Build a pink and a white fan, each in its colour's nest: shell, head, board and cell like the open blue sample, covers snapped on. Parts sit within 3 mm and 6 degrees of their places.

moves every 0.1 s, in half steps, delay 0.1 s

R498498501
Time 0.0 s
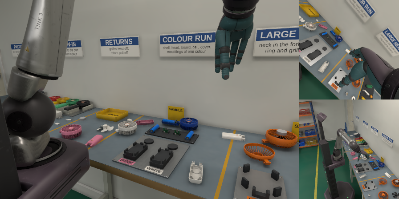C515 R545516367500600500524500597096t515488623i521606624m504606625r487607622l472604602e459456365

B498499494
B492496480
B485492462
B479489447
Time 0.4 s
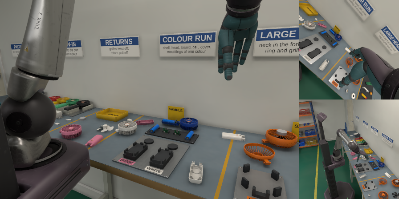C515 R547515358500600500530500595096t515488623i521606624m504606625r487607622l472604602e460456360

R500500494 B476488439
B476488440
B479490448
B485492462
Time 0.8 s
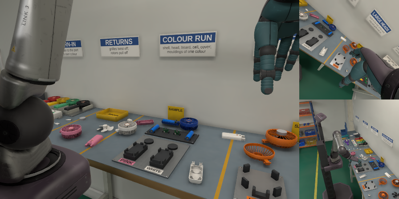C515 R550516324500600500546500589096t515488623i521606624m504606625r487607622l472604602e465456342

B493496480
hold
hold
hold
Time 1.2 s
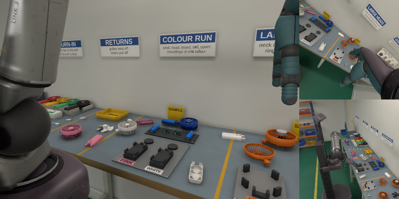C515 R549516318500600500549500587096t515488623i521606624m504606625r487607622l472604602e465456339

hold
hold
hold
hold
hold
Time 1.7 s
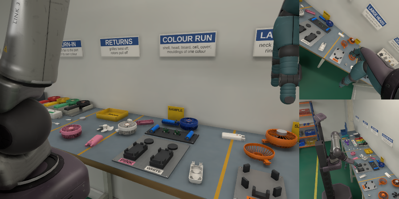C515 R549516318500600500549500587096t515488623i521606624m504606625r487607622l472604602e465456339

Rr500497501
Ri501500500m501500500r500476499l501488505
Ri502500500m502500500r501442481l505457504
Ri502500500r502440455l507437480
Rr502462451l505450456
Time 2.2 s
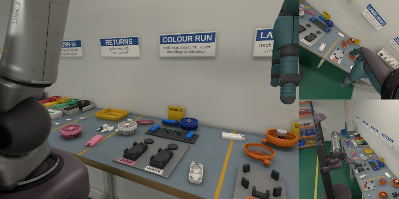C515 R549516318500600500549500587096t515488623i523605624m506606625r488550603l476560605e465456339

Rr501489468l503478458
hold
Rr501500497l500502493
R495500506t500508501i501489501m500492500r501501495l500501496
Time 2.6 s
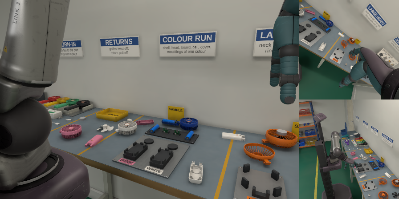C515 R549516318500600500549500587096t515488623i523606624m506606625r490539571l479538563e465456339

R490500524500498500500t500512501i500485501m500488500
R481498547500496500500t500513501i500487500m500488500
R471498577500494500500t500512500i500489500m500488500
R462498603500492500500t500513500i500495500m500488500
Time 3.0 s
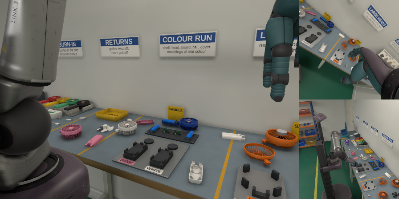C515 R547516325500600500548500588073t515502624i523589625m506592625r490540566l478539560e461454340

R454500620500490500500t500506500i500495500m501489500
R451500629500488500500t500505500i500495500m501495500
R449500632500488500500i500498500m500499500
R449500632500488500500t501519498i500491499m500493498r500500498l500500498
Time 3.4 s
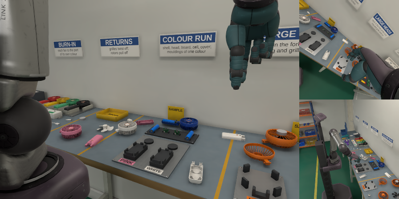C515 R540516345500600500542500591057t515510624i523583625m507583625r490540566l478539560e448451343

R449502632500488500500t500502500i500498500m500498500r499500500l500500499
R449502632500486500500
R449504632502486499500i500503501m500503501r500500501
R449506632502486499500
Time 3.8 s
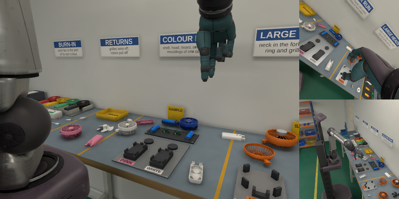C515 R532516368500600499535501594052t515514624i523580625m507581625r490540566l478539559e439450342

R449508632502486499500i500501500
R449510632500486500500
R449514632500486500500
R451514629500484500500
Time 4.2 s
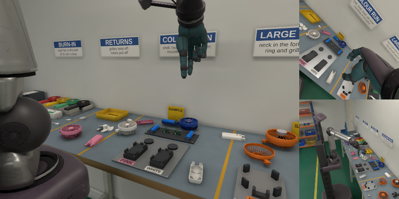C515 R524518390500600499527501596054t515512624i524581626m507581625r490540566l478539559e436450342

R451518629502484499500
R451520629502484499500
R451524629502486499500
R451526629500486500500
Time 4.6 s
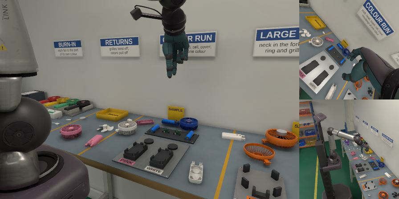C515 R516521412500600500519500598054t515512624i524581626m507581625r490540566l478539559e439450344

R452530627500486500500
R452534627502484499500
R453538624502484499500
R453544624502484499500
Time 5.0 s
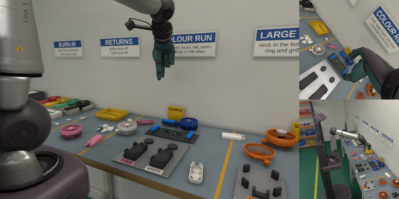C515 R508527433500600499510501600054t515512624i524581626m506581625r490540566l478539559e445451350

R453550622502486499500
R453558618502486499500
R456564613502486499500
R457572609502486499500
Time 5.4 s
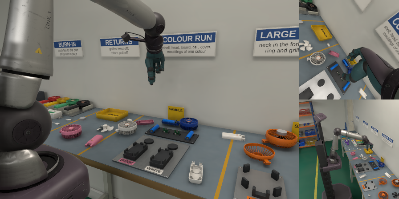C515 R501536454500600500501500600054t515512624i524581626m507581625r490540566l478539559e452454361

R460582604500486500500
R463592594501488502500
R467602585502488499500
R473612571502488499500
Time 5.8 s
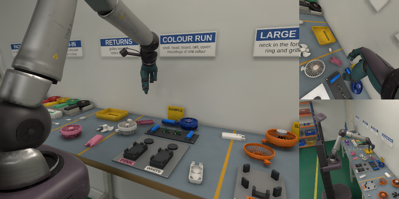C515 R495551471500600499494501600054t515512624i524581626m506581625r490540566l478539559e460461375

R477622557502488499500
R483622542502490499500
R489612526502492499500
R494592514502494499500
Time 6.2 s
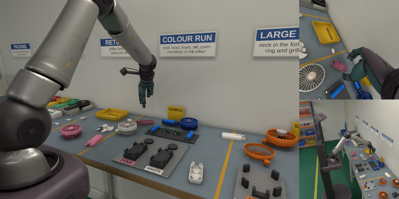C515 R491571479500600500487500599054t515512624i524581626m507581625r490540566l478539559e468471386

R497566505
R498542501
R499522498500498500500
hold
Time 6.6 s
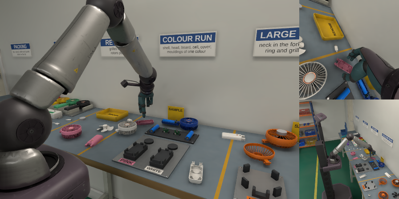C515 R491581480500600500486500599054t515512624i524581626m507581625r490540566l478539559e472475388

hold
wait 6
R506490507
R513486515
R517490522
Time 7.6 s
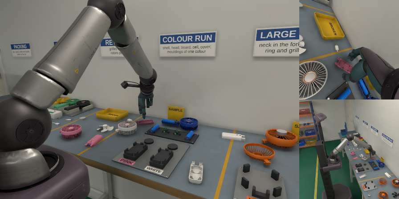C515 R492580481500600500485500599054t515512624i524581626m506581625r490540566l478539559e472476389

R517500522
R513506517
R507506508
hold
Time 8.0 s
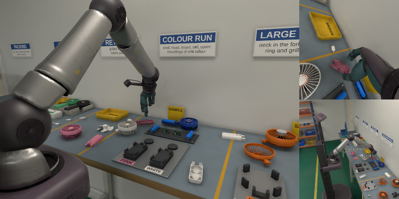C515 R494580485500600500485500599054t515512624i524581626m507581625r490540566l478539559e473478392

hold
hold
R501514498
R501530498
R501544498
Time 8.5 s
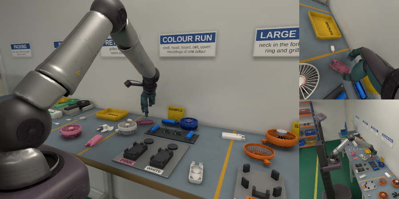C515 R494582485500600500485500599054t515512624i524581626m507581625r490540566l478539559e474479392

R499548498
R499544498
R499536496t500506500i500494500m500494500
R499524498t500512500i500488500m500488500
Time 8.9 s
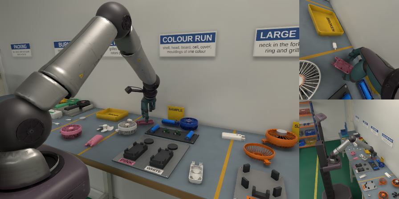C515 R494590485500600500485500599054t515513624i524581626m507581625r490540566l478539559e477483394

Rt500512500i500488500m500488500
R501504498t500511500i500488500m500489500
Rt500499500i500499500m500499500
Rt500505499i500498499m500498499r500500499
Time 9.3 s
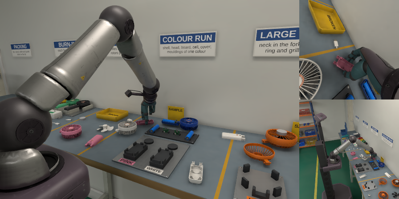C515 R494592485500600500485500599035t515520625i524571626m507571626r490540566l478539559e478484394

Rt501512497i499496498m499496497r500500497l501501498
Rt501515496i499493498m499494497
R499500498t501513497r500500497l501501497
Rt501514497i499491498m500492498r500500497
Rr500500497l500500498
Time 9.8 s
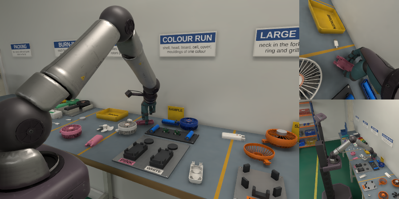C515 R494592485500600500485500599033t515522624i524571625m506571625r490540562l479540556e478484394

Rr500500497l500500498
R499496498
R499484498r500501497l500501498
R499470498e487486498
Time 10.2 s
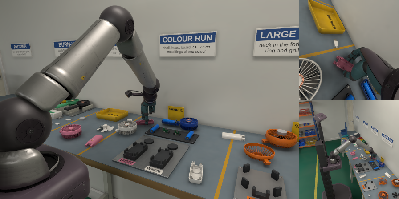C515 R494592485500600500485500599033t515522624i524570625m506570625r490540559l479540554e478484394

R499466498e484484496
R500466494501504502500t501515497r499501498l500501498e482480495
R497452476501522502500
R492432452500544500500
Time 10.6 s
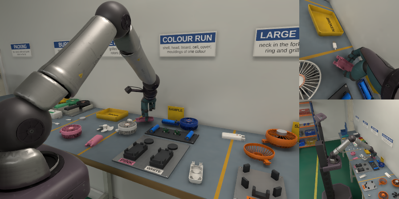C515 R494586484500600500488500599033t515522624i524570625m506570625r490542557l478542552e474480393

R486434419500566500500r500502499
R483450394500580500500
R485472386500586500500
R488484389500586500500
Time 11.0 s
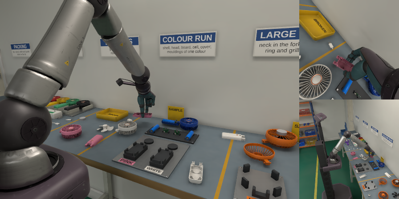C515 R492577469499600500529500596033t515522624i524570625m506570625r490543556l478542551e456465385

R489492399499580498500
R489496405499576498500e338494510
R490496411499574498500e336512515
R490496409499576498500e332530518
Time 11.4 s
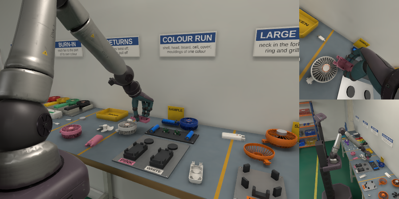C515 R489577453499600500568501573033t515522624i524570625m506570625r490543556l478542551e431462385

R489496407499578498500e323550523
R488496401499584498500
R488494397499588498500
R487494391499590498500
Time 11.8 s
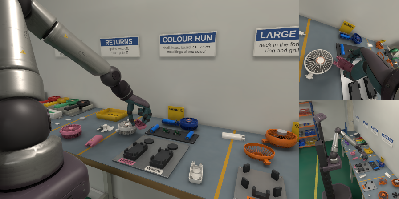C515 R487577437499600500594501534033t515522624i524570625m506570625r490543556l478542551e403471389

R486494387499592498500
R485496379499592498500
R484498375498592499500
R484506382498582499500
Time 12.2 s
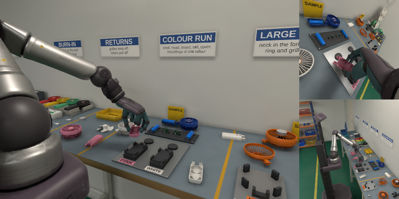C515 R485576418500600501598501483033t515522624i524570625m506570625r490543556l478542551e382487391

R487514400498570499500
R492522429498548499500
R496526459
R499520484498512501500
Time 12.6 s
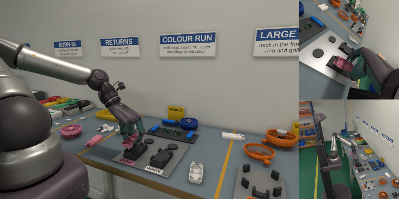C515 R483579405501600501588500452033t515522624i524570625m506570625r490543556l478542551e377496393

R500512494
hold
hold
hold
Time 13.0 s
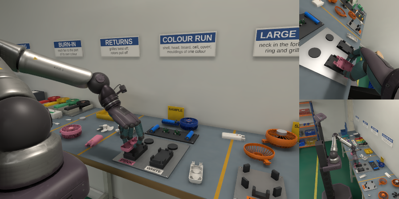C515 R483581404500600500587500450033t515522624i524570625m506570625r490543556l478542551e377497394

hold
R506492507
R510486514
R518486526501498502500
R519494530
R516504525
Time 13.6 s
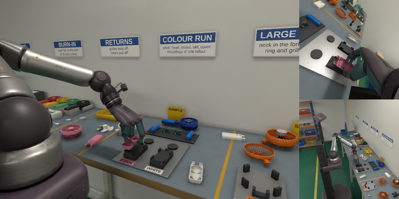C515 R484579407500600500587500451033t515522624i524570625m506570625r490543556l478542551e380497396

R510510512
R503510503
R501506498
hold
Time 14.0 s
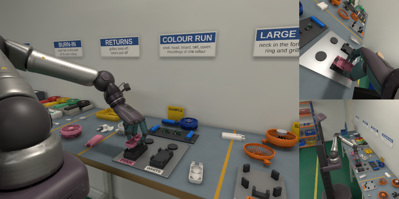C515 R486581410500600500587500451033t515522624i524570625m506570625r490543556l478542551e381497398

hold
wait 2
R501504498
R503510497
R503518497
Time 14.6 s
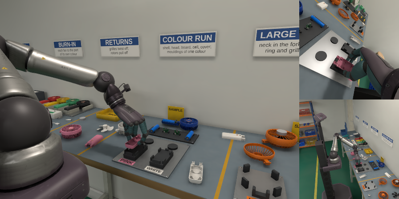C515 R486582410500600500587500451033t515522624i524570625m506570625r490543556l478542551e381498399

R503522497
R501522498
R501518496
R501514496t500515497i499492499
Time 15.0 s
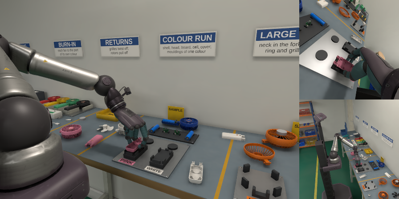C515 R486585409500600500587500451033t515522624i524570625m506570625r490543556l478542551e382499400

Rt500511498i500494499m500495499
Rt500504500i500498500m500498500
Rt501499500i500501500m500501500
R499498498t501497500i500504500m500503500
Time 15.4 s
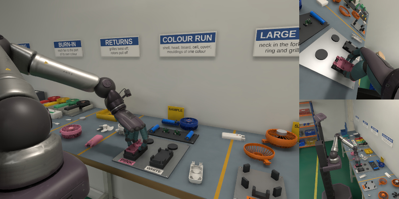C515 R486586409500600500587500451035t515521625i524571626m506571625r490543556l478542551e382499401

Rt500495500i500505500m500505500
Rt500494500i500507500m500507500r500498504l501498502
Rt500496500i500505500m500505500l500499503
Rt500499500r500498507l501498506
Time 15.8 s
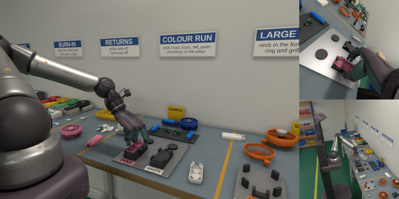C515 R486586409500600500587500451048t515515625i524578626m507578625r490541559l478540553e382499400

Rr500500504l500500504
R501488498t500497500i500503500m500503500r500500502l500500502
R501472498t500497500r500500502l500500502
R517460489500496500500
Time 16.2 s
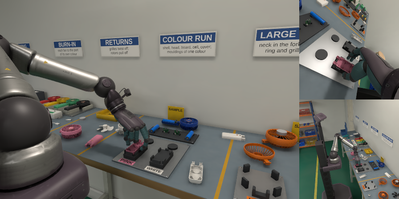C515 R486585409500600500587500451052t515513625i524580626m507580625r490541563l478540557e382498400

R543458471500494500500r500500502
R573468449500492500500r500500502l500500501e559456516
R592480437500490500500e585450527
R602492430500488500500r500499501e606444527
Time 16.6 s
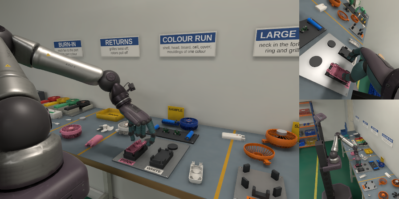C515 R496579403499600500589501455054t515512625i524581626m507581625r490541565l478540559e390492401

R604496428500486500500e621438521
R606498427500486500500l501499501e633434511
R605498425499486498500
R606500427501486498500
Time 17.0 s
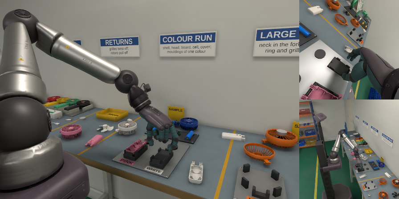C515 R513579391499600500593501462054t515512625i524581626m507581625r490540566l479539560e412481404

R606500427501488498500
R599500431501488498500
R584502440
R562506457499494498500
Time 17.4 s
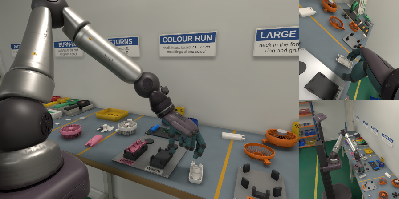C515 R530579380499600500595501469054t515512625i524581626m507581625r490540566l479539560e436471398

R536512473500496500500
R517514489
hold
R501506498
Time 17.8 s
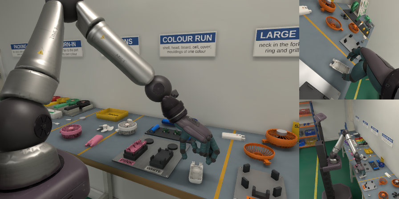C515 R534581377499600500596501471054t515512625i524581626m507581625r490540566l479539560e444470395

hold
hold
hold
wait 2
R499512496
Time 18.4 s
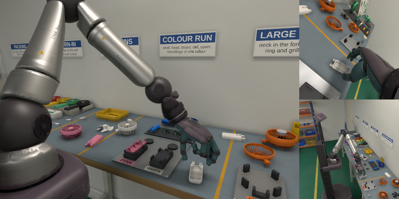C515 R534582377499600500596501471054t515512625i524581626m507581625r490540566l479539560e444470395

R499528496501500498500
R499544496
R499550498
R499544498
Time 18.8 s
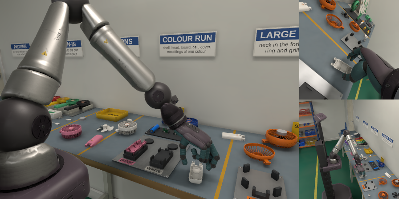C515 R534587377500600500596500471054t515512625i524581626m507581625r490540566l479539560e449471396

R499536498t500506500i500494500m500494500
R499522498t500512500i500488500m500488500
R499514498t500512500i500488500m500488500
Rt500511500i500489500m500489500
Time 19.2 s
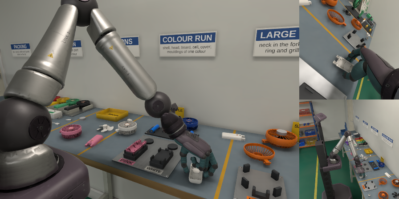C515 R534592377501600500596500471035t515521625i524571626m507571626r490540566l479539560e453472396

Rt500500499i500498499m500499499
Rt501506499i499497499m500498499r500500499l500500499
Rt501512497i499495498m499496498r500500497l500500497
Rt501515497i499493499m499493498l501500497
Rr500500497
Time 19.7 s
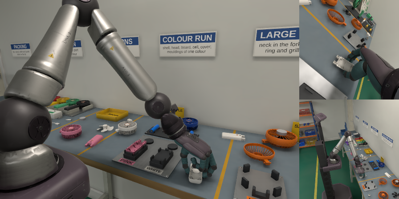C515 R534593377501600500596500471034t515522624i524570625m506571625r490540564l479539558e454472396

Rt501514497i499492499m500492498r500500497l501501497
hold
R499492498i499492498r500500497l500500498
R499478498r500500497l500500498
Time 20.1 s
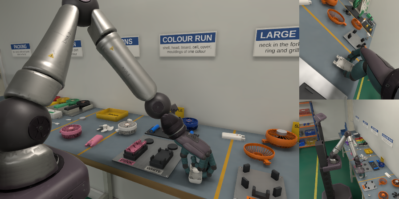C515 R534593377501600500596500471033t515522624i524570626m506570625r490540561l479540555e453472396

R499470498
R501472498
R493464504500502500500t501515497r500501498l500501498
R481444514500506500500
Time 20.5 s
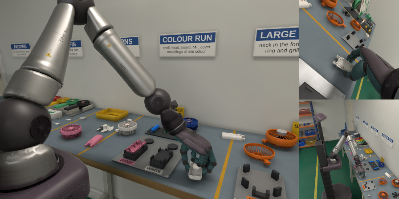C515 R534589377500600500596500470033t515521624i524570625m506570625r490540558l479540553e449471396

R457432531500512500500
R432438551500518500500r499501499l500501499
R412456568500522500500
R401476575500522500500
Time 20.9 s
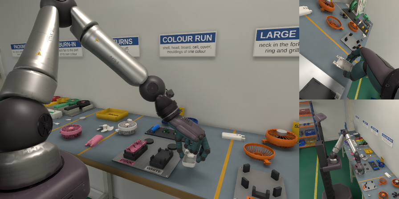C515 R527579382500600500593500464033t515521624i524570625m506570625r490541556l478541551e426476403

R406494571500520500500r500502500
R419510559500516500500
R443520542500512500500
R469526522
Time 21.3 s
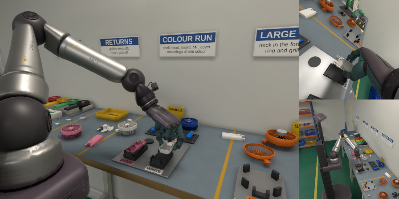C515 R512578394501600500589499453033t515521624i524570625m506570625r490543556l478541551e405488407

R488522508501504502500
R498516501
hold
hold
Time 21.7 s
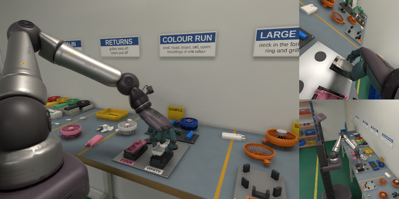C515 R509581396500600500587500451033t515521624i524570625m506570625r490543556l478541551e404490409

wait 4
R501500498
hold
hold
R501506498
R503510495
R503516495
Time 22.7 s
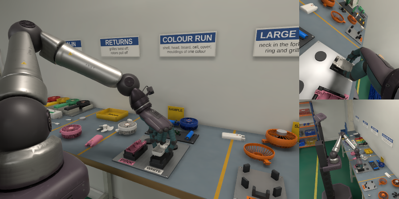C515 R509582396500600500587500451033t515521624i524570625m506570625r490543556l478541551e405491409

R501520496
R501520498
R501520498
R501514498
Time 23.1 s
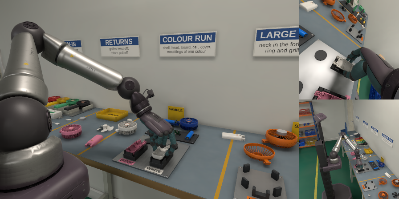C515 R510585396500600500587500451033t515521624i524570625m506570625r490543556l478541551e407492410

R499508498t501511498i499494499m500495498
Rt500504500i500498500m500498500
Rt500499500i500501500m500501500
Rt500497500i500503500m500503500
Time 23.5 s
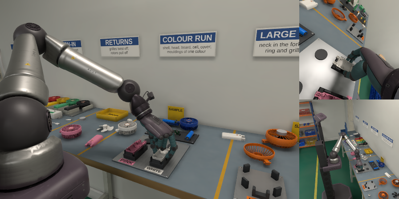C515 R510587396500600500587500451035t515520625i524570626m507570626r490543556l478541551e407492411

R501498498t500495500i500505500m500505500
Rt500493500i500508500m500508500r500499502l500500503
Rt500497500i500506500m500506500r500498506l500499503
Rr500499505l501498506
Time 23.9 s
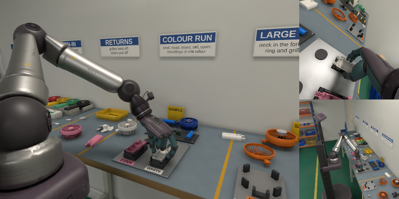C515 R510587396500600500587500451047t515515625i524577626m507577626r490542558l478541552e407492411

Rl500499503
Rr500500502e503494497
Rr500500502l500500502e517472487
Rr500500502e531452476
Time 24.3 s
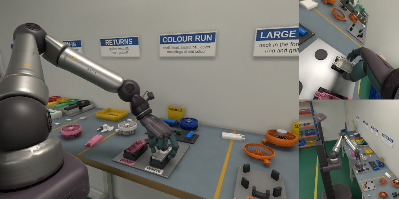C515 R510587396500600500587500451049t515515625i524579626m507579626r490541562l478540556e408491410

Rr500500502e539440470
Rl501500502e542442467
R499500498500500500500r500499501e542446467
Rr500499501e542450467
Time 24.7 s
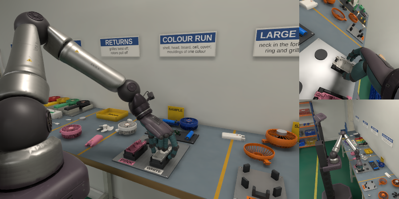C515 R510587396500600500587500451049t515515625i524579626m507579626r490541565l479539559e414481405

Rr500499501e542454467
Re545456468
R501498498t500498500i500502500m500502500e544458466
R502484499t500486500i500514500m500514500e530460462
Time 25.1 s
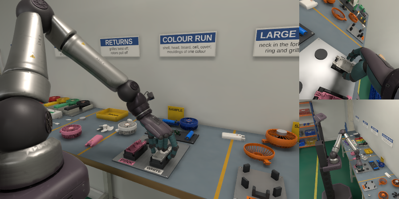C515 R509587396500600500587500451049t515515625i524579626m507579626r490540566l479540559e421473399

R500464500500498500500t501475499i500525499m500525500e510462455
R476450511500492500500t501476498i500522498m500524499e477460444
R444446529500484500500i500513498
R412458547500476500500t500495499
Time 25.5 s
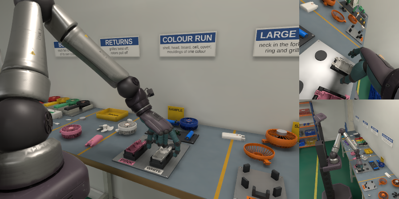C515 R508581397500600500588500453096t515491624i524603625m507604625r490540566l479540559e420467390

R390474558500470500500
R379488565500466500500
R376494566500462500500
R376498566501460502500
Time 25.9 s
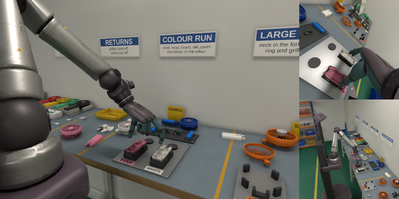C515 R490577407501600500595499469096t515488623i524606624m507607625r490540566l479540559e406464380

R376498566501460502500
R376500566501458502500
R376500566501458502500
R374500566501458502500e473498458
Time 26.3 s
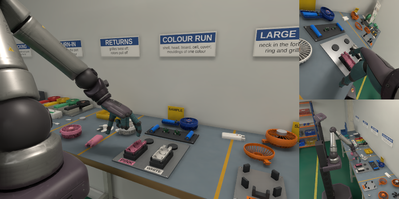C515 R469577419500600500600500492096t515488623i524606624m507607625r490540566l479540559e398463371

R374500566501458502500e477500465
R374500566500458500500e478502473
R376498568500458500500e475506480
R376498568500458500500
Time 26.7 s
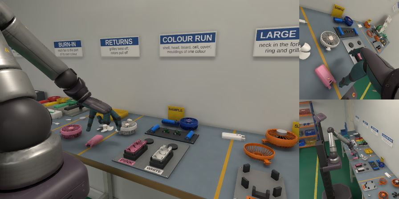C515 R448577431501600500599500517096t515488623i524606624m507607625r490540566l479540559e394463366

R376498568501460502500
R374500566501462502500
R376500566501464502500
R386500561501470502500
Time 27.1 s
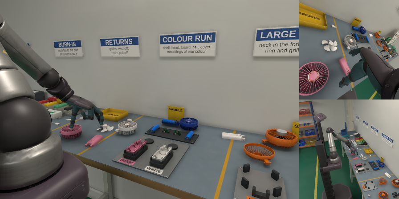C515 R427577442500600500592500539096t515488623i524606624m507607625r490540566l479540559e389466365

R405500551501476502500
R432502537501482502500
R458506521
R480508510
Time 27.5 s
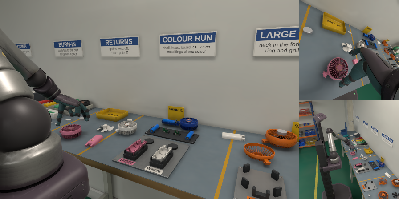C515 R412577451500600500586500551096t515488623i524606624m507607625r490540566l479540559e386469367

hold
R500504500
hold
hold
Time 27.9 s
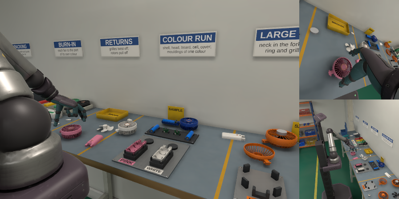C515 R410578452500600500585500552096t515488623i524606624m507607625r490540566l479540559e386469367

hold
R501508498
R501520498
R501532498501500498500
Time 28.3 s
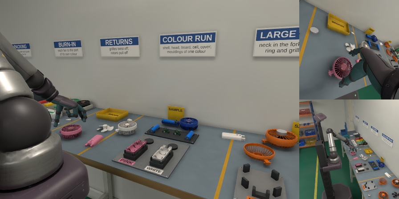C515 R410580452500600500585500552096t515488623i524606624m507607625r490540566l479540559e385470368

R499538498
R499534498
R499526498t500505501i500492501m500493500
R502518499t500511501i500484501m500487500
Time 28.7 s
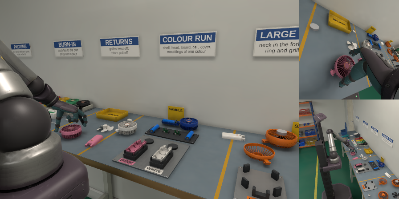C515 R410586452501600500585499552096t515489623i524604625m507605625r490540566l479540559e381474370

Rt500513501m500487501
R502504499t500506501i500501500m500499501
Rt500506502i499501501m500501501r500500499l500500499
Rt501513503i499495502m500497500r500500497l500500497
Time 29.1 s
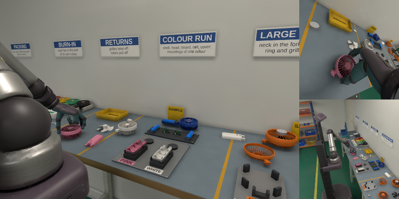C515 R410587452501600500585499552084t515497625i524597625m507597626r490540566l479540559e381474371

R501500498t501520502i499490502m499491500
Rr500500497
Rt500518501i500490501r500500497l501501498
Rl501501498
Rm500492500r500500497l501501498
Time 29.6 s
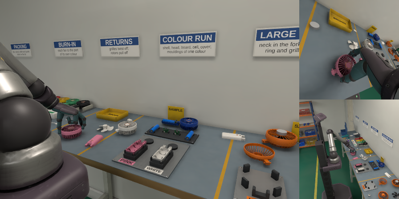C515 R410587452501600500585499552081t515500626i524596626m506596626r490540561l479540555e381474371

R502490499i499490501r500500497l500500498
R502472499
R512446497501492502500r500501498l500500498
R531424491501482502500
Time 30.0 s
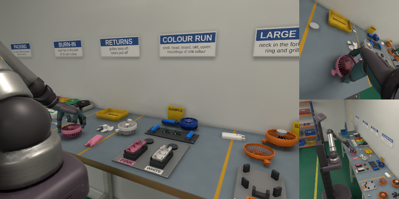C515 R410583452500600500585499553081t515500626i524595626m506596626r490540558l479541553e383472369

R562420484500470500500
R591432477500462500500r499501499l500501499
R609452472500458500500
R616468470500456500500
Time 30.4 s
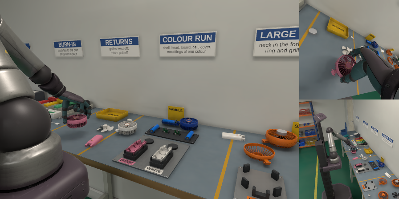C515 R423572449500600500573500568081t515500626i524595626m506596626r490541557l478541552e397461362

R618482469500454500500r500501499
R614490470500454500500
R603494474500458500500
R581496478502466499500
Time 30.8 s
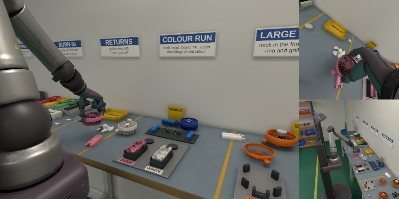C515 R442570444500600500553500585081t515500626i524595626m506596626r490542556l478542551e414454360

R562496484502474499500
R552498485500478500500
R549498488500480500500
R545498489500482500500
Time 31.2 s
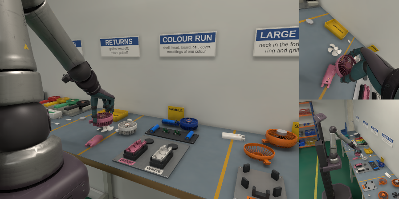C515 R451569442500600500540500592081t515500626i524595626m506596626r490542556l478542551e427452359

R540498488502484499500
R536498489502486499500
R535498490500488500500
R533498490500488500500
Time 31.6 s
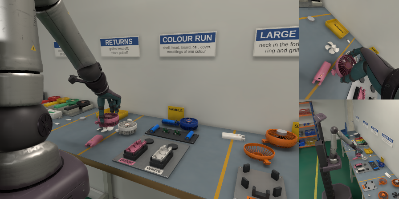C515 R457570441500600500532500595081t515500626i524595626m506596626r490542556l478542551e437451357

R533498490500488500500
R535498490500486500500e556502486
R536498489501486502500e561504482
R538498489501484502500
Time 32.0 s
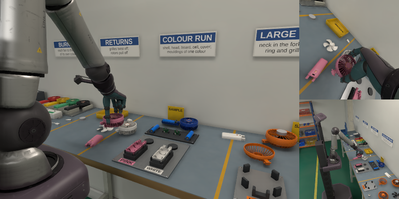C515 R463569439500600500524500597081t515500626i524595626m506596626r490542556l478542551e446452355

R543498489500482500500
R543498489502482499500
R545498489502482499500
R558498485500478500500e581522464
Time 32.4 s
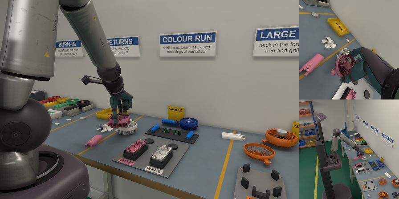C515 R470570438500600500514500599081t515500626i524595626m506596626r490542556l478542551e458454350

R582498480500470500500e604536449
R603500474501462502500e624554434
R620506469502458501500e637570426
R616516470502460501500e625576436
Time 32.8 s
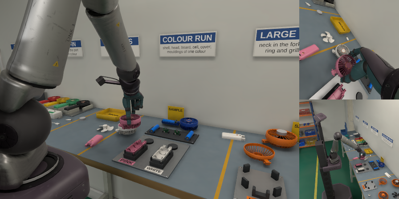C515 R485570434499600500495500600081t515500626i524595626m506596626r490542556l478542551e477461341

R595528474502466499500e603574455
R564536483500476500500
R533536490499486498500
R513526494
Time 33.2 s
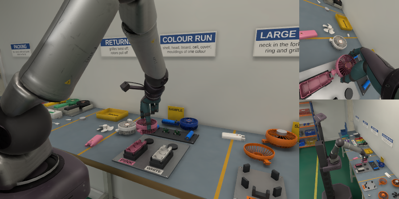C515 R498575431499600500479500598081t515500626i524595626m506596626r490542556l478542551e491472335

R501516498
hold
hold
hold
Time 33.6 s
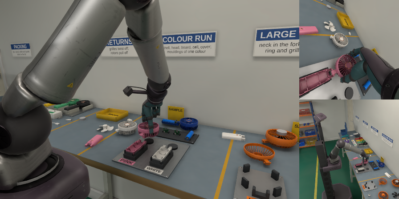C515 R498577431500600500478500598081t515500626i524595626m506596626r490542556l478542551e493473335

hold
hold
hold
R496498499
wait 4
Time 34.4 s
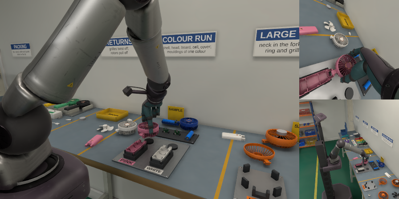C515 R498577431500600500478500598081t515500626i524595626m506596626r490542556l478542551e492473336

R499504498
R499510498500502500500
R499516498
R498518499
R498514499
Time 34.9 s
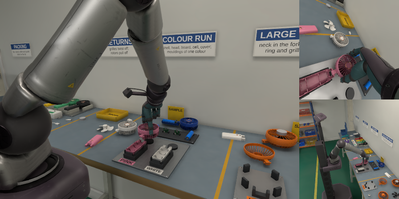C515 R498580431500600500479500598081t515500626i524595626m506596626r490542556l478542551e493474336

R499508498
hold
hold
hold
R499502498
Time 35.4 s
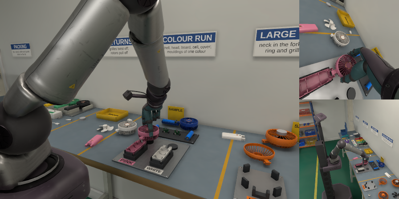C515 R498581431500600500479500598081t515500626i524595626m506596626r490542556l478542551e494474337

R501506498501502502500
R501510498
R501510498t500517501m501492500r500501499
R499508498
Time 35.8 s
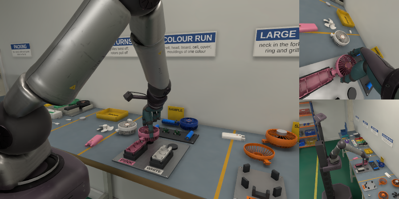C515 R498582431499600500480500598081t514500625i524595626m506596626r490542556l478542551e495475337

R498506499t500512501i499493501m501494500r500501500
R498502499t500504500i500498500m500498500r500499500
R498498499t500499500i500501500m499501500
Rt500497500i500503500m499503500
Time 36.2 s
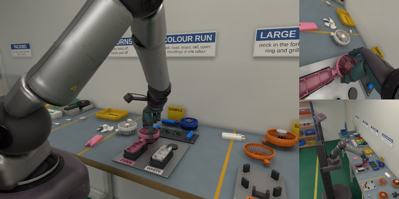C515 R498583431499600500480500598083t514498625i524596626m506596626r490542556l478542551e496476337

Ri500504500m500504500
Rm500503500
Rt501498500i500502500m500504500r500500503l500499502
Rt501497500i500502500r500499503l500499503
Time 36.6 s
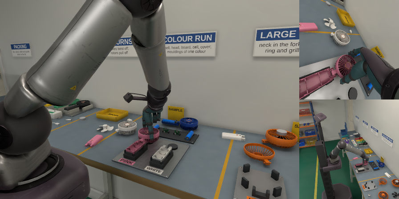C515 R498583431499600500480500598090t514496625i524601626m506601626r490542557l478541552e496476337

Rt501496499r500499507l500499503
R499490498l501498504
R499474498r500500503
R499466498t500499500i500501500r500500502l501499503
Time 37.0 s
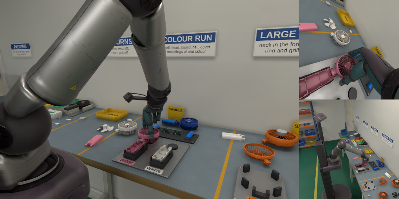C515 R498582431499600500480500598095t515492624i524602626m506602626r490541563l479539556e495475337

R498470499r500500502
R489472512500504500500t500496499i500504499m500504500l500500502
R470464532499510498500r500500502
R444462558499518498500m500503499
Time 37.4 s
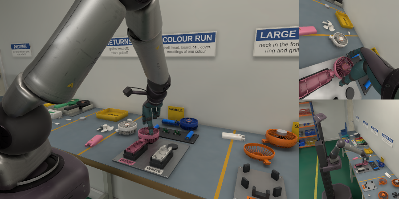C515 R497576433499600500482500598096t515489623i524605625m506605626r490541565l479539559e491472337

R424472581499528498500l500500501
R413486592500532500500
R413496594502534499500
R417500587502532499500e404468612
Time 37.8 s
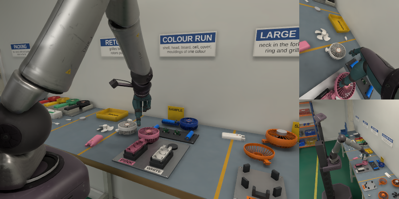C515 R484574447499600499499501600096t515487623i524606624m506606625r490541566l478539560e478463354

R428508575501526498500e409480600
R441514561501520498500
R461522539502514499500
R480522518
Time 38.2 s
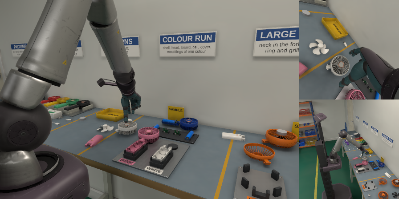C515 R474576458500600500512500599096t515487623i524606624m506606625r490541566l478539560e465461369

R493516504
R498510499
hold
hold
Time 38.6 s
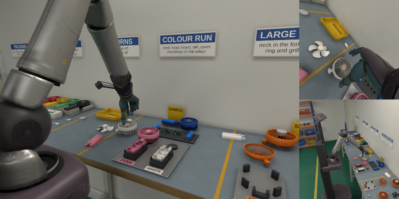C515 R473578459500600500514500599096t515487623i524606624m506606625r490541566l478539560e464461372

hold
hold
hold
R501498498
hold
hold
R501500498
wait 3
R499508496
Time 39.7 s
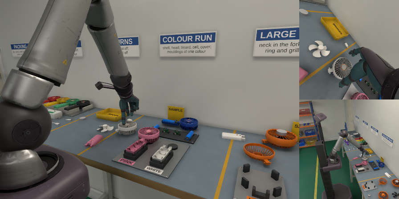C515 R473578459500600500513500599096t515487623i524606624m506606625r490541566l478539560e464462372

R499520496
R499532496
R499536498
R499534498
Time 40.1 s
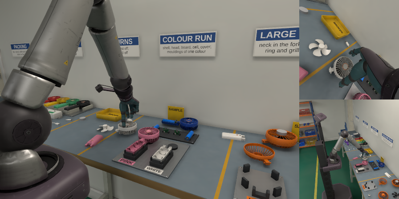C515 R473583459500600500513500599096t515487623i524606624m506606625r490541566l478539560e465463375

R501526498t500506501i500492501m500493500
R499518498t500512501i500485501m500487500
R499510498t500514501i500486500m500487500
Rt500503501i499500500m500499500
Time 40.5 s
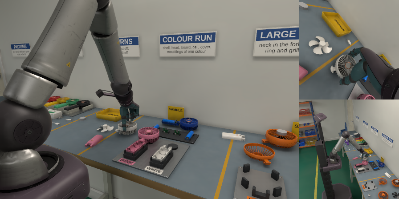C515 R473587459500600500513500599083t515497624i524594625m506595625r490541566l478539560e466465377

Rt500507502i499500501m500501501r500500499l500500499
Rt501516503i499495502m500497501r500500497l501500497
Rt501521501i500491501m500492500
Ri500491501m500492500r500500497l501501497
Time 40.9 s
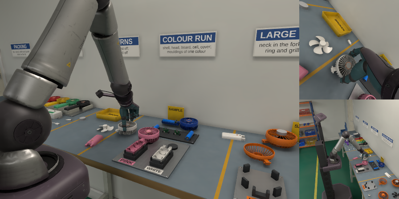C515 R473587459500600500513500599081t515500625i524596626m506596626r490541564l479539557e466465377

Ri499490501m500491499r500500497l501501497
Ri499489501
Rt500518501m500491500r500500497l500500498
R499488498r500500497l500500498
R499468498
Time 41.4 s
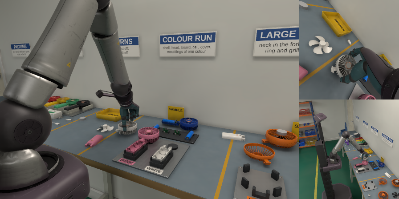C515 R473587459500600500513500599080t515500625i524595626m506595625r490540560l479540554e466465377

R506440492500496500500i499490501r500501497l500501498
R518414484500490500500
R540404465500482500500
R562410448500478500500r499501499l500501499e552488385
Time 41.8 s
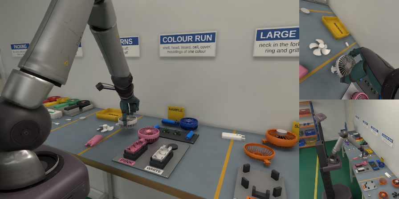C515 R475575457500600500509500600080t515500625i524595626m506595626r491541557l479541552e468461367

R580426431500474500500
R593446420500472500500
R602462414500470500500
R607476410500468500500
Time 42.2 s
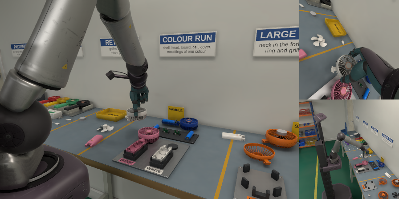C515 R490565445500600500493500600080t515500625i524595626m506595626r490542556l478541551e479463347

R608488408500468500500
R608498408500468500500
R606510408501470502500
R603526409501472502500
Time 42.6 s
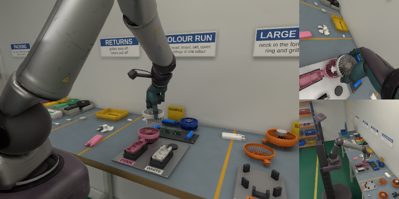C515 R508564430500600500475500597080t515500625i524595626m506595626r490542556l478541551e490471331

R591544421500476500500
R566558441500480500500
R539560463500484500500
R518552482
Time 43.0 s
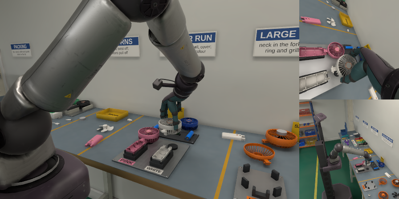C515 R520572419499600500463499593080t515500625i524595626m506595626r490542556l478541551e499481324

R506534492
R499520498
R498508499499500498500
hold
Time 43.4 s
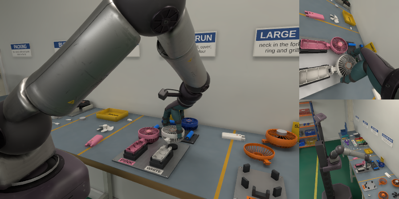C515 R521577418500600500461499592080t515500625i524595626m506595626r490542556l478541551e501484324

hold
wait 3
R496498501
hold
hold
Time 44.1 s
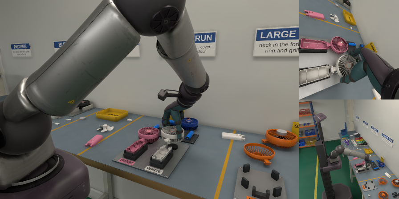C515 R521577418500600500461500592080t515500625i524595626m506595626r490542556l478541551e501484324

hold
R498504499
R498510501
R498516501
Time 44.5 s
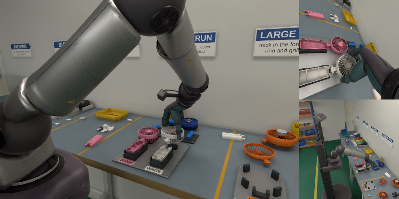C515 R521578418500600500461500592080t515500625i524595626m506595626r490542556l478541551e501484324

R498516501
R498512499
R498508499
hold
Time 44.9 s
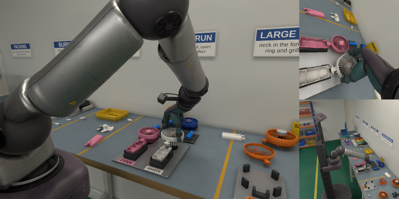C515 R521581418500600500461500592080t515500625i524595626m506595626r490542556l478541551e502486325

hold
hold
R499502498
R501506498
R501510498
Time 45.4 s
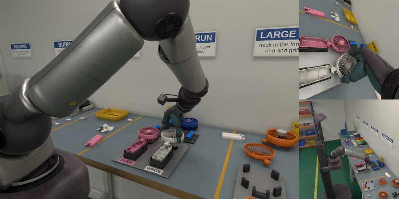C515 R521581418500600500461500592080t515500625i524595626m506595626r490542556l478541551e503486325

R499510498
R498508499
Rt500514501i499493501m500494500r500501499
Rt500505500i500498500m500498500r500501500
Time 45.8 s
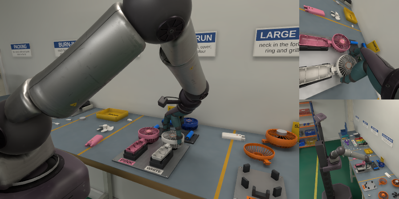C515 R521583418500600500461500592081t515500625i523595626m506595626r490542556l478541551e503487325

Rt500499500i500501500m500501500r500499500
Rt500497500i500503500m500503500r500499500
Rt500495500i500505500m500505500
Rt500494499i500505500m500506500r500500503l500500503
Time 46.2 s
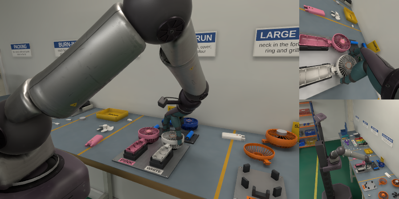C515 R521583418500600500461500592088t515496625i524599626m506599626r490542556l478541551e503487325

Rr500499504l500499503
Rr500499508l501498506
Rl500499503
R498490499
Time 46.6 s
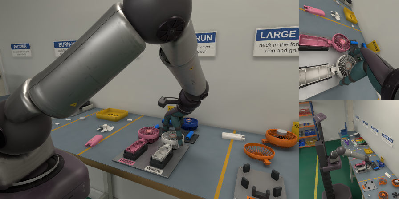C515 R521583418500600500461500592096t515491624i524602625m506603626r490540564l479540556e503487325

R498474499r500500502l500500502
R498464499
R498468501r500500501
R496470493500490500500l500500501
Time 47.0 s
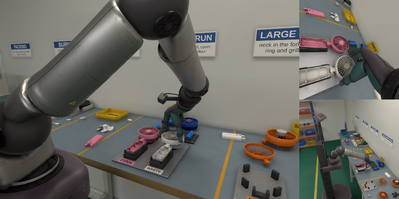C515 R521579418500600500461500592096t515491624i524602625m506603626r490540566l478540558e502485324

R491462482500468500500l500500501
R482460468500444500500
R476470455500426500500
R473488452500422500500
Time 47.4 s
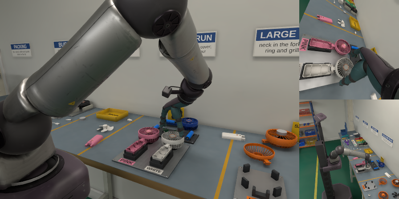C515 R519573414500600500439500579096t515491624i524602625m506603626r490540566l478540559e502486322

R476502453500428500500
R481510464498442501500
R487514477498460501500
R492512488498476501500
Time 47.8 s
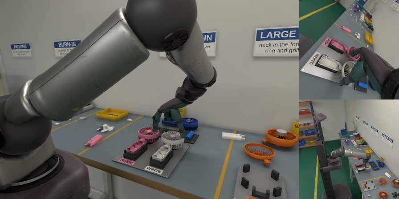C515 R516574408500600500415500553096t515491624i524602625m506603626r490540566l478540559e505491323

R494508493500488500500
R497504497500494500500
hold
hold
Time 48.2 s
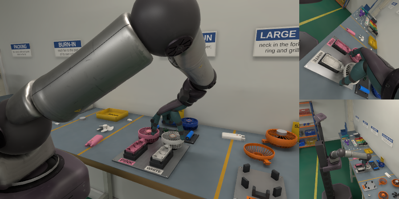C515 R515576407500600500412500548096t515491624i524602625m506603626r490540566l478540559e506492323

hold
Ri500501500
Rt515506502i501508497m500503500r500500501l501499501
Rt546536497i501521490m500517497r500498515l501499507
Rt559566480i503536477m499535489r497523547l497508530
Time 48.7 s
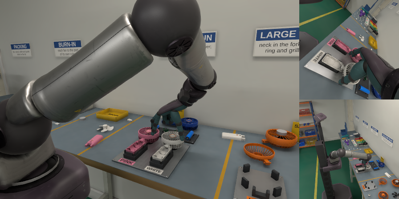C515 R515576407500600500412500548095t534500626i524611622m506609625r490539570l479539561e506492323

Rt539586460i502532476m498542480r492574548l488542543
Rt499580454m498531481r493604512l480578521
Ri500506493m499514489l483572497
Rt483521488i500503496m500505494r500528486l494534489
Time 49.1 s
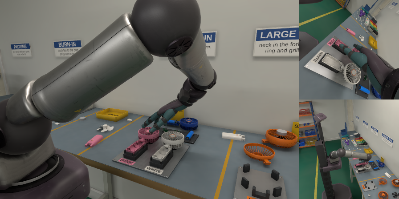C515 R515576407500600500412500548035t567596578i526641601m504651605r483635606l461609597e506492323

Rt492503501i497494506m500498502r500503498l499508494
Rt494488509i491466522m499454522r501477514l501494504
Rt488474512i490432526m500408507r504428510l506465512
Rt478461507i495426515m502402468r507407475l515430494
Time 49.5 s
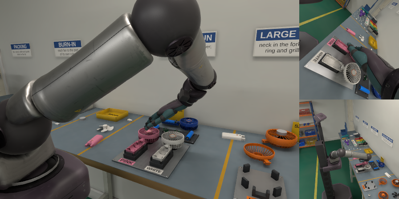C515 R515576407500600500412500548000t554590586i517604624m503603626r484609618l462605599e506492323

Rt469456495i500446501m503440453r506431453l516433466
Rt475468493m502482468r503474454l505461460
Rt486483496i500495499m501497490l504491475
Rt493494499i500497499m500499494l504500493
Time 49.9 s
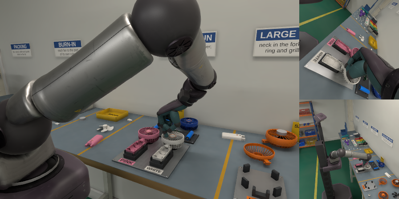C515 R515576407500600500412500548000t524547582i517552626m506544579r490541568l476538564e506492323

R498502499t497498499m500500495l502501495
R498516499i500497499r500500499
R498532499t499499499
R498538499
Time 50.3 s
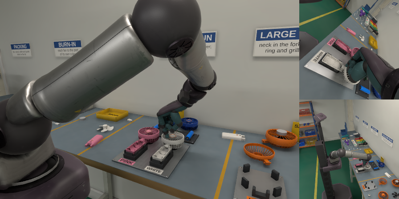C515 R515578407500600500412500548000t522544581i517548624m506544574r490541566l478539560e507493324

R500534500
R498530499
R496526501
R494524500
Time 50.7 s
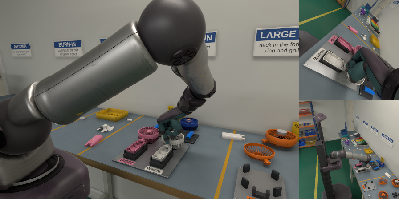C515 R515583407500600500412500548000t522544581i517546624m506544574r490541566l478539560e509495324

R496526499
R498528499i500502501
R499530498
Ri499506502
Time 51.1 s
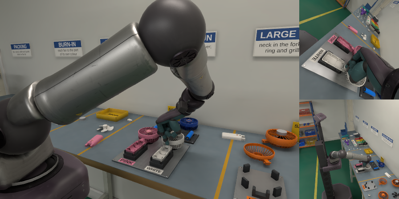C515 R514584408500600500412500548000t521543581i518542622m506544574r490541566l478539560e509496325

R503526495i498509503
R508510491i498507503
R512492490i498509504e499502490
R510474491i498509503
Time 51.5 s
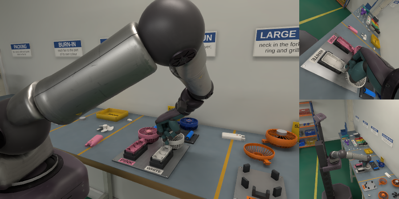C515 R515583408500600500412500548000t522544581i518545623m506544574r490541566l478539560e509496325

R505462494i498510503
R499460498i499504501
R498472499i500498500
R498486499
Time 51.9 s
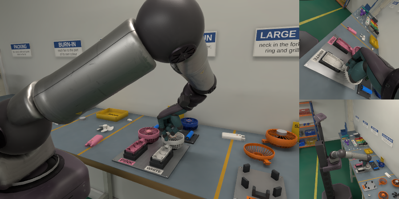C515 R516578407500600500412500548000t522544581i517552626m506544574r490541566l478539560e507494323

Ri501496499
hold
hold
R487484506
R472472512
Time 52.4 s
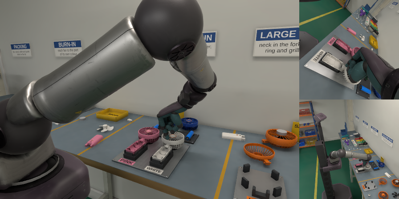C515 R516578407500600500412500548000t522544581i518548625m506544574r490541566l478539560e507493323

R444468529
R418476541
R396492551500502500500
R391508555
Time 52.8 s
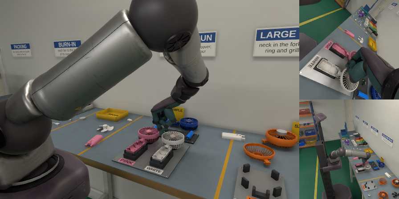C515 R506573412500600500412500548000t522544581i518548625m506544574r490541566l478539560e505488326

R413528544
R441544528
R472548512
R487542504
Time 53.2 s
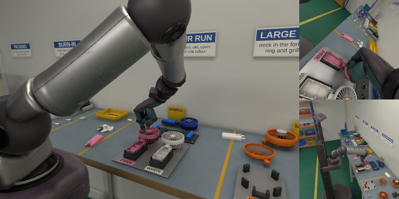C515 R493578419500600500413500549000t522544581i518548625m506544574r490541566l478539560e506488332

R494532502
R494528500
R496524501
R498526499
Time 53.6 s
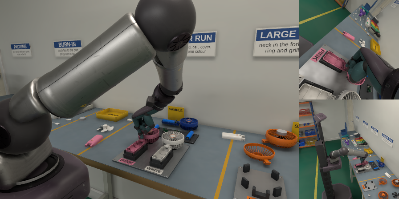C515 R492583420500600500413500549000t522544581i518546624m506544574r490541566l478539560e507490333

R499528498
R499530496
Ri499505502
R504526493
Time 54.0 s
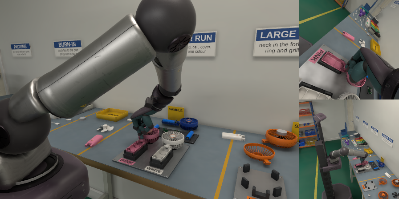C515 R491584421500600500413499549000t521544581i518541622m506544574r490541566l478539560e507491334

R508510491i498510504
R512492490i498511504
R510474491i498509503
R505460494i498509503
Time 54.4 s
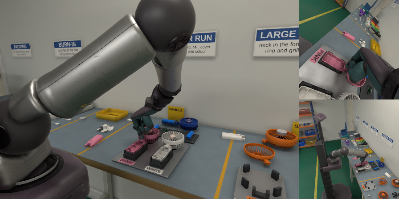C515 R492583420500600500413500549000t521544581i517547624m506544574r490541566l478539560e507490333

R499460498i499502501
R498472499i500498499
R499486498i501496499
hold
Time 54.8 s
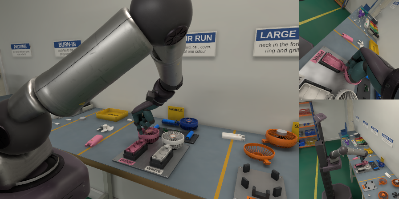C515 R492578420500600500413500549000t522544581i517550625m506544574r490541566l478539560e505487332

Ri500498500
hold
hold
R498494499
R498490499
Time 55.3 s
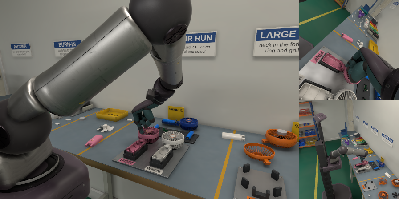C515 R492577420500600500413500549000t522544581i517548624m506544574r490541566l478539560e505487332

R498488499
hold
hold
hold
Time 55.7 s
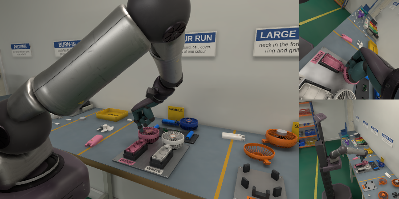C515 R492576420500600500413500549000t522544581i517548624m506544574r490541566l478539560e504487331

Ri500501500
R499500498t499500507i499509502m500500504
Rt497492529i500526505m499502520
Rt495468542i502541503m498523542
Rt495449534i504545498m500555544
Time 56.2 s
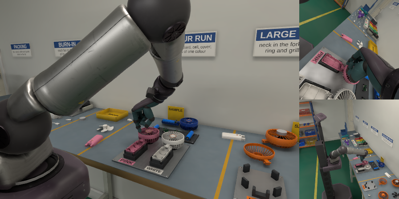C515 R492576420500600500413500549009t519536609i517573629m505546597r490541566l478539560e504487331

Rt497455515i505530496m501553529l501500500
Rt499472500i505518496m502535508
Rt499489497i504509497m501517500
hold
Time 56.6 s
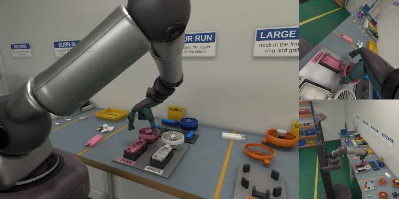C515 R492576420500600500413500549095t515490624i523600626m506601626r490541566l479539560e504487331

hold
Rm500502500
Rt500499500
hold
R501492502501506502500t500517502i500493500m500489500
R507480508501518504500i500491500m500488500
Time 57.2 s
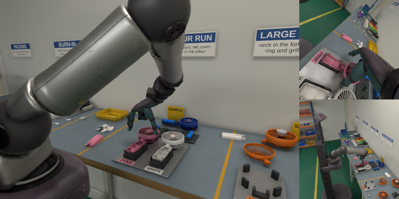C515 R492576420500600500413500549096t515488623i524601626m506606625r490541566l479539560e504487331

R516470520504536505500t500515501m500489500
R530468537506554507500t500510500i500492499m500488500
R540474551509570508500t500512500i500491500m500488500
R547482559511580509500t500512500i500490500m500488500
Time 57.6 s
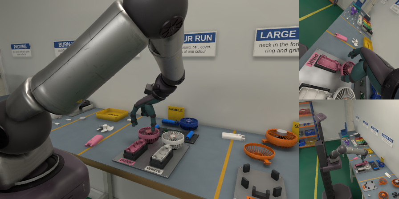C515 R496572424497600502425496566066t515508625i523589626m506589626r490541566l479539560e502484329

R547490561513584509500t500510500i500489500m500488500
R547494559514586506500t500509500i500489500m500488500
R546498557516588504500t500509500i500488500m500487500
R544498558515588502500t500510500i500487500m500488500
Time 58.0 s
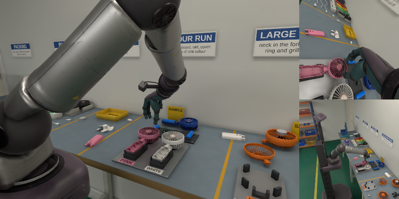C515 R504570435495599511465488593038t515521625i523575626m506574626r490541566l479539560e499480330

R543502560515588502500t500502499i500497499m500498499
R544506564516588499500t501509497i500494498m500495498r500500498l500500498
R544518564516586497500t500502499i500497499m500498499r500499500l501500500
R540536559515582494500t501509498i500493499m500494499r500500499l500500499
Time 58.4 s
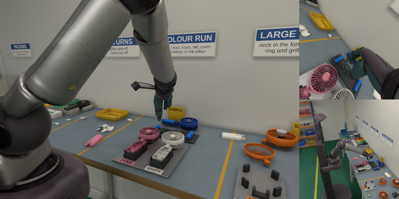C515 R512571445502598520514480597021t515530623i524566625m506566624r490541565l479539559e492472342

R533554547512566492500t501513497i499492499m500493498r500500497l500500498
R520566525508542493500t501516495i499492498m500492497l501500497
R509564508t499494502i500503501m500502501r500500502l501500501
R502544499t499489504m500505503r500500502l500500502
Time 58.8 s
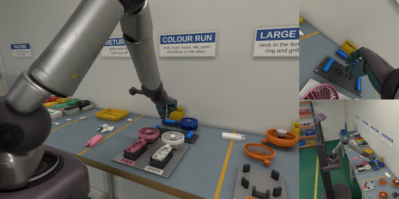C515 R517580453512596524545473585000t516543620i523557623m506557622r490540563l479539557e491473357

R499522498t499488504i501506502r500500502l500500502
Rr500500501l500500501
hold
hold
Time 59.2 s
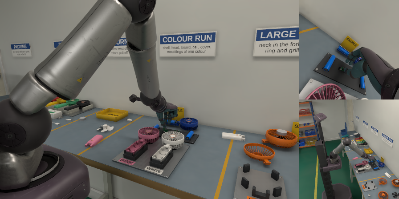C515 R518584453513596524547473584018t515531624i524563625m506563625r490540566l479539559e492475359

R498506499
R498512499
R498520499
R498522499
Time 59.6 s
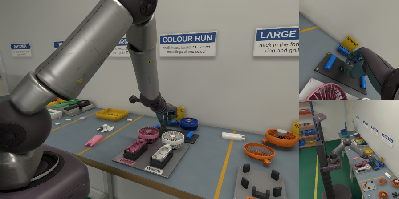C515 R517586453513596524546473584018t515530624i524564625m506563625r490540566l479539559e494476359

R499520498
R499516498t500505500i500495500m500495500
R499510498
Rt500505500i500495500m500495500
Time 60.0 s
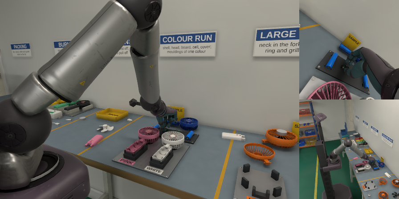C515 R517589453513596524546473584011t515534624i524560625m506560626r490540566l479539559e496479360

R499502498t500504500i500495500m500495500
Rt500504500i500495500m500495500
R499498498t500504500i500494500m500494500
R498494499t500501500m500499500
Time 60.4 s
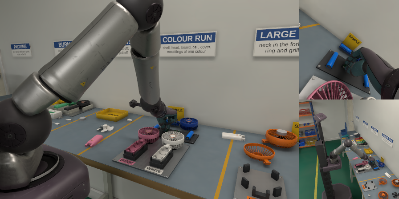C515 R517589453513596524546473584002t515537625i524554626m506555626r490540566l479539559e496479360

R498486499t500506498i499498499m500497498r500500499
R498480499t501513495i498496497m499494496r500500497l501500497
R499476498t502518493i498494497m499492495
R499476498t502516494r500500497
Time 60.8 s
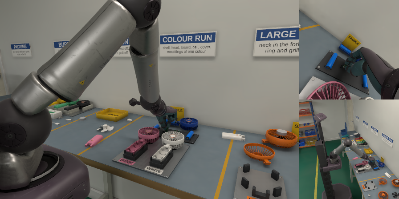C515 R517587453513596524546473584000t515539624i523554625m506554625r490540563l479539557e494477359

R500480500i499492497m500492496r500500497l501500497
R499486498
R499490498r500500497
R499494498t501515494r500501497l500500498
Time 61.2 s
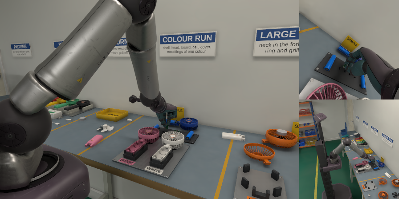C515 R517584453513596524546473584000t516539624i524553625m507554625r490540560l479539554e492475359

hold
hold
R494478495r500501498l500501499
R487458485499498498500
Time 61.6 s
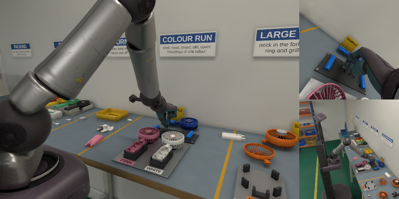C515 R517583453513596524546473584000t516540624i524553625m507554625r490541558l479539553e492474359

R470442461499496496500
R452438435498496494500r499501499l500501499
R434448411498494494500e436444425
R422462398498494492500e436450417
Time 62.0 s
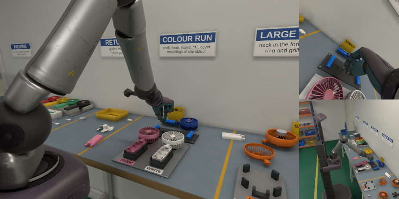C515 R511574444515596524544472585000t516540624i524553625m507554625r490542557l478541551e482465350

R415478389498492492500e438458416
R413490388498492492500e438464422
R413506388498492494500
R419522397498494494500
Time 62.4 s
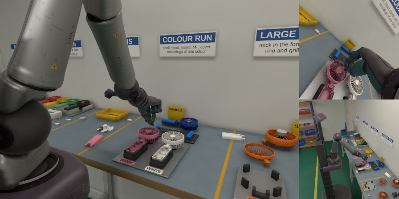C515 R497571426519595524539471587000t516540624i524553625m507554625r490542556l478541551e472459337

R443544425
R470556461
R490552486
R499534496
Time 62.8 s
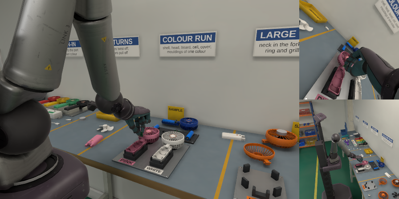C515 R489579417520595524537470588000t516540624i524553625m507554625r490542556l478541551e477462335

R499516496
R499506498
hold
R500500500
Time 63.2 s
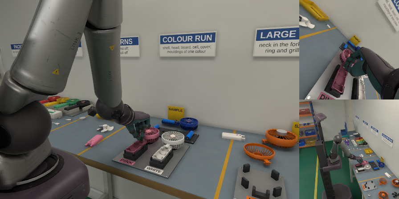C515 R489581417520595523537471588000t516540624i524553625m507554625r490542556l478541551e480463336

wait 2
R499500498
R499502498
R499504498
R498504499
R498506499
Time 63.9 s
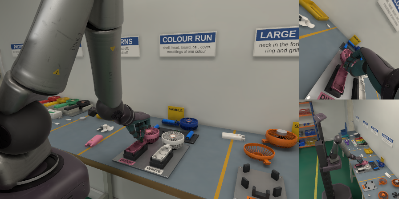C515 R489582417520595523537471588000t516540624i524553625m507554625r490542556l478541551e481464337

R498506499
hold
hold
hold
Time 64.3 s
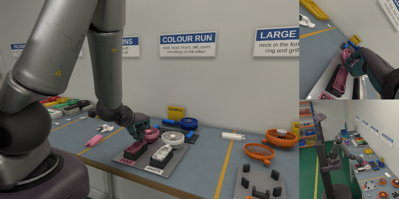C515 R489582417520595523537471588000t516540624i524553625m507554625r490542556l478541551e482464337

R500496500
R500490500
R499488498499500498500
R499490498499500496500
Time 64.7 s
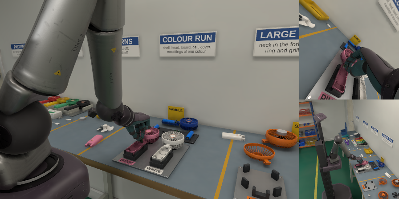C515 R489582417520595523537471588000t516539624i524553625m507554625r490542556l478541551e480463337

R499496498
hold
R499502498
R499502498
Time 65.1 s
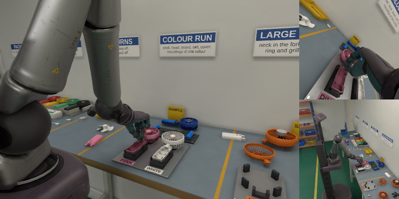C515 R489581417521595523537471588000t516539624i524553625m507554625r490542556l478541551e479463337

hold
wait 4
R502500499
hold
hold
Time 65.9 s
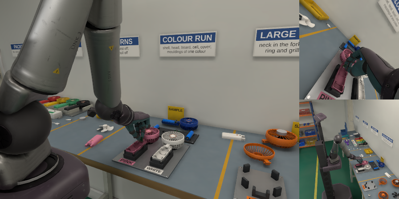C515 R489581417521595523537471588000t516539624i524553625m507554625r490542556l478541551e480463338

hold
R499500498
hold
R499502498
R499504498
R498506499
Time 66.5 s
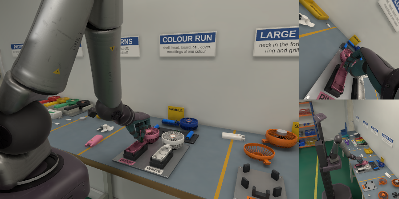C515 R490582416521595523537471588000t516539624i524553625m507554625r490542556l478541551e481463338

R498506499
hold
hold
hold
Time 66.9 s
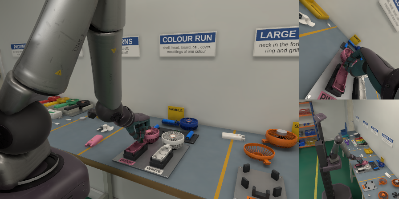C515 R489583416521595523537471588000t516539624i524553625m507554625r490542556l478541551e482464338

R498500501500496500500
R500500500501494502500
R502500499505494509500e521516465
R505500496508498514500
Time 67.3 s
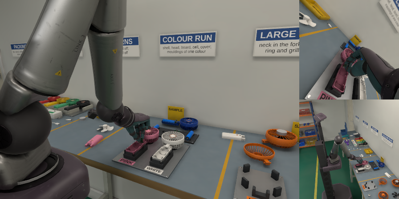C515 R489583417519595524535471589000t516540624i524553625m507554625r490542556l478541551e483465336

R505500496508504514500
R503500495505508511500
R499500498502512506500
R498500499501516502500
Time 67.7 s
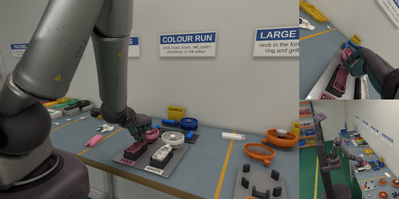C515 R490583416514595527540470587000t516540624i524553625m507554625r490542556l478541551e485467332

R498502499501518502500i498494497r500501499l500501499
R497500497500518500500
R497500497501516502500
R497500497500514500500
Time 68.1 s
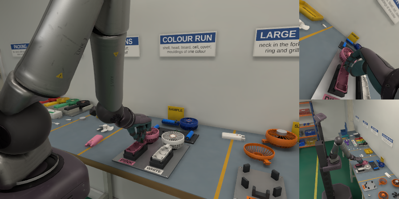C515 R490583416515595525548470582000t515540624i524553625m507554625r490543556l478542551e484466337

R499500498502504501500
R501502498502494501500
R504502499503486503500
R504502499501486504500
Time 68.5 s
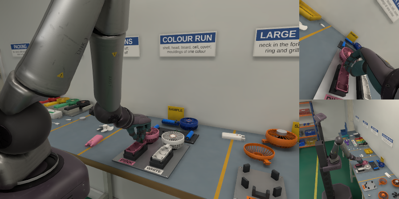C515 R490583416514595527548470582000t515540624i524554625m507554625r490543556l478542550e485467336

R504500499501488502500
hold
hold
hold
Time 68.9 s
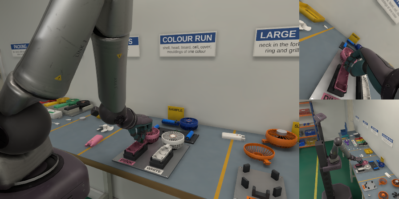C515 R490583416512595527544470585000t516540623i524554625m507554625r490543556l478542550e486467333

hold
R499492498
R500484500
R498484501497498497500
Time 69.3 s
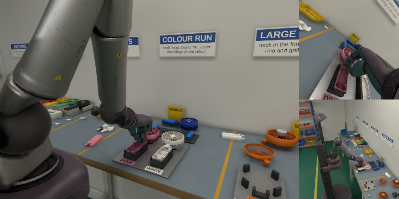C515 R490582416512595528544470585000t516540623i524554625m507554625r490543556l478542550e484466332

R497488503494496495500
R495492504492494494500
R497496503491494492500
R498500501492494494500
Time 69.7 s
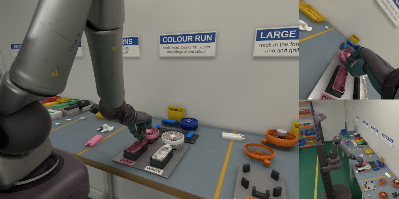C515 R490581416514596524541472587000t516540623i524554625m507554625r490543556l478542550e480463334

R500502500
R500502500
R500502500
hold
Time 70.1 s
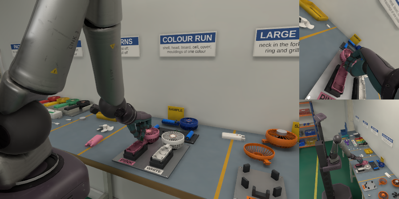C515 R490581417516596522539473588000t516540623i524554625m507554625r490543556l478542550e479463336

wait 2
R498500499
R497502497
R497504497
R498504499
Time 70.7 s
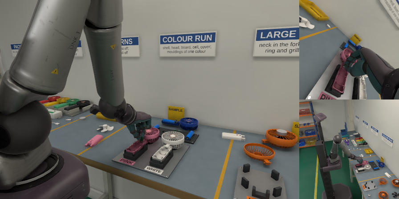C515 R489582417515596522539473588000t516540623i524554625m507554625r490543556l478542550e480463336

R498506501
R498506501
hold
R499502498
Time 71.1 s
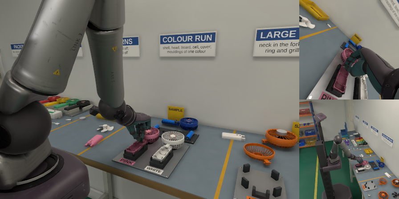C515 R489583417516596522539473588000t516540623i524554625m507554625r490543556l478542550e481464337

Rt500514495i499494499m499491496
hold
hold
hold
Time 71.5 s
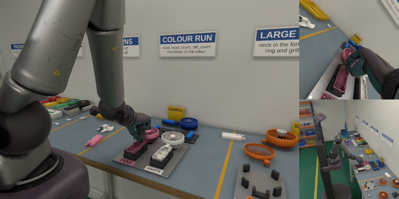C515 R489583417516596522539473588000t515540624i524554626m507554625r490543556l478542550e481464337

R499496498
R499490498
R499488498498500499500
R499490498497500497500
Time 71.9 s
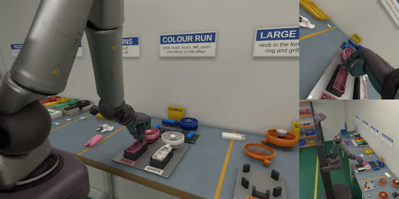C515 R489582416516596522539474588000t515540624i524554626m507554625r490543556l478542550e479463336

R500494500496500495500
R500496500496500495500
R500500500497500497500
R499502498
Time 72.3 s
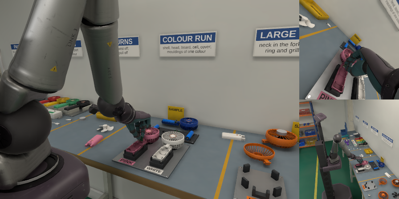C515 R489581417518596520538475589000t515540624i524554626m507554625r490543556l478542550e477461338

hold
R499502498
hold
hold
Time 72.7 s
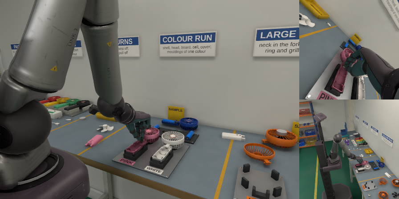C515 R489582416518596520538475589000t515540624i524554626m507554625r490543556l478542550e477461338

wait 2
R498500501
R498502501
R498504501
R500506500
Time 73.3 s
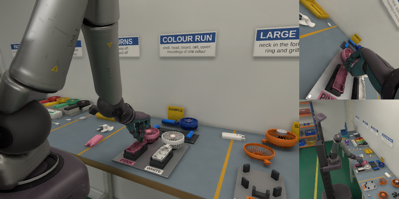C515 R489582417518596520538475589000t515540624i524554626m507554625r490543556l478542550e478462339

R499506498e513508500
R499504498e510508499
Re506506498
hold
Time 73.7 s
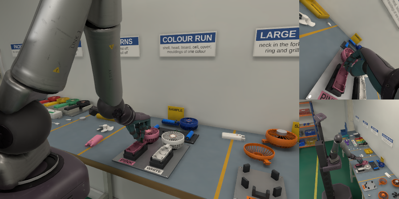C515 R489583417518596520538475589000t515540624i524554626m507554625r490543556l478542550e479463339

hold
R498496499
R498490499
R498488499499504498500
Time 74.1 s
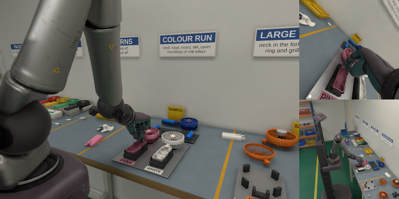C515 R489582417518596520538475589000t515540624i524554626m507554625r490543556l478542550e478462338

R500490500499506498500
R500494500499508496500
hold
R499500498499504498500t502514495i498494497m498490495
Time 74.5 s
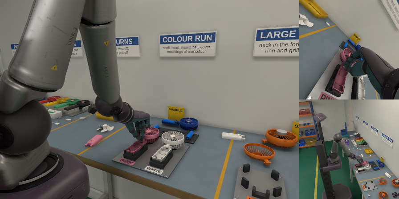C515 R489581417520596518541475588000t515540624i524554626m507554625r490543556l478542550e475460340

R499502498
hold
R499502498i499493497m499492496
hold
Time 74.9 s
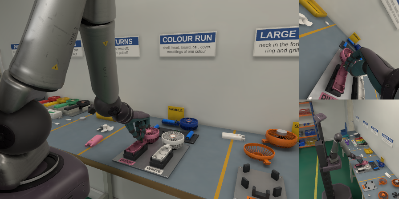C515 R489581417521596518542475587000t516540624i524554625m505553625r490543556l478542550e476461341

hold
hold
R499502498
R499504498t500514495i498494498m501493497
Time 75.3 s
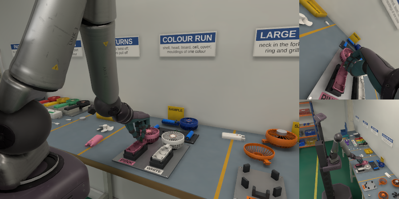C515 R489582417521596518542475587000t516540624i524554625m505553625r490543556l478542550e476461341

hold
R499504498
R499504498i498493497m499491495
R499506498
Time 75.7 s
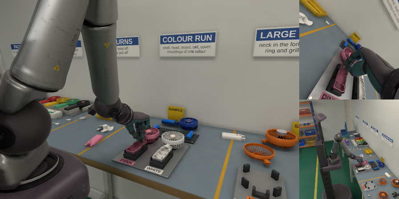C515 R489582416521596518542475587000t516540624i524554625m507554626r490543556l478542550e477461342

hold
R500502500
hold
hold
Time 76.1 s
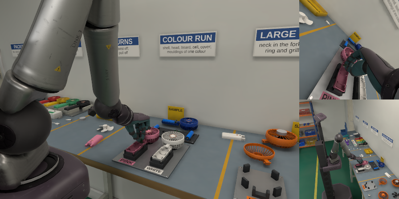C515 R489583417521596518542475587000t516540624i523554625m506553625r490543556l478542550e478462342

R500500500500486500500
R500500500502472501500
R504500499505474509500
R507500496506484515500
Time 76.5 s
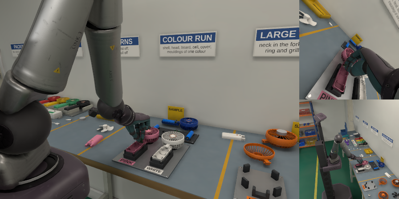C515 R489583417517596521532474591000t516540624i523554625m506553625r490543556l478542550e481464336

R505500496506498515500
R503500497505506511500
R499500498504512505500t499514495m499492496
R498500499501516502500
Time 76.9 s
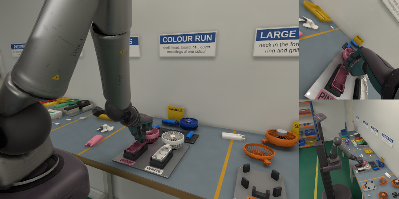C515 R490583417511597524535474590000t515540624i523554625m506553625r490543556l478542550e484466331

R498500499501518502500
R498500499501518502500
R497500497500518500500
R499500496500514500500
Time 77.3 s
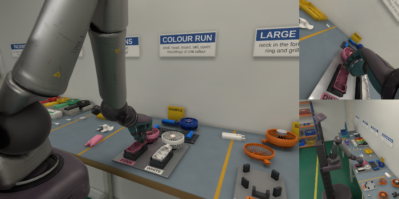C515 R490583417512597523544474586000t514540624i523553625m505554625r490543556l478542550e482465336

R499500498500504500500
R500500500501494502500
R502502499501486504500
R504502499503484503500
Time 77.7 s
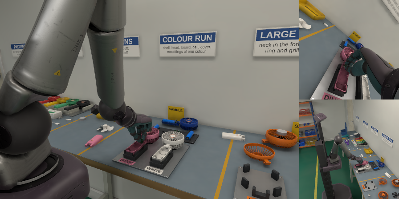C515 R490583417511597523544474586000t514540624i523553625m505554625r490543556l478542550e482465336

hold
R501502498501494502500
hold
hold
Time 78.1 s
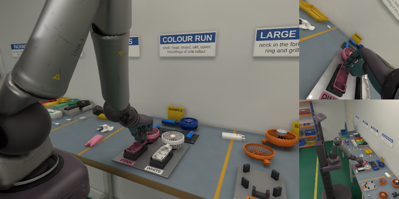C515 R490584416509596525540474588000t514540624i523553625m505554625r490543556l478542550e484466332

hold
Rt500511496i500496499m500494497
Rt500504499i500499500m500498499
Rt500499500i500501500m500501500
Rt500497500i499503500m500503500
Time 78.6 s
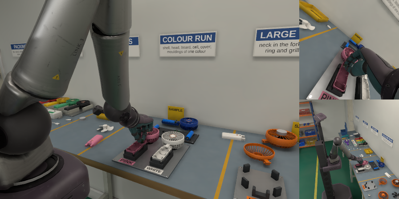C515 R490584416509596525540474588000t515539624i524554625m505554625r490543556l478542550e484466332

Rt500495500i500505500m500505500
hold
Rm500505501
Rm499506502
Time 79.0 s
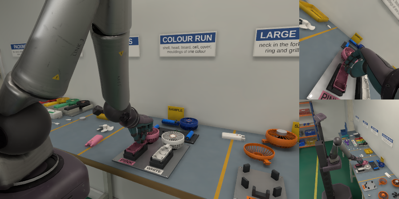C515 R490584416509597525540474588008t514534624i523559625m505555624r490543556l478542550e484467332

Rm499507502
Rm499507502
Rm500508503
hold
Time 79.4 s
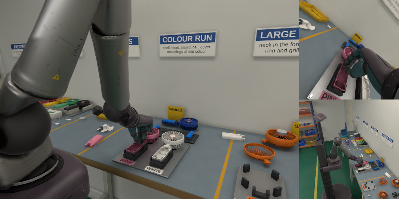C515 R490584416509597525540474588010t515534624i524559625m504557624r490543556l478542550e484466332

hold
Rm500507502
R501496502
R501486502
R501474504t500493500i500508500m501516502r500498504l501498504
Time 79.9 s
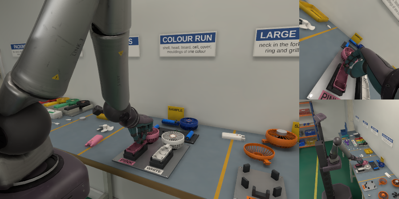C515 R490583416509597525540474588011t515533624i524559625m505559625r490543556l478542550e483466331

R502466506502502499500m501516501r500499504l500499503e465480487
R506470513503506497500t500494500m502514500r500498507l501498505e471482502
R512480526507512494500m502505500e490490528
R514492527506514492500i500501500m501495499r500500504l500500502e504498541
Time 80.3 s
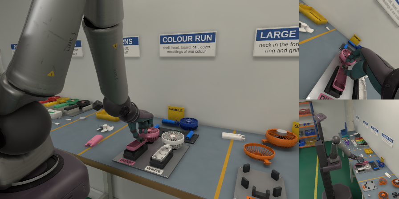C515 R491579417510596525541473587029t514527624i524567625m506576626r490541561l478540555e478463332

R508502519m500492499r500500502l500500502e512504532
R504510507r500500502e518510518
R500516500r500500502e522514512
R500520500t501499500r500500502l501500502e528518510
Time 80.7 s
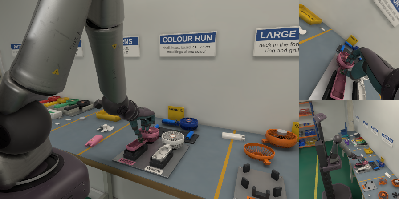C515 R492579421514595527545470584027t514526624i524568625m507569625r490541565l478539557e481464336

R500522500m500499500e531522512
R500522500e532522509
R499526498500500500500t501502500e530522510
R500528500
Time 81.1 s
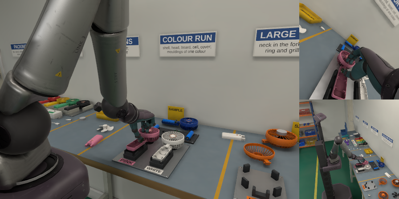C515 R492580421515595528545468584029t515524624i524567625m507568624r490541566l479539559e484466337

R500528500t501503500
R500522500m500499502
R499510498t500504500i500500501
R499500498
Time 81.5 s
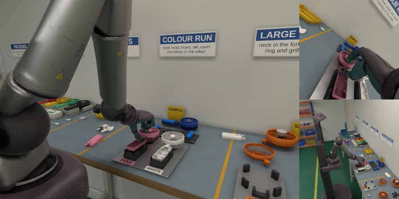C515 R492581421516594530544466583030t515524625i524568625m507569624r490541566l479540559e485466336

R499494496t500504499m499498502
R497486497t500504499
R497476497
R497470497
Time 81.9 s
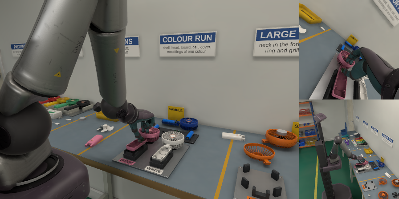C515 R492579420515595528545469584026t515527624i524568626m506568626r490541566l479540559e480463336

R499470496t500499500m501500499
R499476496
R499484498t500498500
Rm500501500
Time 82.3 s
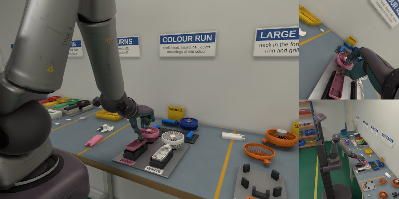C515 R492575420515595527545469584026t515527624i524568626m507567625r490541566l479540559e473460334

hold
hold
R499494498498486501500t500494501i500506500m500506500
R497490497496470501500t500486501i500513500m500513500
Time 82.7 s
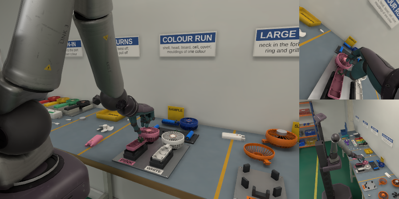C515 R492574420514595527545469584027t515526624i524568626m506568626r490541566l479540559e473460333

R498488492491450505500t500487500m500512500
R496488487487434504500
R497488482484422503500
R498490480484414501500e607648362
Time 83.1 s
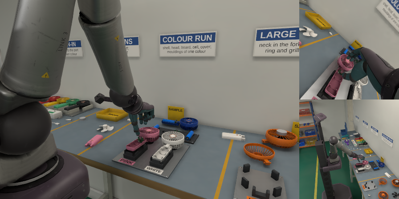C515 R490573419505597524519475595053t515513624i524581626m506581626r490541566l479540559e482470314

R498492480485410498500e605656398
R496494480484408496500e595644447
R492496481484408494500
R489498483483408492500
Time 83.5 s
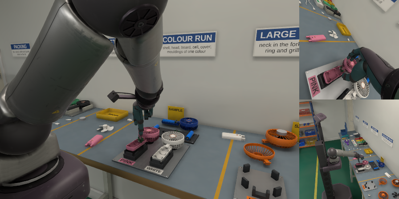C515 R490572415496599515469485594054t515512624i524581626m506581626r490541566l479540559e498493302

R486498481483408492500
R484500482485410490500
R484500482489420491500
R487500483491434490500
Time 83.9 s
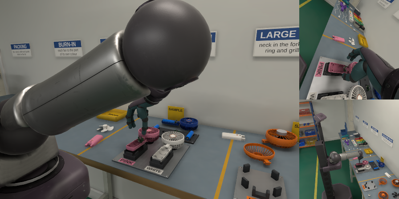C515 R488572412497600504426495567054t515512624i524581626m506581626r490541566l479540559e508503310

R490506488494456493500
R494510493
R494512495498490499500
R497508497
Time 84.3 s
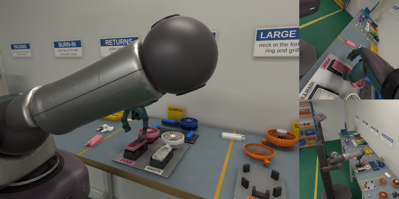C515 R487573410499600500411499546054t515512624i524581626m506581626r490541566l479540559e510504314

hold
hold
hold
R498506501498504501500
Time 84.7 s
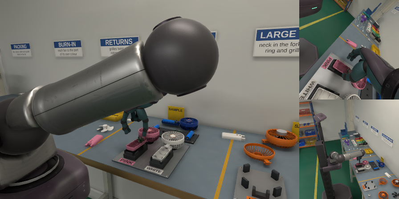C515 R487574410500600500411500546054t515512624i524581626m506581626r490541566l479540559e510504315

R497512503495506504500
R495516504493508504500
R495518504493506504500
R496526501
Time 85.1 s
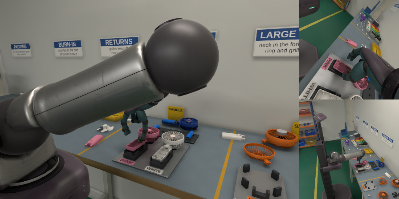C515 R486576411497600496413500549054t515512624i524581626m506581626r490541566l479540559e511505316

R498534499
R498538499
R498536499e510522505
R498530499500502500500e509522503
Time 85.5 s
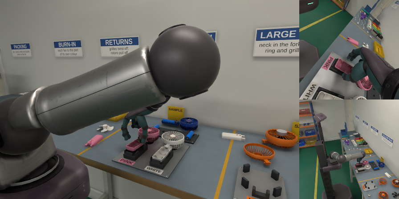C515 R486582411497600495413500549054t515512624i524581626m506581626r490541566l479540559e512507318

R499524498e507518502
R499514498
R499508498500500500500
hold
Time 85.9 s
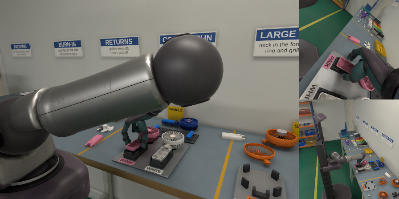C515 R486585410497600495413499550054t515512624i524581626m506581626r490541566l479540559e513509318

hold
R498500501
hold
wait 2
Rt500513500i500488500m500488500
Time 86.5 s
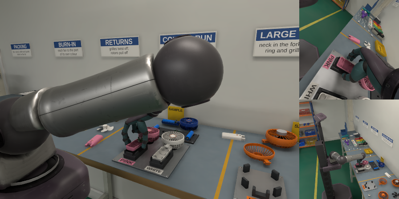C515 R486585411497600495413499550054t515512624i524581626m506581626r490541566l479540559e513510318

hold
Rt500512500i500487500m500487500
Rt500502500i500496500m500497500
Rt501509498i499494498m500495498r500500499l500500499
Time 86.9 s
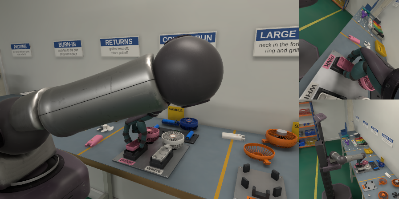C515 R486585411497600495413499550034t515521625i524570626m507570626r490541566l479540559e513510318

Rt502521494i499490497m499491496r500500497l500500497
Rt503530491i498487496m499487495
Ri498487496r500500497
Rt503529491i498485496m499486495r500500497l501501498
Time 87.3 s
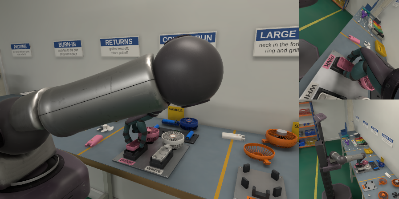C515 R486585411497600495413499550032t515522624i524569625m506570625r490540564l478540557e513510318

Rl501501498
Rr500500497l501501498
hold
Rr500501497l500500498
hold
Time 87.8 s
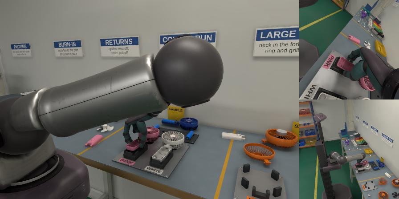C515 R486585411497600495413499550032t515522624i523569625m506570625r490541559l479541554e513510318

hold
R498496499r500501498l500501498
hold
R498494499
R499492498r499501499
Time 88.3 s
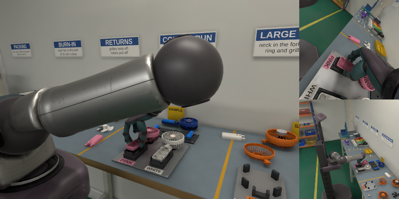C515 R486585411497600495413499550032t515522624i523569625m506570625r490542557l478542551e513509318

R499492496503498497500
R498496494505498496500
R497498490507498496500
R497498490507498496500
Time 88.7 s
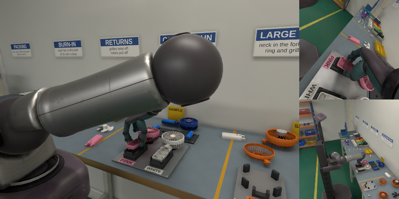C515 R486584410498600497413500549032t515522624i523569625m506570626r489543556l478542551e513509316

R496498493505498496500
R497498497503498497500
hold
hold
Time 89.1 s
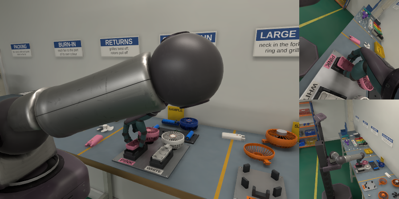C515 R486584409500600500412500548032t515522624i523569625m506570626r489543556l478542551e512509315

R497498497503496495500
R497500497506490492500
R497502497
R498506499
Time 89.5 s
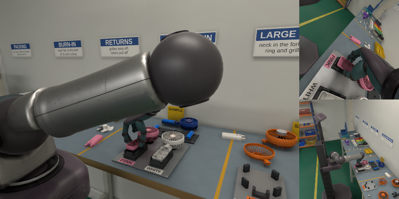C515 R486584409502600501411502545032t515522624i523569625m506570626r489543556l478542551e512508315

R499510498
R498512501
R498512501502500499500
R498510501t502522494i499488497m500489496
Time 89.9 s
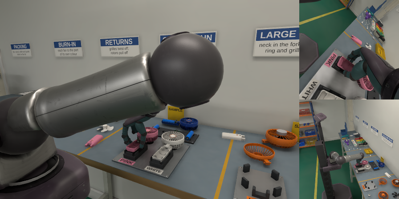C515 R486586409503600502410502544032t515522624i523569625m506570626r489543556l478542551e512509315

Rt501508499i500496499m500496499
R499500498t500499500i500501500m500501500
R499488498t500497500i500503500m500504500
R499476498t500496500i500505500m500505500
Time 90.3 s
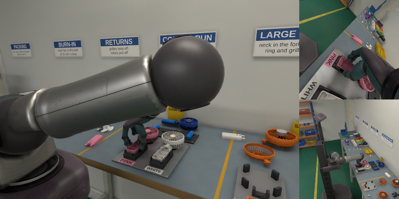C515 R486587409503600503410502544035t515520625i524571626m506571626r489543556l478542551e512510315

R498458499t500493500i500509500m500508500r500499502l500498504
R498446499t500495500i500506500m500506500r500498506l500499503
R498448499t500498500m501503500r500499504l501498506
R498458499l501499504
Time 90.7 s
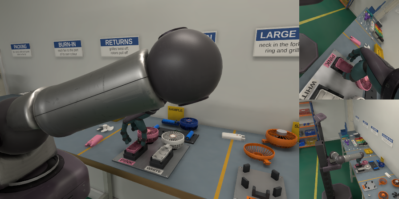C515 R486580409504600503410502544049t515514624i524579626m506579626r490541560l478540554e511506313

R498474499r500500502l500500503
Rl500500502
Rr500500502
Rr500500502
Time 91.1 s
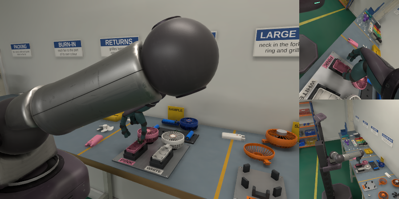C515 R486576409504600503410502544049t515515625i524579626m507579626r490541563l478539558e510504313

Rr500500502l501500501
Rr500500502l501500501
R501498502500506500500t500511500i500489500m500494500r500499502
R501494504501520504500
R504490507502538508500t500505500i500494500m500494500
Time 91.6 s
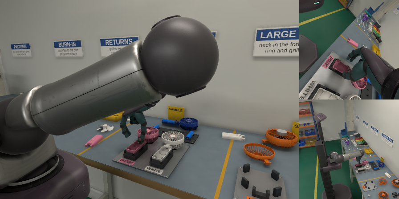C515 R486576409503600503412501547035t515522625i524571626m507574626r490540566l479539559e509504313

R508490512505558511500t500503500i500497500m500494500e477486457
R511490516510572512500t500503499i500497499m500497499e468480449
R511494517512582513500t501513497i499492498m499494498r500501498l500500498
R511494517514588513500t500504499i500497499m500497499r501500500l501500500
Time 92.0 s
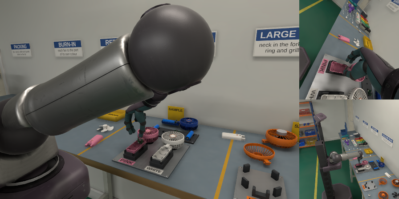C515 R488574412498600507435494576024t515528624i523566625m506569625r490540565l479539559e505500305

R509496518516590512500t501510497i499496499m500494498r500500498l500500498
R508498519517590509500t500494501i501504501m500501501r500500501l500500501
R508500519518590505500t500494502
R508500519520590503500
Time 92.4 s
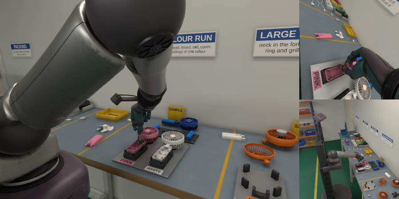C515 R489574416498599516482484597022t515529623i524566625m506567625r490540565l478539559e494485304

R506500521521590500500
R508500521520584498500
R509498518518574497500
R512498513513558494500
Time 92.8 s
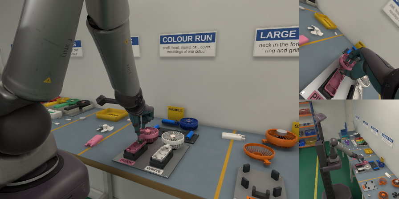C515 R490575420508596525530474592026t515526625i524567625m506568625r490540566l478539559e477462327

R511500507509538495500
R507504504505522496500
R502504501501510498500
R500504500
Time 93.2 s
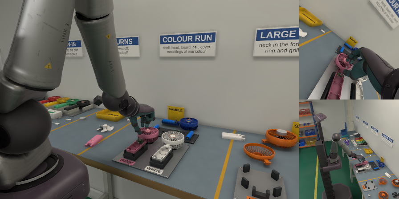C515 R492575421514595527545469584026t515526625i524567625m506568625r490540566l478539559e473459337

hold
hold
hold
R497506497
R497512497
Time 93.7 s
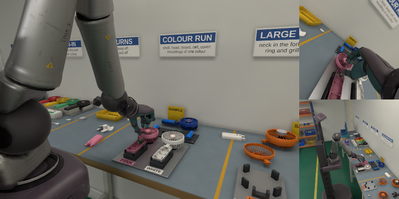C515 R492576421515595527545469584026t515526625i524567625m506568625r490540566l478539559e473459338

R497518497
R499518498
R498516499
R499516498
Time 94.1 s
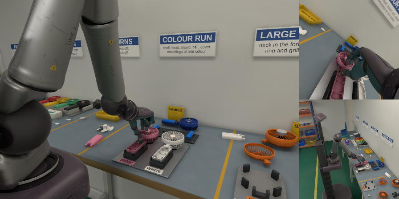C515 R492579421515595527545469584026t515526625i524567625m506568625r490540566l478539559e477461339

R499516498e525516501
R499516498t500497500e528518502
R500514500
Rt500494501
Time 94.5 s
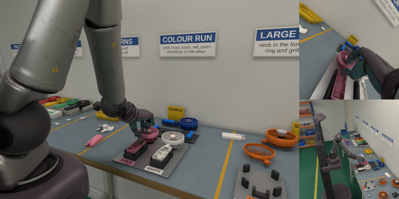C515 R492580420515595527545470584022t515531623i524567625m506568625r490540566l478539559e479462340

Rt500492502
Rt500491502
Rt500490502
Rt500489503
R500514500t500488503
R499518498504500499500t501488503
R496524495506500498500t501487503
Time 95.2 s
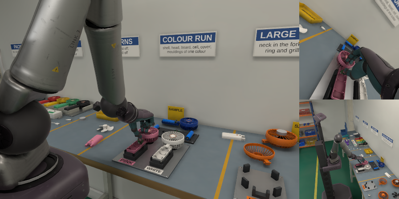C515 R492580420515595526545470584022t515531623i524567625m506568625r490540566l478539559e479462340

R496528495508500498500t501485503
R499532496508500498500t501483503
R499534498t501480504
R502532499504500499500t501477504
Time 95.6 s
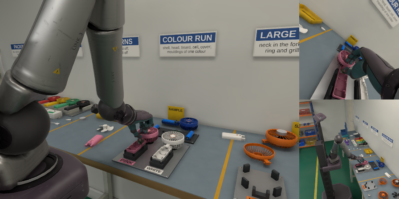C515 R491581419517594530544466583018t515535622i524567625m506568625r490540566l478539559e483465339

Rt502475504
Rt502472504
Rt502469504
R501528504t502467504
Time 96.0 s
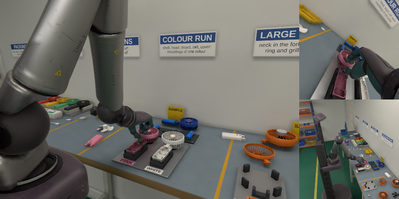C515 R491581419518594531544465582017t515536622i524567625m506568625r490540566l478539559e483465339

Rt502466504
Rt502464503
R501528504t502463503
R501522504t502462503
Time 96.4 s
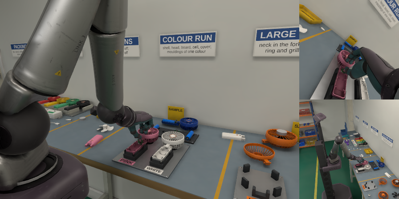C515 R491581419518593531544465582018t515535622i524567625m506568625r490540566l478539559e483465339

R501514504t502462503
R501508504t503462502
R501502502t503463502
R498496499t502464501
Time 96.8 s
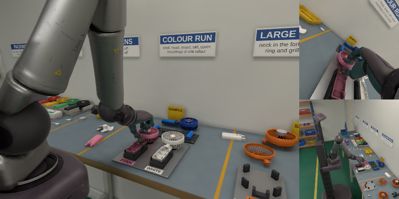C515 R492580420518593531544465582024t516529624i524567625m506568625r490540566l478539559e481464339

R494490495
R494484493501498502500t501470499
R491478490t501473499
R496472495t499506500
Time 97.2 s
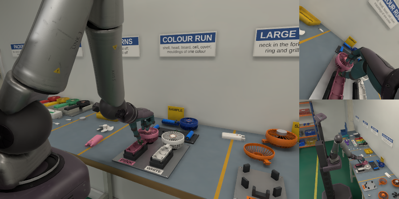C515 R491578420517594531544465583052t517501625i524567625m506568625r490540566l478539559e477462337

R497476497t498524500
R499484498t498526499
R499490498
Rt499507499
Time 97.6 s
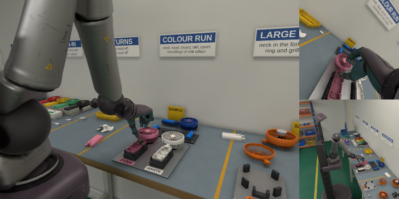C515 R491574419517594531544465583031t515521625i524567625m506568625r490540566l478539559e473459336

hold
hold
Rt500501500
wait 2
R513490509t500505500i500496500m500496500
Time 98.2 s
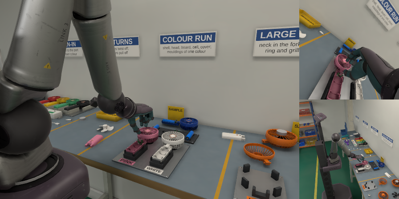C515 R491574419517594531544465583027t515525624i524567625m506568625r490540566l478539559e472459336

R528482519t501505499i499498500m500498499
R553480539498500501500t502524493i498489497m500489496r500500498l501500498
R575486555497502503500t501507498i499497499m500496499r500499500l501500500
R593492568495502504500t502521492i499489496m500490496r500500498l500500498
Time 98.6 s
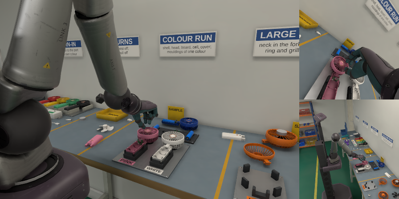C515 R498571425516594530544466583003t516542621i523559623m506559623r490540565l479539558e473459336

R603498574495502504500t500498501i500500501m500500501r500500501l500500501
R608504577495500504500t501511496i499494499m500494498r500501498l500500498
R607512575494500502500t498484506i501506503m500507504r500500502l500500502
R603528572494502502500i501506502
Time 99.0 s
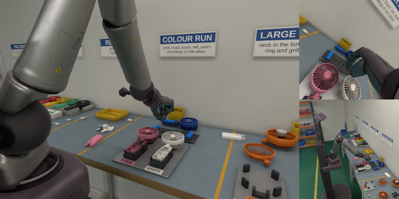C515 R516572437514595527545469584000t516545620i522557624m506557623r490540564l479539558e483465343

R592544565494502502500t499485504
R564560548
R537564527
R513548509
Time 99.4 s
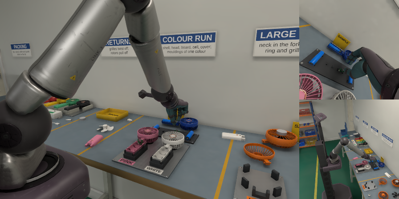C515 R529581446513596524546472584018t515530624i523563626m506563626r490540566l478539560e493474352

R502526501500500500500
hold
hold
R499500498
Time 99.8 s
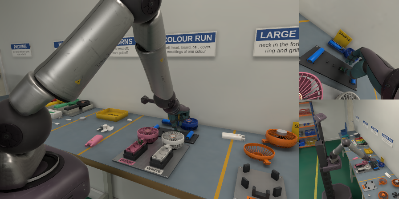C515 R529584447513596524546473584018t515530624i523563626m506563626r490540566l478539560e495476353

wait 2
R499506498e508508498
R499512498e512512499
R499520498e515516502
R500522500e516518504
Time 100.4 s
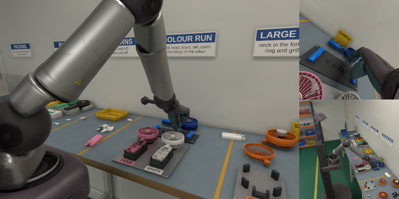C515 R529585447513596524546473584018t515530624i523563626m506563626r490540566l478539560e496478353

R499520498
R498514499t500504501i500494500m500494500
R499508498
R498506499t500505500i500494500m500494500
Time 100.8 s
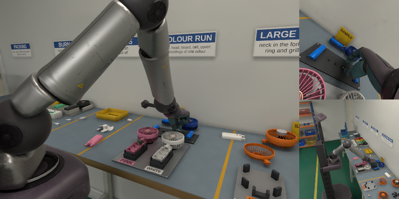C515 R530589447513596524546472584014t515532625i524560626m506560626r490540566l478539560e498480353

Rt500506500i500494500m500494500
Rt500506500i500494500m500494500
R499498498t500505499i500494499m500494499
R499494498i500497499m500497499
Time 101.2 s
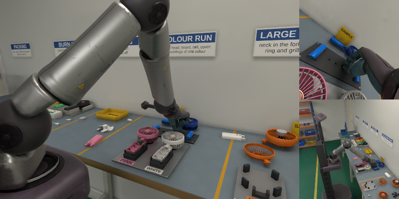C515 R530589447513596524546472584002t515537625i524553626m506554626r490540566l478539560e499480354

R499486498t501510496i499496498m500495497r500500498l501500498
R498480499t501517493i498494497m499493495r500500497l501500497
R498476499t502519493i498493497m499492495
R499476498t502517494r500500497l501500497
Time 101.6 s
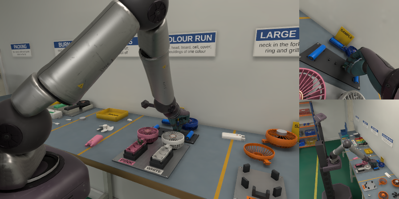C515 R529587447513596524546473584000t515539624i524552625m506553625r490540564l479539558e497478353

R500480500i498492497r500500497
R500484500l501500498
Rt501516494r500500497l500500498
hold
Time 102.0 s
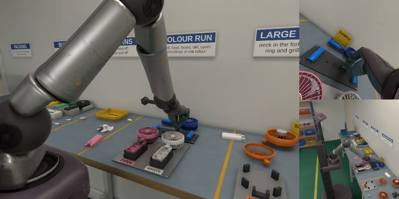C515 R530584447513596524546473584000t516539624i524553625m506553625r490540561l479539555e496477353

Rr500501497l500500498
hold
Rr500501498l500501498
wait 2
R495478491499500498500r499501499l500501499
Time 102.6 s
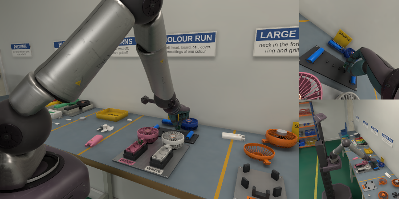C515 R530584447513596524546472584000t515539624i523553625m506553625r491541557l479540552e495477353

R492458481
R481440456499498496500
R470438426498496494500r500502499l500501500
R457448398498494494500
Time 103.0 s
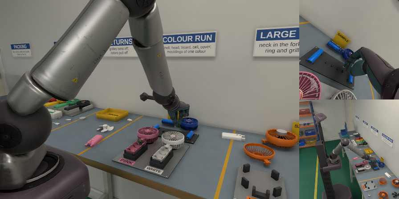C515 R528577443514596524545472585000t515539624i523553625m506553625r490542556l478541551e489470346

R452462379498494492500
R448478372498492492500
R446490368498492492500
R447506370498494494500
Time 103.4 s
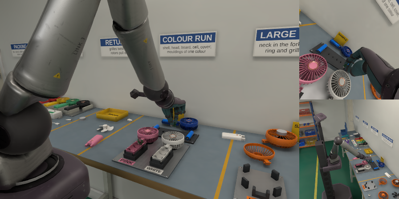C515 R520571423518596523541471586000t515539624i523553625m506553625r490543556l478542551e481465327

R451520377498494494500
R464542413e502528422
R480558454e535536465
R492552486
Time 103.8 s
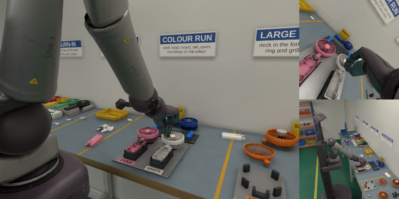C515 R513575405520595523538470588000t515539624i523553625m506553625r490543556l478542551e479468312

R497534497
R498516501
hold
R500502500
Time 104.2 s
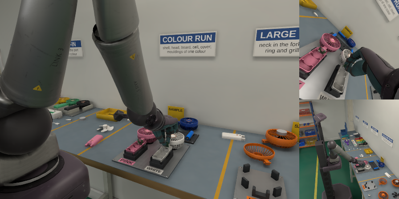C515 R512581404520595523537471588000t515539624i523553625m506553625r490543556l478542551e483471313

hold
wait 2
R499500498
R499502498
hold
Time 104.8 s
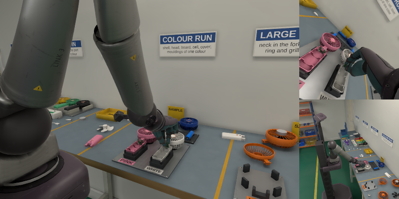C515 R513581404520595523537471588000t515539624i523553625m506553625r490543556l478542551e483471313

R499504498
R500504500
R500506500
R498504501
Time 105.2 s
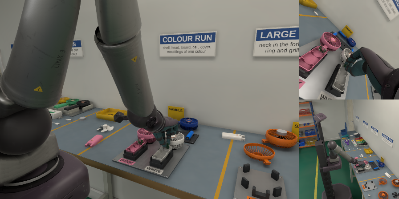C515 R513582404520595523537471588000t515539624i523553625m506553625r490543556l478542551e484472313

hold
hold
hold
R500500500500498500500
R500500500502494501500
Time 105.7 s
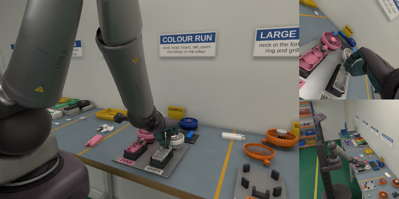C515 R513583404520595523537471588000t515539624i523553625m506553625r490543556l478542551e485472313

R502500499505494509500
R503500497508498514500
R503500497508504514500
R501500498505508509500
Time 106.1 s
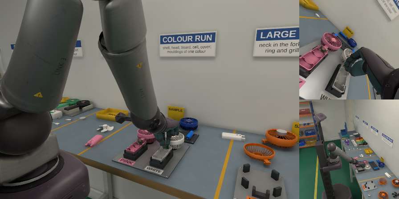C515 R513583404515595526537470588000t515539624i523553625m506553625r490543556l478542551e487477306

R499500498504512505500
R498500499501514502500
R498500499501516502500
R498500499500518500500
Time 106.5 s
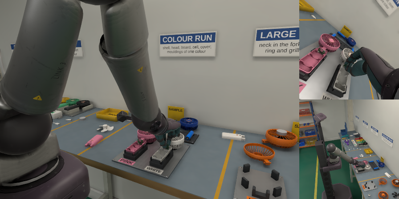C515 R513583403513595527544470585000t515539624i523552625m506553625r490543556l478542551e486475309

R498500499500518500500
R498500499500516500500
R499500498501506502500
R499500498501494502500
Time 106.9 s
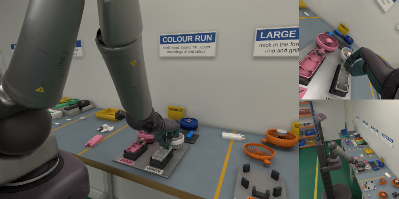C515 R513583403515595526552470580000t515539624i523552625m506554625r490543556l478542551e485471315

R501502498503486503500
R501502498503484503500
R503500497502488501500
hold
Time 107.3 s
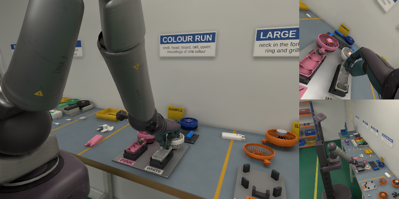C515 R513583403512595528547470583000t515539624i523552625m506554625r490543556l478542551e487476308

R500498500
hold
hold
hold
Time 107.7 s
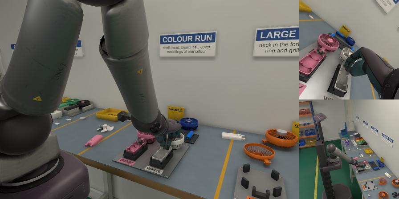C515 R513583403512595529545469584000t515539624i523552625m506554625r490543556l478542551e487477307

Rt501512496i499494498m500493497
Rt500504499i500498499m500498499
Rt500499500i500501500m500501500
Rt500497500i500503500m500503500
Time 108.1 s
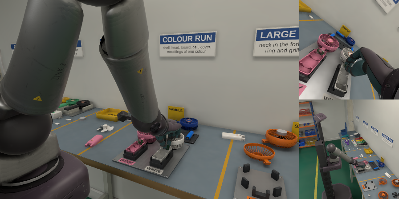C515 R513583403512595529545469584000t515538624i524552625m507554625r490543556l478542551e487477307

Rt500495500i500505500m500505500
Rt500494500i500508500m500506500r500498504l501498503
Rt500497500i500506500r500499503l500499503
Rm500502500r500498507l501498505
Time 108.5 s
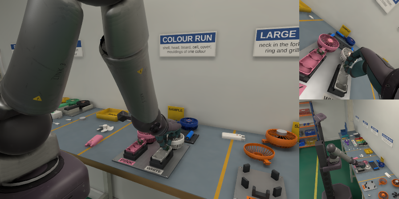C515 R513583403512595529545469584012t515533624i524559625m507560625r490542558l478541553e487477307

Rr500499504l500499503
Rr500500504
Rr500500502l500500502
Rr500500502
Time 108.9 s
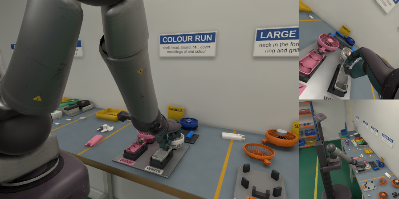C515 R513583403512595529545469584013t515533624i524561625m506560625r490541564l478539557e487477307

Rr500500502
Rr500500502l501500502
Rr500499501
R500494500r500499501
R500484500
R500472500t500493500i500507500m500508500
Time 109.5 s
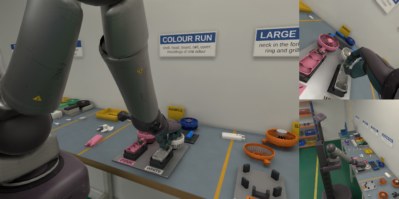C515 R513582403512595529545469584013t515533624i524561625m507561625r490540566l479539559e486476306

R501462504
R503466512499500498500m500506500
R509478522499502496500
R510490526498502494500
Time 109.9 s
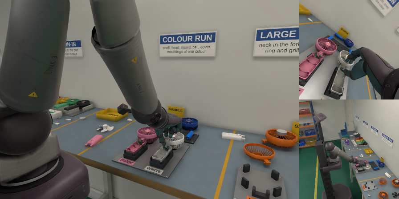C515 R514577405513595528545469584027t515526624i524568625m507568625r490540566l479539560e482472308

R508498521
R506502513
R501508504
R500512500
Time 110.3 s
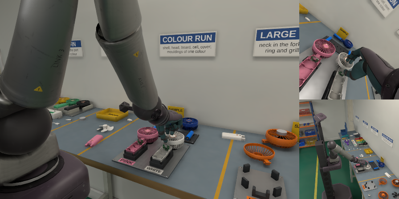C515 R515577408514595528545469584027t515526624i524568625m507568625r490540566l479539560e483471312

R498516501
R498516499
R497518497501500498500
R496520495503500497500
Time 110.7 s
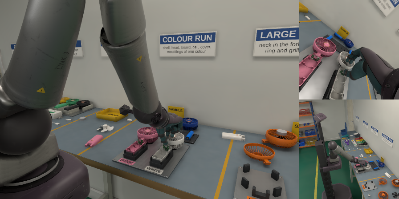C515 R515580407515595528545469584027t515526624i524568625m507568625r490540566l479539560e485472313

R496524495505500496500
R496526495506500498500
R499530496506500498500
R500530500506500498500t501493502
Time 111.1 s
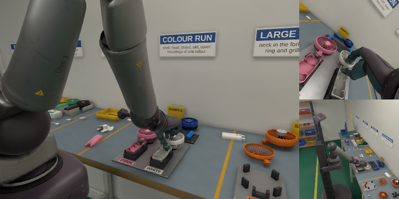C515 R514581406516594530545466583020t514533622i524568625m507568625r490540566l479539560e487475311

Rt501490503
Rt501487504
Rt502485505m500498500
Rt502484505
Rt502482505
R504524507t502480505m499498500
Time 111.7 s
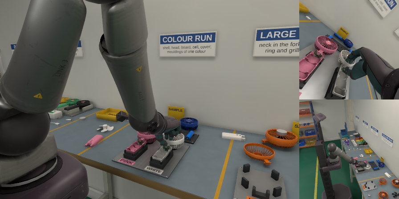C515 R514581405517593531544464582019t515534622i524568625m507569626r490540566l479539560e488476310

R504516507t502478505
R504510507t502477505
R504500507t501487502
R501492504t499507499
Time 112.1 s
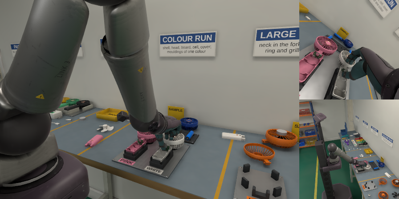C515 R515581406517593532544464582038t516513627i524567625m506565624r490540566l479539560e488476310

R501484504t499512498m500503502
R501478502t499511498
R499470498
R498468499t500504499
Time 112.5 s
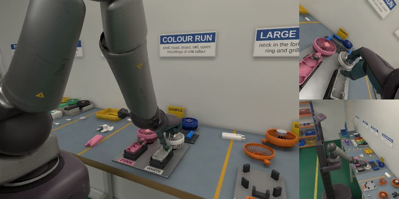C515 R515578407517593532544464582028t515524625i524568625m506568626r490540566l479539560e485474309

R498472499
R498478499t500501500
R500486500
R500492500
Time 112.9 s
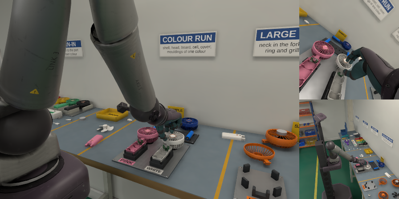C515 R515574407517593532544464582026t515526624i524568625m506568626r490540566l479539560e481472308

R500496500
hold
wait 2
R493494504498488501500
R484488509494472502500
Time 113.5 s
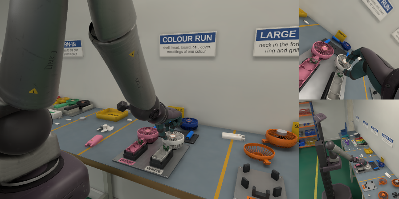C515 R515574407517593532544464582026t515526625i524568625m506568626r490540566l479539560e481472307

R475486516488452503500
R466488520485436505500
R463492523482424503500e574636424
R463494523482418501500e585640454
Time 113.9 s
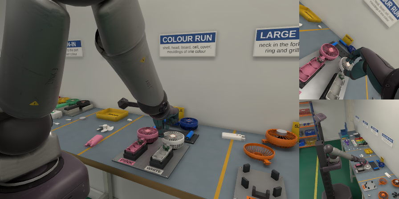C515 R510572410506596529520471594026t515526625i524568625m506568626r490540566l479539560e488486295

R461496524481414499500e586626495
R457498525480412497500
R455500526480412495500
R454502526481412493500
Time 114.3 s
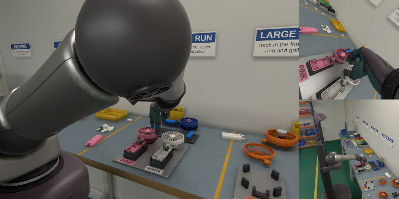C515 R503572413496598518473481594026t515526625i524568625m506568626r490540566l479539560e502504297

R452504527483412491500
R452506527484414488500
R455510524486422487500
R462514520488436489500
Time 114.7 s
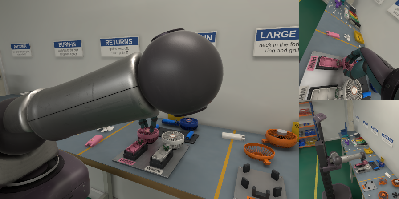C515 R496573418496600506429493570026t515526625i524568625m506568626r490540566l479539560e512509314

R474516512491454492500
R483514507494470495500
R492510502497482497500
hold
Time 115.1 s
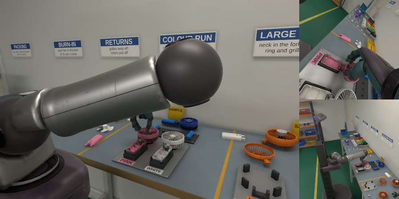C515 R492575420499600500413499549026t515526625i524568625m506568626r490540566l479539560e515511323

hold
hold
hold
Rt515506500i501511501m501505501r500500501
Rt539524492i502536498m501528504r499500517l500499506
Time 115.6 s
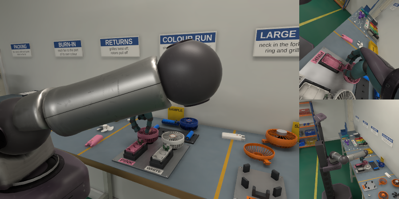C515 R492576420500600500412500547027t516526625i524568625m506568626r490540566l479539560e515511323

Rt549543477i502556486m500559496r496527548l497506528
Rt535556461i502560473m498572480r493579546l487539544
Rt502558455i500535479m498550478r493598515l478575524
Rt488538470i500515488m498523484r496576484l483575497
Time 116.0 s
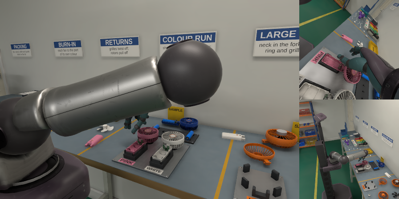C515 R492576420500600500412500547044t570576596i527632608m506636618r485589622l469558600e515511323

Rt490517486i500505494m499508492r500524488l495544483
Rt496500501i497494506m499498502r500504497l501513490
Rt499486509i491463523m499461518r501480511l502495504
Rt490472514i491430527m500413506r504432509l506463516
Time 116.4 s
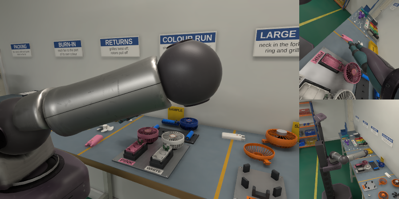C515 R492576420500600500412500547025t558601576i525636605m504646609r483636606l459619589e515511323

Rt479460509i495421514m502406469r507408476l514428498
Rt467455496i499448502m503439450r506429451l516430468
Rt476469493i500478497m502480462r504471454l506459459
Rt485485496i500494498r501496479l504490474
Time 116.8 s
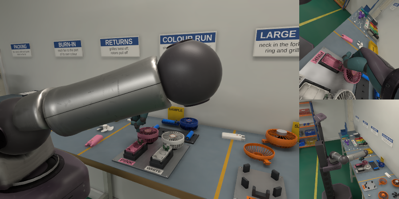C515 R492576420500600500412500547000t532555585i517555627m506545582r490541579l473541578e515511323

Rt495496498m500499496r500500493l504500493
R498502499t498498499i500496499l502500495
R498518499500498500500e506518500
R498534499501496498500t499499499
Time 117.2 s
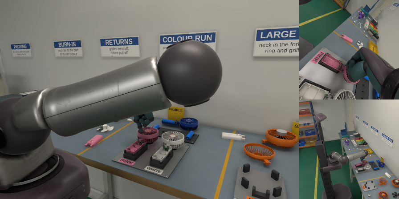C515 R492576420500600500412500547000t523545581i517549625m506543575r490540566l478538561e515511323

R498540499t499499499i500499500
R499536498t499499499
R498528499500500500500
R496526499t499500500
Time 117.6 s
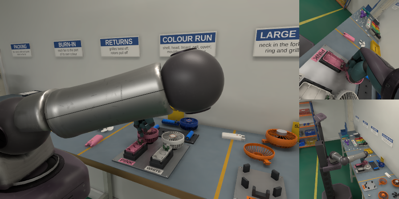C515 R492582420500600500411500546000t522544580i517548624m506543575r490540566l478538560e516515324

R494524500
R496530499
R499532498
R501532496
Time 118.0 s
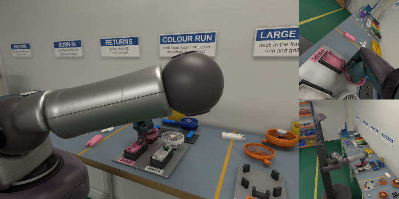C515 R491584421500600501411500546000t521544580i518542622m506543575r490540566l478538560e517515325

R503532495
hold
Ri498509504
Ri498510504
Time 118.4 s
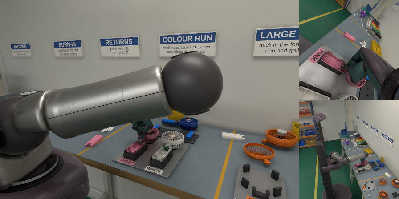C515 R490584421500600500411500546000t521544580i519539621m506543575r490540566l478538560e517515326

Ri498511504
Ri498513505
Ri498514505
Ri497515505
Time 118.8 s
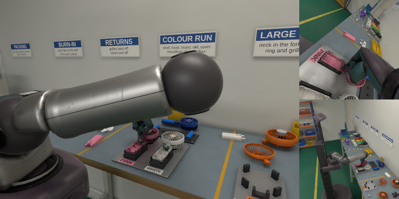C515 R491584421500600500411500546000t521543581i519540622m506543575r490540566l478538560e517515325

R504526493i497516505
R506516492i497517505
R508508491i497518506
R506500492i497521505
R505486494
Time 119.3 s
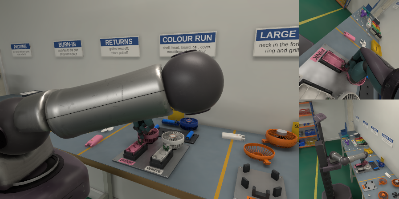C515 R492583420500600500411500546000t521544580i517546624m506543575r490540566l478538560e517515325

R501466496
R498456499i498513503
R498458499i500495500e494484495
R499472498i501489498e497492497
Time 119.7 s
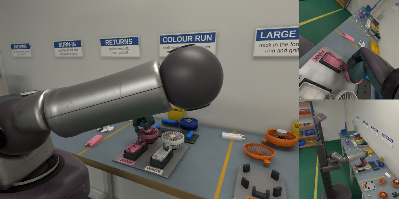C515 R492578420500600500411500546000t521544580i515563628m506543575r490540566l478538560e515512324

R499484498e499500498
Ri501495499
Ri501496499
Ri501496499
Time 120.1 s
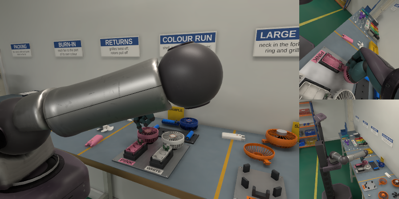C515 R492576420500600500411500546000t521544580i517552626m506543575r490540566l478538560e515512323

hold
hold
Rt500500502i500502500
Rt499498517i499514503m500501511
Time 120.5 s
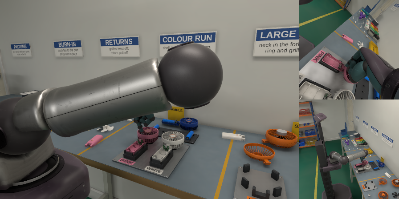C515 R492576420500600500411500546000t521544581i517549625m506543575r490540566l478538560e515512323

Rt497481538i501535504m499511532l500501500
Rt495458541i502549501m499540547
Rt496448524i505541496m501559537l501501500
Rt497461506i506523496m501551517l501500500
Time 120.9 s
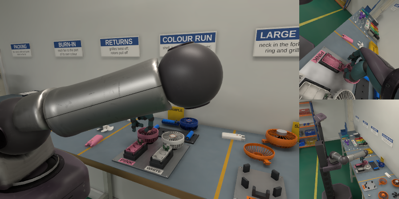C515 R492576420500600500411500546065t516507625i519596627m505578623r490540566l478539560e515512323

Rt499482498i504510497m501522502
Rt499494498m500509499
Rt500498500i501504499
hold
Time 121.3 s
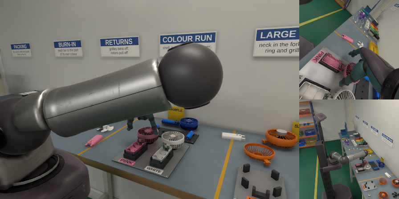C515 R492576420500600500411500546096t515489623i523603625m506605625r490540566l479539560e515512323

hold
hold
R503494516t500514501i500488501m500489500
R509490537t500516501i500485501m500487500
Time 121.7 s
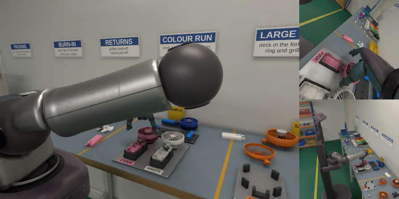C515 R492576420500600500411500546096t515491624i524603625m506603625r490540566l479539560e515512324

R518490568t500514500i500487500m500487500
R527492592500502500500t500512500i500489500m500487500
R532496609t500514500i500488500m500488500
R535498619t500514500i500488500m500488500e507522617
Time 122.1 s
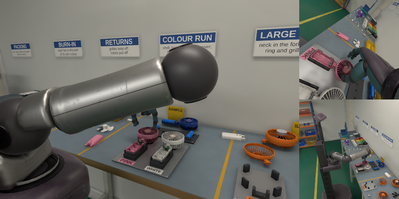C515 R497574434500600500412500547060t515510624i524584625m506585625r490540566l479539560e517512337

R535502625502502499500t500511500i500488500m500488500e501528623
R534506621t500499500i500499500m500499500e494530623
R529518606501502498500t501514498i499493499m500493499r500500499l500500499e490532607
R522524581499502498500t500502500i500496500m500496500r500500501l501500500
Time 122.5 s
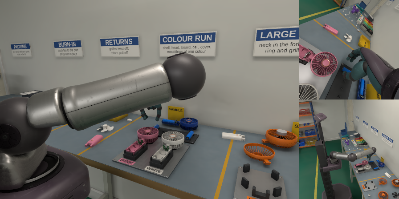C515 R503575454500600500412500547042t515519624i523576625m506577625r490540566l479539559e517517357

R515530550t500503500m500496500r500500501l500500501
R507526523t500505500i500497500m500497500r500501500l500500501
R502520508t502527492i499487497m500488496r500500498l500500498
Rt500508498i500495499m500496499r500500499l500500499
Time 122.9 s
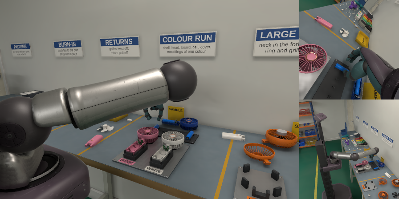C515 R505580460500600499412500548021t516532623i523567625m506569624r490540565l479539560e516521364

Rt499490502i501504501m500502502r500500501
Rm500506503l500500501
hold
Rt500496500
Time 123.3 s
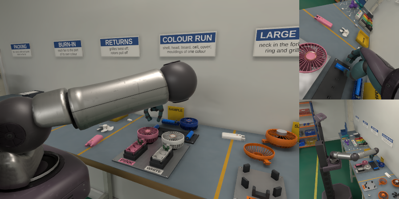C515 R505581461500600499412500548033t515523625i524571626m506571625r490540566l478539559e516521364

hold
hold
R499510498502502499500
R499522496
R499536496
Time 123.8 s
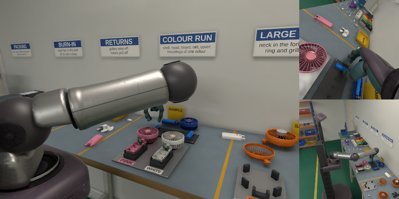C515 R505582461500600500412500548034t515522624i524571626m506571625r490540566l478539560e516522364

R499542498
R499540498
R498532499t500505500i500494500m500495500
R498520499
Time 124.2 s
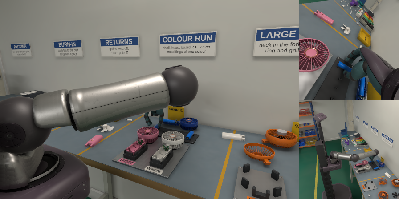C515 R505588460500600500413500549034t515522624i524571626m506571625r490540566l478539560e517525364

R498512499i500494500m500495500
Rt500504500i500494500m500495500
Ri500494500m500495500
Rt500503501i500494500m500494500
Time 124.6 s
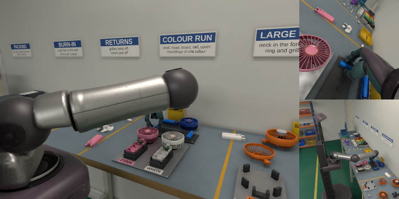C515 R505590460500600500413500549020t515528624i524563626m506564626r490540566l478539560e517525364

Rt500504501i500494500m500494500
Rt500504500m500495500
Rt500503499i499497499m500499499
Rt500508497i499496498m500498498r500500498l501500499
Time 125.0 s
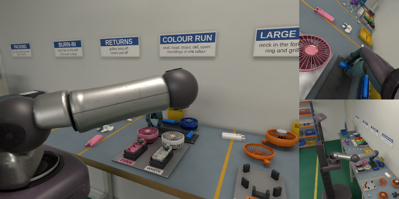C515 R505590460500600500413500549014t515530625i524558626m506559626r490540566l478539560e517525364

Rt501512496i498494497m500496497r500500497l501500497
R499490498
R499472498t501512497i499493498m500495498r500500497l501500497
R499444498i499493498r500500497l501500497
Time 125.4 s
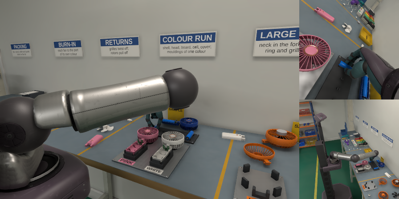C515 R505589460500600500413500549006t515536623i523556625m506557624r490540563l479539557e517525364

R497418497t500503499i500497499m500498499r500500497e495466497
R490408480t500500501i500499500m500499500r500500497l500500498
R478416448t499497502i501503501m500502502r500500505l499500505
R467436416t500496501i500503501
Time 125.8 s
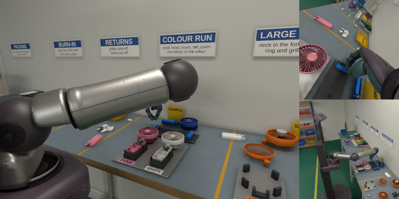C515 R504576458500600500413500549000t515539623i523553624m506555624r491540561l479539555e517518360

R461460395t500502499i500499500m500499500r499501503l500500503
R456478386t500500501i500501500m500501500r500500501l500500501e505474388
R465492410499498502500t500504499i500499499m500498499r500500499l501500499e502486416
Rt501507498i499498499m500497499r500500497l501500497e500496452
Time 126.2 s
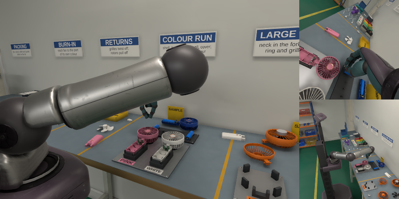C515 R497571440501600501413500549001t515539623i523554624m506555624r490540565l479539559e517512342

Rt501508497i499497499
R497500497r500500497
Rt500501500i500499500m500501500r500500497l501501498
R498498501t500496502i500501501m500502501l500500498
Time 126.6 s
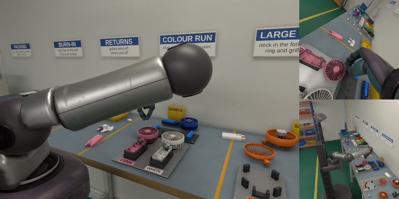C515 R496571438500600500412500548000t516543622i523553624m506553624r490540561l479539555e517511341

R504498513t500492502i501505501m500506501r500501500l500500499
R509500531t500486502i501512501m500512502r500500503l500500502
R518502555t499483501i501516501m500516501r500500504l500499503
R524506574i500513500r500499503l500500505
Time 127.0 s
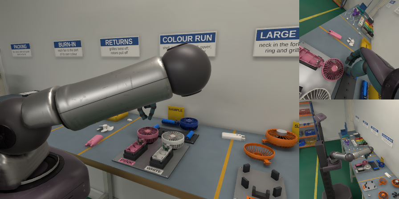C515 R498571443500600500412500548019t515530624i524564625m506565626r490540563l479539556e517512345

R530516587t500492500r500500502l500500503
R530528589r500500502
R523540570499502498500e494538579
R516546547
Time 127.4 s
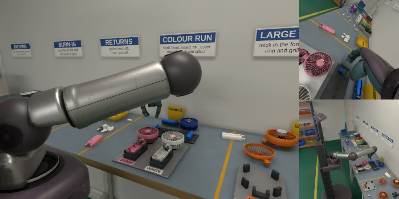C515 R503575457499600500412500548034t515522624i524571625m506571625r490540565l479539559e516517360

R507542523
R503532510
hold
R498508501
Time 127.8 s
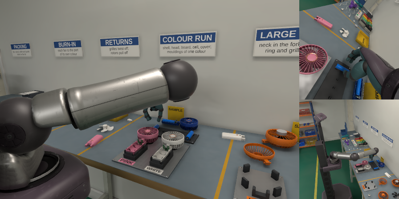C515 R504581460500600499413500549034t515522624i524571625m506571625r490540566l479539559e516521363

hold
hold
R499500498
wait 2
R500510500
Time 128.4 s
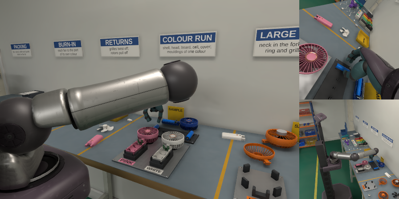C515 R504581460500600500413500549034t515522624i524571625m506571625r490540566l479539559e516521363

R501522502500498500500
R501536502
R501542502
R500538500
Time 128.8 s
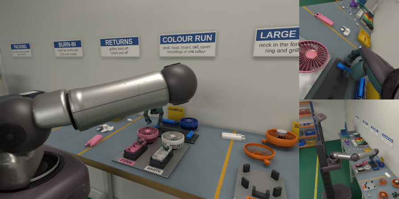C515 R504586460500600499412500548034t515522624i524571625m506571625r490540566l479539559e516523365

R499530498t500506500i500496500m500495500
R499520498
R499512498i500496500m500495500
Rt500505500i500496500m500495500
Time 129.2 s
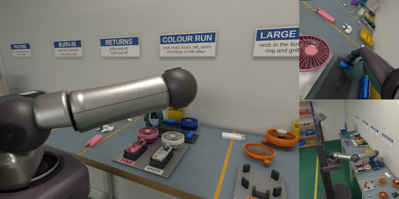C515 R505591461500600499412500548024t515528624i524568625m506566625r490540566l479539559e517525365

Ri500496500m500495500
Rt500504500i500496500m500495500
Rt500504500i500496500m500495500
Rt499500500i500496500m500499500
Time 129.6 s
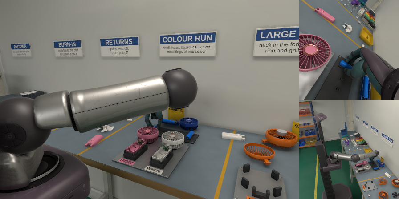C515 R505591461500600499412500548016t515531625i524563625m506562626r490540566l479539559e517525365

Ri500496500
R499500498t500502499i499500500m500498499
Rt501508498i500499499m500496498
R499488498t501512497i499498499m500494498r500500498l500500498
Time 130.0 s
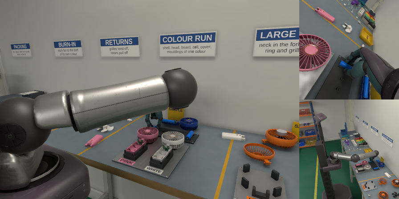C515 R505591461500600499412500548015t515531624i523561625m506561626r490540566l479539559e517525365

R498468499t501514496i499495498m500493497r500500497l501500497
R495442489t501512497e500476485
R487420470r500500497l501501497
R479412444r500500497
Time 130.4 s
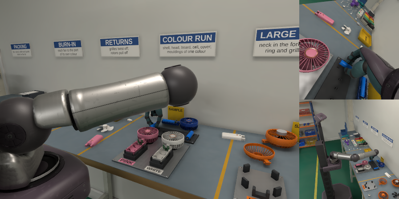C515 R504584459500600500412500548013t515532624i523561625m507561625r491540562l479539556e517522363

R468420413i500495499l500500498
R460440391500498500500r500500497l500500498e505452390
R454458378
R452474372r499501497l500501498
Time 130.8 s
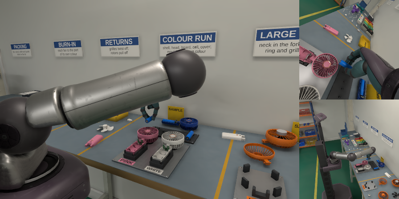C515 R498573443501600500412501547013t516532624i524561625m507561625r491540559l479540553e517513346

R451484369
R451494369501498502500e482482374
R451504369r500501499l500501499e476490376
R455516382e476500390
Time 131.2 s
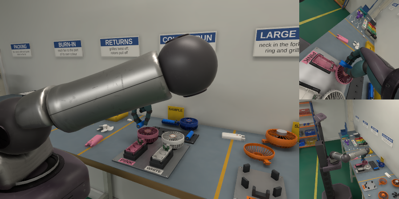C515 R490571422500600500412500547013t516532624i524561625m507561625r490541557l478541552e514508324

R463530404498498501500e480506412
R474536435r500502499
R485536465
R492526486
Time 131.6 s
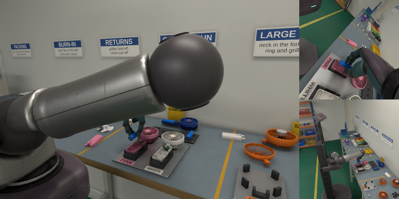C515 R485576409500600500411500546013t516532624i524561625m507561625r490543556l478542551e512510313

R497516497
R498508499
hold
hold
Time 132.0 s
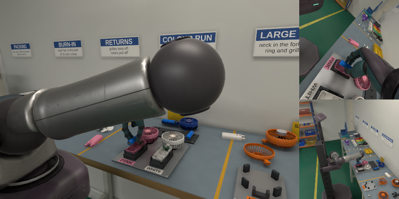C515 R485579408500600500411500546013t516532624i524561625m507561625r490543556l478542551e512510313

hold
R500506500502500499500
R500514500
R500520500
R498522499
R498522499
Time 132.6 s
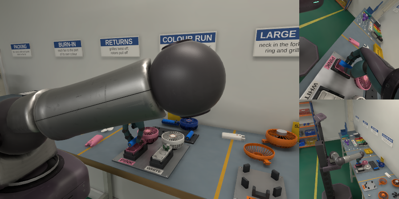C515 R485581408500600500411500546013t516532624i524561625m507561625r490543556l478542551e512512313

R498520499
R498516501
Rt501509498i499496499m499495498
Rt500503499i500499499m500498499
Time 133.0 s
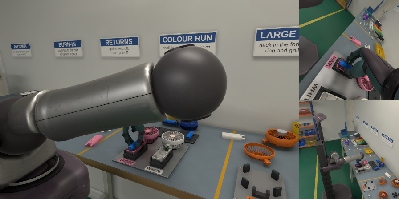C515 R485584408500600500411500546013t516532624i524561625m507561625r490543556l478542551e513513313

Rt500499500i500501500m500501500
R499502498t500497500i500504500m500503500
Rt500495500i500506500m500505500
Rt500493500i500506500m500506499r500498504l500499501
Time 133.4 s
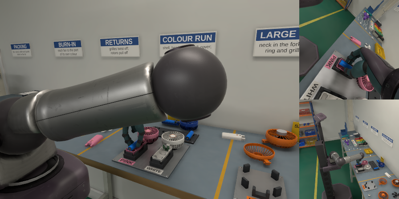C515 R485584408500600500411500546016t516532624i524563625m507563626r490543556l478542551e513513313

Rt499492500i500505500r500499504l500498505
Ri500501500m500504500r500498507l500499504
Rt500499500l500499503
R498490499t500498500i500503500m500507501r500500503l500500502
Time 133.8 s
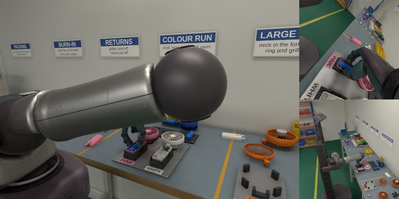C515 R485585408500600500411500546029t515524624i524568625m507567624r490541562l478540555e513513313

R498472501m499507501r500500502
R512454507r500500502l501500502
R537444520m500499500
R563450538r500500502l500500502
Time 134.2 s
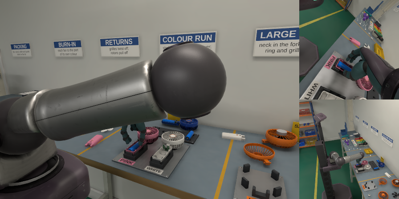C515 R486580409500600500411500546035t515523624i524571625m506574625r490540565l478540557e512511313

R586464550l500500502e517508549
R599480559500502500500e521520558
R605490561e524526566
R607496560
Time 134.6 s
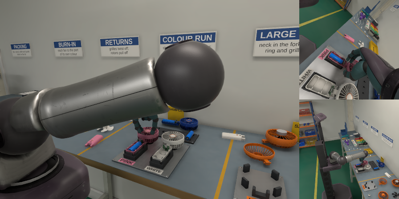C515 R501574417500600500411500546034t515522624i524572625m506572625r490540566l478540560e515513322

R607498560
R605500561499502498500
R605500561
R605502561
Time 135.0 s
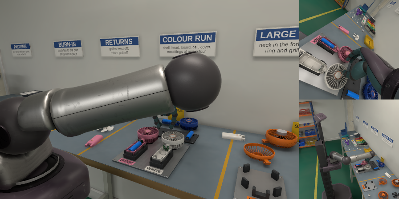C515 R519574427500600500412500547034t515522624i524572625m506572625r490540566l478540560e518516336

R605506561500502500500e504536605
R596516555e500538604
R578528544e497544590
R553534530
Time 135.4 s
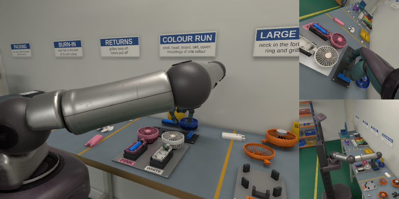C515 R536576437499600500412499548034t515522624i524572625m506572625r490540566l478540560e519523353

R527532515
R510522505
R502514499
hold
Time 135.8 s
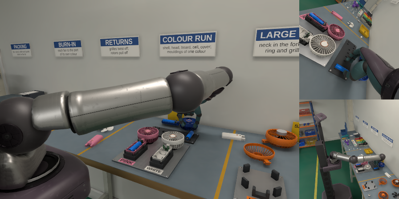C515 R542581440499600500412499548034t515522624i524572625m506572625r490540566l478540560e519526357

hold
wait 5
R498496499
hold
hold
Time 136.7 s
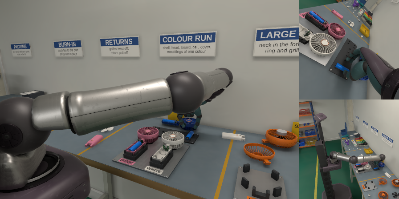C515 R542581440500600500412500548034t515522624i524572625m506572625r490540566l478540560e519526357

hold
R498510499
R498522499500502500500
R498536499
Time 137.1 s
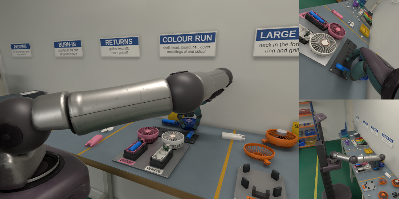C515 R542583440500600500412500548034t515522624i524572625m506572625r490540566l478540560e519527357

R498542501
R498540501
R498532499t500504500i500496500m500495500
R498518499
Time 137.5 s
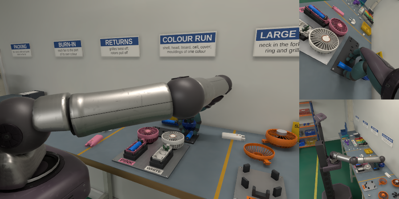C515 R542589440499600500413500549032t515523624i524571625m506571625r490540566l478540560e519530357

R499510498t500504500i500496500m500495500
Rt500503500i500496500m500495500
Rt500503500i500496500m500495500
Rt500503500i500496500m500495500
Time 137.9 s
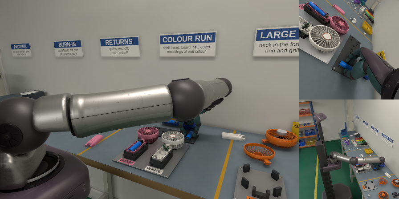C515 R542591440500600500413500549022t515528624i524565625m506564625r490540566l478540560e519530357

Rt500504500i500496500m500495500
Rt500504500i500496500m500495500
Rt500501500i500496500m500498500
Rt500499500i500496500m500500499
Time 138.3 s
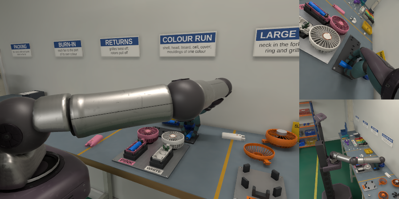C515 R542591440500600500413500549015t515530625i524561625m506560626r490540566l478540560e519530357

R498500499t500501500i499500500m500498499
R498490499t500507499i499500500m500496499r500500499l500500499
R498472499t501512497i499498499m500495498r500500497l500500498
R498444499t501513496i500495498m499494497l501500497
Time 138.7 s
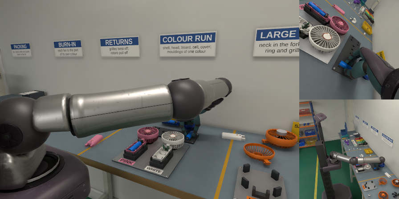C515 R542590440500600500413500549011t515533624i523560625m507558625r490541565l478540559e519530357

R498416499t500508498i500496499m499495498r500500497
R485406484t500503499r500500497l501501498e498454480
R467412458t500502500i500499500m500498500r500500497l500500498e501450441
R446434430t499497502i501500501m501502502r500500504l500499503e505458403
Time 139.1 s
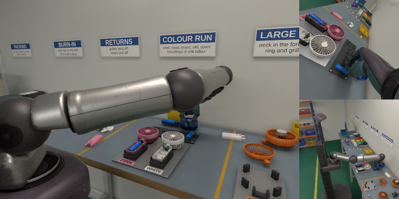C515 R540576438500600500413500549000t516541622i523556624m506553623r490540561l479540556e519522353

R434456411t499496502i500501501r500500504
R427478403t499497502i500500501r500500504
R422490398498498501500t500500501m500499500
R422496398t500498501i500501500m500501500
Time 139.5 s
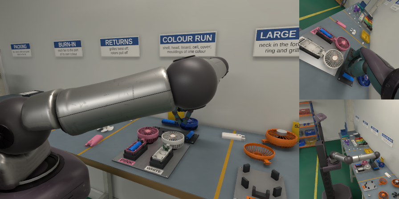C515 R529570423500600500413500549002t515538624i523556625m506555625r491540566l479539559e518516333

R420498398t500500501i500499500e474482383
R422502398
R422508398i500499500
R431518408
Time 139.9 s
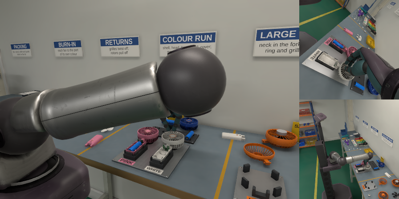C515 R516571406500600500412500548003t515538625i523556625m507556625r491540566l479539559e513512313

R443530427t500500499
R461536453
R480534475
R491526490
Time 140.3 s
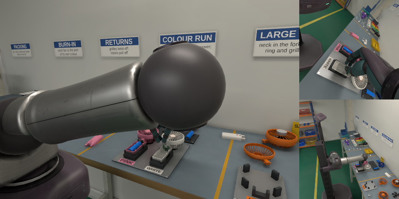C515 R509576396500600499412500548003t515538624i523556625m507556625r491540566l479539559e509513303

R497516497
hold
hold
hold
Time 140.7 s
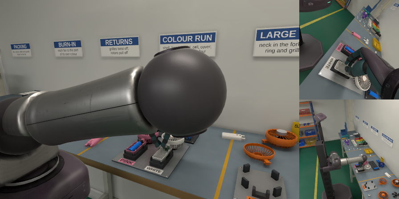C515 R508578396500600499412500548003t515538624i523556625m507556625r491540566l479539559e509513303

hold
R508486512t500487500i500513500m500513500
R518474526t500484500i500516500m500515500
R539472553e524504553
R556478577
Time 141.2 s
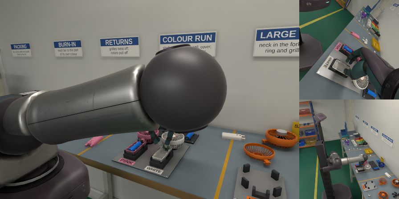C515 R511575399500600499412500548030t515524624i523570625m507570625r491540566l479539559e510513307

R571488598
R578494608
R581498612e533528626
R581500612
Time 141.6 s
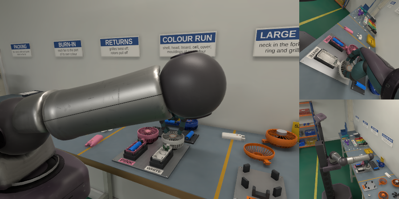C515 R524574416499600499412500548034t515522624i523572625m507571625r491540566l479539559e517516326

R581504612
R578510608
R567520593501502498500
R550530571
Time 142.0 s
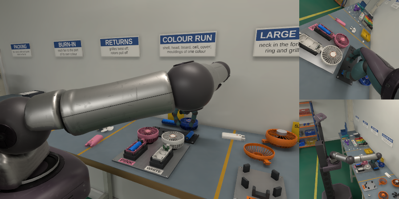C515 R538576434499600499412499548034t515522624i523572625m507571625r491540566l479539559e519521349

R531534543
R514530521
R506520507
R500512500
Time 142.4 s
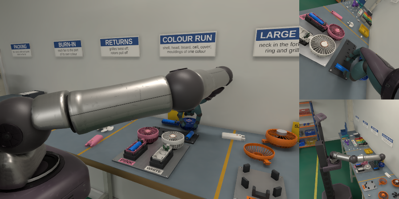C515 R542581440500600500413500549034t515522624i523572625m507571625r491540566l479539559e519525357

hold
hold
hold
hold
R498510499500502500500
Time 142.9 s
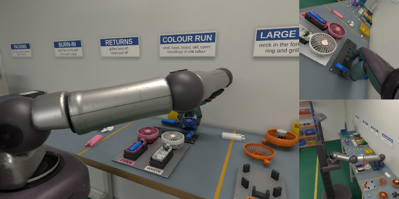C515 R542582440500600500413500549034t515522624i523572625m507571625r491540566l479539559e519525357

R498524499500506500500
R498538499
R498542499e503526495
R498538499e504530499
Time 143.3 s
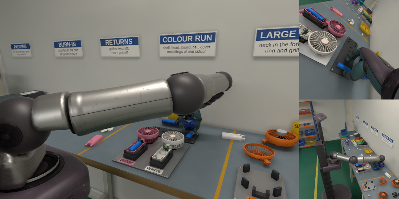C515 R542587440500600500414500551034t515522624i523572625m507571625r491540566l479539559e519528356

R498532499t500504500i500495500m500496500e502524501
R498520499
R498512499t500504500i500495500m500496500
Rt500504500i500495500m500496500
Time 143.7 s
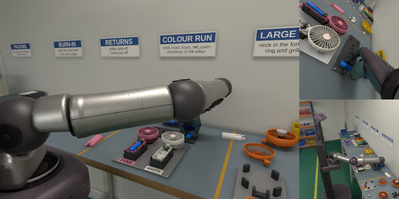C515 R542591440500600500414500551026t515526624i523567625m507567625r491540566l479539559e519531356

Ri500495500m500496500
Rt500503500i500495500m500496500
Rt500503500i500495500m500496500
Rt500503500i500495500m500496500
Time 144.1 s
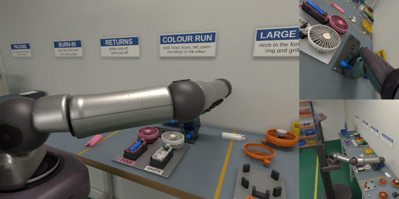C515 R542592440500600500414500551018t515529624i524561626m506562625r491540566l479539559e519531356

Rt500501500i500495500m500496500
Rt500499500i500500499m500495500
Rt500504499i500498499m500499499
R498488499t501511497i499496498m500498498r499500498l500501498
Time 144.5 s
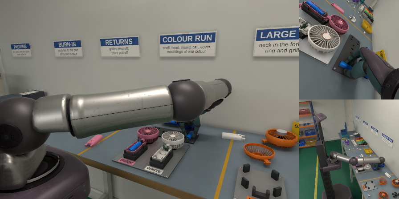C515 R542592440500600500414500551016t515528624i524559625m507559625r491540566l479539559e519531356

R498468499t501516496i499493498m499496498r500500497l500500497
R494440495i499492498m499495498l501500497
R490412488m499494498r500500497l501501498
R476408468r500500497l501501498
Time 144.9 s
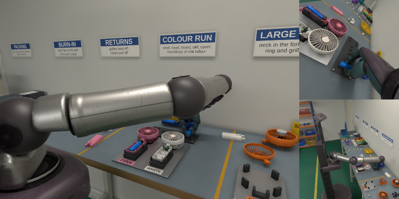C515 R541584439500600500414500551014t514531624i524559626m506560625r490540563l479539556e519526355

R452426437500498500500t502513496i498492497l500500498e501452412
R431454408m500494497r500500497l500500498e502462379
R418476393
R415488388500498500500r500501497l500501498
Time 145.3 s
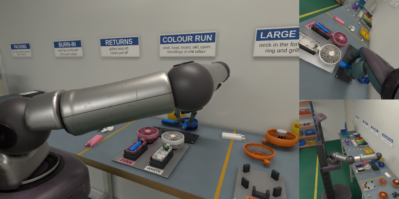C515 R532574427500600500413500550013t514530624i524558625m506560625r491540559l479540554e519519338

R412496386
R412498386e469478374
R412500386501498502500r499501499l500501499
R419504397501496502500
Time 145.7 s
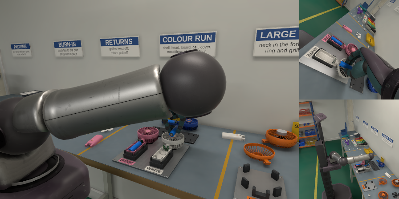C515 R518574408501600500413501549013t515530624i524558625m506560625r490541557l479541552e514514315

R432512412
R450520438t503514496r500501499l500500499
R470524463
R487522483
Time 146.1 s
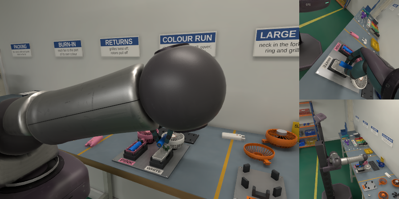C515 R509576396500600500412500548013t515530624i524558625m506559625r490542556l478542551e509513303

R494516495
hold
hold
hold
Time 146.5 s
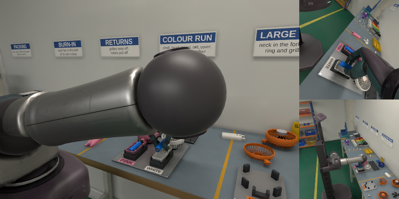C515 R508579396500600500412500548014t515530624i524558625m506559625r490542556l478541551e509514303

hold
R500504500498504501500
R500510500498506501500
R500518500498506501500
R498522501e504514499
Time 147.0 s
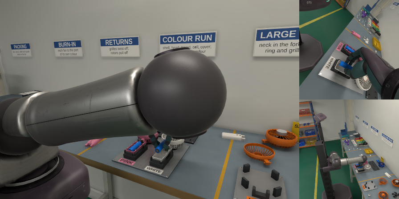C515 R508580396499600499414500550014t515530624i524558625m506559625r490542556l478541551e509514303

R498522501e506520498
R498520501e504514499
R498514501e502506499
R498510499t501510497i499494498m500497499e502506499
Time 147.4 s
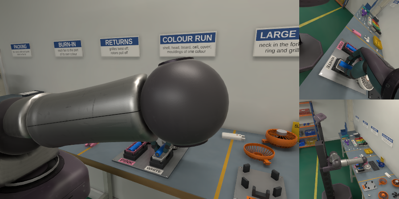C515 R508584396499600499414500551014t515530624i524558625m506559625r490542556l478541551e510516303

Rt500503499i500498499m500499499
R498498499t500499500i500501500m500501500
Rt500497500i500503500m500503500
Rt500495500i500505500m500505500
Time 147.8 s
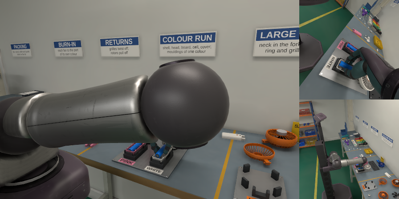C515 R508584396499600499414500551017t515528624i524560625m506561625r490542556l478541551e510517303

hold
Rt500499500i500506500m500504500r500499502l500499501
Rr500497503l501497503
Rr500499506l501498505
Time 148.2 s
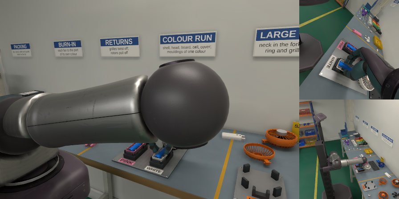C515 R508584396499600499414500551026t515526624i524566625m506566625r490541558l478540552e510517303

R498490501r500499504
R498472501r500500503l500500502
R498458501r500500502l500501503
R498452499r500500502l500500504
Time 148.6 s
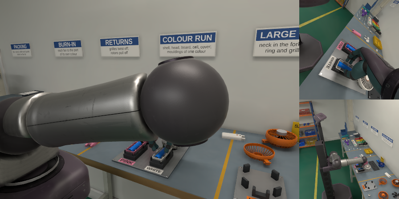C515 R508581396499600499414500551026t515526624i524567625m506567625r490540562l478539556e509515303

R498460499r500500502l500500503
R498474499r500500502
Rr500500502
Rl501500500
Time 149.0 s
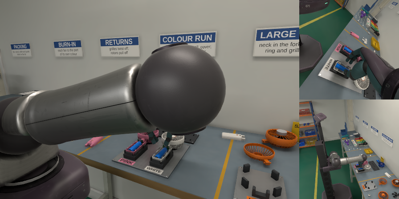C515 R508576396499600499414500551026t515526624i524567625m506567625r490540565l478539559e508512303

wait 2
Rt500499501i500502501
Rt500491502i499511502m499493496
Rt500478502i496525502m499482478
Rt500468499i494532498m499479463
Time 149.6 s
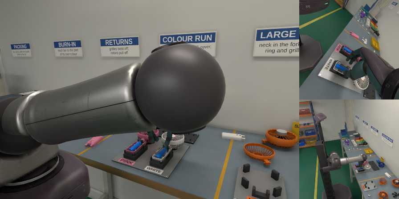C515 R508576396499600499414500551037t515517626i523580628m507558618r490540566l479539559e508512303

Rt501471497i495526496m499488460
Rm500494475
Ri496505498m501498490
Rt500498499m501499494
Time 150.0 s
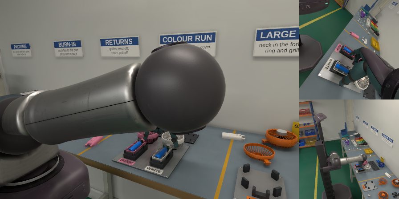C515 R508576396499600499414500551071t516489623i517605624m505544578r490540566l479539559e508512303

hold
R507494504500504500500t499511501i499485501
R520484511500510500500t500516500i500483498
R545480524500520500500t500516496i500485495
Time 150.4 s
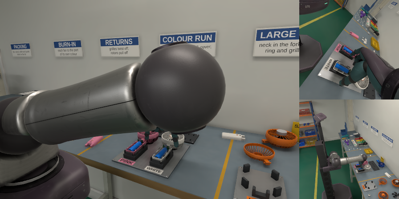C515 R509575396499600499415500552055t515498624i515592625m506544574r490540566l479539559e508512303

R571482537499530498500t500513490i501486483
R591490548499538498500t501512484e517504537
R602496555502544499500t500505490i500497492
R602498555502546499500t500505492i500499497
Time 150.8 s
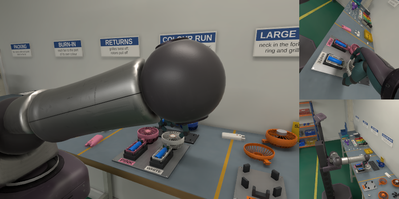C515 R523573404499600499427500568032t516514610i516578609m506544574r490540566l479539559e511512308

R601498554502548499500t499502500i500499500
R596498551499548498500t500502498i500499499
R594498549499550498500t500503499i500498499
R592498550501550498500t500500499i500501500
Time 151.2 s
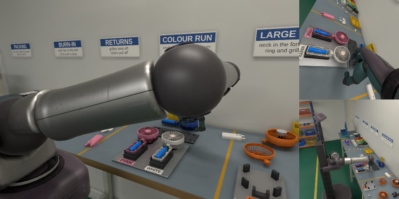C515 R540573412499600499448500586029t516516608i516577608m506544574r490540566l479539559e513512316

R591498548501548498500t500500499i500500499e513502544
R589498549501548498500i500501500e512502547
R589498549499548498500e511504551
R589500549499550498500
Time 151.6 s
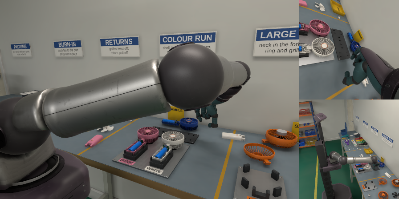C515 R556573421499600500474500597029t516517607i516578608m506544574r490540566l479539559e516512324

R592500550501550498500
R594502549501548498500
R596506551501548498500
R599516552499548498500
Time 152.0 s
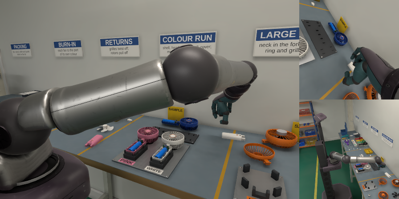C515 R572574429499600500502500600029t516517607i516578608m506544574r490540566l479539559e517513335

R602528555499548498500
R590544551499546498500
R570556538499538496500
R542556523499528496500
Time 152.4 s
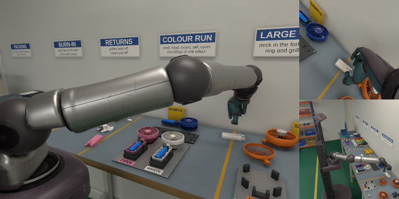C515 R588580437499600500528501596029t516517607i516578608m506544574r490540566l479539559e519519351

R522546510501518498500
R507532504
R501518502
R498508501
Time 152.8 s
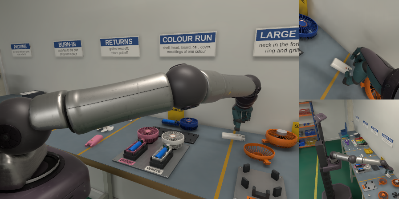C515 R591586439499600500535500594029t516517607i516578608m506544574r490540566l479539559e519522353

hold
hold
hold
R496512499
R496526499499502498500e506518498
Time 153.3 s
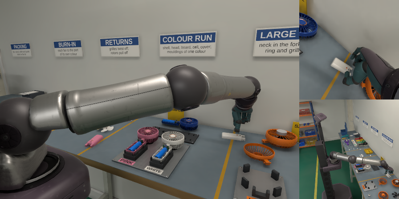C515 R591587439500600500535500594029t516517607i516578608m506544574r490540566l479539559e519523353

R496542499
R496546499
R496544501500500500500
R498536501
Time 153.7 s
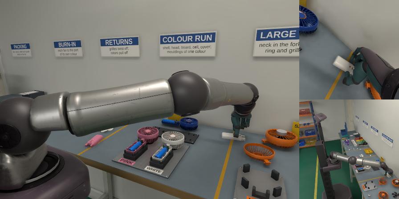C515 R590595439500600500536500593029t516517607i516578608m506544574r490540566l479539559e520527353

R498522501
R498512499
hold
R498500499
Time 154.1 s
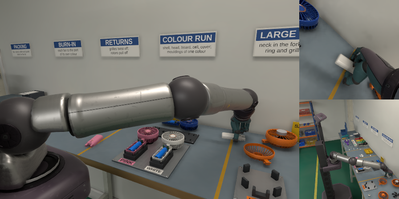C515 R590598439500600500536500593029t516517607i516578607m506544574r490540566l479539559e520529353

Rt501505500i501494500
Rt501512500i501488501
hold
Rt500501500i500500499
Rt500500498i500499498m500500498r500500499l500500499
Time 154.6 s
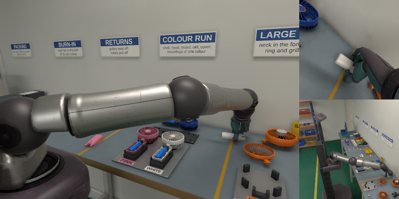C515 R590598439500600500536500593020t516523608i516572609m506544574r490540566l479539559e520529353

Rt500503497i501496497m500500497r500500497l500500497
Rm500500497
Rt501505499i501493499m500500497r500500497
Rt501505499m500500497r500500497l501501498
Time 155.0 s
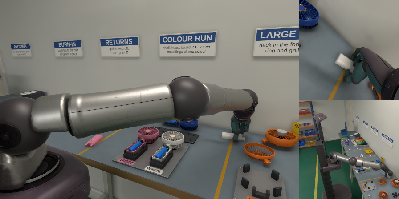C515 R590598439500600500536500593020t516523606i517572607m506544571r490540563l479539557e520529353

Rm500500497l501501498
Rt500506499m500500497r500500497l501501498
Rm500500497r500500497l500500498
hold
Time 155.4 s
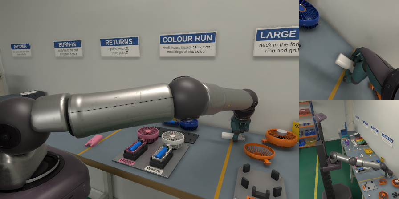C515 R590598439500600500536500593020t517522606i517571607m506544567r490540560l479540554e520529353

R498496499m500500497r500501498l500500498
R498492499
R498484499
R498472499m500501498r499501499l500501499
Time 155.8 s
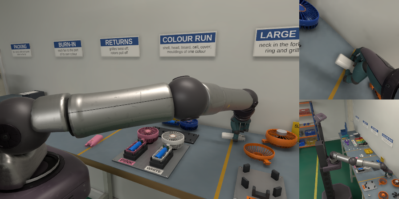C515 R590598439500600500536500593020t516522606i517571607m506544564r491541558l479540552e520528353

R498468499
R498474499
R491466497500494500500r500501499l500501499
R476440490500484500500
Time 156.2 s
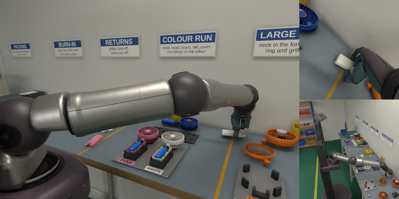C515 R590594439500600500536500593020t516522606i517571607m506545562r490541557l478541551e519526353

R451422477500470500500
R424424462500458500500
R401442448500448500500e496460409
R387460442500442500500e495472404
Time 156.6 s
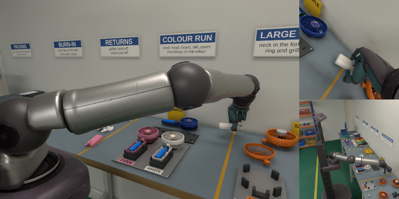C515 R582583435500600500519500598020t516522606i517571607m506545562r490542556l478542551e519518342

R380474439500438500500e491482407
R376484439501436502500e490490415
R374492439501434502500e490500424
R373496437501432502500e490504430
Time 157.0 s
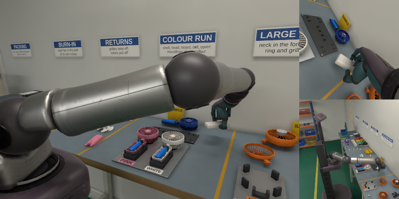C515 R563578425501600500484500599020t516522606i517571607m506545562r490542556l478542551e517515327

R375498437501432502500e490508436
R375500437501432502500
R375500437499434502500
R375498437498434501500
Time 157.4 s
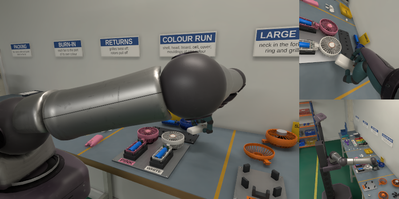C515 R542578415501600501448500586020t516522606i517571607m506545562r490542556l478542551e515515317

R375498437498438501500
R376500439501440502500e485502455
R385506442501448502500e486506460
R402514452501458502500e490512467
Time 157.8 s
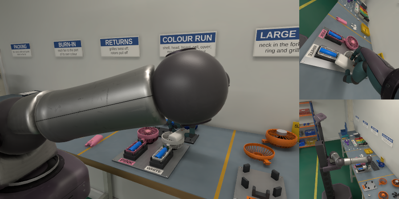C515 R522578405501600500422500562020t516522606i517571607m506545562r490542556l478542551e512514309

R429522465499470502500
R458526479
R483522491
R493514498500498500500
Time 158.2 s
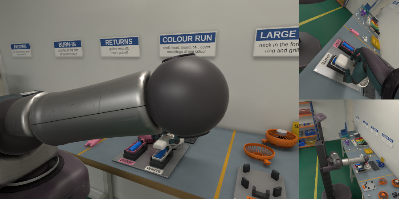C515 R511582399500600500413500548020t516522606i517571607m506545562r490542556l478542551e511516306

hold
hold
hold
R498506501
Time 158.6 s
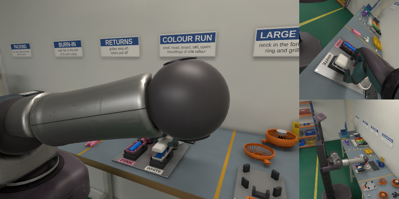C515 R511583399500600500412500548020t516522606i517571607m506545562r490542556l478542551e511516306

R498512501498500501500
R498518501
R498518501
R500514500
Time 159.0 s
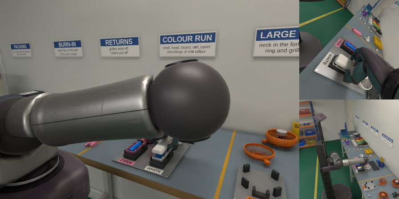C515 R511586399500600499412500548020t516522606i517571607m506545562r490542556l478542551e512517307

hold
hold
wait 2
R498502499
R498504499
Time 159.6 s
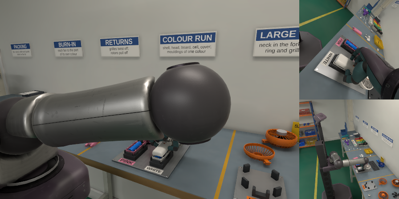C515 R511587399500600499412500548020t516522606i517571607m506545562r490542556l478542551e512518307

R498508499
R499508498
R498508499
hold
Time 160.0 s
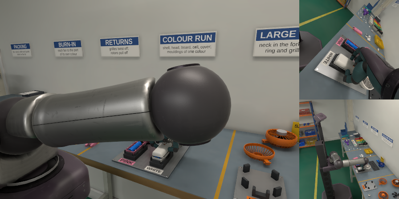C515 R511588399500600499412500548020t516522606i517571607m506545562r490542556l478542551e512519307

R498502501
hold
hold
hold
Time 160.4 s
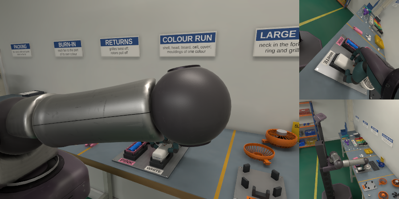C515 R511589399500600499412500548020t516522606i517571607m506545562r490542556l478542551e512519308

hold
hold
R498502501
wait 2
Rt500503499i500497499
R498500501t500500501i500499500
Rt500498500i500502500
Rt499495500i500504500
Rt498496500i499504500
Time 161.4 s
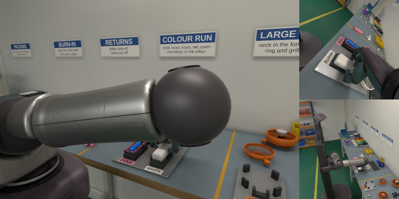C515 R511589400500600499412500548024t516520607i517573607m506545562r490542556l478542551e512519308

Rt499497500m500500501r500500501l500500501
Rt500499500m500499505r500500503l500498504
Ri500501500m500499506r500499504l500499503
R498496499m500500506r500498507l500499504
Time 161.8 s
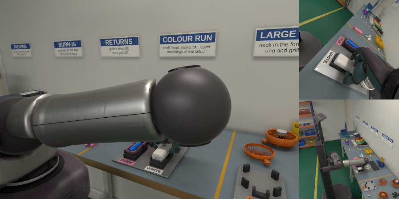C515 R511589400500600499412500548027t516517607i516576607m506544567r490542559l478541554e512519308

R498494499m500500506r500499505
R498488499m500500505r500499504l501498504
R498480499m500499504r500500502
R496474495t501505500i500495500r500500502l501499503
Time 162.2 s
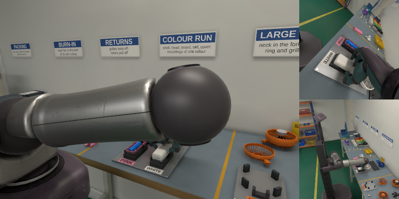C515 R511587399500600499412500548028t516517607i516576607m506544573r490540564l478539558e512518308

R493474490m500500501
R492480488i501495500r500500501
Rt501502500i501495500
Ri500495500
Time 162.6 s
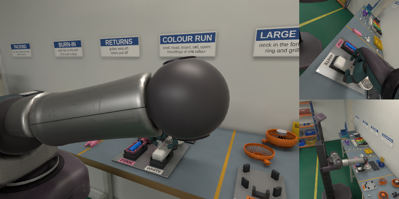C515 R510584398500600499412500548020t517522607i517570607m506544574r490540566l479539559e511516306

Ri500495500
R498498499t499496500i500495501
Ri501495500
Ri500495500
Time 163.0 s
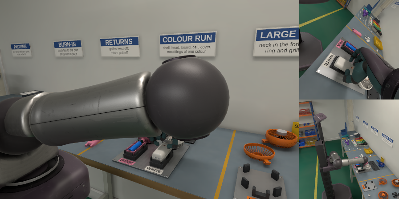C515 R510584398500600499412500548019t516520607i518564608m506544574r490540566l479539559e511516306

Ri501495500
Ri501495500
Ri501495500
Ri500495500
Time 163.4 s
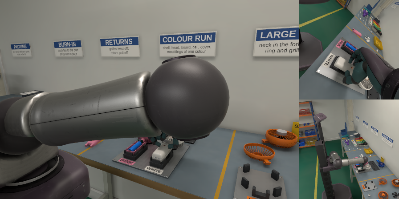C515 R510584398500600499412500548017t516519607i519558608m506544574r490540566l479539559e511516306

Ri500495500
Ri500495500
Rt501505499i501497498
Rt502516495i503488491m500500498r500500498l500500498
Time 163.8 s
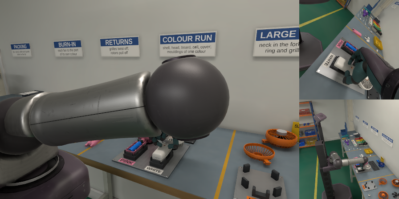C515 R510584398500600499412500548013t516520607i519553608m506544574r490540566l479539559e511516306

Rt501505500i500498500m500500501r500500501l500500501
Rt500504501m500500501r500500501l500500501
Rt500502502r500500501
hold
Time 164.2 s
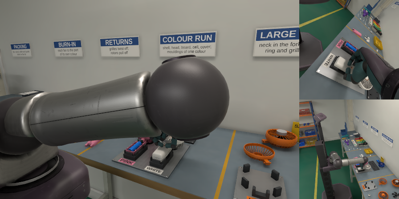C515 R510584398500600499412500548003t517529606i519550608m506544574r490540566l479539560e511516306

Rt500505500
R498500499t500505500
R498504499t500505500
R496508499502500499500t500505500
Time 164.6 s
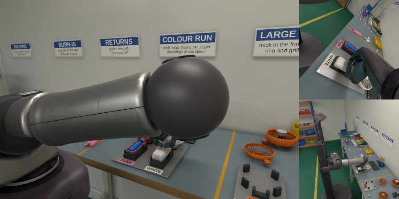C515 R510584398500600499412500548000t517535607i519550608m506544575r490540566l479539560e511516306

R496516499t500505500
R498520499t500505500e503518497
R498524499t500505500
R499530498
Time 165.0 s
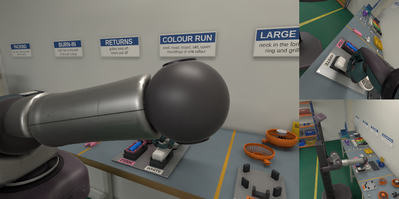C515 R510585398500600500412500548000t517539606i519551607m506544575r490540566l479539560e511517305

R500534500
R500534500
hold
hold
R498520501t501505498i500496499m500500499r500500499l500500499
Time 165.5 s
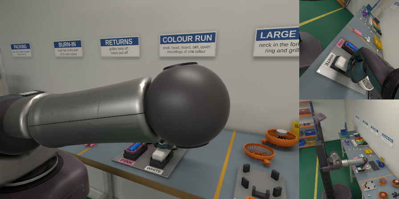C515 R510586398499600501412499548000t517540605i520551605m506544575r490540566l479539560e511518305

R498508501t502511494i502491495m500500498r500500498l500500498
R498498501t501503499i500499499l500500499
R499486498t499490504i498515503m499500500r499500500
R499470498t498479503i497525503m500500501r500500501l501500501
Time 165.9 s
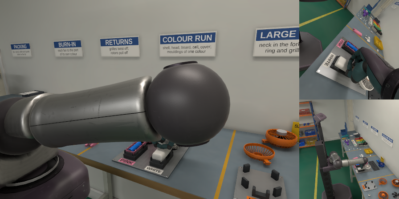C515 R510585398500600500412500548000t517539605i519554606m506544573r490540565l478539559e511517305

R498456499t497478502i497524502
R498456501t498485500m500500501
R498464501t500494499
hold
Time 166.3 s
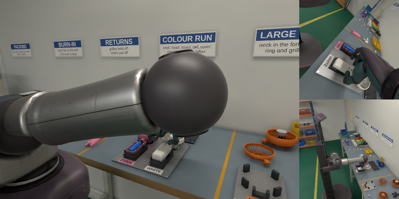C515 R510579398500600500412500548028t515517607i516577608m506544574r490540566l479539559e510514305

R498488499
hold
hold
hold
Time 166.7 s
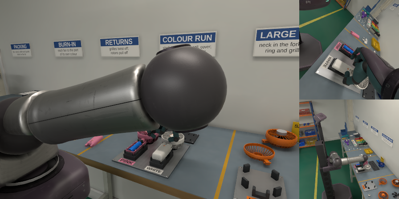C515 R510577398500600500412500548029t516517607i516578608m506544574r490540566l479539559e510513305

R480500510e504504505
R460500520500498500500e505502511
R429500535500496500500e509498522
R405498547500494500500
R387498556500490500500
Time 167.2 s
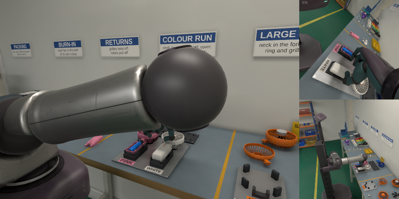C515 R503578402500600500412500547029t516517607i516578608m506544574r490540566l479539559e511512308

R378498561500490500500
R375500564500488500500e518484576
R373500565500488500500e519486584
R373500563502488499500e515486594
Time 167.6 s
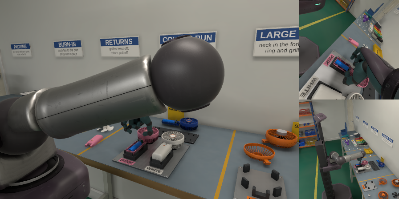C515 R483578412500600499409500541029t516517607i516578608m506544574r490540566l479539559e514509320

R373498563502488499500e511484601
R373500563502488499500
R373502563500488500500
R373508563501488502500
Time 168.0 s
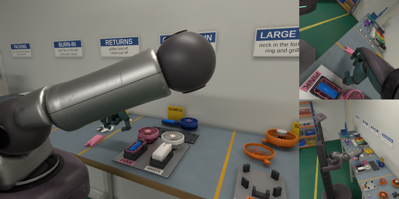C515 R462578423501600499406501535029t516517607i516578608m506544574r490540566l479539559e515506338

R378516559501490502500
R400530548502492501500
R423540537502494499500e491516588
R454540522e496520557
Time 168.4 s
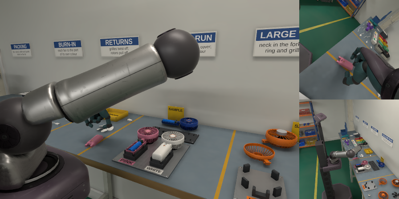C515 R443581433500600499404501529029t516517607i516578608m506544574r490540566l479539559e513505357

R478534509e499520534
R492522502e501512512
R498512499e501508504
Re501504502
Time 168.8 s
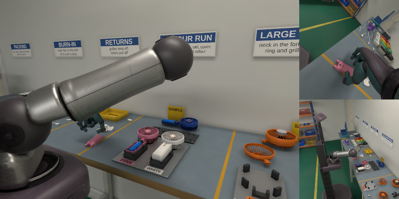C515 R439586435501600500404501528029t516517607i516578608m506544574r490540566l479539559e513507361

hold
hold
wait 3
R501500498
R501498496
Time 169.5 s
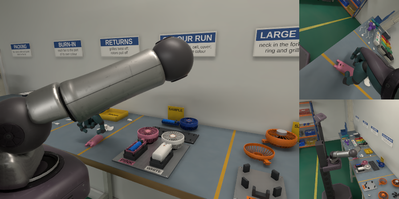C515 R439587435501600500404501528029t516517607i516578608m506544574r490540566l479539559e513508361

hold
R499498498500498500500
R499500498
hold
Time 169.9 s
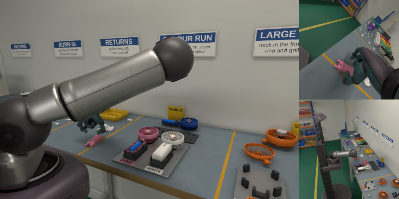C515 R439587435500600500404501528029t516517607i516578608m506544574r490540566l479539559e513508361

hold
R500514500
R501528502
R501544502
R500550500
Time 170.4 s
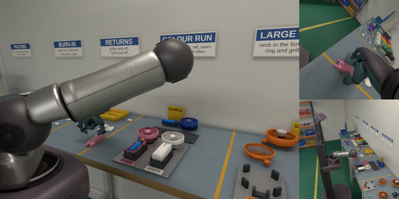C515 R439590435501600500404501527029t516517607i516578608m506544574r490540566l479539559e514510363

R498544499
R499536498
R499522498
R499514498
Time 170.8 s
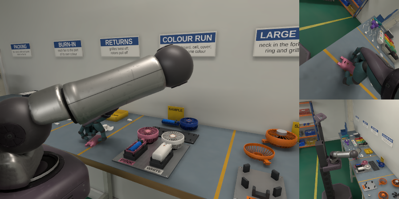C515 R439597435500600500404501527029t516517607i516578608m506544574r490540566l479539559e514513365

hold
hold
hold
Rt502512500i501488501
hold
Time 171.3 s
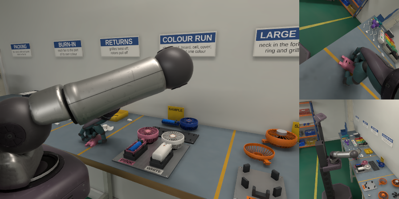C515 R439598435500600500404500528028t516517607i516577607m506544574r490540566l479539559e514513365

Ri501489500
Rt499497499i500500499
Rt499500498i500498498m500500497r500500498l500500498
Rt500503498i501496497r500500497
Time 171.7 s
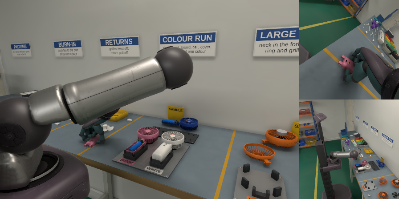C515 R439598435500600500404500528021t517522607i517572608m506544574r490540566l479539559e514513365

Rm500500497l501500497
Rt501506499i501494499m500500497r500500497
Rm500500497r500500497l501500497
Rm500500497
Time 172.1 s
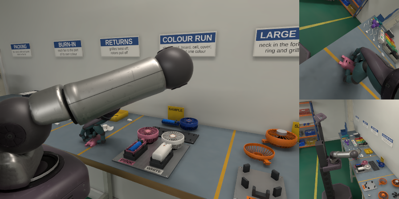C515 R439598435500600500404500528020t517522606i517571607m506544570r490540562l480539556e514513365

Ri501494499m500500497r500500497l500500498
Rm500500497l500500498
hold
R499496498t500506498m500500497r500501498l500501498
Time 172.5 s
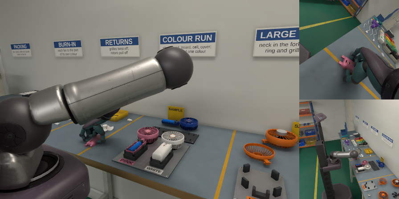C515 R439598435500600500404500528020t517522607i517571607m506544566r491540559l479539553e514513365

R499490498
R499478498
R499470498m500501498r499501499l500501499
R499472498
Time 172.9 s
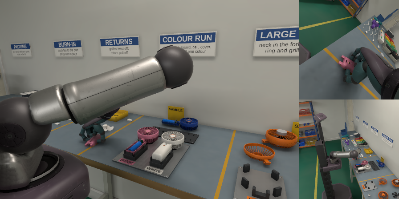C515 R439596435501600500404501527020t517523606i517571608m506544564r491541557l479540552e514511364

R499478498500504500500
R503468497500522500500r500502499l500501500
R509452495499544498500
R517444489496564495500
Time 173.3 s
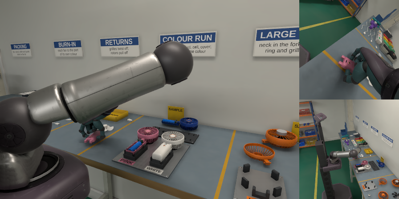C515 R440591435501600500406501534020t517523606i517571608m506545562r490542556l478541551e512505361

R527448486495576491500
R534460482490582488500
R539468482488586487500
R541476482484586488500
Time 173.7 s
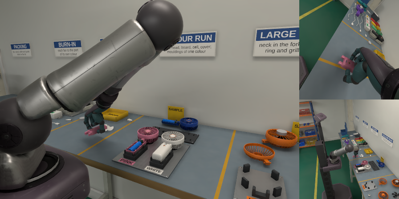C515 R444583433505600494429507570020t516523606i517571608m506545562r490543556l478542551e498480353

R542480481482586489500
R542484481481584491500
R545486483481584491500e369422507
R544488481482586495500
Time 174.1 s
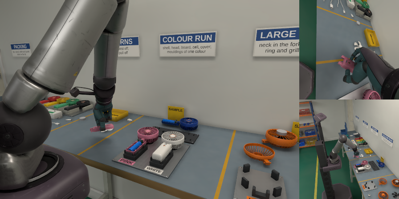C515 R452580429505598481471520594020t516523606i517571608m506545562r490543556l478542551e475461354

R546490480484586496500
R546492480487588500500
R546492478492588500500
R545494476498588501500
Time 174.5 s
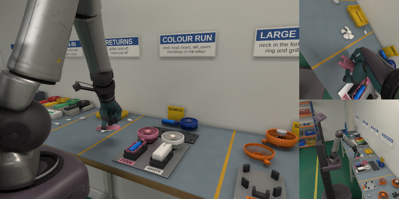C515 R459579426494596472519529594020t516523606i517571608m506545562r490543556l478542551e459455355

R546494474503586497500
R546496474507586494500
R545496474510586491500
R545496474511586486500
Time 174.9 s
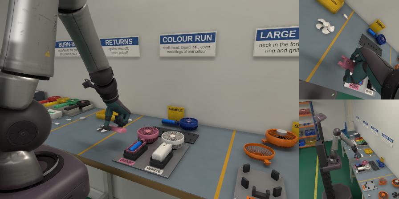C515 R466579422483596479562527573020t516523606i517571608m506545562r490543556l478542551e449453356

R543496475512586484500e471496508
R542498473511586480500e484500515
R545498474510586478500t501506499
R545498474508586477500
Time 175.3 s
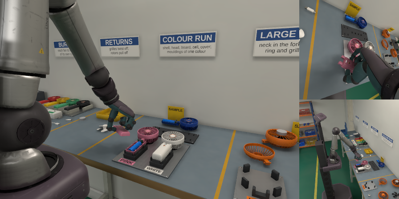C515 R473578418485599494592516536020t517523606i517571608m506545562r490543556l478542551e445452358

R546500474504586478500
R548502473501586481500
R550506473497586484500
R545510476497576488500
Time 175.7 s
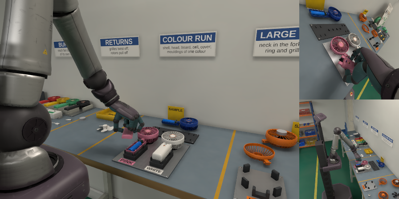C515 R481579415496600501599504488020t517522607i517571608m506545562r490543556l478542551e446454365

R536516479498564494500
R523520485499542496500
R512522490499524498500
R503518495
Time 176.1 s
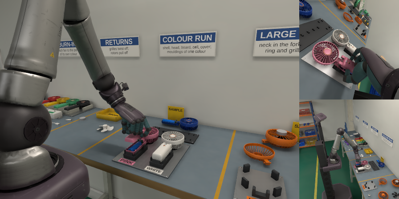C515 R487581412500600500589500455020t517522607i517571608m506545562r490543556l478542551e450458373

R501510498
hold
hold
hold
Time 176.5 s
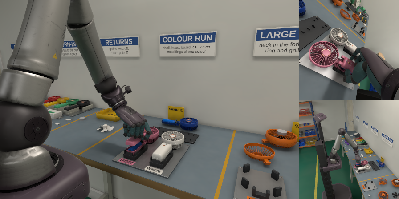C515 R487583411500600500588500453020t517522607i517571608m506545562r490543556l478542551e450458374

R500506500
R500512500
R498518501
R499518498502500499500
R499514498
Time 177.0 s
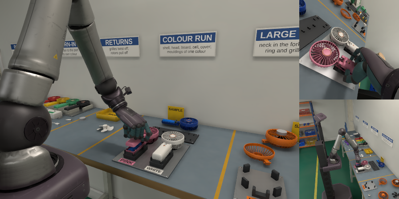C515 R487585412500600500588500453020t517522607i517571608m506545562r490543556l478542551e451460377

hold
hold
hold
hold
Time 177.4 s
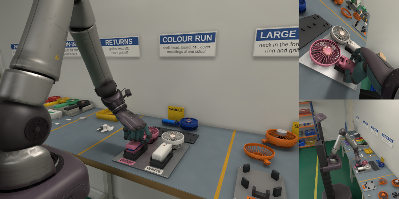C515 R487587412500600500588500453020t517522607i517571608m506545562r490543556l478542551e451460377

R499502498
R499506498
R499508498
R499510498
hold
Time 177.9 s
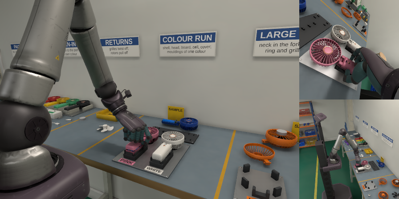C515 R487588412500600500588500453020t517522607i517571608m506545562r490543556l478542551e451461379

R501504498
R501502498
hold
hold
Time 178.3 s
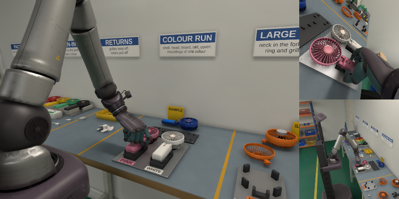C515 R487589412500600500588500453020t517522607i517571608m506545562r490543556l478542551e452461379

hold
Rt501503499i500497499
R499500498t500500501i500499500
Rt500498500i500502500
Rt499496500i500504500
Rt498496500i500504500
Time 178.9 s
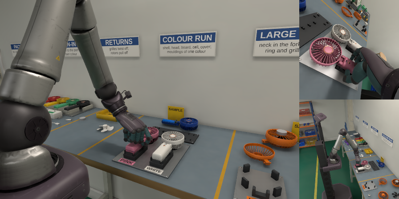C515 R487589412500600500588500453023t517521607i517573608m506545562r490543556l478542551e452461379

Rt499497500m500500501
Ri499502500m500499505r500500503l500500503
Rm500498507r500499504l500499504
R501496498m500499509r500498507l501498506
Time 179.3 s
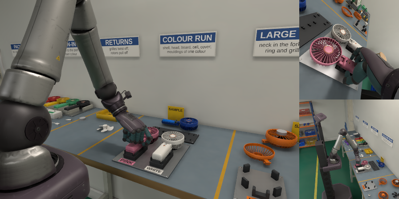C515 R487589412500600500588500453028t516517607i516576608m506544565r490543558l478542553e452461379

hold
R501488498m500501504r500500503l500500502
R499480498m500500502r500500502l500500502
R496472493t501505500i501495500m500500502r500499503l500499502e498488473
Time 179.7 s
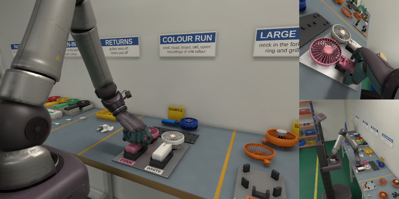C515 R487588412500600500588500453028t516517607i516577608m506544573r490541563l478540557e451460378

R491472482498502501500m500500501
R491480478i501495500
R493488483t500502500i500495500
R497496490i500495500
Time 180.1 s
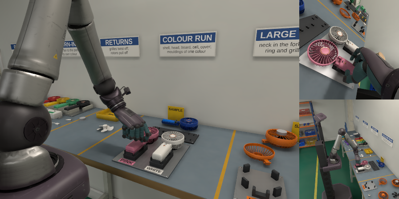C515 R486584410500600500588500452020t517522607i517571608m506543574r490540566l478539559e450458374

Rt500499500i501495500
Rt500496500i501495500
Ri501495500
Ri500495500
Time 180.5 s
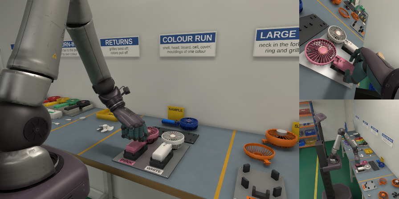C515 R486584409500600499588500452019t517520607i518565608m506543574r490540566l478539559e450458373

Ri500495500
Ri500495500
Ri501495500
Ri501495500
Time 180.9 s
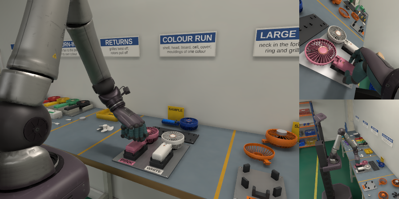C515 R486584409500600499588500452017t517519607i518559608m506543574r490540566l478539559e450458373

Ri501495500
Ri500495500
Rt500501499i500499499
Rt501511497i502492494m500500498r500500498l501500499
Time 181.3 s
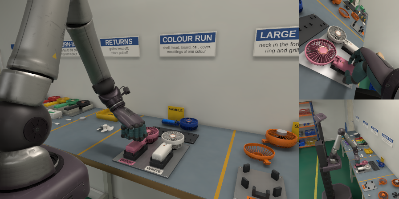C515 R486584409500600499588500452014t517519607i519553608m506543574r490540566l478539559e450458373

R501502498t500505500i500498500m500500501r499500500l501500500
R501504498t500504500m500500501r500500501
R501506498t500503501m500500501r500500501l500500501
R499508498
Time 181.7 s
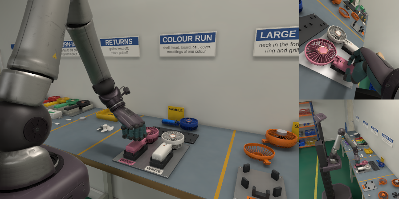C515 R486584409500600499588500452006t517526606i519551608m506543575r490540566l479539559e451458374

R499514498t501504500
R499518498t500505500
R499524498t500505500
R498528499t500504501i500500501
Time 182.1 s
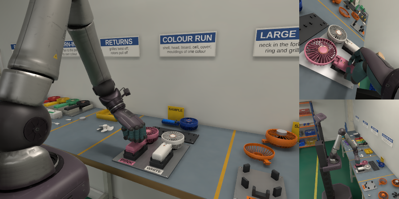C515 R486585409501600500588499452000t517532606i519551606m506543574r490540566l479539560e451459375

R498532499t500504501
R498532499t500504501
R498532501
Rt500503502
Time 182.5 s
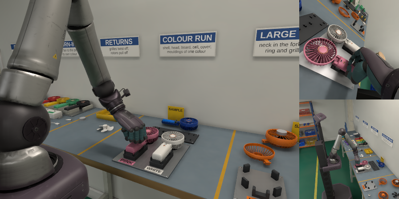C515 R486586409501600501587499451000t517536604i520551604m506543574r490540566l479539560e451459376

Rt500503503
hold
Rt500499502i499503503
Rt502512496i501492497m500500498r500500498l500500498
R499522498t504523487i504482489m500500497r500500497l501500497
R499508498t505528481i505478483r500500498l501500498
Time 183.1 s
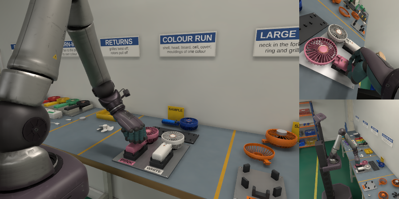C515 R486586409501600501587499452000t517539602i521550603m506544573r490540565l479539558e451459376

R499498498t504522487i503482488r500500499
R499490498t501506499i500500499m500500501r500500501l500500501
R501476496t500484504i497521503m500500502r500500502
R501460496t498477504i496527503l500500502
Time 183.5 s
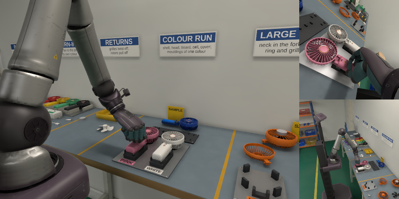C515 R486585409500600500588499452000t517539604i520554605m506543573r490540565l479539558e450459374

R499454498m500500502
R499462498t498488501
R499474498
R501486498t500498499
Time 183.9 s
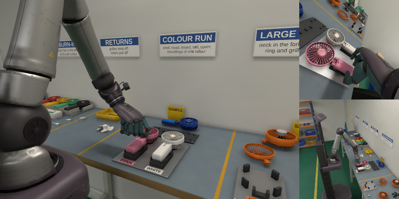C515 R486578409500600500588500452028t515517608i516577608m506543574r490540566l479539559e448456369

Rt501499499
hold
hold
R494482487t499496505i499506507
R486462475t500491513i499516517
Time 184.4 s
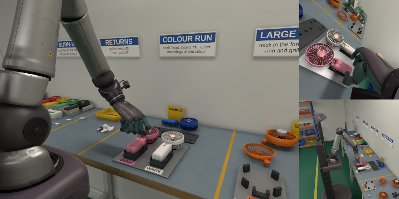C515 R486577409500600499588500452029t516516607i516578608m506543574r490540566l479539559e447455368

R477434457t500480517i500524515
R472416446t500476510
R471412444t502482503i500510500
R475422449t499491499
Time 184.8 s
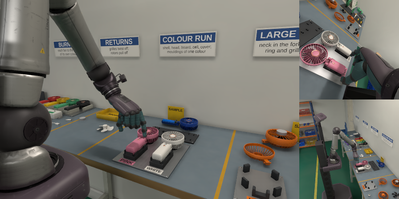C515 R482567402501600500588499452065t516493624i515603625m506543574r490540566l479539559e439451352

R480442462i500502499
R488460472
R493478483
R498488492500500500500
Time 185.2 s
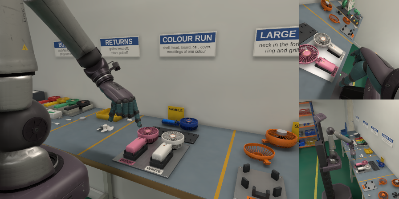C515 R479557396500600500588500452070t515488623i515602625m506543574r490540566l479539559e434450341

hold
hold
hold
hold
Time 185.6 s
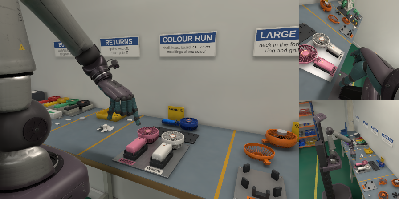C515 R479556396500600500588500452069t515488623i515602625m506543574r490540566l479539559e433450340

hold
hold
hold
hold
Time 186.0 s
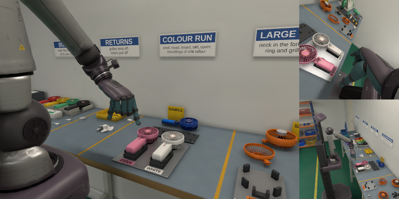C515 R479556396500600500588500452069t515488623i515602625m506543574r490540566l479539559e433450340

hold
hold
hold
hold
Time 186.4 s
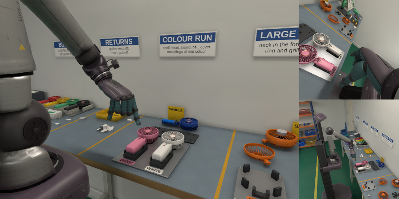C515 R479556396500600500588500452069t515488623i515602625m506543574r490540566l479539559e433450340

done
